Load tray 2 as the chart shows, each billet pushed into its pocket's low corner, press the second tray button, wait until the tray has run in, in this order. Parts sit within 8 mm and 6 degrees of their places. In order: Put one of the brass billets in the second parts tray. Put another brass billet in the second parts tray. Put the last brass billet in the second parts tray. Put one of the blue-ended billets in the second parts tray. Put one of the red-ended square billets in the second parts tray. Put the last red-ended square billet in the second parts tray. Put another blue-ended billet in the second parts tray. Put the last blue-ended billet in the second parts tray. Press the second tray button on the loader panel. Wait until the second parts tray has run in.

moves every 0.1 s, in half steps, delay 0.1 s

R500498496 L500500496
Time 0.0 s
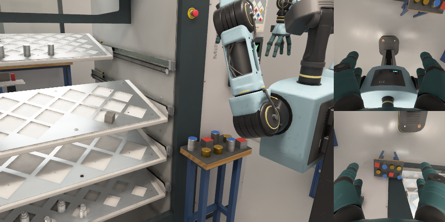C519 R630538574500600500424500435112t519434631i519566631m481566631r481434631e681510523 L561519509500600500576500565112t519566631i519434631m481434631r481566631e545502444

B503498498
B510494494
B519489488
B528483482
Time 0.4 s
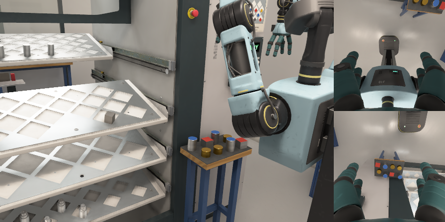C519 R632537575500600500423500436112t519434631i519566631m481566631r481434631e681510525 L562519511500600500577500564112t519566631i519434631m481434631r481566631e545502447

B536477477
B543473472
B549470469
B552468467
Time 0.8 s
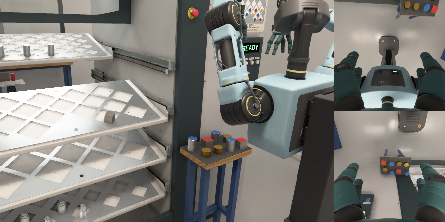C519 R640538598500600500418500443112t519434631i519566631m481566631r481434631e685510542 L565519540500600500582500557112t519566631i519434631m481434631r481566631e543502478

B553467465
B553466465
B552467467
B548470469
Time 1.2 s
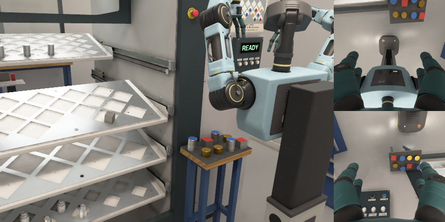C519 R651538619500600499413500451112t519434631i519566631m481566631r481434631e690510557 L571519569500600500587500549112t519566631i519434631m481434631r481566631e543502504

B543474472
B536478477
B528483482
B520488487
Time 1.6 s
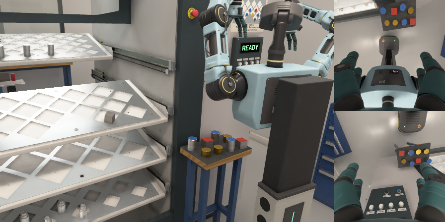C519 R663538637500600499409500458112t519434631i519566631m481566631r481434631e697510572 L579519593500600500591500542112t519566631i519434631m481434631r481566631e545502531

B510494493
hold
hold
hold
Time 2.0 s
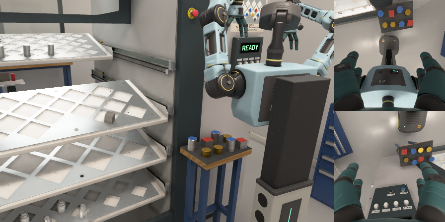C519 R666538640500600499408500460112t519434631i519566631m481566631r481434631e699510576 L581519597500600500592500540112t519566631i519434631m481434631r481566631e546502539

hold
hold
hold
hold
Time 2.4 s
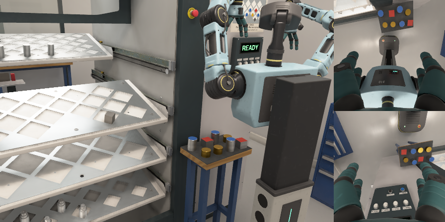C519 R665538640500600499408500460112t519434631i519566631m481566631r481434631e699510577 L581519597500600500592500540112t519566631i519434631m481434631r481566631e547502540

hold
R496498492t500501500i500499500m500499500r500501500 L498500492t500499500i500501500m500501500r500499500
R494502498500496504500t500512500i500488500m500488500r500512500 L498508498500502494500t500488500i500512500m500512500r500488500
R488506508500488512500 L498518508498504488500
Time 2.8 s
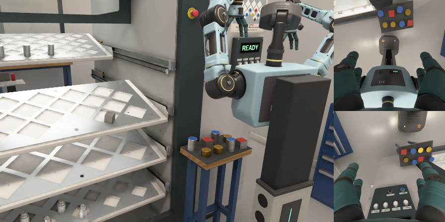C519 R665538639500600500408500460112t519435631i519565631m481565631r481435631e699510576 L581519597500600500592500540112t519565631i519435631m481435631r481566631e547502539

R478514517501478522500t500511500i500489500m500489500r500511500 L498532518493506478500t500489500i500511500m500511500r500489500
R469520523503470532500t500510499i500490499m500490499r500510499 L497544526491510468500t500489500i500511500m500511500r500489500
R459528529505462544500t500511500i500489500m500489500r500511500 L495560532491510456500t500489500i500511500m500511500r500489500
R449534531507456554500t500511500i500489500m500489500r500511500 L495574538491510446500t500489500i500511500m500511500r500489500
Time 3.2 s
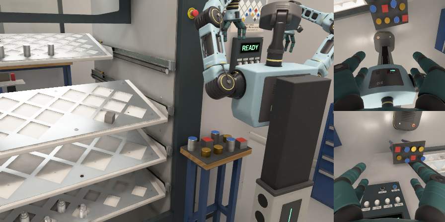C519 R661541643487599499415488448085t519450631i519551631m481551631r481449631e701512579 L581525601513599496592489537085t519550631i519449631m481449631r481551631e542504542

R439540535510452562500t500504500i500495500m500495500r500505500 L495584542488508438500t500498500i500504500m500504500r500496500
R435544536512450568500t500512499i500481499m500481499r500519499 L495590544488504432500t500488499i500518499m500518499r500481499e407566532
R435546538516454574500t500503500i500496500m500496500r500504500 L495594544490498430500t500497500i500504500m500504500r500496500
R437548536518460578500t500513499i500482498m500482498r500518498 L495598544490492430500t500486499i500519498m500519498r500481498
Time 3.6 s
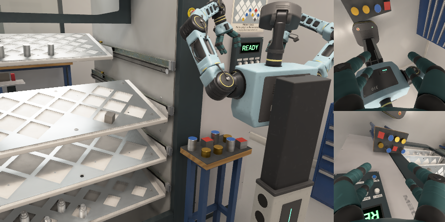C519 R649548650449586495446463424057t519463631i519536631m481536631r481464631e709526588 L581541609550585488583456535058t519538631i519463631m481463631r481536631e523515548

R439550533522468581500t500496500i500505500m500505500r500495500 L497600540492486430500t500504500i500496500m500496500r500505500
R443554531524478583500i500506500m500506500r500494500 L497600538492480432500t500504500i500495500m500495500
R447558529528490583500 L497602536492476434500e422604506
R453564527528502583500 L497604536492470436500e432606500
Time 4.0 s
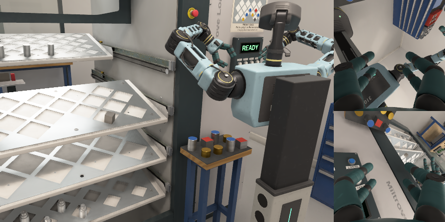C519 R640556656420560492475456414061t519461631i519538631m481538631r481462631e715539592 L582555616577563489561433543061t519539631i519462631m481462631r481538631e512527551

R459570523530516583500 L497606534490464438500e438610494
R460576521528528579500 L499608534491460442500e446614489
R460584519526542571500e517660456 L499610532489454446500e452616483
R456592521523554559500 L499612530487450452500e461614479
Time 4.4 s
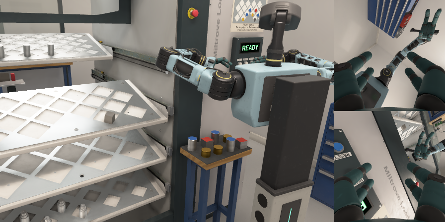C519 R632567661402518507487462408066t519459631i519541631m481541631r481459631e721563590 L583572622595532503525420555065t519541631i519459631m481459631r481541631e501545550

R449602523519562540500 L499616526485444458500
R439610525513566522500 L499618524481440466500
R431616526508564500500 L501618524475438475500
R429618526506560486500 L501618522470438481500
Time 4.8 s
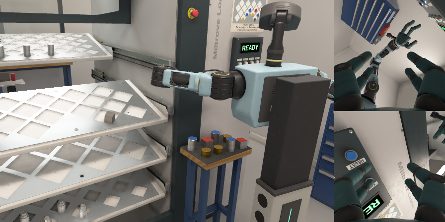C519 R623583666409494540464467413066t519459631i519541631m481541631r481459631e720587583 L583591628594511531487425564065t519541631i519459631m481459631r481541631e495564546

R435618522503554472500 L502618518466440489500
R442616517499548466500 L502616516462442493500
R452616513495540458500 L502612512456444499500
R462616509491532452500 L502606510452446503500
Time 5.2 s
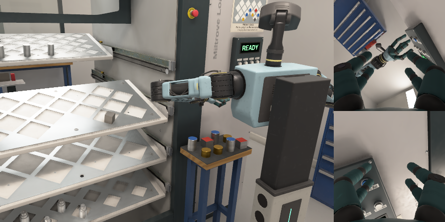C519 R612603672425504566436475428066t519459631i519541631m481541631r481459631e714594587 L583610633580514559459440569065t519541631i519459631m481459631r481541631e495580542

R468622507485522444500 L504602506448450505500
R470624505481512438500 L504598502446452507500e524536515
R468620503476502433500 L502590500446456509500e527524525
R468610499472494429500 L502586498444458513500
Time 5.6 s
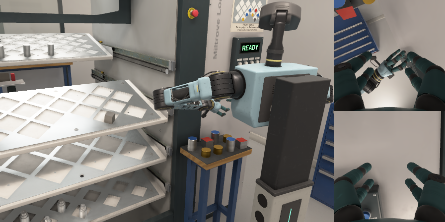C519 R607624674439530573422492438066t519459631i519541631m481541631r481459631e708592598 L583628635560535572440460569065t519541631i519459631m481459631r481541631e498589541

R472602495470486427500 L500580494444460515500
R478596491466482425500 L500578490442460517500
R482588484462476425500 L498572484442464519500
R485580478458470427500 L500568480441466523500
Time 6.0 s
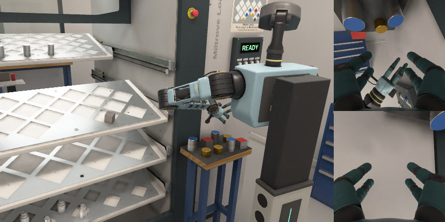C519 R603643674454564561427513432066t519459631i519541631m481541631r481459631e698590608 L583643634539562568427476564065t519541631i519459631m481459631r481541631e503590548

R487570470454466429500 L497562476441470525500
R489562464452462433500 L497556472439472525500
R493554458449460439500 L495550468439474525500
R497550454445458445500 L495544464439476523500
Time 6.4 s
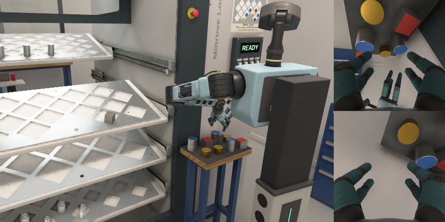C519 R602656669477591535449519416066t519459631i519541631m481541631r481459631e683588616 L581654630519586547419487557065t519541631i519459631m481459631r481541631e511588557

R501548454447462455500 L497538462439480521500
R501550460455470465500 L497532462440482517500
R501556472471482479500 L499526466448484513500
R502560484 L499524470458486509500
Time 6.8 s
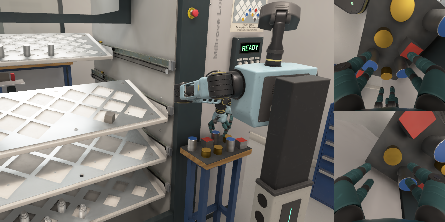C519 R602665662497600504471503404066t519459631i519541631m481541631r481459631e668589620 L580661624504599516413495550065t519541631i519459631m481459631r481541631e521588565

R502552492496496496500 L499522478472490507500
R500540496 L500522488
R500526496 L500516494
R500514498 L500510496
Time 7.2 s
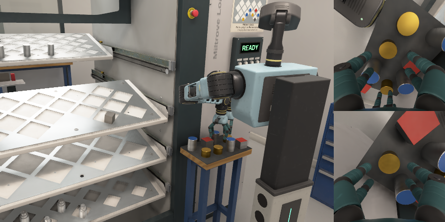C519 R602673661500600500474500403066t519459631i519541631m481541631r481459631e662592619 L580665620500600500411500545065t519541631i519459631m481459631r481541631e528589567

R500506498
L498502498
hold
hold
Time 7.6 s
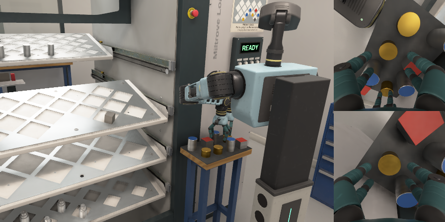C519 R602675661500600500474500403066t519459631i519541631m481541631r481459631e661593618 L580666620500600500411500545065t519541631i519459631m481459631r481541631e529590567

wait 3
R500498496 L500498496
R500496494
hold
L498498496
hold
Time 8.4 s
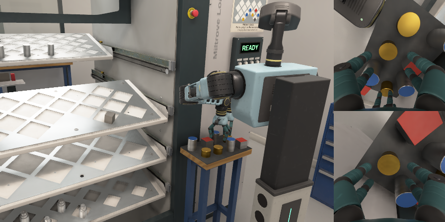C519 R602675660500600500474500403066t519459631i519541631m481541631r481459631e661593618 L580666620500600500411500545065t519541631i519459631m481459631r481541631e528590567

hold
hold
R502508498 L502512498
R504516498 L506528498
R506528496 L508550498
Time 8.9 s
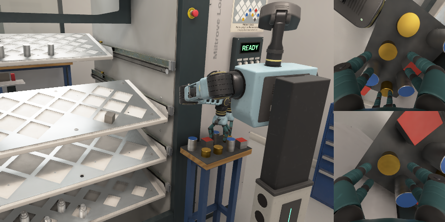C519 R602675661500600500474500403066t519459631i519541631m481541631r481459631e661593618 L580667620500600500411500545065t519541631i519459631m481459631r481541631e528590567

R506536496 L510564498
R504540498 L510570498
R502538498500500500500 L506568498
R502532496 L504558498
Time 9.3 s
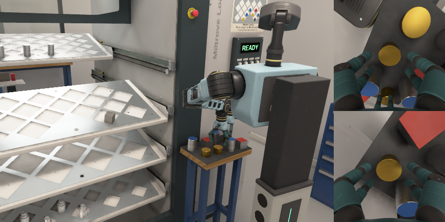C519 R603682660500600500474500403066t519459631i519541631m481541631r481459631e659596617 L582678620500600500411500545065t519541631i519459631m481459631r481541631e535596567

R500524496 L500546498
R500516498 L500530496
R500510498 L500518498
hold
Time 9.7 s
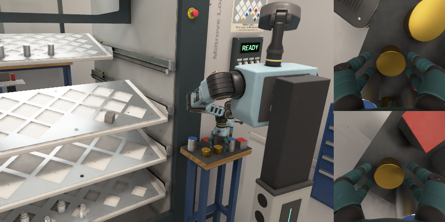C519 R604686661500600500474500403066t519459631i519541631m481541631r481459631e657598616 L582685620500600500411500545065t519541631i519459631m481459631r481541631e538599566

R500502496 L500504498500500498500
hold
hold
hold
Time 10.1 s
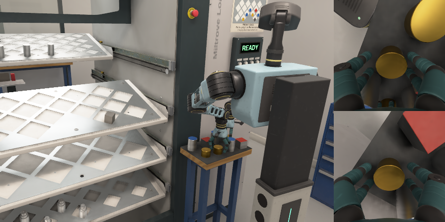C519 R603687660500600500474500403066t519459631i519541631m481541631r481459631e657598615 L582686620500600500411501546065t519541631i519459631m481459631r481541631e538599566

Rt500506500i500494500m500494500r500506500 Lt500494500i500506500m500506500r500495500
R500500498t500512500i500488500m500488500r500512500 L500500496t500488500i500512500m500512500r500489500
Rt500512500 Lt500488500r500489500
R500502498t500512500i500488500m500488500r500512500 L500502496t500488500i500512500m500512500r500488500
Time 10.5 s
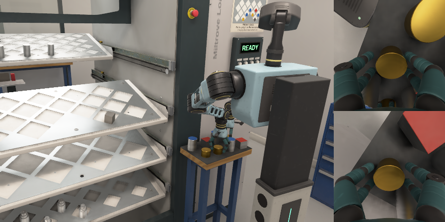C519 R603687660500600500474500403052t519466631i519535631m481535631r481465631e656598615 L582687620500600500411501545052t519534631i519466631m481466631r481535632e538599566

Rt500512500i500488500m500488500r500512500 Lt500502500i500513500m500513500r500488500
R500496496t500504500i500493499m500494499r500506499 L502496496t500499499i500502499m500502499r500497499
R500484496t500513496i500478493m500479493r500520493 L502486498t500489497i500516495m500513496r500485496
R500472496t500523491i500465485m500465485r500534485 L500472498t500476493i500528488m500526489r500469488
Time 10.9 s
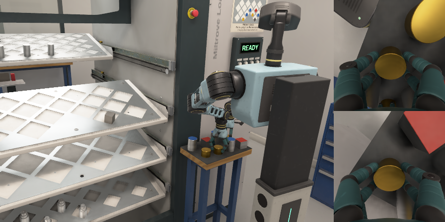C519 R603687661500600500474500403041t519472632i519529632m481528632r481472632e656598615 L582687620500600500411500545044t519533631i519472632m481474631r481530632e538599566

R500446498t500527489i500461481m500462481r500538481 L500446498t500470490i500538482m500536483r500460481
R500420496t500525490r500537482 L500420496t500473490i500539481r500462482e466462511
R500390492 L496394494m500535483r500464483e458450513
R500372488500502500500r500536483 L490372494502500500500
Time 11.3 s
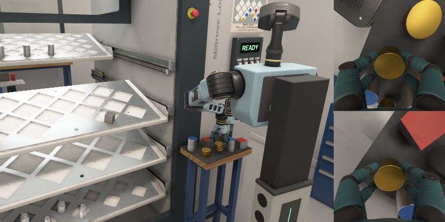C519 R604679661500600500474500404037t520474630i519528631m481527631r481474631e660596617 L582678620501600500411501545040t520528630i519473631m481475631r481526631e535597566

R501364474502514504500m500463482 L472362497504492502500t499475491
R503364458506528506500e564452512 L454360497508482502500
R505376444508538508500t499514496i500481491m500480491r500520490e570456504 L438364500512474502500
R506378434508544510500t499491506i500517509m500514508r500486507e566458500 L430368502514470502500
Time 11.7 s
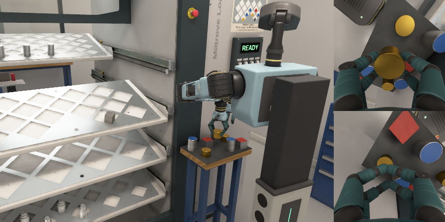C519 R604657657497600503465502406000t519491624i519502622m481505623r481495624e671588620 L578657620500600503408499540040t520528630i519473631m481475631r481526631e525587567

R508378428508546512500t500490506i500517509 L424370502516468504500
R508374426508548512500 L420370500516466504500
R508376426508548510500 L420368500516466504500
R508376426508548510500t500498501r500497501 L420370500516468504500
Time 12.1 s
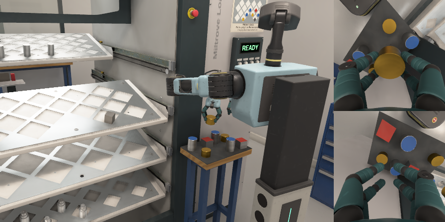C519 R605636646492599511441504419018t519482630i519517630m481517631r481483630e682581619 L565636621497599512403494522040t520528630i519473631m481475631r481526631e512578562

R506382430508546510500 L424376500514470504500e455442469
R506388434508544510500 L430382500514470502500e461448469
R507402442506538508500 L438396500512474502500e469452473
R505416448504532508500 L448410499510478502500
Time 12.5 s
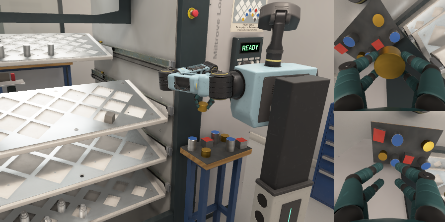C519 R606615634490598520420504440021t519481631i519519631m481519631r481481631e687575619 L551615621493598521400492503040t520528630i519473631m481475631r481526631e502567555

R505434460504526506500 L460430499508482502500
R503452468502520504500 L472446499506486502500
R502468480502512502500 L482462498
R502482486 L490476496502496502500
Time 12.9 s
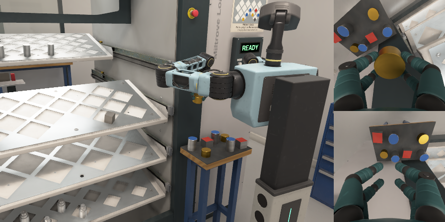C519 R606606629490597523414503450021t519481631i519519631m481519631r481481631e686572620 L546606622490597523401492494040t520528630i519473631m481475631r481526631e500564553

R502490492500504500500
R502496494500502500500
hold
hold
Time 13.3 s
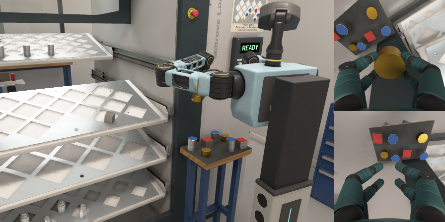C519 R606605628490597524413503452021t519481631i519519631m481519631r481481631e685572620 L545605622490597524401491493040t520528630i519473631m481475631r481526631e500563552

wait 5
R500508504500494500500t500488500i500513500m500512500r500488500 Lt499475492i501539481m501535483r501465484
R498522510498488498500t500478500i500523500m500522500r500478500 Li501539481m501535483r501465484
R497542524498476496500i500521500 Li501539481m501535483r501465484
R495562534496466494500 Li501539480m501535482r501465483
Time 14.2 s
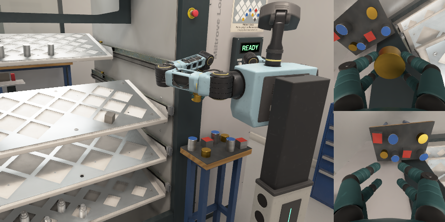C519 R606607629490597522415503448049t519467631i519532631m481531631r481469631e686573620 L545605622490597524401491493040t520528630i519473631m481475631r481526631e500563552

R491584546494454490500 Li501539480m501535482r501465483
R489600556494446488500m500503500 Li501539481m501535483r501465484
R488614564494438488500e482528500 Li501539480m501535483r501465483
R488622570494434488500 Li501539480m502535483r502465483
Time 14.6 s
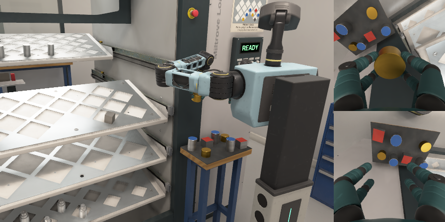C519 R604621637490598515432505427065t519459631i519541631m481540631r481459631e684578619 L545605622490597524401491493040t520528630i519473631m481476631r481526631e500563552

R488626572494432488500 Li502539480m502535483r502465483
R488628572494432488500 Li502539480m502535483r502465483
R488628572494432488500 Li502539480m502535483r502465483
R488626568494432488500 Li502539480m502535483r502465483
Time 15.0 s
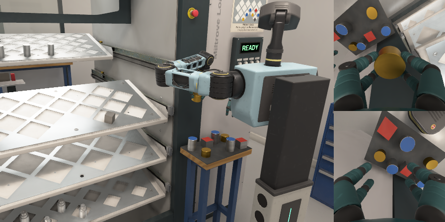C519 R602640648493599508460504408066t519459631i519541631m481541631r481459631e679582620 L545605622490597524401491493040t520528630i519473631m481476631r481526631e500563552

R488620562494434488500 Li502539480m502535483r502465483
R489612550496440490500 Li502539480m502535483r502465483
R493602538498456494500 Li502539480m502535483r502465483
R497590526500474496500 Li502539480m502535483r502465483
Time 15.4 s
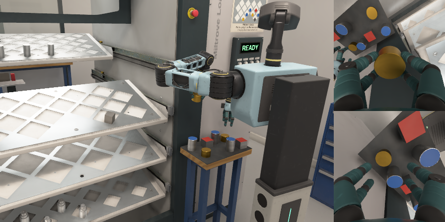C519 R600663660499600500501500400066t519459631i519541631m481541631r481459631e662589620 L545605622490597524401491493040t520528630i519473631m481476631r481526631e500563552

R498574514 Li502539480m502535483r502465483
R500558506 Li502539480m502535483r502465483
R500538500 Li502539480m502535483r502465483
R500522498 Li502539480m502535483r502465483
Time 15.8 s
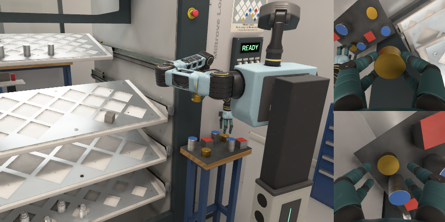C519 R599674663501600499509499400066t519459631i519541631m481541631r481459631e656593618 L545605622490597524401491493040t520528630i519473631m481476631r481526631e500563552

Li502539480m502535483r502465483
Li502539480m502535483r502465483
Li502539480m502535483r502465483
Li502539480m502535483r502465483
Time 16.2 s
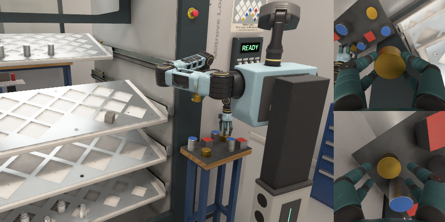C519 R599677663500600500509500400066t519459631i519541631m481541631r481459631e654594617 L545605622490597524401491493040t520528630i519473631m481476631r481526631e500563552

R502498498 Li502539480m502535483r502465483
Li502539480m502535483r502465483
Li502539480m502535483r502465483
R502506496 Li502539480m502535483r502465483
R504520498 Lt498476492i502539480m502535483r502465483
R506534498502500502500 Li502539480m503535483r503465484
R506540498 Li502539480m503535483r503465484
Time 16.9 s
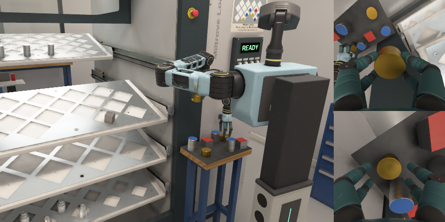C519 R599679663500600500509500400066t519459631i519541631m481541631r481459631e654595617 L545605622490597524401491493040t520528630i519473631m481476631r481526631e500563552

R504536496 Li503539480m503535483r503465484
R502526496 Li503539480m503535483r503465484
R502514496 Li503539479m503535483r503465483
R502506496 Li503539479m503535483r503465483
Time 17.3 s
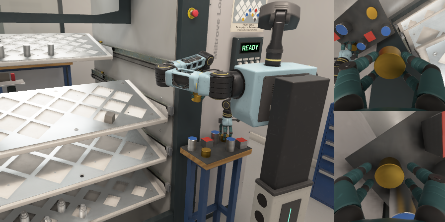C519 R600686664500600500509500400066t519459631i519541631m481541631r481459631e650598615 L545605622490597524401491493040t519528630i519473631m481476631r481526631e500563552

Li503539479m503535483r503465483
Li503539480m503535483r503465484
Li503539480m503535483r503465483
Li503539480m503535483r503465483
Li503539480m503535483r503465483
Li503539480m503535483r503465483
Li503539480m503535483r503465483
R504496496 Li503539480m503535483r503465483
Li503539479m503535483r503465483
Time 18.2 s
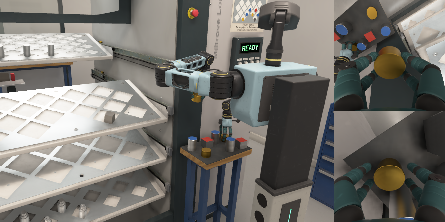C519 R600686663500600500509501400066t519459631i519541631m481541631r481459631e650598615 L545605622490597524401491493040t519528630i519473631m481476631r481526631e500563552

Li503539479m503535483r503465483
Li503539479m503535483r503465483
Li503539480m503535483r503465483
Li503539480m503535483r503465483
Rt500506500i500494500m500494500r500506500 Li503539480m503535483r503465483
Rt500512500i500488500m500488500r500512500 Li503539479m503535483r503465483
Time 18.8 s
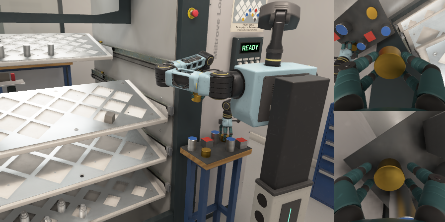C519 R600686663500600500509501400066t519459631i519541631m481541631r481459631e651598615 L545605622490597524401491493040t519528630i519473631m481476631r481526631e500563552

R502498496t500512500i500488500r500512500 Li503539479m503535483r503465483
R502500496t500512500i500488500m500488500r500512500 Li503539479m503535483r503465483
Rt500512500i500488500m500488500r500512500 Li503539479m503535483r503465483
Rt500502500i500498500m500497500r500501500 Li503539480m503535483r503465483
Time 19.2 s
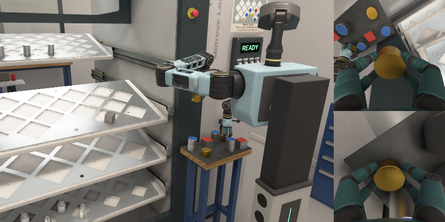C519 R600687663500600501509501400041t519472631i519529631m481530632r481470631e650598615 L545605622490597524401491493040t519528630i519473631m481476631r481526631e500563552

R502496496t500509497i500485496m500483495r500516496 Li503539480m503535483r503465483
R502486496t500519492i500470488m500469487r500530488 Li503539479m503535483r503465483
R502470496t500527489i500461482m500460481r500540481 Li503539479m503535483r503465483
R502440498i500463482e527472521 Li503539479m503535483r503465483
R502410496t499524490 Li503539479m503535483r503465483
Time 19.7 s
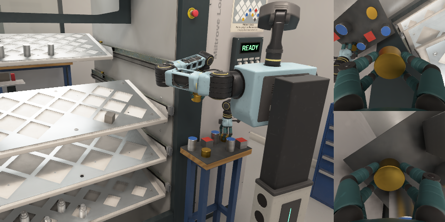C519 R600685663500600500509500400036t520475630i519526631m481528631r481473631e653597616 L545605622490597523401491493040t519528630i519473631m481476631r481526631e500563552

R504378492500502500500r500538482 Li503539479m503535483r503465483
R504362484500506502500 Li503539479m503535483r503465483
R507358468502524504500 Li503539479m503535483r503465483
R509362452504544508500 Li503539479m503535483r503465483
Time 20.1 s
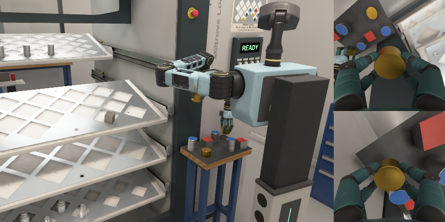C519 R600669663499600501507501400035t520475630i519526631m481528631r481473631e661590619 L545605622490597524401491493040t519528630i519473631m481476631r481526631e500563552

R512366438506558512500 Li503539479m503535483r503465483
R514368430508564514500 Li503539479m503535483r503465483
R514372424508566514500e568462496 Li503539479m503535483r503465483
R514372422506568514500e554460497 Li503539479m503535483r503465483
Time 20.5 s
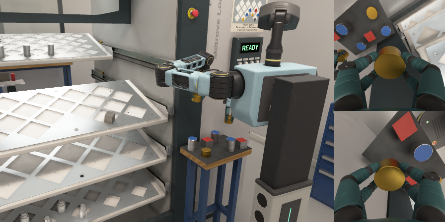C519 R602645653494600507474505403035t520475630i519526631m481528631r481473631e678582620 L545605622490597524401491493040t519528630i519473631m481476631r481526631e500563552

R514372424506568514500 Li503539479m503535483r503465483
R514374424506568514500 Li503539479m503535483r503465483
R512378426506564514500 Li503539479m503535483r503465483
R510386430506560512500 Li503539479m503535483r503465483
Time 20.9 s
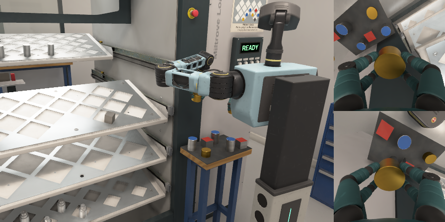C519 R604625640490598515439506421035t520475630i519526631m481528631r481473631e686577619 L545605622490597524401491493040t519528630i519473631m481476631r481526631e500563552

R510400438504552510500 Li503539479m503535483r503465483
R509414448504546508500 Li503539479m503535483r503465483
R507430458504536508500t498522492i501463482m501461481r501538482 Li503539479m503535483r504465483
R503446468504526506500 Li503539479m503535483r504465483
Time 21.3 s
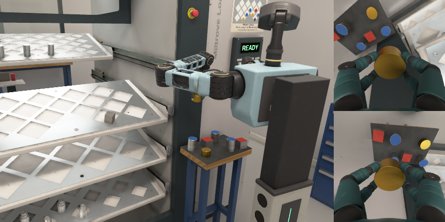C519 R606610631490597521418504442035t520475630i519526631m481528631r481473631e686573620 L545605622490597524401491493040t519528630i519473631m481476631r481526631e500563552

R503462478502518504500 Li503539479m504535483r504465483
R502474486 Li503539479m504535483r504465483
Li503539479m504535483r504465483
Li503539479m504535483r504465483
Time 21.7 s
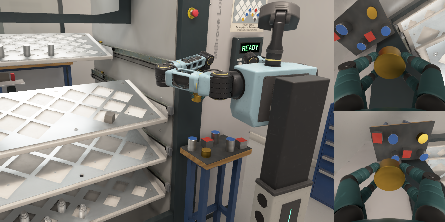C519 R606605628490597523413503451035t520475630i519526631m481528631r481473631e686571620 L545605622490597524401491493040t519528630i519473631m481476631r481526631e500563552

Li503539479m504535483r504465483
Li503539479m504535483r504465483
Li503539479m504535483r504465483
Li503539479m504535483r504465483
Li504539479m504535483r504465483 B501502500
Li504539479m504535483r504465483 B502506501
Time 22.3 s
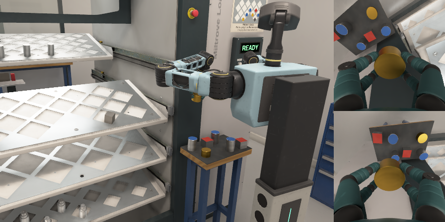C519 R606604628490597523413502451035t520475630i519526631m481528631r481473631e685571620 L545605622490597524401491493040t519528630i519473631m481476631r481526631e500563552

Li504539479m504535483r504465483 B504513502
Ri501463482m501461481r501538482 Li504539480m504535483r504465484 B507520504
Ri501463482m501461481r501538482 Li504539480m504535483r504465484 B510527505
Ri501463482m501461481r501538482 Li504539480m504535483r504465484 B512533506
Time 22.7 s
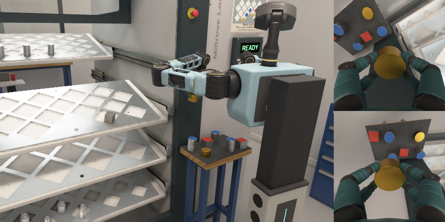C519 R599604627489597523413502450035t520475630i519526631m481528631r481473631e679571620 L538605621489597523401491492040t519528630i519473631m481476631r481526631e494563551

Ri501463482m501461481r501538482 Li504540479m504535483r504465483 B513539507
Ri501463482m501461481r501538482 Li504540479m504535483r504465483 B515545509
Ri501463482m501461481r501538482 Li504539479m504535483r504465483 B517550509
Ri501463482m501461481r501538482 Li504539479m504535483r504465483 B519554510
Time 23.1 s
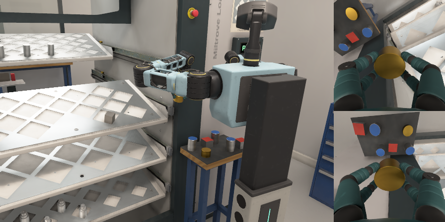C519 R577605626489597523414502448035t520475630i519526631m481528631r481473631e659571620 L516605617489597523401491490040t519528630i519473631m481476631r481526631e475563547

Ri502463482m502461481r502538482 Li504539479m504535483r504465483 B520558511
Ri502463482m502461481r502538482 Li504540479m504535483r504465483 B521561512
Ri502463482m502461481r502538482 Li504540479m504535483r504465483 B522564512
Ri502463482m502461481r502538482 Li504540479m504535483r504465483 B523566512
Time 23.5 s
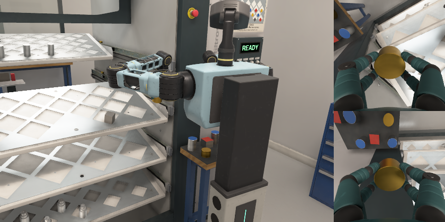C519 R542605621488597522416502445035t520475630i519526631m481528631r481473631e621571619 L481605611488597523401491486040t519528630i519473631m481476631r481526631e440563538

Ri502463482m502461481r502538482 Li504539479m504535483r504465483 B523567512
Ri502463482m502461481r502538482 Lt498476493i504540479m504535483r504465483 B523568512
Ri502463482m502461481r502538482 Li504540479m504535483r504465483 B523568512
Ri502463482m502461481r502538482 Li504539479m504535483r504465483 B523567512
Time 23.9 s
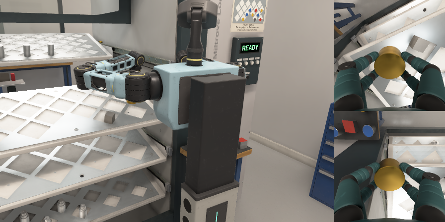C519 R511605616488597522418502443035t520475630i519526631m481528631r481473631e595571617 L450605604487597522402491483040t519529630i519473631m481476631r481526631e417563531

Ri502463482m502461481r502538482 Li504539479m504534483r504465483 B523565512
Ri502463482m502461481r502538482 Li504539479m504534483r504465483 B522562512
Ri502463482m502461481r502538482 Li504539479m504534483r504465483 B520559511
Ri502463482m502461481r502538482 Li504539479m504534483r504465483 B519556510
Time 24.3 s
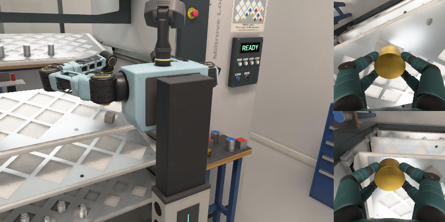C519 R477605610487597521420503440035t520475630i519526631m481528631r481473631e561571613 L417605595487597522403491479040t519529631i519473631m481476630r481526631e386563521

Rt498522493i502463482m502461481r502538482 Li504539479m504534483r504465483 B518552509
Ri502463482m502461481r502538482 Li504539479m504534483r504465483 B516547509
Ri502463482m502461481r502538482 Li504539479m504534483r504465483 B514541508
Rt498522492i502463482m502461481r502538482 Li504539479m504534483r504465483 B512535507
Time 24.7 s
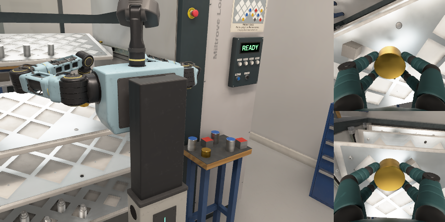C519 R451604604486597521422503437035t520475630i519526631m481528631r481473631e534571610 L392605587486597522403491477040t519529631i519473631m481476630r481526631e362563512

Ri502463482m502461481r502538482 Li504539479m504534483r504465483 B510529505
Ri502463482m502461481r502538482 Li504539479m504534483r504465483 B508523504
Ri502463482m502461481r502538482 Li504539479m504534483r504465483 B506516503
Ri502463482m502461480r502538481 Li504539479m504534483r504465483 B503509502
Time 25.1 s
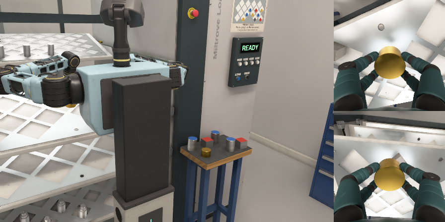C519 R438604600486597521423503436035t519475630i519526631m481528631r481473631e519571607 L378605583486597521404491475040t519529631i519473631m481476630r481526631e348563507

Ri502463482m502461480r502538481 Li504539479m504534483r504465483
Ri502463482m502461480r502538481 Li504539479m504534483r504465483
Ri502463482m502461481r502538482 Li504539479m504534483r504465483
Ri502463482m502461481r502538482 Li504539479m504534483r504465483
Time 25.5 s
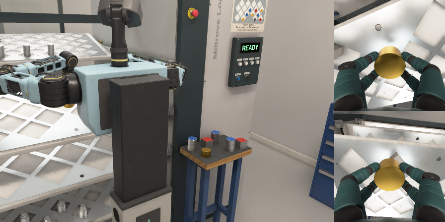C519 R437604600486597521423503436035t519475630i519526631m481528631r481473631e516571607 L377605582485597521404491475040t519529631i519473631m481476630r481526631e345563506

Ri502463482m502461480r502538481 Li504539479m504534483r504465483
Ri502463482m502461480r502538481 Li504539479m504534483r504465483
Ri502463482m502461480r502538481 Li504539479m504534483r504465483
Ri502463482m502461480r502538481 Li504539479m504534483r504465483
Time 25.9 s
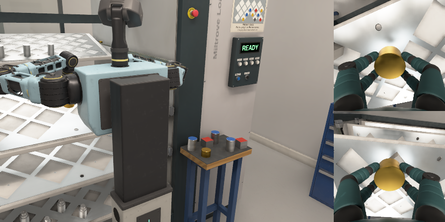C519 R436605600486597521423503436035t519475630i519526631m481527631r481473631e516571607 L377605583486597521404491475040t519529631i519473631m481476630r481526631e346563506

Ri502463482m502461480r502538481 Li504539479m504534483r504465483
Ri502463482m502461480r502538481 Li504539479m504534483r504465483
Ri503463482m502461480r502538481 Li504539479m504534483r504465483
Ri503463482m503461480r503538481 Li504539479m504534483r504465483
Ri503463482m503461480r503538481 Li504539479m504534483r504465483
R502492500i503463482m503461480r503538481 L504494498i504539479m504534483r504465483
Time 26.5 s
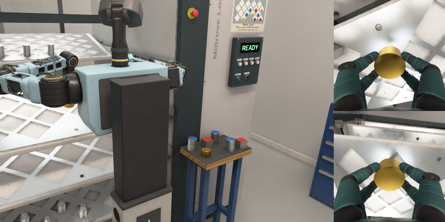C519 R436605600486597521423503436035t519475630i519526631m481527631r481473631e516571607 L377605583485597521404491475040t519529631i519473631m481476630r481526631e346563506

R504492512i503463482m503461480r503538481 L506494502i504539479m504534483r504465483
R505494532i503463482m503461480r503538481 L512498510i504539479m504534483r504465483
R505496558i503463482m503461481r503538482 L519502522i504539479m504534483r504465483
R506498584i503463482m503461481r503538482 L525506533i504539479m504534483r504465483
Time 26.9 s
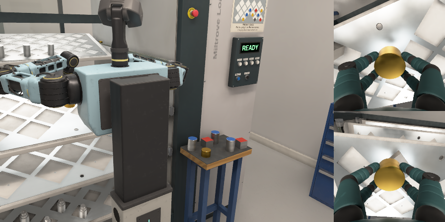C519 R437605603486597521423503436035t519475630i519526631m481528631r481473631e517571606 L378605584485597521404491475040t519529631i519473631m481476630r481526631e346563507

R509498612i503463482m503461480r503538481 L531510543i504539479m504534483r504465483
R509498632i503463482m503461480r503538481 L537512551i504539479m504534483r504465483
R509498644i503463482m503461480r503538481 L541514557i504539479m504534483r504465483
R512498652i503463482m503461480r503538481 L543516561i504539479m504534483r504465483
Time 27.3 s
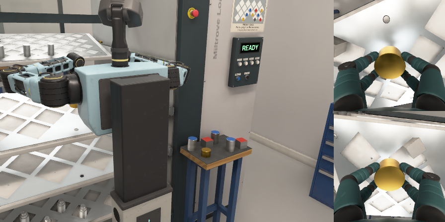C519 R437606623486597520423502436035t519475630i519526631m481528631r481473631e519571606 L383608592485597521404491475040t519529631i519473631m481476630r481526631e351564514

R512498656i503463482m503461480r503538481 L540518563i504539479m504534483r504465483
R510498654i503463482m503461480r503538481 L533520561i504539479m504534483r504465483
R508500646i503463482m503461480r503538481 L525522559i504539479m504534483r504465483
R501504630i503463482m503461480r503538481 L513522554i504539479m504534483r504465483
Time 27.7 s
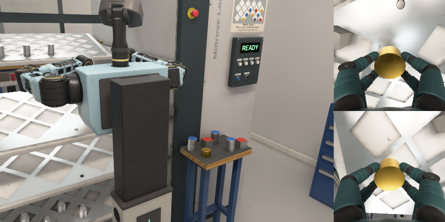C519 R439607650486597519423502436035t519475630i519526631m481528631r481473631e516571607 L389612604485597520404491475040t519529631i519473631m481476630r481526631e359565524

R493510610i503463482m503461480r503538481 L503520546i504539479m504534483r504465483
R486514586i503463482m503461480r503538481 L497518534i504539479m504534483r504465483
R483514560i503463482m503461480r503538481 L493512524i504539479m504534483r504465483
R485510538i503463482m503461480r503538481 L492506514i504539479m504534483r504465483
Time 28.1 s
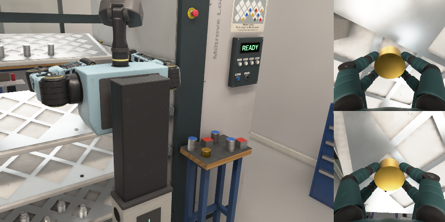C519 R437611670486597519423502436035t519475630i519526631m481527631r481473631e502570608 L390618613486597521404491475040t519529631i519473631m481476630r481526631e368567530

R488502520i503464482m503461480r503538481 L494500506i504539479m504534483r504465483
R492498508t498522493i503464482m503461480r503538481 Li504539479m504534483r504465483
Ri503464482m503461480r503538481 L498494496i504539479m504534483r504465483
Ri503464482m503461480r503538481 Li504539479m504534483r504465483
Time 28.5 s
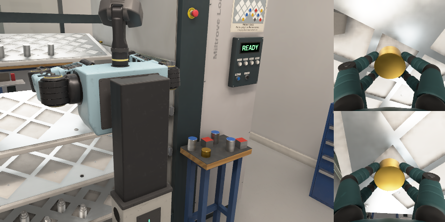C519 R436613674486597520423502436035t519475630i519526631m481527631r481473631e498570608 L389619615485597521404491475040t519529631i519473631m481476630r481526631e369568531

Ri503464482m503461480r503538481 Li504539479m504534483r504465483
Ri503464482m503461480r503538481 Li504539479m504534483r504465483
Ri503464482m503461480r503538481 Li504539479m504534483r504465483
Ri503464482m503461480r503538481 Li504539479m504534483r504465483
Ri503464482m503461480r503538481 Li504539479m504534483r504465483
Ri503464482m503461480r503538481 L502492492i504539479m504534483r504465483
Ri503464482m503461480r503538481 L500492490i504539479m504534483r504465483
Ri503464482m503461480r503538481 Li504539479m504534483r504465483
Ri503464482m503461480r503538481 L500492490i504539479m504534483r504465483
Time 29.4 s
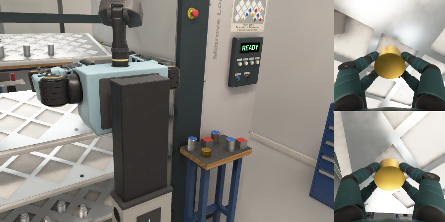C519 R436613674486597521423502436035t519475630i519526630m481527631r481473631e498570608 L389619615485597521404491475040t519529631i519473631m481476630r481526631e369568531

Ri503464482m503461480r503538481 Li504539479m504534483r504465483
Ri503464482m503461480r503538481 Li504539479m504534483r504465483
Ri503464482m503461480r503538481 Li504539479m504534483r504465483
Ri503464482m503461480r503538481 Li504539479m504534483r504465483
R498502494i503464482m503461480r503538481 L500504496i504539479m504534483r504465483
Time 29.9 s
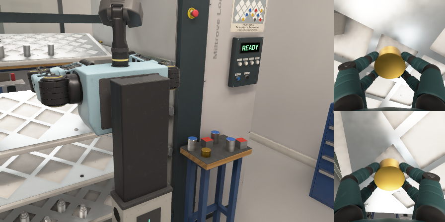C519 R436613674486597521423502436035t519475630i519526631m481527631r481473631e498570608 L389619614485597521404491475040t519529631i519473631m481476630r481526631e368568530

R494518496i503464482m503461480r503538481 L498520502i504539479m504534483r504465483
R492532498i503464482m503461480r503538481 L496534506i504539479m504534483r504465483
R490538500502500502500i504464482m503461480r503538481 L494542508i504539479m504534483r504465483
R492534498i504464482m503461480r503538481 L496536506i504539479m504534483r504465483
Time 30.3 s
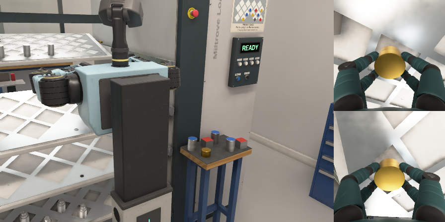C519 R434618675486597521423502436035t519475630i519526630m481527631r481473631e496572607 L388624616486597521404491475040t519529631i519473631m481476630r481526631e370570531

R496526494i504464482m503461480r504538481 L498528500i504539479m504534483r504465483
R504516488i504464482m504461480r504538481e498504498 L504516490i504539479m504534483r504465483e502506502
R510506480i504464482m504461480r504538481e510504500 L508508480i504539479m504534483r504465483e494504498
R513502476i504464482m504461480r504538481e518504502 L511502476i504539479m504534483r504465483e492502494
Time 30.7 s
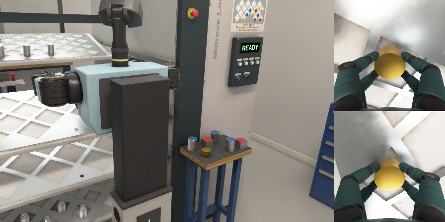C519 R434623675485597521423502436035t519475630i519526630m481527631r481473631e497574607 L388629616485597521404491475040t519529631i519473631m481476630r481526631e370572531

R513498476i504464482m504461480r504538481e516504502 L511500476i504539479m504534484r504465483e494504496
R510496480i504464482m504461480r504538481e508502500 L510498482i504539479m504534484r504465483e496504498
R506494488i504464482m504461480r504538481 Li504539479m504534484r504465483e502504500
Ri504464482m504461480r504538481 L502496490500500498500i504539479m504534484r504464483
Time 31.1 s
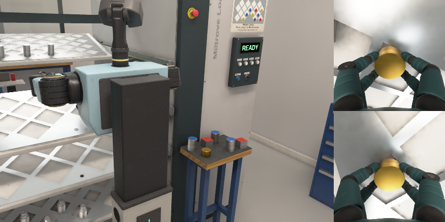C519 R435624673485596522423502436035t519475631i519526630m481527631r481473631e500574607 L389630614485597522404491475040t519529631i519473631m481476630r481526631e369573530

Ri504464482m504461480r504539481 Li504539479m504534484r504464483
Ri504464482m504461480r504539481 Li504539479m504534484r504464483
Ri504464482m504461480r504539481 Li504539479m504534484r504464483
R502498490t499515496i503475491m503473490r503527490 L502500492t499483496i503528489m503523491r503475491
R502496492t500503500i501494499m501493499r501507499 Lt500496500i501507499m501506499r501494499
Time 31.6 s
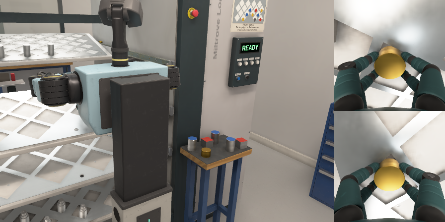C519 R435624673485596522423502436035t519475631i519526630m481527631r481472631e501574607 L389630614486597522404492475040t519529631i519473631m481476630r481526631e369573530

Rt500498500i500502500m500502500r500498500 L502498494t500502500i500498500m500498500r500502500
R502494494t500497500i500504500m500504500r500497500 L500496494t500503500i500496500m500496500r500503500
R502490494t499493500i500507500m500506500r500494500 L500494494t500506500i500493500m500491500r500508500
R502480492t499485500i500515500m500514500r500487500 L502486492t500513500i500487500m500484500r500514500
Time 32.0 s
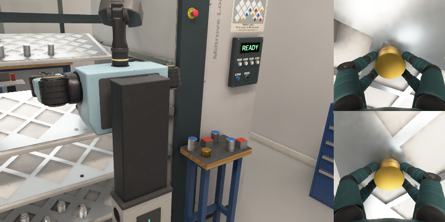C519 R435624672485596522423502436043t520471631i519529631m481531631r481468631e500574607 L390630614486597522404492475048t519533631i519469631m481471631r481531631e369573530

R506468486i500512500r500486500 L502476490t500511500i500489500m500485500r500515499
R509450474t500492500m500508500r500493500 L504462484t500505500i500493500m500491500r500508500e492476500
R511440454498496498500t500498500i500503500m500502500 L507450474m500497500r500502500e482474490
R510444422496490494500r500502500 L509442454496494498500e476474487
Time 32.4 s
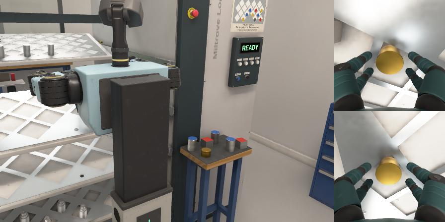C519 R436618670485596522423502436066t519458631i519540631m481542631r481457631e502573607 L390626613486597522404492475067t519542631i519460631m481459631r481543631e368572530

R507456390492482490500 L506442436494488494500e463480473
R507468366490478488500 L502452416490484490500e457488467
R504478354488474488500 L498460404488480490500e451490457
R504482350486474488500 L497468396488478488500
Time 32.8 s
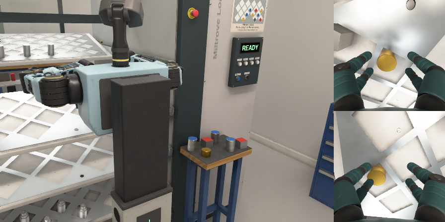C519 R438611652487598518430504429066t519459631i519541631m481542631r481459631e510572607 L391617602488598518405494469066t519542631i519459631m481459631r481541631e362568526

R504486348486474486500 L497470394486478488500
R504486348486474486500e508494500 L497470394486478488500
R504486348486474486500 L497470396486478488500
R505486356486476486500 L496472400486478488500
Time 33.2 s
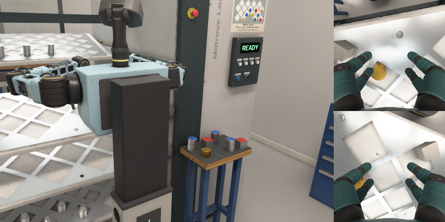C519 R438609628492599510441503419066t519459631i519541631m481542632r481459631e515572607 L391612585492599511410497458066t519542631i519459631m481459631r481541631e353567517

R505486366488476488500 L498474406486480488500
R503488382490480490500e480494502 L498478416488482490500
R502490400490482492500e486480504 L498482430490486492500
R502492422492486492500 L499486446492490494500
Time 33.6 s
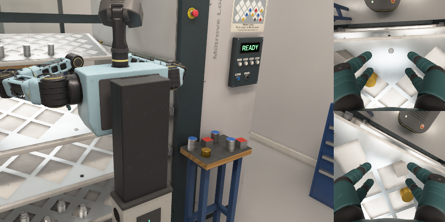C519 R439607606497600504452502412066t519459631i519541631m481542632r481459631e515571607 L391608570497600504415500448066t519542631i519459631m481459631r481541631e347567509

R503494444494490494500 L499490460494492496500
R501496464494494496500 L499494474
R501498478 L500496486496496498500
L502498492
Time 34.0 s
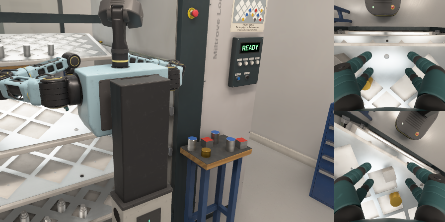C519 R439606597500600500457500410066t519459631i519541631m481542632r481459631e513569607 L390606564500600501417500444066t519542631i519459631m481459631r481541631e345568504

hold
hold
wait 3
R500500498 L500500502
R498500498
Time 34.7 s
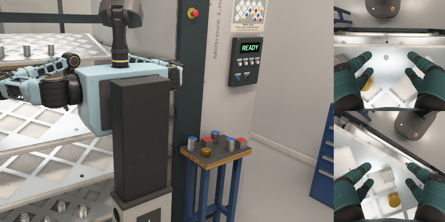C519 R439606596500600500457500410066t519459631i519541631m481542632r481459631e512569607 L390606563500600500417500444066t519542631i519459631m481459631r481541631e345568504

L502500502
hold
hold
hold
hold
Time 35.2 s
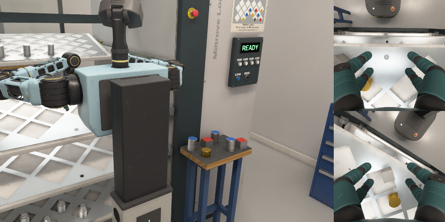C519 R439606596500600500457500410066t519459631i519541631m481542632r481459631e512569608 L391606564500600500417500444066t519542631i519459631m481459631r481541631e345568505

B500495494
B500487483
B499479470
B498471459
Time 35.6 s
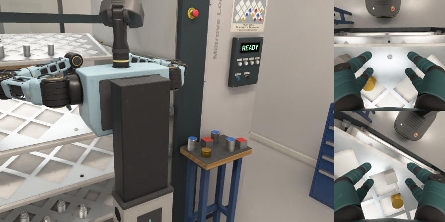C519 R447606600501600500453500412066t519459631i519541631m481542632r481459631e522569608 L397606569501600500415501448066t519542631i519459631m481459631r481541631e350568513

B498462449
B498456440
B497451432
B496448427
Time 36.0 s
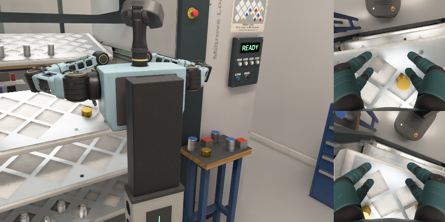C519 R478606609500600500440500420066t519459631i519541631m481542632r481459631e547569606 L424606587500600500408500461066t519542631i519459631m481459631r481541631e365568534

B495446425
B495445424
B496445425
B496448428
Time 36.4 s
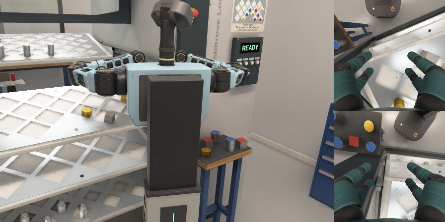C519 R526606614500600500424500435066t519459631i519541631m481542632r481459631e592569595 L469606604500600500401500483066t519542631i519459631m481459631r481541631e398568566

B496452433
L494500496 B497457439
B498463448
B499470459
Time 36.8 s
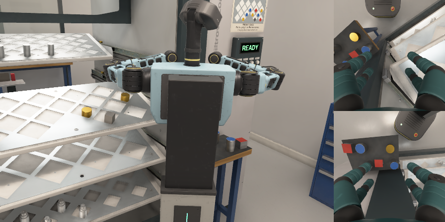C519 R571606608500600500412499453066t519459631i519541631m481542632r481459631e635569573 L513606611500600500400500504066t519542631i519459631m481459631r481541631e440568591

B499478471
B499487482
hold
hold
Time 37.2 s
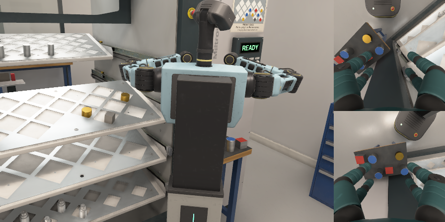C519 R583606605499600500409499459066t519459631i519541631m481542632r481459631e645569566 L526606611500600500401500511066t519542631i519459631m481459631r481541631e451568595

hold
hold
hold
hold
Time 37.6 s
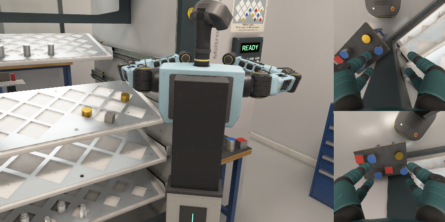C519 R582606605500600500409500459066t519459631i519541631m481542632r481459631e645569566 L524606611500600500401500510066t519542631i519459631m481459631r481541631e451568596

hold
hold
hold
hold
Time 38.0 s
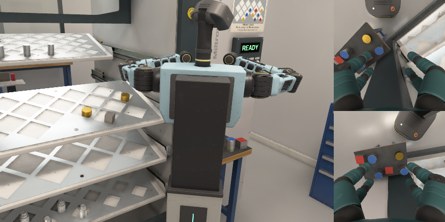C519 R582606605500600500409500459066t519459631i519541631m481542632r481459631e645569566 L524606611500600500401500510066t519542631i519459631m481459631r481541631e451568596

hold
R504510502 L508510498
R508524508 L516522498
R514544518 L528544497
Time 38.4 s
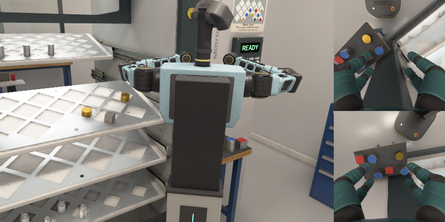C519 R583607605500600500409500459066t519459631i519541631m481542632r481459631e645569566 L525607611500600500401500510066t519542631i519459631m481459631r481541631e452568596

R521564528 L540564497
R529588537 L556586497
R535604543 L568604494
R539618549 L576616494
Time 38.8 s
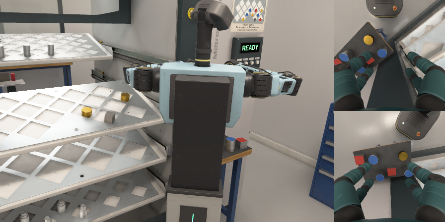C519 R587621611500600499409499459066t519459631i519541631m481542632r481459631e646574564 L534621611499600499401500510066t519542631i519459631m481459631r481541631e459574598

R541626553 L580624494
R543630555 L584628494
R543630555 L584628494e584552494
R541626551 L580624494
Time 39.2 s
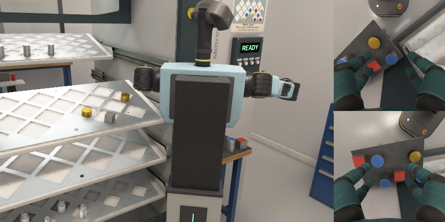C519 R593639620500600498409499459066t519459631i519541631m481542632r481459631e645580564 L546639611499600499401499510066t519542631i519459631m481459631r481541631e469581598

R537620547 L572618494
R531606537e474532513 L558606495
R523592529e474526513 L544592497
R512572518 L528572497
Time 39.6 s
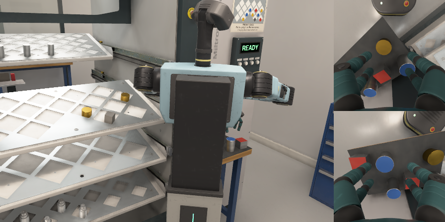C519 R599659628499600498409499459066t519459631i519541631m481542632r481459631e641587565 L558659610499600499401499510066t519542631i519459631m481459631r481541631e483590596

R506554510 L516554498
R502534504 L508536498
R500520500 L502522498
hold
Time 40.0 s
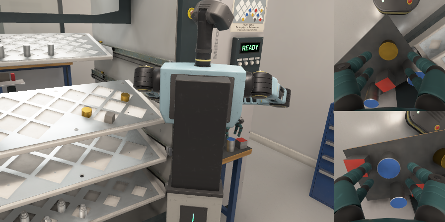C519 R601668630500600499409499459066t519459631i519541631m481542632r481459631e638590566 L561668610500600500401500510066t519542631i519459631m481459631r481541631e489594593

hold
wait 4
R496498500
hold
hold
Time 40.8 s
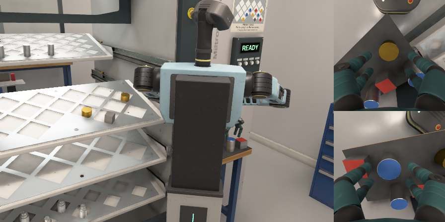C519 R601669630500600500409500459066t519459631i519541631m481542632r481459631e638590566 L561669610500600500401500510066t519542631i519459631m481459631r481541631e489595593

hold
hold
R500506498502500500500 L500510498
R500514498 L502524498
R500524498 L504544498
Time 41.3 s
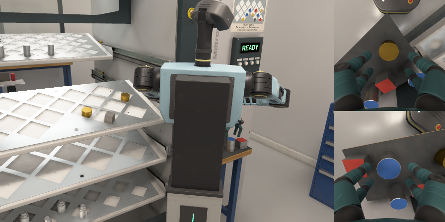C519 R601669630500600500409500459066t519459631i519541631m481542632r481459631e638590567 L561669610500600500401500510066t519542631i519459631m481459631r481541631e489595592

R500532498 L504558496
R500534498 L502562496
R498534498 L500558496
R498528498 L500548498
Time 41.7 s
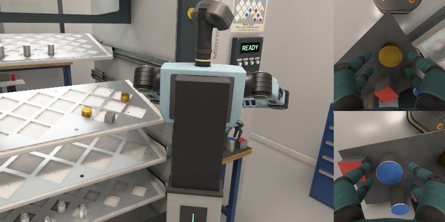C519 R601674630500600500409500459066t519459631i519541631m481542632r481459631e636592567 L562678610500600499401500510066t519542631i519459631m481459631r481541631e492599590

R498524498 L498538498
R498516498 L498526498
R498510498 L498516498
L498508498
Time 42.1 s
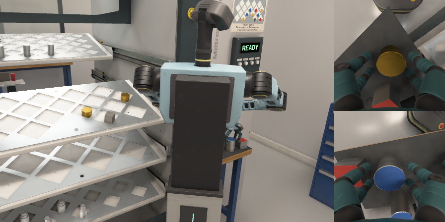C519 R601679630500600500409500459066t519459631i519541631m481542632r481459631e634594567 L562685610500600500401500510066t519542631i519459631m481459631r481541631e495601587

hold
hold
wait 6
R498500498t500512500i500488500m500489500r500512500 Lt500488500i500512500m500512500r500488500
L496500500
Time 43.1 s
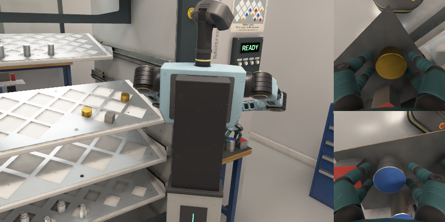C519 R601679630500600500409500459066t519459631i519541631m481542632r481459631e634595567 L562686610500600500401500510066t519542631i519459631m481459631r481541631e495602587

R498502498t500512500i500488500m500489500r500512500 L496502500t500488500i500512500m500512500r500488500
Rt500512500i500488500m500488500r500512500 L498502498t500495500i500512500m500512500r500488500
Rt500511500i500488500m500487500r500512500 L500500498t500502500i500512500m500512500r500488500
R498496498t500505498i500492498m500492498r500507498 L500496498t500494498i500508498m500507498r500493498
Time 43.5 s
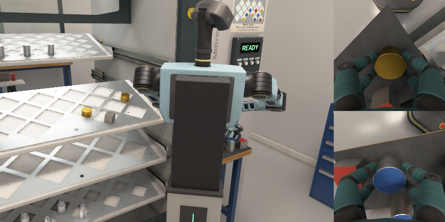C519 R601680630500600500409500459042t519472632i519529631m481529632r481472632e634595567 L562687610500600500401500510044t519531631i519471631m481473631r481529632e495602587

R498486498t500515495i500477492m500478492r500522492 L500486498t500482495i500522492m500519493r500477492
R498472498t499524490i500463483m500464483r500536483 L498470498t500472490i500534484m500531485r500463483e490484514
R498446498m500465484r500535484 L498440498t500472490i500538481m500534483r500461481e483472522
R496420496t499525490i500461481m500463482r500537482 L496410496i500539481m500534483r500463483e475460531
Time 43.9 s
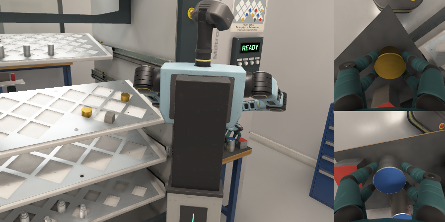C519 R601679630500600500409500459039t519473631i519528631m481527631r481474631e635594567 L562686610500600500401500510041t519529630i519473631m481475631r481527631e495602587

R496394494 L492376496t499475491r500464483
R492376490 L482358496502502500500
R483366478506508498500 L462350501506508500500
R475364465510516498500 L440350503512516500500
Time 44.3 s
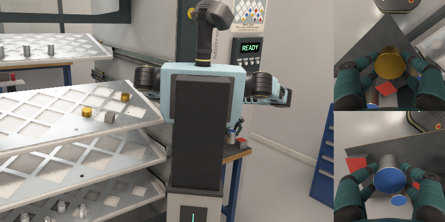C519 R601663630500600501409500459038t519474630i519528631m481527631r481474631e640589566 L562668610500600500401500511040t520528630i519473631m481476630r481526631e489594593

R467362453514522498500e538454479 L424350504516520498500
R461364443516524498500e534456479 L414350504518522498500
R457366439518524498500e528456483 L410352504518520500500
R457370439518526498500e520458490 L410354506518520500500e406428502
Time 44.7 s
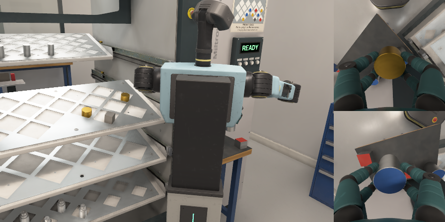C519 R595639622502599510405505470038t519474630i519528631m481527631r481474631e648579561 L549641612503599510402501522040t520528630i519473631m481476630r481526631e469581598

R459374441516524500500 L414360504516520500500e412432494
R463382445516524500500 L420370504516520500500e420434488
R467396451514520500500 L430384504514518502500e434446486
R471410459512518498500 L440400503512514502500e442456483
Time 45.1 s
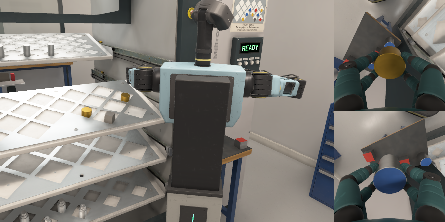C519 R590621614504598519402507483038t519474630i519528631m481527631r481474631e649574560 L537622613505598518405499532040t520528630i519473631m481476630r481526631e458573597

R477430467508514498500 L454420501510510502500e460464487
R481446474506510500500 L466440501508508500500e466470487
R488466482504506500500 L478460501
R494476490502504500500 L486472500
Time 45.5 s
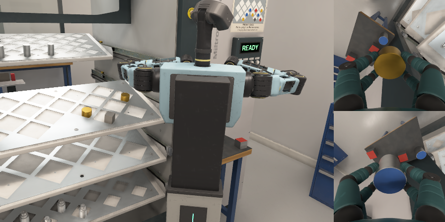C519 R586608609507597524401509492038t519474630i519528631m481527631r481474631e649570562 L528608614507597524408497538040t520528630i519473631m481476630r481526631e449566595

hold
hold
R498494496 L498492496
hold
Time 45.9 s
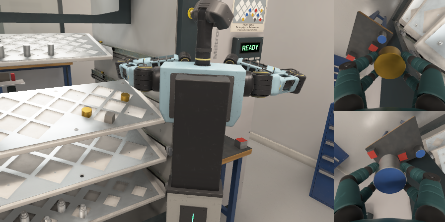C519 R585606608507597524401509494038t519474630i519528631m481527631r481474631e648569562 L527606614507597525408497539040t520528630i519473631m481476630r481526631e448565594

hold
hold
hold
R500496494
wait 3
Lt499475492i501539480m501534483r501465483
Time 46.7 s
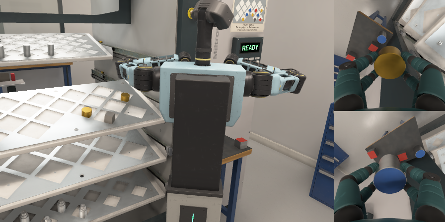C519 R585606608507597524401509494038t519474630i519528631m481527631r481474631e648569562 L527606614507597525408497539040t520528630i519473631m481476630r481526631e448565594

B500504505
B500510515
R494496496 B500517526
B500525536
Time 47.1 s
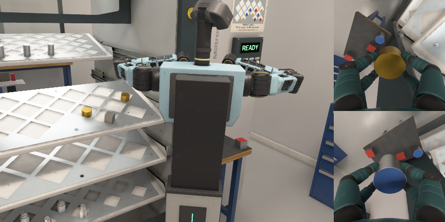C519 R581606609506597525401509491038t519474630i519528631m481527631r481474631e645569564 L522605614506597525407496537040t520528630i519473631m481476630r481526630e444565593

B500532545
B500537554
B499542562
Li501539480m501534484r501465484 B498546568
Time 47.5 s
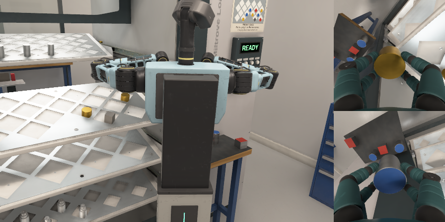C519 R544606617502597525404509474038t519474630i519528631m481527631r481474631e615569585 L486606612502597525402497520040t520528630i519473631m481476630r481526630e412565575

Li501539480m501534484r501465484 B498549572
Li501539480m501534484r501465484 B498552576
Li501539479m501534483r501465483 B498554578
Li501539479m501534483r501465483 B498554579
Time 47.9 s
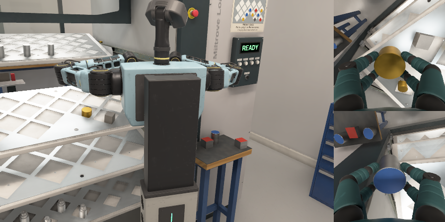C519 R504606617497597525411509455038t519474630i519528631m481527631r481474631e585569598 L447606601497597525400497500040t520528630i519473631m481476630r481526631e386565555

Li501539480m501534484r501465484 B497553578
Li501539480m501534484r501465484 B497552576
Li501539480m501534484r501465484 B498549572
Lt498476493i501539480m501534484r501464484 B499545566
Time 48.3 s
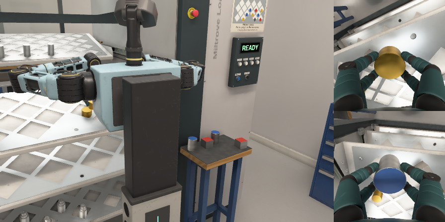C519 R455606607492597524424509436037t519474630i519528631m481527631r481474631e539569608 L404606578491597524403497477040t520528630i519473631m481476630r481526631e356565519

Li501539480m501534484r501464484 B499541560
Li501539480m502534484r502464484 B499536552
Li501539479m502534483r502464483 B500529543
Lt499475492i502539480m502534484r502464483 B500523534
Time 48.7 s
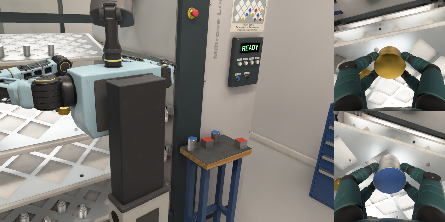C519 R422606593488597522436510424037t519474630i519528631m481527631r481474631e503569608 L377606555487597522408497460040t519529630i519473631m481476630r481526631e339565487

Li502539480m502534484r502464483 B500516524
Li502539480m502534484r502464483 B500509513
Li502539479m502534483r502464483
Li502539479m502534483r502464483
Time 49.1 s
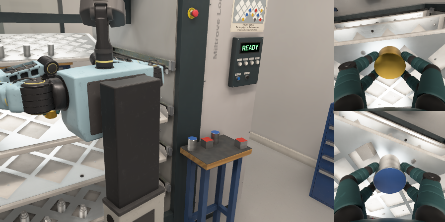C519 R411606586486597522441510420037t520474630i519528631m481527631r481474631e488569606 L369606545486597521411497455040t519529630i519473631m481476630r481526631e334565473

Li502539480m502534484r502464483
Li502539480m502533484r502464483
Rt499523491i501461480m501463482r501537482 Li502539480m502533484r502464483
Ri501461480m501463482r501537482 Li502539480m502534484r502464483
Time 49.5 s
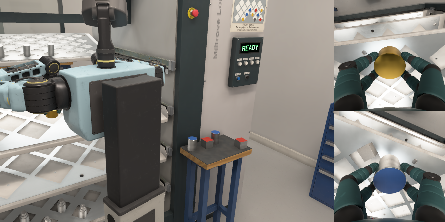C519 R412606587486597521441509420037t520474630i519528631m481527631r481474631e487569606 L369606546486597521411497455040t519529630i519473631m481476630r481526631e334565473

Ri501461480m501463482r501537482 Li502539480m502534484r502464483
Ri501461481m501463482r501537482 Li502539480m502534484r502464483
Ri501461481m501463482r501537482 Li502539480m502533484r502464483
Ri501461480m501463482r501537482 Li502539480m502533484r502464483
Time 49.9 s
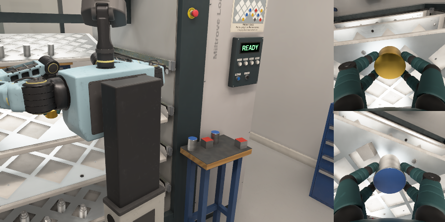C519 R412606587486597521441509420037t520474630i519528631m481527631r481474631e487569606 L369606546486597521411497455040t519529630i519473631m481476630r481526631e334565473

Ri501461480m501463482r501537482 Li502539480m502533484r502464483
Ri501461480m501463482r501537482 Li502539480m502534484r502464483
Ri501461480m501463482r501537482 Li502539480m502534484r502464483
R498494498i501461480m502463482r501537482 L500494496i502539480m502533484r502464483
R488494504i501461480m502463482r502537482 L496498496i502539479m502533484r502464483
R472492513i502461480m502463482r502537482 L488502498i502539479m502533484r502464483
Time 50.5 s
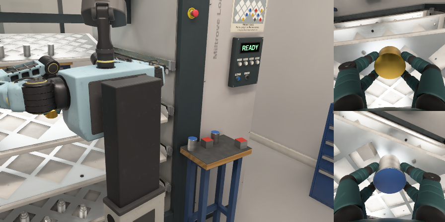C519 R412606587486597521441509420037t520474630i519528631m481527631r481474631e487569606 L369606546486597521411497455040t519529630i519473631m481476630r481526631e334565473

R452490521i502461480m502463482r502537482 L476510499i502539479m502533484r502464483
R433488532i502461480m502463482r502537482 L464516501i502539479m502533484r502464483
R413486540i502461480m502463482r502537482 L454524501i502539479m502533484r502464483
R399486548i502461481m502463483r502537482 L448528501t499476493i502539479m502533484r502464483
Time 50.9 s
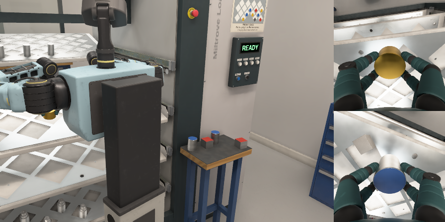C519 R403605592486597521441509420037t520474630i519527631m481527631r481474631e478569606 L365608547486597521411497455040t519529630i519473631m481476630r481526631e333566470

R389484553i502461481m502463483r502537482 L444530501i502539479m502533484r502464483
R383482557t498523492i502461481m502463483r502537482 L442532503i502539479m502533484r502464483
R381482557i502461480m502463482r502537482 L444534507i502539479m502533484r502464483
R385484559i502461480m502463482r502537482 L446534511i502539479m502533484r502464483
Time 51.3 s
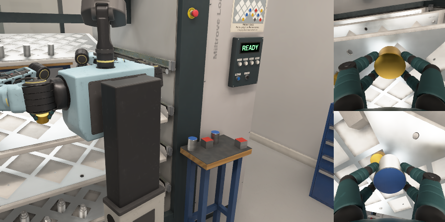C519 R384603601487597521441509420037t520474630i519527631m481527631r481474631e462567602 L355615548486597521411497455040t519529630i519473631m481476630r481526631e333569466

R391488559i502461480m502463482r502537482 L450532517i502539479m502533484r502464483
R405496558i502461481m502463483r502537482 L456528521i502539479m502533484r502464483
R421504554i502461481m502463483r502537482 L467524523i502539479m502533484r502464483
R443510547i502461480m502463482r502537482 L476518521i502539479m502533484r502464483
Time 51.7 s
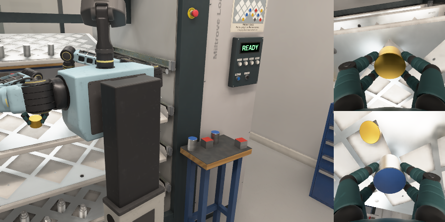C519 R367602610487597520441509420037t519474630i519527631m481527631r481474631e450564596 L347621551486597521411497455040t519529630i519473631m481476630r481526631e333571466

R461512537i502461480m502463482r502537482 L486512516i502539479m502533484r502464483
R479510527i502461480m502463482r502537482 L492506512i502539479m502533484r502464483
R490506516i502461480m502463482r502537482 Li502539479m502533484r502464483
R498502508i502461480m502463482r502537482 L502496504i502539479m502533484r502464483
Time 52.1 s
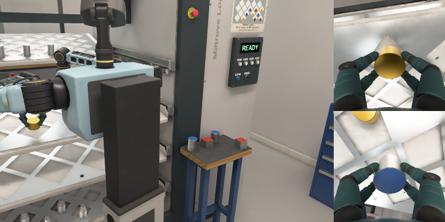C519 R358605618487597521441509420037t519474630i519527631m481527631r481474631e441563589 L343625554486597521411497455040t519529630i519473631m481476630r481526631e333573468

Ri502461480m502463482r502537482 Li502539479m502533484r502464483
Ri502461480m502463482r502537482 Li502539479m502533484r502464483
Ri502461480m502463482r502537482 Li502539479m502533484r502464483
Ri502461480m502463482r502537482 Li502539479m502533484r502464483
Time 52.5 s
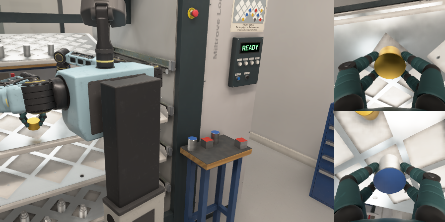C519 R357606619486597522441509420037t519474630i519527631m481527631r481474631e439563588 L342625555486597521411497455040t519529630i519473631m481476630r481526631e333573468

Ri502461480m502463482r502537482 Li502539479m502533484r502464483
Ri502461480m502463482r502537482 Li502539479m503533484r502464483
Ri502461480m502463482r502537482 Li502539479m503533484r503464483
Ri502461480m502463482r502537482 Li502539479m503533484r503464483
R508494498i502461480m502463482r502537482 Li502539479m503533484r503464483
Ri502461480m502463482r502537482 Li502539479m503533484r503464483
Ri502461480m502463482r502537482 Li502539479m503533484r503464483
R508494496i502461480m502463482r502537482 Li503539479m503533484r503464483
Ri502461480m502463482r502537482 Li503539479m503533484r503464483
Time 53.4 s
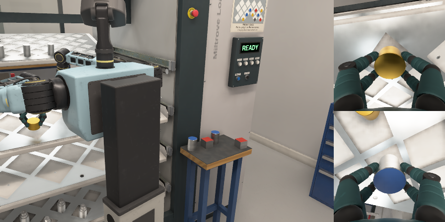C519 R357606619486597522441509420037t519474630i519527631m481527631r481474631e440563589 L342625555486597521411497455040t519529630i519473631m481476630r481526631e333573468

Ri502461480m502463482r502537482 Li503539479m503533484r503464483
R506496498i502461480m502463482r502537482 L504494498i503539479m503533484r503464483
R502510500i502461480m502463482r502537482 L502508502i503539479m503533484r503464483
R498526502i502461480m502463482r502537482 L502524506i503539479m503533484r503464483
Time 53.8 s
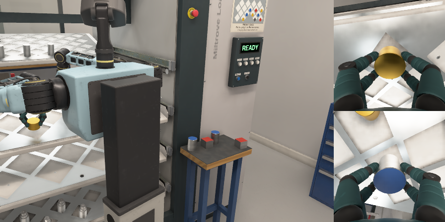C519 R357606619486597522441509420037t519474630i519527631m481527631r481474631e440563589 L342625555486597521411497455040t519529630i519473631m481476630r481526631e333573468

R496538504500500502500i502461480m502463482r502537482 L500536510t498476493i503539479m503533484r503464483
R494542506i502461480m502463482r502537482 L500540512502500502500i503539479m503533484r503464483
R498536504i502461480m502463482r502537482 L502534508i503539478m503533484r503464483
R502528500i502461480m502463482r502537482 L504526502i503539478m503533484r503464483
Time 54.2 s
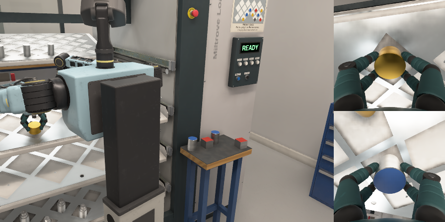C519 R356613621486597521441509420037t519474630i519527631m481527631r481474631e438566587 L342632557486597521411497455040t519529630i519473631m481476630r481526631e334575470

R510516492i502461480m502463482r502537482 L508514492i503539479m503533484r503464483e500502500
R516510484i502461480m502463482r502537482e510506508 L514508484i503539479m503533484r503464483e498500494
R518504480i502461480m502463482r502537482e514504512 L514502482i503539479m503533484r503464483e498498494
R518502482i502461480m502463482r502537482e512500512 L516500482i503539479m503533484r503464483
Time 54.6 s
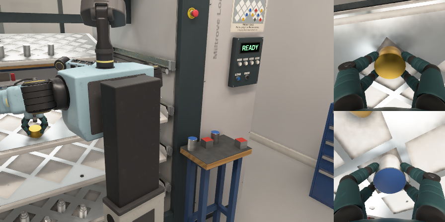C519 R357617619485596522441509420037t519474630i519527631m481527631r481474631e440568589 L343636556485596522411497455040t519529630i519473631m481476630r481526631e334577469

R514500486i502461480m502463482r502537482 Li503539479m503533484r503464483
Ri502461480m502463482r502537482 Li503539479m503533484r503464483
R508496494498500500500i502461480m502463482r502537482 L506496494i503539479m503533485r503464483
Ri502461480m503463482r502537482 Li503539479m503533485r503464483
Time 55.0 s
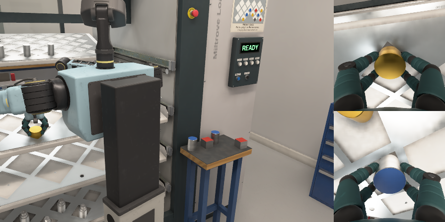C519 R357617618485596522441509420037t519474630i519527631m481527631r481474631e442568590 L343636555485596522411497455040t519529630i519473631m481476630r481526631e334577468

Ri502461480m503463482r502537482 Li503539479m503533485r503464483
Ri502461480m503463482r503537482 Li503539479m503533484r503464483
R506500496t499513497i502477492m502478493r502522493 L506500496t499486497i502524491m502520493r502479493
R506498496t500501500i500498500m500498500r500502500 L504500496t500499500i500502500m500502500r500498500
Rt500498500i500502500m500502500r500498500 L504498496t500502500i500498500m500498500r500502500
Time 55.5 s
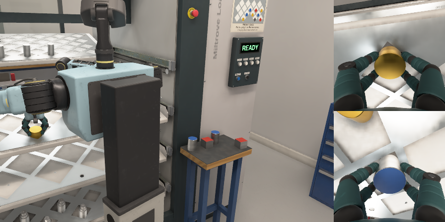C519 R357617618485596521441508420038t519473630i519528631m481527631r481473631e442568590 L344636555485596522411497455040t519529631i519473631m481476630r481527631e334577468

R504496498t500496500i500504500m500504500r500497500 Lt500504500i500496500m500496500r500504500
R504490496t500491500i500509500m500509500r500491500 L504492496t500509500i500491500m500488500r500510500
R506478494t499480500i500519499m500519499r500481499 L504484494t499518500i500481500m500478500r500519500
R512462488t499484500i500515500m500517499r500482499 L508468490t499513500i500485500r500518499
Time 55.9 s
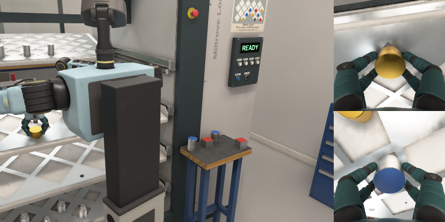C519 R358617618485597521441508420046t520469631i519532631m481531631r481469631e441568590 L344636555485596522411497455049t519534631i519469631m481471631r481531631e334577468

R520444482t499491500i500510500m500510500r500489500 L514452486t500507500i500490500m500489500r500511500
R537438465498496498500i500503500m500503500r500497500 L524438481496506500500r500503500
R561446445494488494500 L534434479492518498500t500499500i500499500r500499500
R586462428490482490500 L543436477488530496500
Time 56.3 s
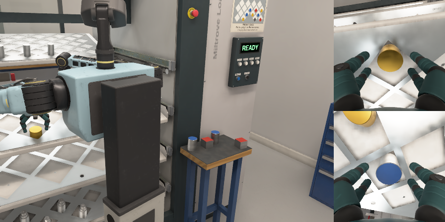C519 R361608614485597521442508419075t519454631i519546631m481546631r481454631e447565594 L346628552486597522410496456076t519546631i519455631m481454631r481547631e333573467

R606480415488478486500 L553440475484540494500
R616494409486476484500 L559444475480548494500
R620500405484474484500e575516532 L563448474478550495500
R618502405484474482500e573514526 L563450474478552495500
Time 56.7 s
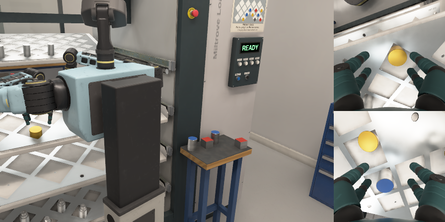C519 R375605602488598514451507413075t518454631i519546631m481546631r481454631e457567600 L353619549491598517403496475075t519546631i519455631m481454631r481546631e333570467

R612502407486474484500e565508520 L561452475480550494500
R604502415486476484500e556490517 L555456477482544494500
R590502426488480486500e548488513 L550462481484538494500
R575502438488484486500e536488509 L540468483486532496500
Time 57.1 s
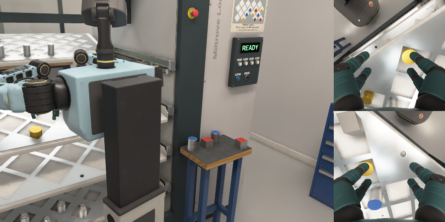C519 R394605587494600506465503407075t518454631i519546631m481546631r481454631e469568604 L363611545497600507400497503075t518546631i519455631m481454631r481546631e334567471

R557502453492488490500e526498505 L532476487488526496500e502482520
R541502467494492492500 L522484489492518498500e504486516
R525500477496494494500 L514488494
L508494496498506498500
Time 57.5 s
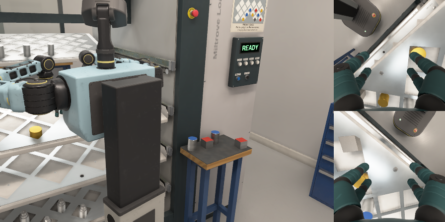C519 R404605578499600501472501404075t518454631i519546631m481546631r481454631e474567605 L369607542500600501402500519075t518546631i519455631m481454631r481546631e334564475

R508500492 L504496496
R504500496
hold
hold
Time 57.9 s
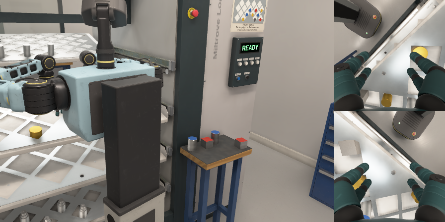C519 R406606577500600500474500404075t518454631i519546631m481546631r481454631e475567605 L370606542500600500402501522075t518546631i519455631m481454631r481546631e335564475

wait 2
R498500498 L502500500
hold
R498500498
L502500498
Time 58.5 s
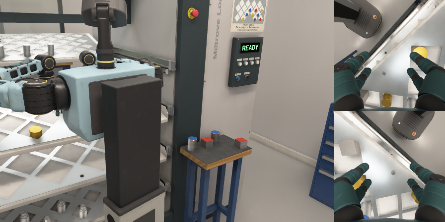C519 R406606577500600500474500404075t518454631i519546631m481546631r481454631e474567605 L370606542501600500402501522075t518546631i519455631m481454631r481546631e335564475

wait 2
B500498498
B497491490
B494479477
R510498504 B490467463
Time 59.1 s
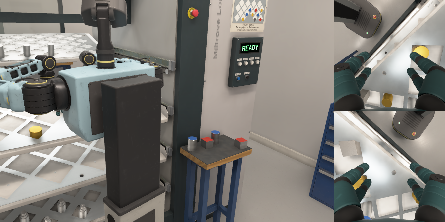C519 R409606578501600500472500404075t518454631i519546631m481546631r481454631e482567607 L372606544501600500403501524075t518546631i519455631m481454631r481546631e338564481

R516498508498500502500 B486457452
B483450444
B482445438
B481443436
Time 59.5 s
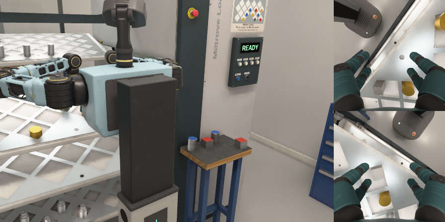C519 R438606592500600499459499409075t518454631i519546631m481546631r481454631e511567609 L398606563501600499407501536075t518546631i519455631m481454631r481546631e353563502

B481444437
B483447441
B485453447
B488462457
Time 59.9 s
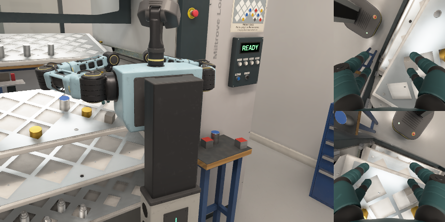C519 R483606603500600499443499418075t518454631i519546631m481546631r481454631e557567607 L438606582500600499415500553075t518546631i519455631m481454631r481546631e382564531

B492473469
B495485483
B499493492
B502490490
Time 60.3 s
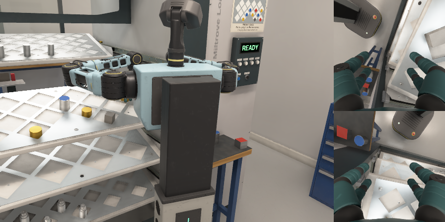C519 R507606605500600499435499424075t518454631i519546631m481546631r481454631e580567602 L460606589500600499421500561075t518546631i519455631m481454631r481546631e399564544

B503479479
B504467467
B506457456
B506449448
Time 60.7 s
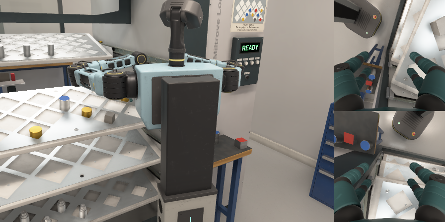C519 R518605608501600499431500428075t518454631i519546631m481546631r481454631e594567601 L470606595501600500425501566075t518546631i519455631m481454631r481546631e409564554

L506498498500500502500 B506444443
L496498494 B506442441
B506443441
B506445444
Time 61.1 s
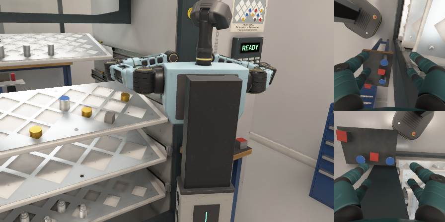C519 R560606616500600499420499441075t518454631i519546631m481546631r481454631e632567595 L511606611500600499437500578075t518546631i519455631m481454631r481546631e442564580

B506450449
B505458457
B504468467
B503479479
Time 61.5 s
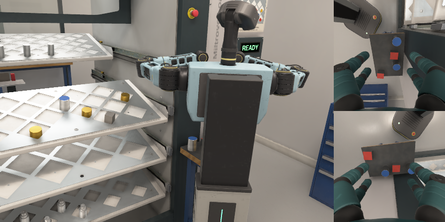C519 R599606615499600499411499454075t518454631i519546631m481546631r481454631e665567584 L549606618499600499450500586075t518546631i519455631m481454631r481546631e475563599

B501491491
hold
hold
hold
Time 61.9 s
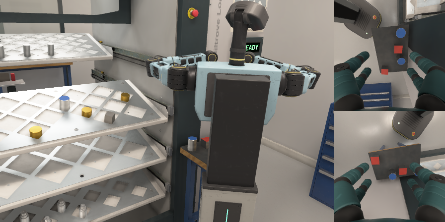C519 R607606614500600499410499457075t518454631i519546631m481546631r481454631e673567581 L558606618499600499453500588075t518546631i519455631m481454631r481546631e483564602

hold
hold
hold
hold
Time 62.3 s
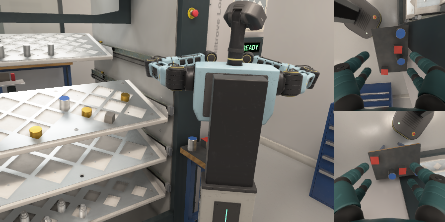C519 R607606614500600499410499457075t518454631i519546631m481546631r481454631e673567580 L557606619499600499453500588075t518546631i519455631m481454631r481546631e484564602

hold
R500510504 L500512502
R506526510 L504526508
R512550520 L510550516
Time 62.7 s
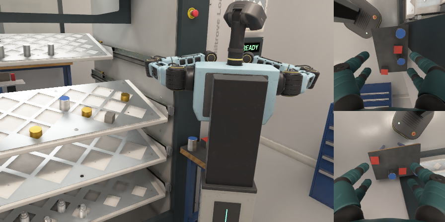C519 R607606614500600499410499457075t518454631i519546631m481546631r481454631e673567580 L557606619500600499453500588075t518546631i519455631m481454631r481546631e484564602

R517572530 L513570524
R521596542 L515594532
R525614549 L517614538
R529628557 L519630544
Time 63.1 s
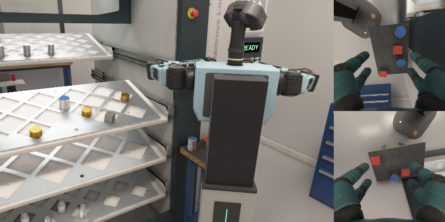C519 R610619620500600499410499457075t518454631i519546631m481546631r481454631e673574579 L560620623499600499453501588075t518546631i519455631m481454631r481546631e487571603

R531638559 L523640547502498498500
R533644561 L523644547e544554503
R533644561504498500500 L521644548
R531640557 L519638546
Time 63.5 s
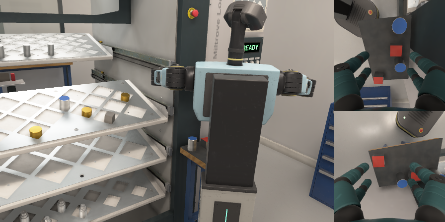C519 R615642631500600498410499457075t518454631i519546631m481546631r481454631e670582580 L564643632499600498452502588075t518546631i519455631m481454631r481545631e494580604

R527632551e460542513 L517632540
R521618540504500498500 L513616530
R517602530 L511600522
R510580518 L506578512
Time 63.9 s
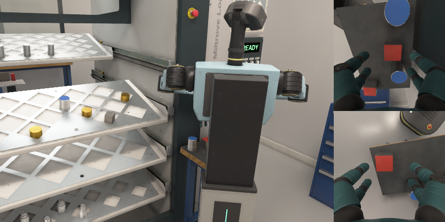C519 R619662639500600498410499457075t518454631i519546631m481546631r481454631e665588581 L566662638499600498452502588075t518546631i519455631m481454631r481545631e501587603

R504558510504500500500 L502558506
R502536504 L500538502
R500522500 L500522500
hold
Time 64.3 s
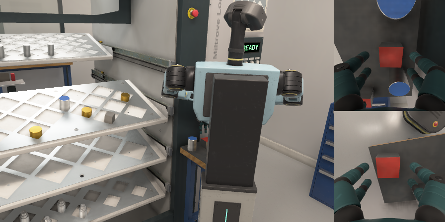C519 R620673641500600499410500456075t518454631i519546631m481546631r481454631e661592582 L567674640500600499452501588075t518546631i519455631m481454631r481545631e506592602

hold
L500500498502500500500
hold
hold
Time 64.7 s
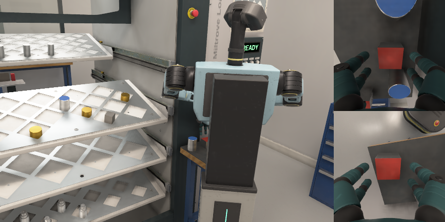C519 R620675641500600500410500457075t518454631i519546631m481546631r481454631e660593582 L567675640500600499452501588075t518546631i519455631m481454631r481545631e507593601

hold
R502508498 L500508498
R504520500 L502520498
R502534500 L502532498
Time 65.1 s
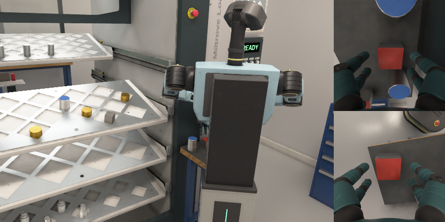C519 R621676641500600500410500457075t518454631i519546631m481546631r481454631e660593582 L567676640500600500452500588075t518546631i519455631m481454631r481545631e507593601

R502540500 L502538498
R500538498 L500538498
R500532498 L500532496
R500522496 L500522498
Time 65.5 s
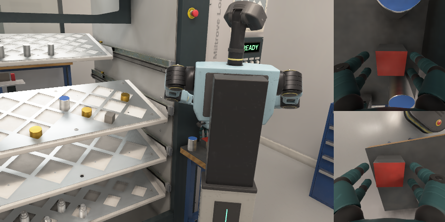C519 R621682642500600500410500457075t518454631i519546631m481546631r481454631e657596582 L568682640500600499452500588075t518546631i519455631m481454631r481545631e510596600

R500514496 L498514498
R498506498 L498508498
hold
hold
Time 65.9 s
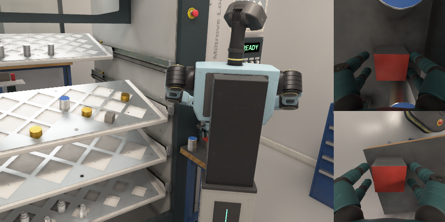C519 R621685642500600500410500456075t518454631i519546631m481546631r481454631e656597581 L568685640500600500452500588075t518546631i519455631m481454631r481545631e511597599

hold
R500500498t500507500i500494500m500494500r500506500 Lt500493500i500506500m500506500r500494500
Rt500513500i500488500m500488500r500512500 L500500498t500487500i500512500m500512500r500488500
R500502498i500488500m500488500r500512500 Lt500487500i500512500m500512500r500488500
Rt500512500i500488500m500488500r500512500 L500502498t500488500i500512500m500512500r500488500
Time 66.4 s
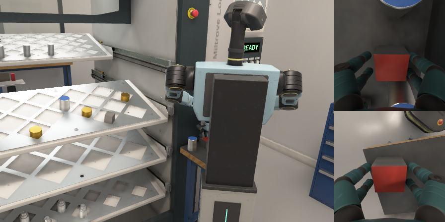C519 R621685642500600500410500457060t518463631i519539631m481540631r481461631e656597582 L568685640500600500452500588061t518538631i519461631m481460631r481539631e511597599

Rt500509500i500488500m500488500r500512500 Lt500502500i500512500m500512500r500488500
R498496496t500501500i500499500m500499500r500505500 L498496496t500501500i500501500m500505500r500499500
R498490496t500510498i500484497m500484497r500515497 L498486496t500489498i500516497m500515497r500485497
R498482496t500521494i500469490m500469490r500530490 L498470498t500476494i500529491m500528491r500468490
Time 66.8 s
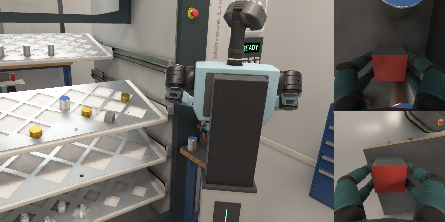C519 R621685642500600500410500456053t518466631i519535632m481535632r481466632e656597582 L568685640500600500452500588054t518536631i519466632m481467632r481536632e511598599

R498466498t500529490i500457483m500457483r500541483 L500444498t500469490i500540484m500539484r500457483e480470514
R498450494t500527491i500458483 L498418496t500472491i500540484m500540484
R494438488502498500500r500539484 L494390494
R490426482504496500500 L488376490500494498500i500541483r500460484
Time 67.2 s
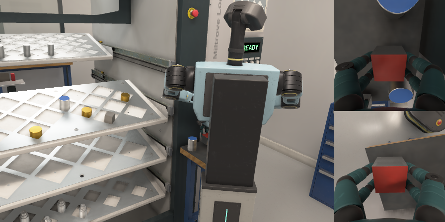C519 R621680642500600500410500457049t518468630i519534631m481534631r481468631e658596581 L568676640500600500452500588049t518532630i519467631m481467631r481533631e508594601

R483420474504490500500e536466495 L482386484502476498500
R477418467506486500500e536464495 L478406481504456496500
R473420461506484500500 L471422475504442494500
R471422457506482500500 L467430473506436492500
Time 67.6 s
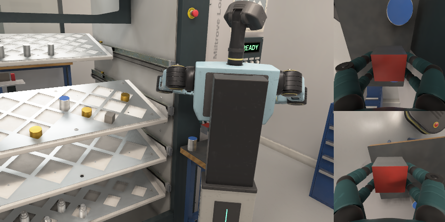C519 R618667638500600503413502452049t518468630i519534631m481534631r481468631e665591580 L565658638502600502439499580049t518532630i519467631m481467631r481533631e499586603

R469424455508482500500 L463434471506434492500
R469424455508482500500 L463434469506434492500
R469424455508482500500 L463434469506432494500
R471424455506482500500 L463434469506432494500e450476485
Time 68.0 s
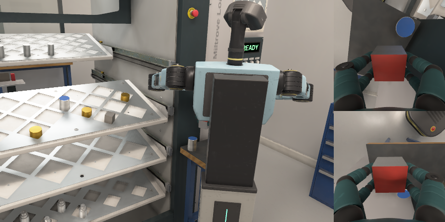C519 R612654630500600509419505442049t518469630i519534631m481534631r481468631e672585577 L559646633505600508412500547049t518532630i519467631m481467631r481533631e485583600

R471424457506482500500 L463434469506432494500
R471424457506482500500 L463434469506432492500
R469424455508482500500 L463436469506432492500
R469424455508482500500 L463436469506434492500
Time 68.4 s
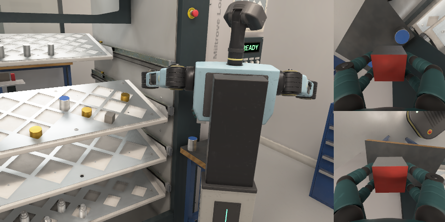C519 R608641623499599513425508434049t518469630i519534631m481534631r481468631e674581577 L553636628505599514401503510049t518532630i519467631m481467631r481533631e477579597

R469424455508482500500e504470506 L463434469506434492500
R471424455506482500500 L463434469506432494500
R471426455506482500500 L463436469506432494500
R471424455508482500500 L465436469506432494500
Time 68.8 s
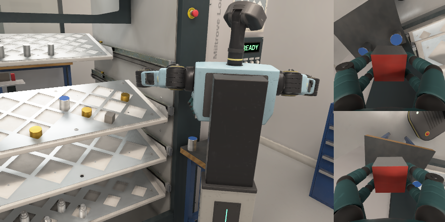C519 R603631617498598517431511428049t518469630i519534631m481534631r481468631e675577577 L547627624503598519403508477049t518532630i519467631m481467631r481533631e472577594

R471424455508482500500 L465434469506432492500
R471424457508482500500 L465434469506434492500e478474487
R471428457506482500500 L465438469506436494500e480474488
R473432461506482498500 L469442471506440494500e488474492
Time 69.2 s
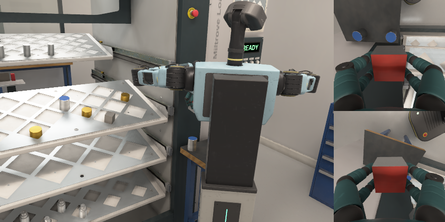C519 R599618610496598522439515422049t518469630i519534631m481534631r481468631e675573578 L542616619500597523419513443049t518532630i519467631m481467631r481533631e468574592

R475440465506484500500 L473448475506446496500
R479448468504488500500 L477454479504454496500
R485460476504492500500 L482464484502464496500
R490470480502492500500 L486472488502474498500
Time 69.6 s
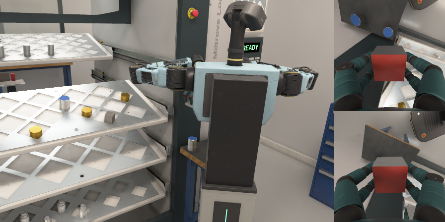C519 R595609604494597524446517418049t518469630i519534631m481534631r481468631e673569581 L537608616496597525440517422049t518532630i519467631m481467631r481533631e466570590

R492478488 L492482490502482498500
R496486492 L496488492
R498492494
hold
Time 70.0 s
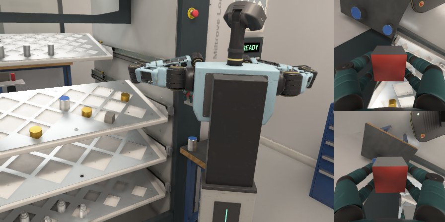C519 R593606603494597525448518416049t518469630i519534631m481534631r481468631e671567582 L535606615494597525449519416049t518532630i519467631m481467631r481533631e465569590

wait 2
R500496496502500500500
hold
L502496496
hold
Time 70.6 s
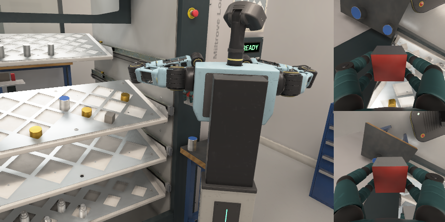C519 R593606603494597525448518416049t518469630i519534631m481534631r481468631e671567582 L535606615494597525449519416049t518532630i519467631m481467631r481533631e465569590

hold
hold
B500503504
B500513514
B499526529
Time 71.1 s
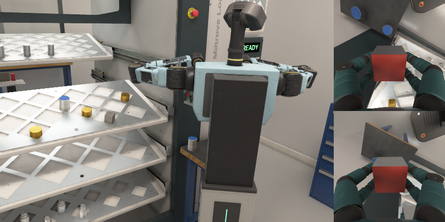C519 R593606603493596525449519416049t518469630i519534631m481534631r481468631e671567582 L535606614494597525449519416049t518532630i519467631m481467631r481533631e464569589

R488496498 B499538543
B498547554
B497553561
B497555563
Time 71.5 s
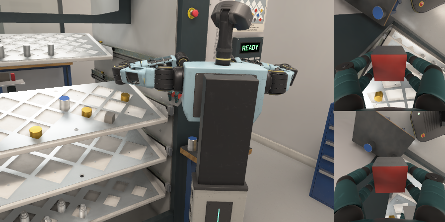C519 R567606606490597524459518411049t518469630i519534631m481534631r481468631e646567595 L508606611491597524459519411049t518532630i519467631m481467631r481533631e440569576

B498553561
B498548555
B498539545
B499528531
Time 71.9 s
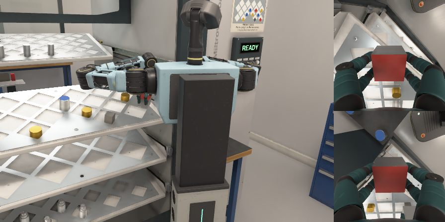C519 R527606604487597522476519405049t518469630i519534631m481534631r481468631e608567608 L468606598487597522477519405049t518532630i519467631m481467631r481533631e409569553

B500515516
hold
hold
hold
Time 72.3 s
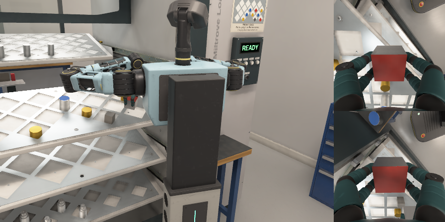C519 R514606602485597522482519403049t518469630i519534631m481534631r481468631e596567610 L455606592486597522482519403049t518532630i519467631m481467631r481533631e400569544

hold
hold
hold
hold
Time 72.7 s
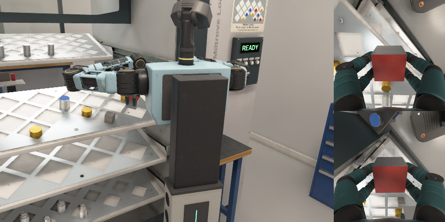C519 R515606602485597521482519403049t518469630i519534631m481534631r481468631e595567611 L457606592486597521482519403049t518532630i519467631m481467631r481533631e400569544

hold
L504496500
R494498502 L494496504
R482500506 L480496512
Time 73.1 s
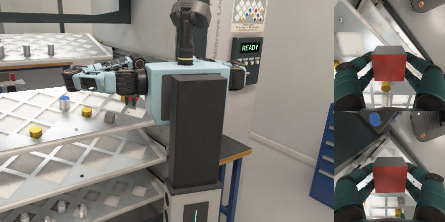C519 R515606602485597521482519403049t518469630i519534631m481534631r481468631e595567611 L457606592486597521482519403049t518532630i519467631m481467631r481533631e399569544

R464506515 L461496529t500474493m500540483
R449510523 L443496545
R433514536 L423496562500502500500
R419516542 L410496574
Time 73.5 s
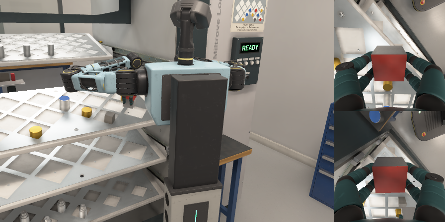C519 R510607605485597521482518403049t518469630i519534631m481534631r481468631e590568612 L451606597486597521482518403049t518532630i519467631m481467631r481533631e398569542

R409518548 L398496582
R403520550 L392494589502502502500
R401520552500502502500 L388494591
R401520552 L388494593502502504500
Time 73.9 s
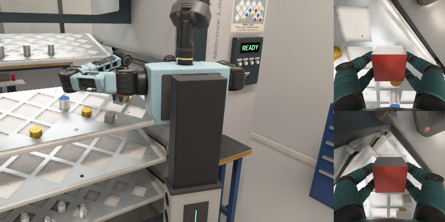C519 R495611613486597521482518403049t518469630i519534631m481534631r481468631e578569614 L435606611486597520481518403049t518532630i519467631m481467631r481533631e398569540

R401520552 L386494593e515492534
R401522552 L388494593502502502500e519490540
R409522552 L394496589502502502500
R417524552 L404502584
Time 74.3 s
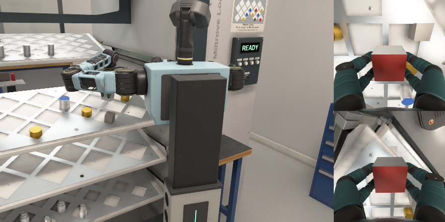C519 R478615623486597520481517403049t518469630i519534631m481534631r481468631e562570612 L416606627486597520480517403049t518532630i519467631m481467631r481533631e400568544

R433524550 L420506574
R447524543 L436512564
R465520535 L455516549
R477516525 L471514537
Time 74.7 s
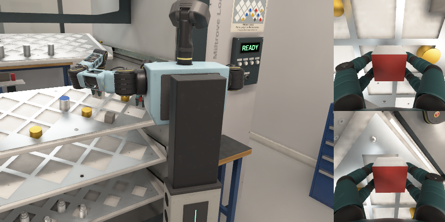C519 R465620632486597520481517403049t518469630i519534631m481534631r481468631e549571608 L400608641487597520480517404049t518532630i519467631m481467631r481533631e405567553

R488508516t500525493 L485508522
R494502508 L494502512
hold
L504496500502502502500
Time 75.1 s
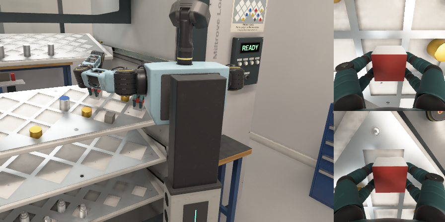C519 R461623636485597521481518403049t518469630i519534631m481534631r481468631e544572606 L396611646486597521479518404049t518532630i519467631m481467631r481533631e409568558

L504496498
hold
hold
hold
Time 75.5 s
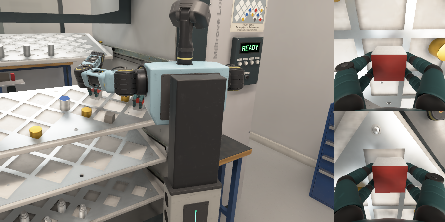C519 R461623636485597521481518404049t518469630i519534631m481534631r481468631e544572606 L395611647486597521479518404049t518532630i519467631m481467631r481533631e409568558

hold
hold
R508496496 L506492494
hold
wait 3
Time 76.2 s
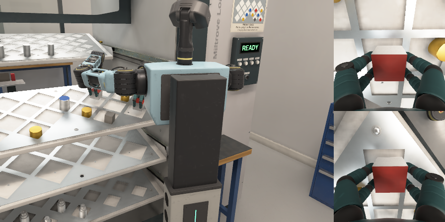C519 R461623636485597521481518404049t518469630i519534631m481534631r481468631e545572607 L396611646486597522479518404049t518532630i519467631m481467631r481533631e408568558

R502512500 L502512500
R498528502500502500500 L498528506
R496542502 L496542508
R496546502 L494546510500500500500
R498540500 L496538504
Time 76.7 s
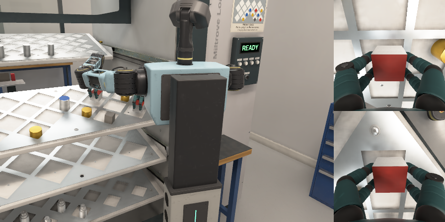C519 R461627636485597521480518404049t518469630i519534631m481534631r481468631e544574606 L395615647486597521478518404049t518532630i519467631m481467631r481533631e410569559

R502528498502500500500 L502528500
R508516490 L510516490
R514510484 L514508482
R516504482 L515504478
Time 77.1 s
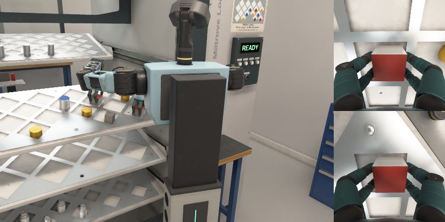C519 R460634637486597521480518404049t518469630i519534631m481534631r481468631e543576605 L394622649486597521479518404049t518532630i519467631m481467631r481533631e411572560

R516502482 L516502480
hold
hold
hold
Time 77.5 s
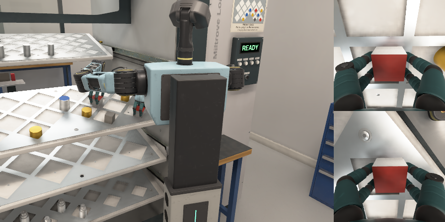C519 R461635634485596522480519404049t518468630i519534631m481534631r481468631e545577606 L396623646486596522479519404049t518532630i519467631m481467631r481533631e408573557

hold
R506498496t500519495i500467489m500467489r500530490 L506498494t500480496i500532489m500532489r500469490
Rt500507499i500488498m500488498r500511498 Lt500493499i500512498m500511498r500489498
R504496498t500499500i500501500m500501500r500499500 L504496496t500501500i500499500m500499500r500501500
R504494498t500497500i500503500m500503500r500497500 L504494496t500503500i500497500m500497500r500503500
R506486496t500496500i500505500m500505500r500496500 L506482494t500505500i500496500m500496500r500505500
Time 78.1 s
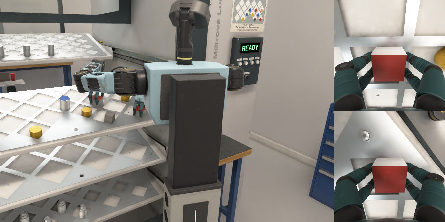C519 R461635634486597522480519404052t518467631i519535631m481535631r481467631e545577606 L396623646486597522479518404052t518533630i519465631m481466631r481533631e408573557

R508474492t500487500i500513500m500513500r500487500e500484504 L510470490t500513500i500488500m500488500r500513500
R512458486t500487500i500511500m500511500 L518450482r500511500e490476490
R518446482500502500500t500492500i500507500m500507500r500491500 L529436469498504500500t500508501i500493500m500492500r500508500e484474482
R531438469496510498500i500501500m500501500r500497500 L557440453494518500500m500497500e477480471
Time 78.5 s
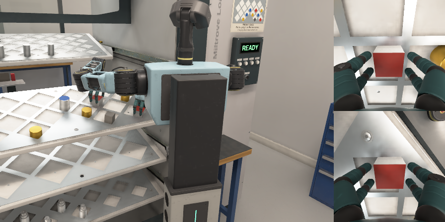C519 R463630633486597522480519404075t518454631i519546631m481546631r481456631e547574607 L398617644486597522478518404074t518545631i519455632m481455631r481544631e406570555

R549438459494522498500 L582452436490534498500e475488467
R567446446490534498500 L606468421488546498500t500499500
R583454438486542498500 L620480413486552498500
R590462434484546498500 L628486409484556498500
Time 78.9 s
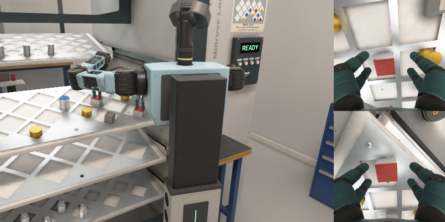C519 R470621626488597520467516407076t518454631i519546631m481546631r481454631e555572611 L411610634489597520461514409076t518546631i519454631m481454631r481546631e401569548

R594466434484550496500 L630490409482556498500
R597468438484550496500 L630492409482556498500
R599468442484550496500 L630492409482556498500
R603466449484550496500e574484508 L630490407482556496500e502496508
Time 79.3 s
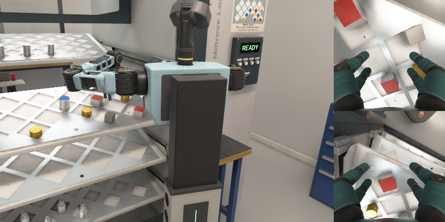C519 R484616616493599515446509416076t518454631i519546631m481546631r481454631e563572612 L430608621494599515437508423075t518545631i519454631m481454631r481546631e400569545

R607468457482550494500e578472506 L630490409482556496500
R607468465484548494500e582472502 L626490413484554498500
R603470471484546496500e586470498 L618492417484552498500
R592474480486540496500e580470494 L604494427486546498500
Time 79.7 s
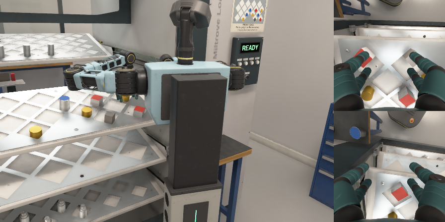C519 R503610608498600507422503437076t518454631i519546631m481546631r481454631e581568613 L453606604498600507414502449075t518545631i519454631m481454631r481546631e402568548

R578478484488534496500e570474492 L589494438488538498500
R560482489490526496500 L569494452490530498500e521488532
R546488491492520498500 L551496463492522498500e513482522
R530492493494514498500 L533496475494514498500e508478514
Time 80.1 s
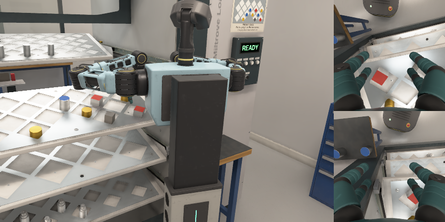C519 R514607606499600502413501451076t518454631i519546631m481546631r481454631e589565612 L466606595499600502406500467075t518545631i519454631m481454631r481546631e405568553

R518496496 L520498484498508498500e506488508
hold
hold
hold
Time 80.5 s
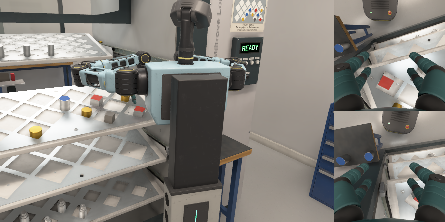C519 R518606605500600500410500457076t518454631i519546631m481546631r481454631e593564611 L470605592500600500404500473075t518545631i519454631m481454631r481546631e406566554

hold
R502498498
hold
R500498498 L498500500
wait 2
R500500498
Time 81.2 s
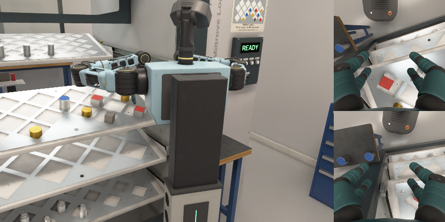C519 R518605605500600499410500457076t518454631i519546631m481546631r481454631e593564611 L470605592500600500404500473075t518545631i519454631m481454631r481546631e406566554

hold
hold
B500498495
B502493481
B503486463
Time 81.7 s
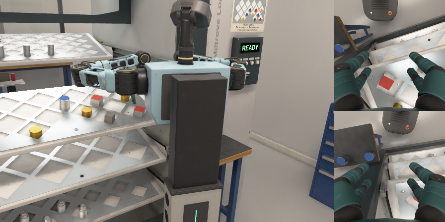C519 R519605605501600500410500457076t518454631i519546631m481546631r481454631e594564611 L470606592500600500404500474075t518545631i519454631m481454631r481546631e406566555

B504481450
B504479445
B504480450
B503485463
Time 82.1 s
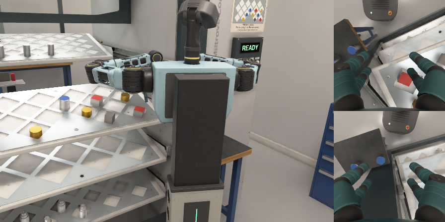C519 R542606609500600499404500472076t518454631i519546631m481546631r481454631e619564601 L492606604500600499401500489075t518545631i519454631m481454631r481546631e424566578

B501493481
hold
hold
hold
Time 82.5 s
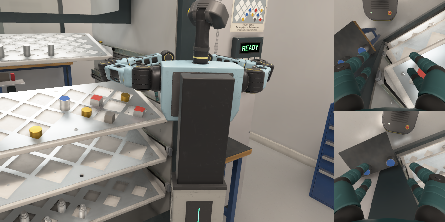C519 R549605609500600499403500477076t518454631i519546631m481546631r481454631e623564599 L500605606500600500400500494075t518545631i519454631m481454631r481546631e428566582

hold
hold
hold
hold
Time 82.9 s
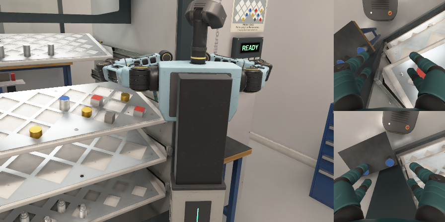C519 R549606609500600499403500476076t518454631i519546631m481546631r481454631e623564599 L499606606500600500400500494075t518545631i519454631m481454631r481546631e428566582

hold
hold
hold
hold
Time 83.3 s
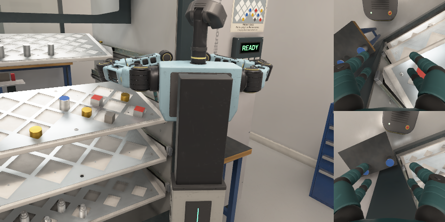C519 R548605609500600499403500476076t518454631i519546631m481546631r481454631e623564599 L499605606500600500400500494075t518545631i519454631m481454631r481546631e428566582

R506508506t500505501i500497500m500497500r500503500 L510508500t500497500i500502500m500503500r500496500
R512520514i500496500m500496500r500505500 L518520504t500496500i500504500m500504500r500495500
R523538527t500504500r500504500 L532538509
R533554541t500503500i500496500m500496500r500505500 L546554513t500499500i500501500m500501500r500499500
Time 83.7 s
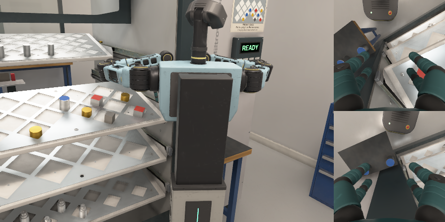C519 R549607610500600499403500477070t518457631i519544631m481544631r481456631e623564599 L500607606500600500400500494072t518543631i519455631m481456631r481544631e429566583

R543572557t500508499i500488499m500488499r500512499 L562572518t500495500i500507500m500507500r500492500
R554586571t501500500i500499500m500499500r500501500 L575586522t500499500i500502500m500502500r500499500
R560596579t500498500r500498500 L585598526t500496500i500506500m500506500r500493500
R564604582 L589606528t500502500i500499500m500499500r500503500
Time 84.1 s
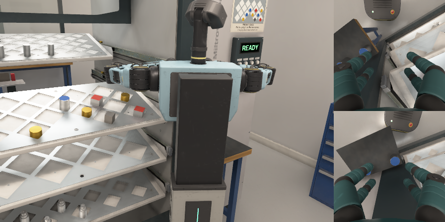C519 R557620620500600499403500476059t519462631i519537631m481537631r481464631e629571595 L511620610499600499400499494064t518540631i519460631m481460631r481539631e440573590

R566608586 L591608532
R564610586504500500500 L591610536t500502500
R564610588e496530496 L587610540r500502500e595544520
R564608586e488528500 L583610546504500498500e598542514
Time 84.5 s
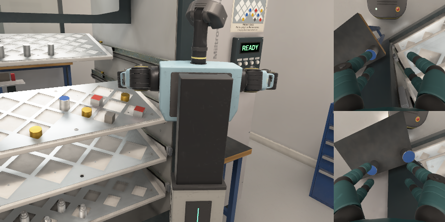C519 R566636633500600498403500476066t518459631i519541631m481541631r481459631e630576593 L524636615499600498400499494065t518541631i519460632m481460631r481540631e451580594

R562604583 L573606550e594540506
R556600577 L563600550e590540498
R548592563 L551592545e580536492
R535582547 L539580535
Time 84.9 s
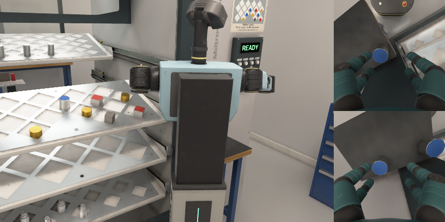C519 R578656649500600498403499476066t518459631i519541631m481541631r481459631e626582594 L538656624499600498400499494066t518541631i519459631m481459631r481541631e471588595

R523564531 L525564523
R512550518 L512550514
R504532508 L504534506
R500520504 L500520502
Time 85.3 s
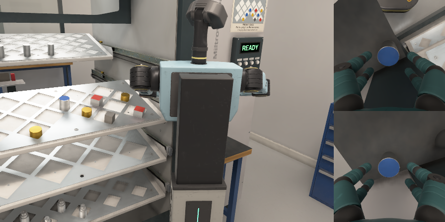C519 R582667655500600499403500476066t518459631i519541631m481541631r481459631e622586595 L543667629499600499400499494066t518541631i519459631m481459631r481541631e478592593

hold
hold
hold
hold
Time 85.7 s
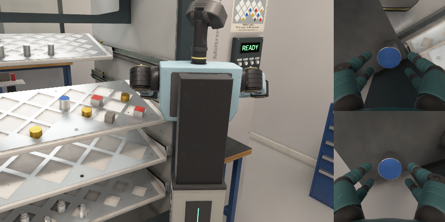C519 R582669655500600500403500477066t518459631i519541631m481541631r481459631e622587595 L543669629500600500400500494066t518541631i519459631m481459631r481541631e478592593

hold
hold
R496498496
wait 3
R498498498
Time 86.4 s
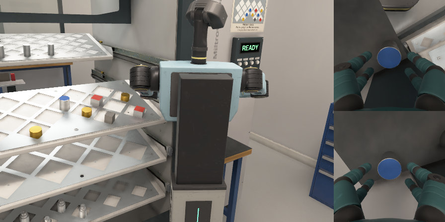C519 R582669655500600500403500477066t518459631i519541631m481541631r481459631e622587595 L543669629500600500400500494066t518541631i519459631m481459631r481541631e478592593

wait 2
R498508498 L498510496
R498520498 L498522496
R498534498 L498536496
R498542498 L498542496
R496540496 L498540498
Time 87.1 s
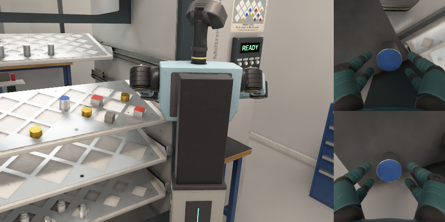C519 R582673655500600500403500477066t518459631i519541631m481541631r481459631e619589595 L543673629500600500400500494066t518541631i519459631m481459631r481541631e480595592

R498534496 L498534498
R498524498 L498524498
R498514498 L498516496
hold
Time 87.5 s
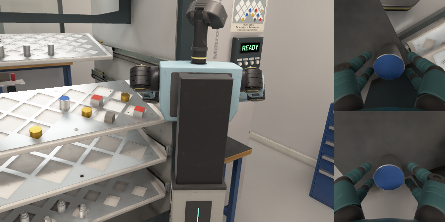C519 R581678655500600500403500476066t518459631i519541631m481541631r481459631e617591595 L543678629500600500400500494066t518541631i519459631m481459631r481541631e482597591

R498502496 L498502498
hold
hold
hold
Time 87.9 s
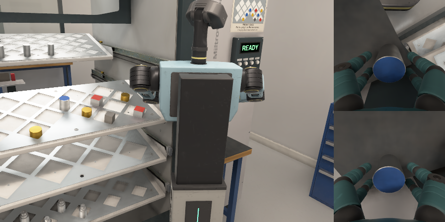C519 R581679655500600500403500477066t518459631i519541631m481541631r481459631e617592595 L543679629500600500400500494066t518541631i519459631m481459631r481541631e482597590

Rt500506500i500495500m500495500r500506500 L498500498t500494500i500505500m500505500r500494500
R498500498t500512500i500489500m500489500r500512500 Lt500488500i500511500m500511500r500488500
Rt500512500i500489500m500489500r500512500 L498502498i500511500m500511500
R498502498t500512500i500488500m500488500r500512500 Lt500488500i500512500m500512500r500488500
Rt500512500i500488500m500488500r500512500 Lt500488500i500512500m500512500r500488500
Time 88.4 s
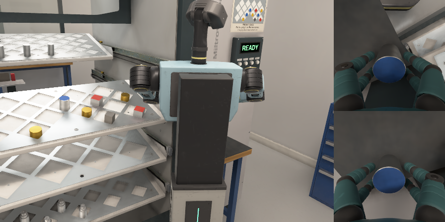C519 R581680655500600500403500477049t518468631i519533632m481533632r481468631e617592595 L543680629500600500400500494049t518532631i519467632m481467632r481533631e482597590

R498496498t500504499i500493499m500493499r500506499 L498496498t500496499i500507499m500507499r500494499
R498484498t500514495i500478493m500479493r500521493 L498486498t500486495i500522493m500521493r500479493
R498470496t500523491i500465485m500465485r500534485 L498472496t500477491i500535485m500535485r500467486
R494446492t500524491i500464484m500465484r500535484 L494446492t500480492i500531487m500530487r500471488
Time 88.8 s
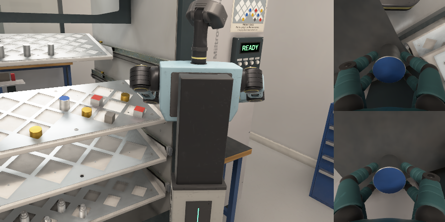C519 R581680655500600500403500476041t519472631i519529632m481528632r481472631e617592595 L543680629500600500400500494040t519528631i519471632m481472632r481528632e482597590

R490424484502498500500t500525490i500461481m500462482r500537482 L488424484502500500500t500478492i500534485m500533485r500468486e458466521
R475402469504496500500e542456495 L475404471504500500500t500476491i500537483m500536483r500465484
R463390455508492502500m500463482e548450493 L461394457508498502500t499475490i500538481m500538481r500463482
R451384439510490502500t499524491 L445388445510498502500m500537482
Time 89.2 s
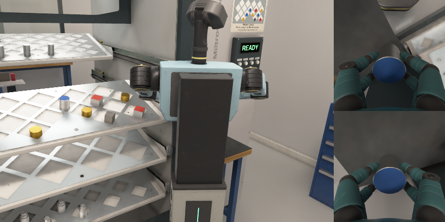C519 R579667653500600502403500475038t520474630i519528631m481527631r481474631e625585594 L541667627500600502400500494038t519526630i519473631m481473631r481526631e471591594

R444384429512488502500 L433386440512496504500
R440384423512488502500 L425384442512496504500t499476491
R438384421512488502500 L421384446512496504500
R438384421512488502500 L417384454512496504500
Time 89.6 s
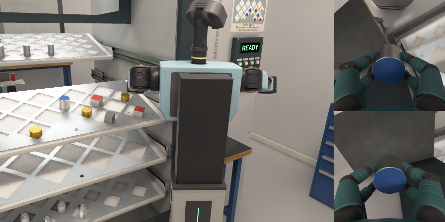C519 R570648642499600509405501469038t520474630i519528631m481527631r481474631e632578591 L530648618499600509400500492037t519526630i519473631m481473631r481526631e455583594

R436384422512488502500 L413386458512496504500
R438384421512488502500 L411386460510496504500
R438386423512486500500e484460518 L411386462510496504500
R440390425512486500500e477460523 L415390464510498506500e427442466
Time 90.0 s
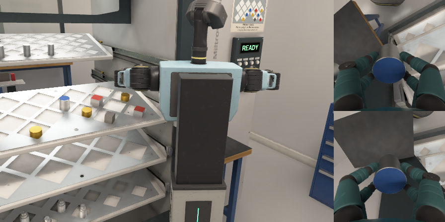C519 R561632631497599516407503464038t520474630i519528631m481527631r481474631e633574591 L518632612498599516401499490037t519526630i519473631m481473631r481526631e443576591

R442396429510488502500e473460525 L421398466512498506500e431444462
R450408437510490502500e471464523 L431410470510498504500
R459422447508492502500e472468521 L441422475508496504500
R469438457506494500500 L454438481
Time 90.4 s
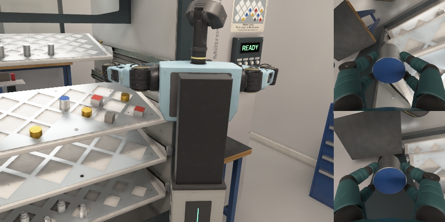C519 R552615620495597522410505457038t520474630i519528631m481527631r481474631e629568595 L504615607496597522401499489037t519526630i519473631m481473631r481526631e431568585

R477454469504494500500 L466454485504498504500
R485468478 L480470488
R492480486 L490480492
L496488496
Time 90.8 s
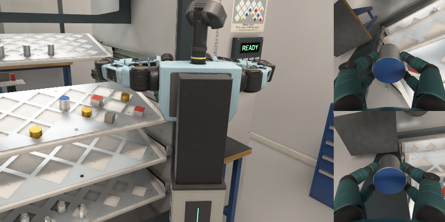C519 R547606614495597525411507455038t520474630i519528631m481527631r481474631e626564597 L497607604495597525401498487037t519526630i519473631m481473631r481526631e426564581

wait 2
L500496496
hold
Ri501462481m501463482r501536483
Ri501461481m501463482r501536483
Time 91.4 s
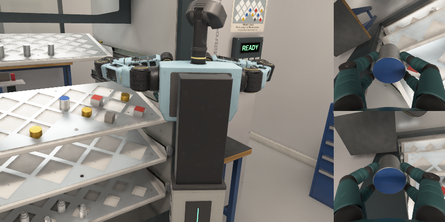C519 R547606613494597525411506454038t520474630i519528631m481527631r481474631e625564598 L497606604494597525401497487037t519526630i519473631m481473631r481526631e425563580

Ri501462481m501463482r501536483
R502496496i501462481m501463482r501536483 L502496496
Ri501462481m501463482r501536483 L504496496
Rt498523492i502462481m502463482r502536483
Ri502462481m502463482r502536483
Ri502462481m502463482r502536483
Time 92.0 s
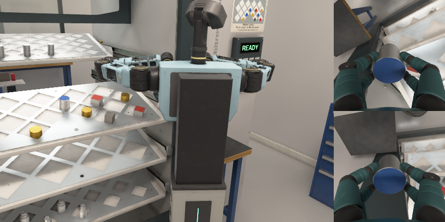C519 R547606613494597525411506454038t519474630i519528631m481527631r481474631e625564598 L497606604494597525401497487037t519526630i519473631m481473631r481526631e426563580

Ri502462481m502463482r502536483
Ri502462481m502463482r502536483
Ri502462481m502463482r502536483 Li501538482m501538482r501463482 B500503504
Ri502462481m502463482r502536483 B500513516
R498496496502500500500i502462481m502463482r502536483 B499526533
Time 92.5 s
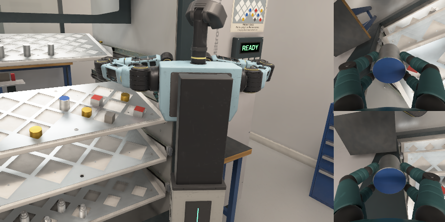C519 R544606614493597525412506452038t519474630i519528631m481527631r481474631e622564599 L495606603493597525401496485037t519526630i519473631m481473631r481526631e422563578

Ri502462481m502463482r502536483 L486498496502500498500 B497537549
Ri502462481m502463482r502536483 Li501538482m501538482r501463482 B496545560
Ri502462481m502463482r502536483 Li501538482m501538482r501463482 B496550565
Ri502462481m502463482r502536483 Li501538482m501538482r501463482 B496550564
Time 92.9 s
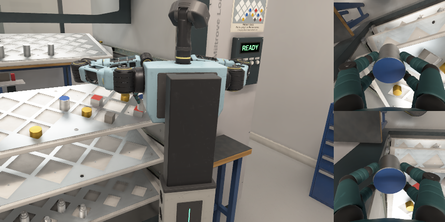C519 R513606612490597524420507440038t519474630i519528631m481527631r481474631e597564608 L465606594490597524404497471037t519526630i519473631m481473631r481526631e402563561

Ri502462481m502463482r502536483 Lt499476492i501538482m501538482r501463482 B497546559
Ri502462481m502463482r502536483 Li501538482m501538482r501463482 B497537549
Ri502462481m502463482r502536483 Li501538482m501538482r501463482 B498526535
Ri502462481m502463482r502536483 Li501538482m501538482r501463482 B499513517
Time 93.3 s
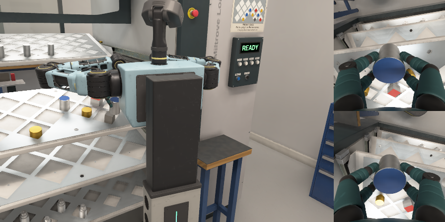C519 R478606603487597522431507428038t519474630i519528631m481527631r481474631e562564614 L434606578487597522410498456037t519526630i519473631m481473631r481526631e377563535

Ri502462481m502463482r502536483 Li501538482m501538482r501463482
Ri502462481m502463482r502536483 Li501538482m501538482r501463482
Ri502462481m502463482r502536483 Li501538482m501538482r501463482
Ri502462481m502463482r502536483 Li502538482m502538482r502463482
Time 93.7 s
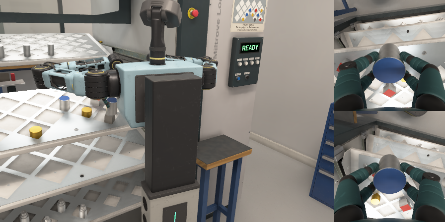C519 R477606603486597522432506427038t519474630i519527631m481527631r481474631e556564614 L434606577486597522411497454037t519526630i519473631m481473631r481526631e374563531

Ri502462481m502463482r502536483 Li502538482m502538482r502463482
Ri502462481m502463482r502536483 Li502538482m502538482r502463482
Ri502462481m502463482r502536483 Li502538482m502538482r502463482
Ri502462481m502463482r502536483 Li502538482m502538482r502463482
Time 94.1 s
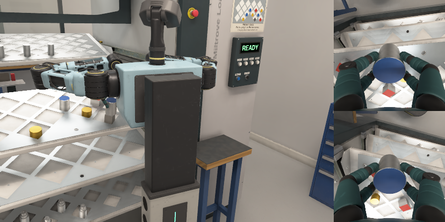C519 R476606602486597522432507427038t519474630i519528631m481527631r481474631e556564614 L432606577486597522411498454037t519526630i519473631m481473631r481526631e373563530

Ri502462481m502463482r502536483 Li502538482m502538482r502463482
Ri502462481m502463482r502536483 Li502538482m502538482r502463482
Ri502462481m502463482r502536483 Li502538482m502538482r502463482
Ri502462481m502463482r502536483 Li502538482m502538482r502463482
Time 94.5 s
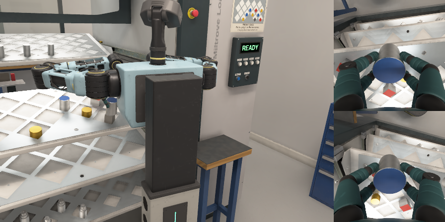C519 R477606603486597522432507427038t519474630i519527631m481527631r481474631e556564614 L433606577486597522411497454037t519526630i519473631m481473631r481526631e373563530

Ri502462481m502463482r502536483 Li502538482m502538482r502463482
R498496500i502462481m502463482r502536483 L494496496i502538482m502538482r502463482
R490496506i502462481m502463482r502536483 L480496498t499477492i502538482m502538482r502463482
R474496515i502462480m502463481r502536482 L456496499i502538481m502538481r502463481
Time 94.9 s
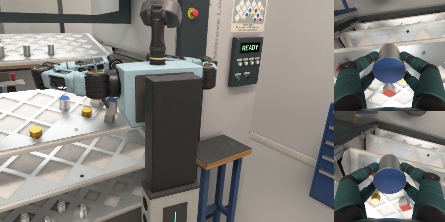C519 R476606603486597522432507427038t519474630i519527631m481527631r481474631e555564615 L432606577486597522411497454037t519526630i519473631m481473631r481526631e373563529

R461496525i502462480m503463481r503536482 L432496500i502538481m502538481r502463481
R445498535i503462481m503463481r503536482 L404498498i502538482m502538482r502463482
R433498544i503462481m503463482r503537482 L382498499i502538482m502538482r502463482
R423498550i503462481m503463482r503537482 L366498499i502538481m502538481r502463481
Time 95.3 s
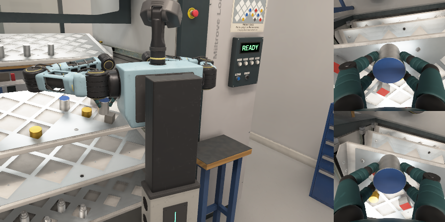C519 R469606608486597522432507427038t519474630i519527631m481527631r481474631e551564615 L420606578486597522411498454037t519526630i519473631m481473631r481526631e370564520

R417496556i503462481m503463482r503537482 L356498499i502538481m502538481r502463481
R413496560i503462481m503463482r503537482 L352498500i502538481m502538481r502463481
R413498560i503462481m503463482r503537482 L348498500i502538481m502538481r502463481
R413498560i503462481m503463482r503537482 L348496500i502538481m502537481r502463481
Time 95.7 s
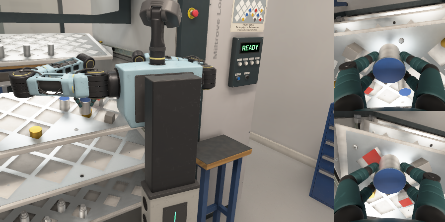C519 R455606618487597521432507427038t519474630i519527631m481527631r481474631e539564615 L396607578487597522411498454037t519526630i519473631m481473631r481526631e367564501

R415498560i503462481m503463482r503537482 L348496502i502538481m502537481r502463481
R419502560i503462481m503463482r503537482 L354498504i502538481m502537481r502463481
R425506560i503462481m503463482r503537482 L362500507i502537481m502537481r502463481
R437512556i503462481m503463482r503537482 L382506515i502537482m502537482r502463481
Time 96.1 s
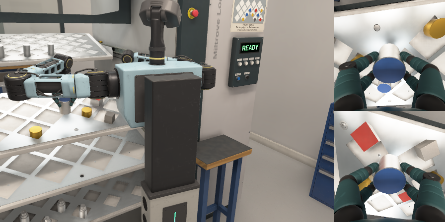C519 R440607628487597521432507427038t519474630i519527631m481527631r481474631e525564613 L370607579487597522411498454037t519526630i519473631m481473631r481526631e367564492

R451516549i503462481m503463482r503537482 L403514522i502537482m502537482r502463481
R467516539i503462481m503463482r503537482 L431518528i503537482m503537482r502463481e497502534
R479512531i503462481m503463481r503537482 L455516527i503537482m503537482r503463481e497502534
R488508518500500502500i503462481m503463481r503537482 L477512523i503537482m503537482r503462481e497500530
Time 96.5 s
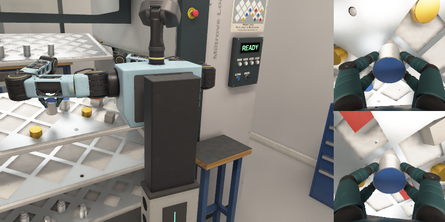C519 R431611637487597521432507427038t519474630i519527631m481527631r481474631e515564609 L353610583487597521411498454037t519526630i519473631m481473631r481526631e367565494

R494502510i503462481m503463481r503537482 L490506514i503537482m503537482r503463481
Ri503462481m503463482r503537482 L500500508500500502500i503537482m503537482r503463481
Ri503462481m503463482r503537482 Li503537482m503537482r503463481
R504496498i503462481m503463481r503537482 Li503537482m503537482r503462481
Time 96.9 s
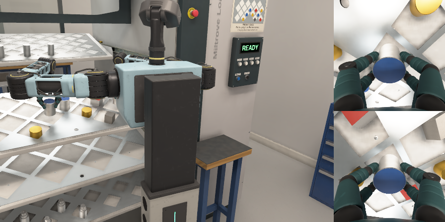C519 R429612639486597521432506427038t519474630i519527631m481527631r481474631e511565607 L350612586486597521411497454037t519526630i519473631m481473631r481526631e367565497

Ri503462481m503463481r503537482 Li503537482m503537482r503462481
Ri503462481m503463481r503537482 Li503537482m503537482r503462481
Ri503462481m503463481r503537482 Li503537482m503537482r503463481
Ri503462481m503463481r503537482 Lt498477492i503537482m503537482r503463481
Ri503462481m503463481r503537482 Li503537482m503537482r503462481
R508494496i503462481m503463481r503537482 L506492498i503537482m503537482r503462481
Ri503462481m503463481r503537482 Li503537482m503537482r503463481
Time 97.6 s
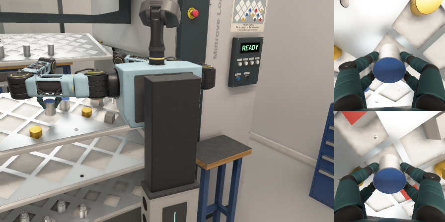C519 R429612639486597521432506427038t519474630i519527631m481527631r481474631e511565607 L350612586486597521411497454037t519526630i519473631m481473631r481526631e367565497

Ri503462481m503463481r503537482 Li503537481m503537481r503463481
Ri503462481m503463481r503537482 Li503537481m503537481r503463481
Ri503462481m503463481r503537482 Li503537482m503537482r503462481
Ri503462481m503463482r503537482 Li503537482m503537482r503463481
Ri503462481m503463482r503537482 Li503537482m503537482r503463481
R504498498i503462481m503463482r503537482 L504498498i503537482m503537482r503463481
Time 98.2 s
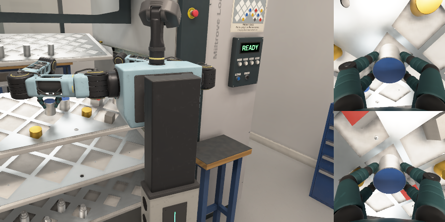C519 R429612639486597521432506427038t519474630i519527631m481527631r481474631e512565608 L350612586486597521411497454037t519526630i519473631m481473631r481526631e367565498

R502514502i503462481m503463482r503537482 L502514502i503537482m503537482r503463481
R498530508i503462481m503463482r503537482 L500532506i503537482m503537482r503463481
R496542510502500502500i503462481m504463482r504537482 L498544510500500502500i503537482m503537482r503463481
R496544510i503462481m504463482r504537482e488518490 L496544510i503537482m503537482r503463481
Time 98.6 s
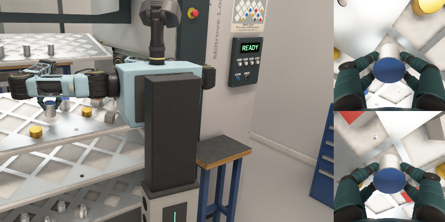C519 R429615640486597521432506427038t519474630i519527631m481527631r481474631e511566607 L350616587486597521411497454037t519526630i519473631m481473631r481526631e367565498

R498538506i504462481m504463482r504537482e488512492 L500536504i503537482m503537482r503463481
R504526498i504462481m504463482r504537482 L504524498i503537482m503537482r503462481
R510516490i504462481m504463482r504537482 L510516488i503537482m503537482r503462481
R516508482i504462481m504463482r504537482 L514508484i503537482m503537482r503462481
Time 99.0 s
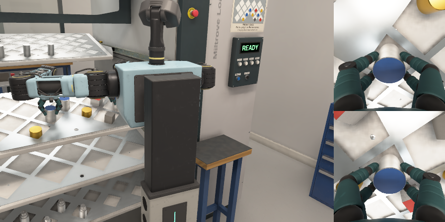C519 R428623641486597522432506427038t519474630i519527631m481527631r481474631e510569606 L349623588485597521411497454037t519526630i519473631m481473631r481526631e367567499

R518504480t498523493i504462481m504463482r504537482 L516502482i503537482m503537482r503463481
R516500484i504462481m504463482r504537482 L514502484i503537482m503537482r503462481
R510498490i504462481m504463482r504537482 L510500488i503537482m503537482r503462481
Ri504462481m504463482r504537482 L506498492i503537482m503537482r503462481
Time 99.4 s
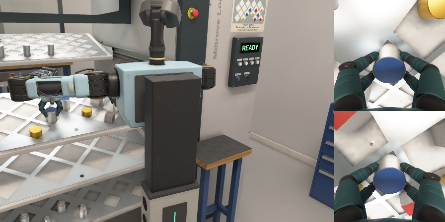C519 R429624639485596522432506427038t519473630i519527631m481526631r481474631e513570608 L351624586485596522411497454037t519526630i519473631m481473631r481526631e367567497

Ri504462481m504463482r504537482 Li503537482m503537482r503462481
Ri504462481m504463482r504537482 Li504537482m503538482r503462481
Ri504462481m504463482r504537482 Li504537482m504538482r503462481
R506500496t499521493i502465484m502466484r502534484 L506502494t499479493i502534484m502535484r502465483
Rt499510498i502483495m502484495r502516495 L506500496t499490498i502517495m502517495r502483495
R504498496t500499500i500501500m500501500r500499500 Lt500501500i500499500m500499500r500501500
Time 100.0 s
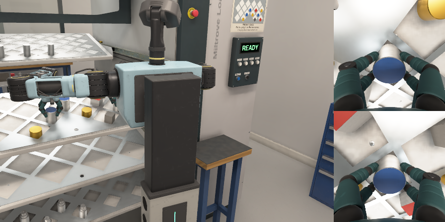C519 R429624639485596522432506427038t519473630i519527631m481526631r481474631e513570608 L351624586485596522411497454037t519526630i519473631m481473631r481526631e367567496

R504496498t500497500i500503500m500503500r500498500 L504498496t500503500i500497500m500497500r500502500
Rt500496500i500504500m500504500r500496500 L502496498t500504500i500496500m500496500r500504500
R504486496t500487500i500513500m500513500r500487500 L504488496t500513500i500487500m500487500r500513500
R508474492t499473499i500525500m500528499r500473499 L508474494t500525500i500472499m500473499r500527499
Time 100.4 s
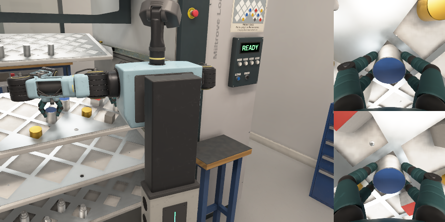C519 R430624639485596522432506427044t519470631i519530631m481530631r481470631e513570608 L351624585485596522411497454043t519529630i519470631m481469631r481530631e367567497

R516454486t500466500i500533500m500535499r500464499 L516454488t500533500i500466499m500463498r500536498
R527434477t500477500i500525500m500525500r500475500 L528434481t500524501i500475500m500475500r500525500
R557432467496502498500t500488500i500516499m500515499r500484499 L557432475496502498500i500485499m500485499r500516499
R591444454492506496500t500496500i500507499m500506500e579478530 L591444472492508496500t500505500i500494500r500506500e500490494
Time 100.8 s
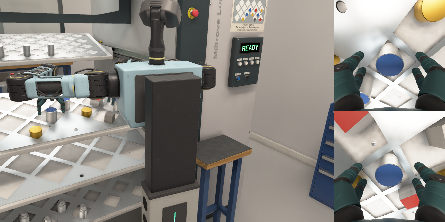C519 R431617637485596522432506427105t519438631i519559632m481560631r481439631e515567609 L353618584485596522411497454105t519561631i519440631m481438631r481561631e367566495

R621462445488510494500r500498500 L625460471488512494500r500502500e498490504
R641476441486512492500t500499500 L645474470486516492500
R651484436484514490500 L655482468484516492500
R654488434484514490500 L659488468484516490500
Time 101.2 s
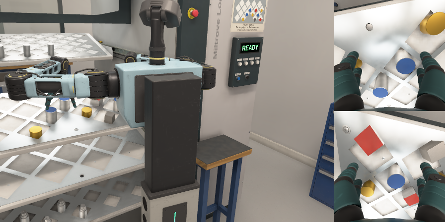C519 R451609627488598517428504430112t519434631i519566631m481566631r481434631e537565615 L374610578489598517408496460112t519566631i519434631m481434631r481566631e367564495

R654490436482514488500 L661488468484516490500
R655490438482514488500 L661488468484516490500
R653490444484514488500 L655490468484516492500e502498576
R647490452484512490500 L647490470486516492500e506494582
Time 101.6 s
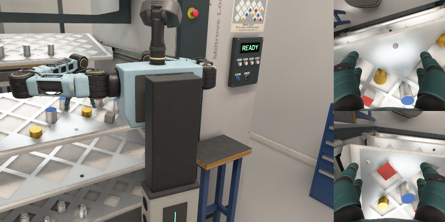C519 R473608618493599510424501435112t519434631i519566631m481566631r481434631e553566615 L397608574494599510405497468112t519566631i519434631m481434631r481566631e367564501

R633492465486510490500 L631490475488514492500
R617494475488510492500 L615492477488512492500
R594496484490508492500 L592494480490508494500
R572496490492506494500 L570496484492508494500
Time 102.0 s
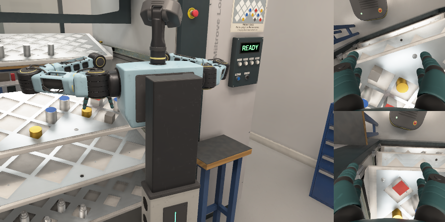C519 R496606611497600504420500440112t519434631i519566631m481566631r481434631e573566609 L419606570497600503403498476112t519566631i519434631m481434631r481566631e368564514

R548496495 L546496489
R530496497496502496500 L528498493
hold
L506500496
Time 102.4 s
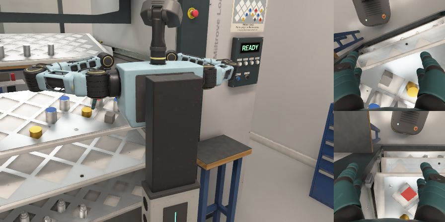C519 R506606610499600500418500443112t519434631i519566631m481566631r481434631e581565604 L429606568499600500402499479112t519566631i519434631m481434631r481566631e370564522

R502500496
hold
hold
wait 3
R498500498 L498500498
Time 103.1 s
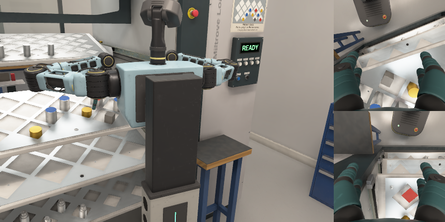C519 R507606610500600500418500443112t519434631i519566631m481566631r481434631e581565604 L430606568500600500402500479112t519566631i519434631m481434631r481566631e370564522

R496500498
L498500498
hold
hold
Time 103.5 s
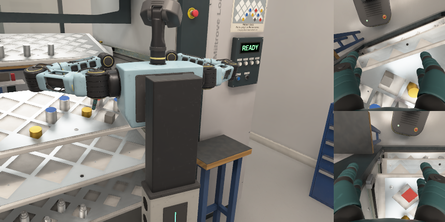C519 R506606610500600500418500443112t519434631i519566631m481566631r481434631e581565605 L429606568500600500402500479112t519566631i519434631m481434631r481566631e370564521

hold
B500495497
B501484488
B501469478
R514502506 B501457469
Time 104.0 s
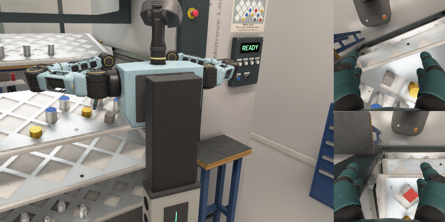C519 R511605611501600500417501445112t519434631i519566631m481566631r481434631e590565604 L433606570501600500402501481112t519566631i519434631m481434631r481566631e377564529

B502451464
B502451464
B501457469
B501468477
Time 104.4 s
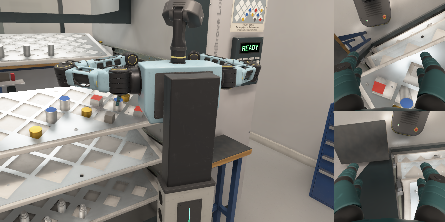C519 R540606618500600499412499453112t519434631i519566631m481566631r481434631e613565603 L459606585499600500400499491112t519566631i519434631m481434631r481566631e394564545

L486500490500500498500 B501483488
hold
hold
hold
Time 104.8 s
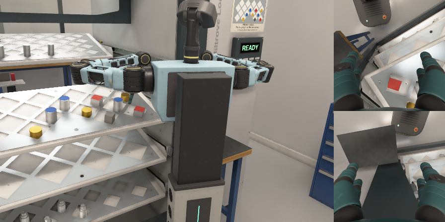C519 R553606619500600500410500457112t519434631i519566631m481566631r481434631e624565603 L470606590500600499400500495112t519566631i519434631m481434631r481566631e403564552

hold
hold
hold
hold
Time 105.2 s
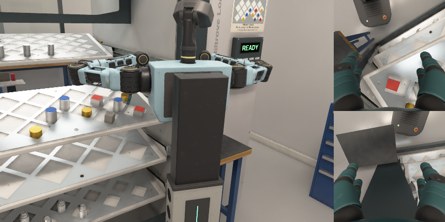C519 R551606619500600500410500456112t519434631i519566631m481566631r481434631e624565602 L469606590500600499400500495112t519566631i519434631m481434631r481566631e403564553

hold
hold
hold
hold
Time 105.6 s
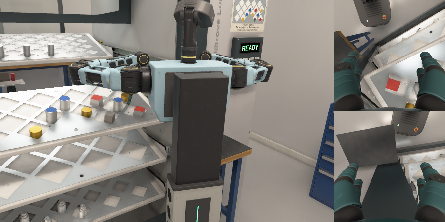C519 R551606619500600500410500456112t519434631i519566631m481566631r481434631e624565602 L469606590500600499400500495112t519566631i519434631m481434631r481566631e403564553

R504498498
R512494504504500502500
R522490511508500504500
R543482525514500506500
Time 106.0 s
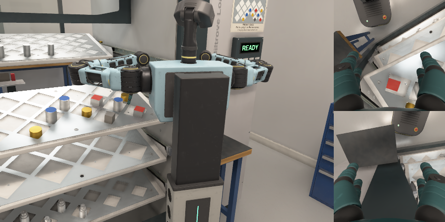C519 R552605620499600501410500456112t519434631i519566631m481566631r481434631e626565600 L469606590500600499400500495112t519566631i519434631m481434631r481566631e403564553

R565474538520502510500
R587466552528502511500
R606460561534502513500
R618454569538502515500
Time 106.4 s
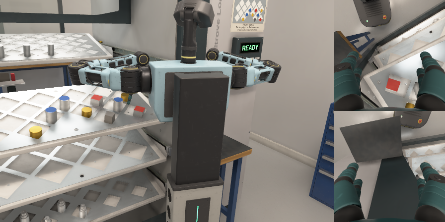C519 R563601627493599513410500457112t519434631i519566631m481566631r481434631e637563588 L469606590500600499400500495112t519566631i519434631m481434631r481566631e403564553

R624450575542504517500
R628448577542504517500
R628448577544504517500
R630448579544504517500e522494401
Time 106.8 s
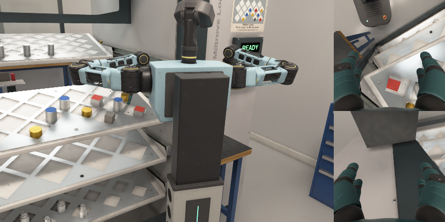C519 R581594639485594532409500458112t519434631i519566631m481566631r481434631e644561571 L469606589500600499400500495112t519566631i519434631m481434631r481566631e403564553

R630448579544504517500
R630450579544504517500
R630450579544504519500
R630450581544504519500
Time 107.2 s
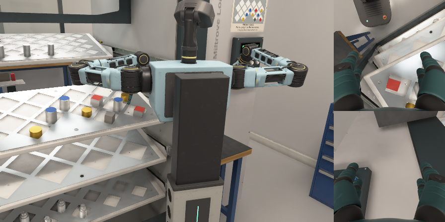C519 R602586653476581554409500459112t519434631i519566631m481566631r481434631e647560556 L469606590500600499400500495112t519566631i519434631m481434631r481566631e403564553

R630450581544504519500
R624452577542504517500
R616456571540504515500
R600460564536506513500
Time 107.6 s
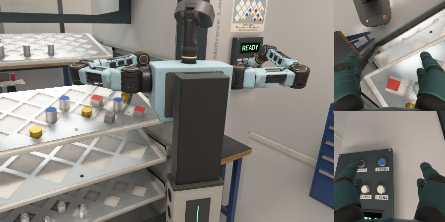C519 R624577667469563571408500461112t519434631i519566631m481566631r481434631e647561554 L469606590500600499400500495112t519566631i519434631m481434631r481566631e403564553

R583466554530506513500
R563474540524504509500
R547480531518502508500
R526486519512502506500
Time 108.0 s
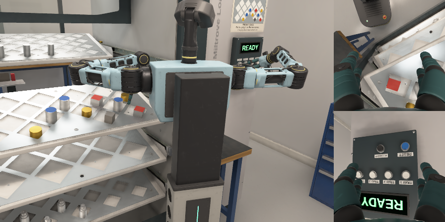C519 R641571678466545583407500462112t519434631i519566631m481566631r481434631e647562559 L469606590500600499400500495112t519566631i519434631m481434631r481566631e403564553

R514492510
R504496504
R500496500502500500500
hold
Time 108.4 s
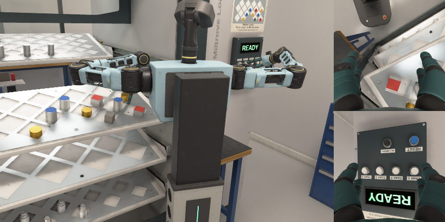C519 R644570680466541584407499463112t519434631i519566631m481566631r481434631e647562560 L469606590500600499400500495112t519566631i519434631m481434631r481566631e403564553

hold
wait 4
R496496496
hold
hold
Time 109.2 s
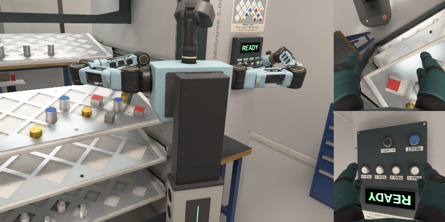C519 R643569680466541585407500463112t519434631i519566631m481566631r481434631e647562560 L469606590500600499400500495112t519566631i519434631m481434631r481566631e403564553

hold
Rt500501500m500499500
Rt500516506i500494503m500492503r500506503
Rt500545509i500476508m500476508r500525509
Rt500570502i500457510m500458509r500543509
Rt500584483i500453506m500451506r500551505
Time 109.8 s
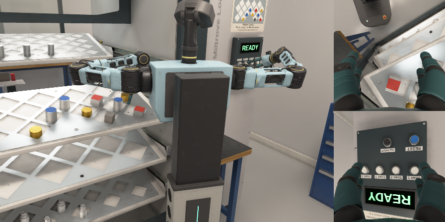C519 R643569680466541585407500463095t519449637i519561633m481560634r481440634e647562560 L469606590500600499400500495112t519566631i519434631m481434631r481566631e403564553

Rt500562479i500462502m500463502r500536502
Rt500534483i500478499m500479499
Rt500515490i500492500m500496499r500504500
Rt498508494i500483498m500500498r500501498
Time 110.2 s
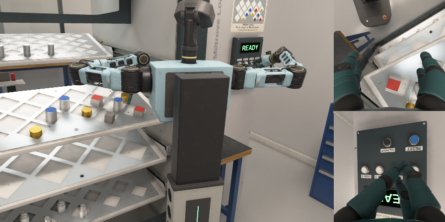C519 R643569680466541585407500463000t519520629i519531641m481515640r481485640e647562560 L469606590500600499400500495112t519566631i519434631m481434631r481566631e403564553

Rt492500499i500480490m500500491r500501491
Rt486488503i500481475m500498477r500502476
Rt485484503i500481467m500498471r500501471
Ri500488472m500501475r500499475
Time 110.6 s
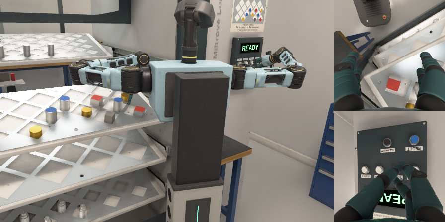C519 R643569680466541585407500463000t513516630i519525637m481512633r481489634e647562560 L469606590500600499400500495112t519566631i519434631m481434631r481566631e403564553

Rt496493501i500495480m500502485r500497485
Rt498496500i500501493
Rt499497500i500502497m500502497r500497497
R496498500i500501497m500500496r500499496
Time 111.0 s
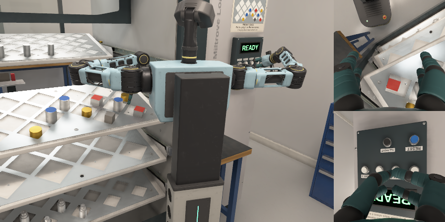C519 R643569680466541585407500463000t502503633i519512608m481512609r481488609e647562560 L469606590500600499400500495112t519566631i519434631m481434631r481566631e403564553

R486498514m500500497r500500497
R475498531
R461496551
R451498561502502500500
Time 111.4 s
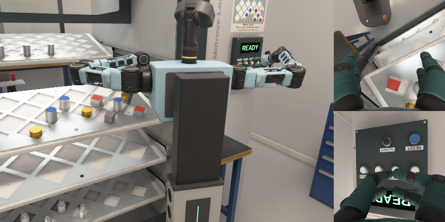C519 R642569682466541585407500463000t502501633i519513606m481512606r481487606e646562562 L469606589500600499400500495112t519566631i519434631m481434631r481566631e403564553

R457498555
R467498541
R477496527
R480496518
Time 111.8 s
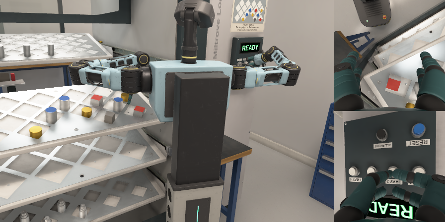C519 R635569692466541585407500463000t502500633i519513605m481513606r481487606e645562570 L469606590500600499400500495112t519566631i519434631m481434631r481566631e403564553

R484496514
R488496512
R492498508
R496498502t499500500
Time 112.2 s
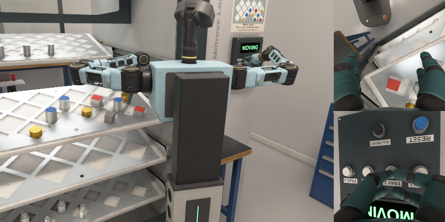C519 R633569695466540585407500463000t502501632i519513605m481513606r481487606e644562574 L469606590500600499400500495112t519566631i519434631m481434631r481566631e403564553

R508500484t499499500
R521502461
R540504433
R556506411
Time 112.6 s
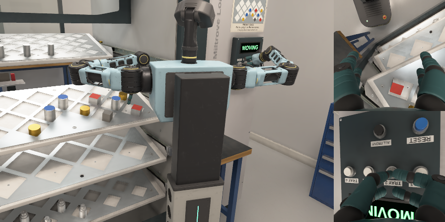C519 R634569694467540585407500464000t501501632i519513605m481513606r481487606e644562572 L469606590500600499400500495112t519566631i519434631m481434631r481566631e403564553

R564506400
R564506400
R554506413
R544506429
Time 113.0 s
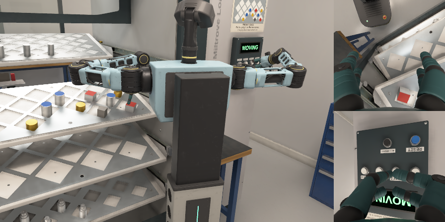C519 R645571677467540586407500464000t501500632i519513605m481513606r481487606e647562555 L469606589500600499400500495112t519566631i519434631m481434631r481566631e403564553

R529504451e501518468 Le500500504
R519500468
R510498482
R504498490
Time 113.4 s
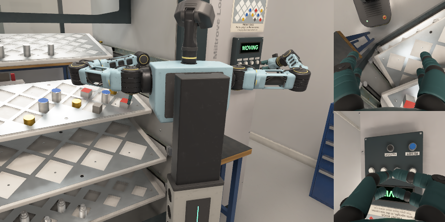C519 R650571670467540585407500464000t501500632i519513605m481513606r481487606e647564550 L469606590500600499400500495112t519566631i519434631m481434631r481566631e403564553

hold
hold
hold
Rt501498501i500501502m500501502r500499502
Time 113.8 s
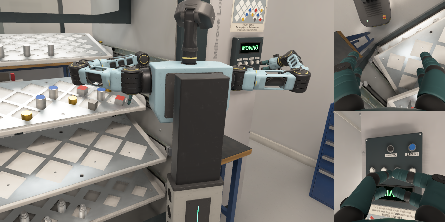C519 R651572669467540585407500464000t501500632i519513605m481513606r481487606e647564550 L469606590500600499400500495112t519566631i519434631m481434631r481566631e403564553

Rt505483505i500510514m500510514r500490514
Rt510461506i500530525m500530525r500471525
Rt513447501i500541524m500542524r500459524
Rt513451495i500544514m500544514r500456514
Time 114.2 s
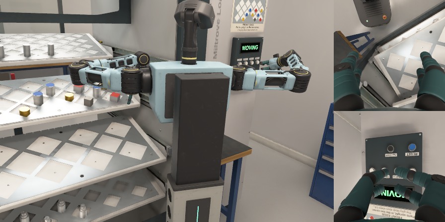C519 R651572669467540585407500464035t507476638i519528623m481527623r481472623e647564550 L469606590500600499400500495112t519566631i519434631m481434631r481566631e403564553

Rt508469493
Rt505484494i500517499m500517499r500483499
hold
hold
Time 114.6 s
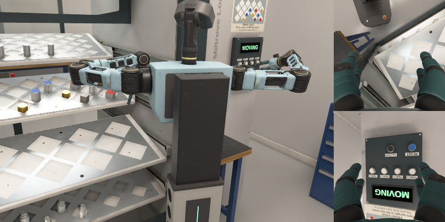C519 R651572669467540585407500464110t518437632i519563632m481563632r481436632e647564550 L469606590500600499400500495112t519566631i519434631m481434631r481566631e403564553

hold
hold
hold
hold
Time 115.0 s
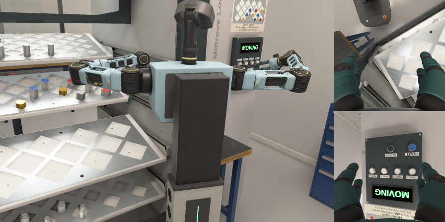C519 R651572669467540585407500464112t519434631i519566631m481566631r481435631e647564550 L469606590500600499400500495112t519566631i519434631m481434631r481566631e403564553

hold
hold
hold
hold
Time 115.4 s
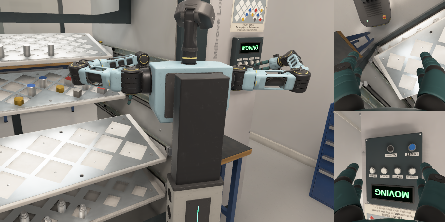C519 R651572669467540585407500464112t519434631i519566631m481566631r481434631e647564550 L469606590500600499400500495112t519566631i519434631m481434631r481566631e403564553

hold
hold
hold
hold
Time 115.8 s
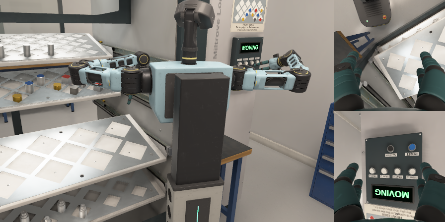C519 R651572669467540585407500464112t519434631i519566631m481566631r481434631e647564550 L469606590500600499400500495112t519566631i519434631m481434631r481566631e403564553

hold
hold
hold
hold
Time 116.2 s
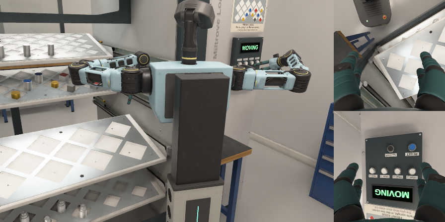C519 R651572669467540585407500464112t519434631i519566631m481566631r481434631e647564550 L469606590500600499400500495112t519566631i519434631m481434631r481566631e403564553

hold
hold
hold
hold
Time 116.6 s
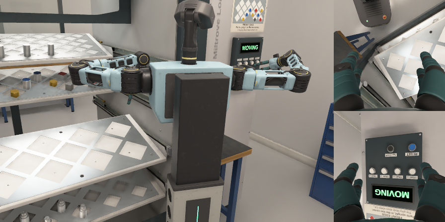C519 R651572669467540585407500464112t519434631i519566631m481566631r481434631e647564550 L469606590500600499400500495112t519566631i519434631m481434631r481566631e403564553

hold
hold
hold
hold
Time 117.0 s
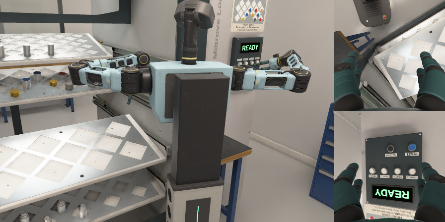C519 R651572669467540585407500464112t519434631i519566631m481566631r481434631e647564550 L469606590500600499400500495112t519566631i519434631m481434631r481566631e403564553

hold
hold
hold
hold
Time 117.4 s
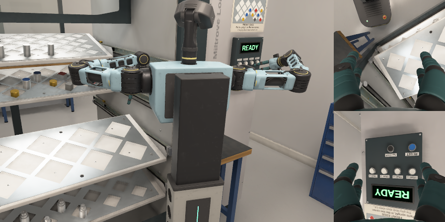C519 R651572669467540585407500464112t519434631i519566631m481566631r481434631e647564550 L469606590500600499400500495112t519566631i519434631m481434631r481566631e403564553

hold
hold
hold
hold
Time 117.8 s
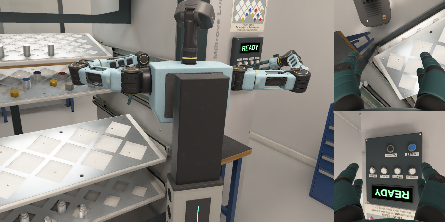C519 R651572669467540585407500464112t519434631i519566631m481566631r481434631e647564550 L469606590500600499400500495112t519566631i519434631m481434631r481566631e403564553

hold
hold
hold
hold
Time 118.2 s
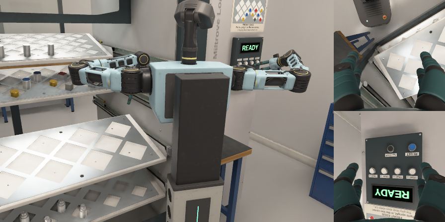C519 R651572669467540585407500464112t519434631i519566631m481566631r481434631e647564550 L469606590500600499400500495112t519566631i519434631m481434631r481566631e403564553

done
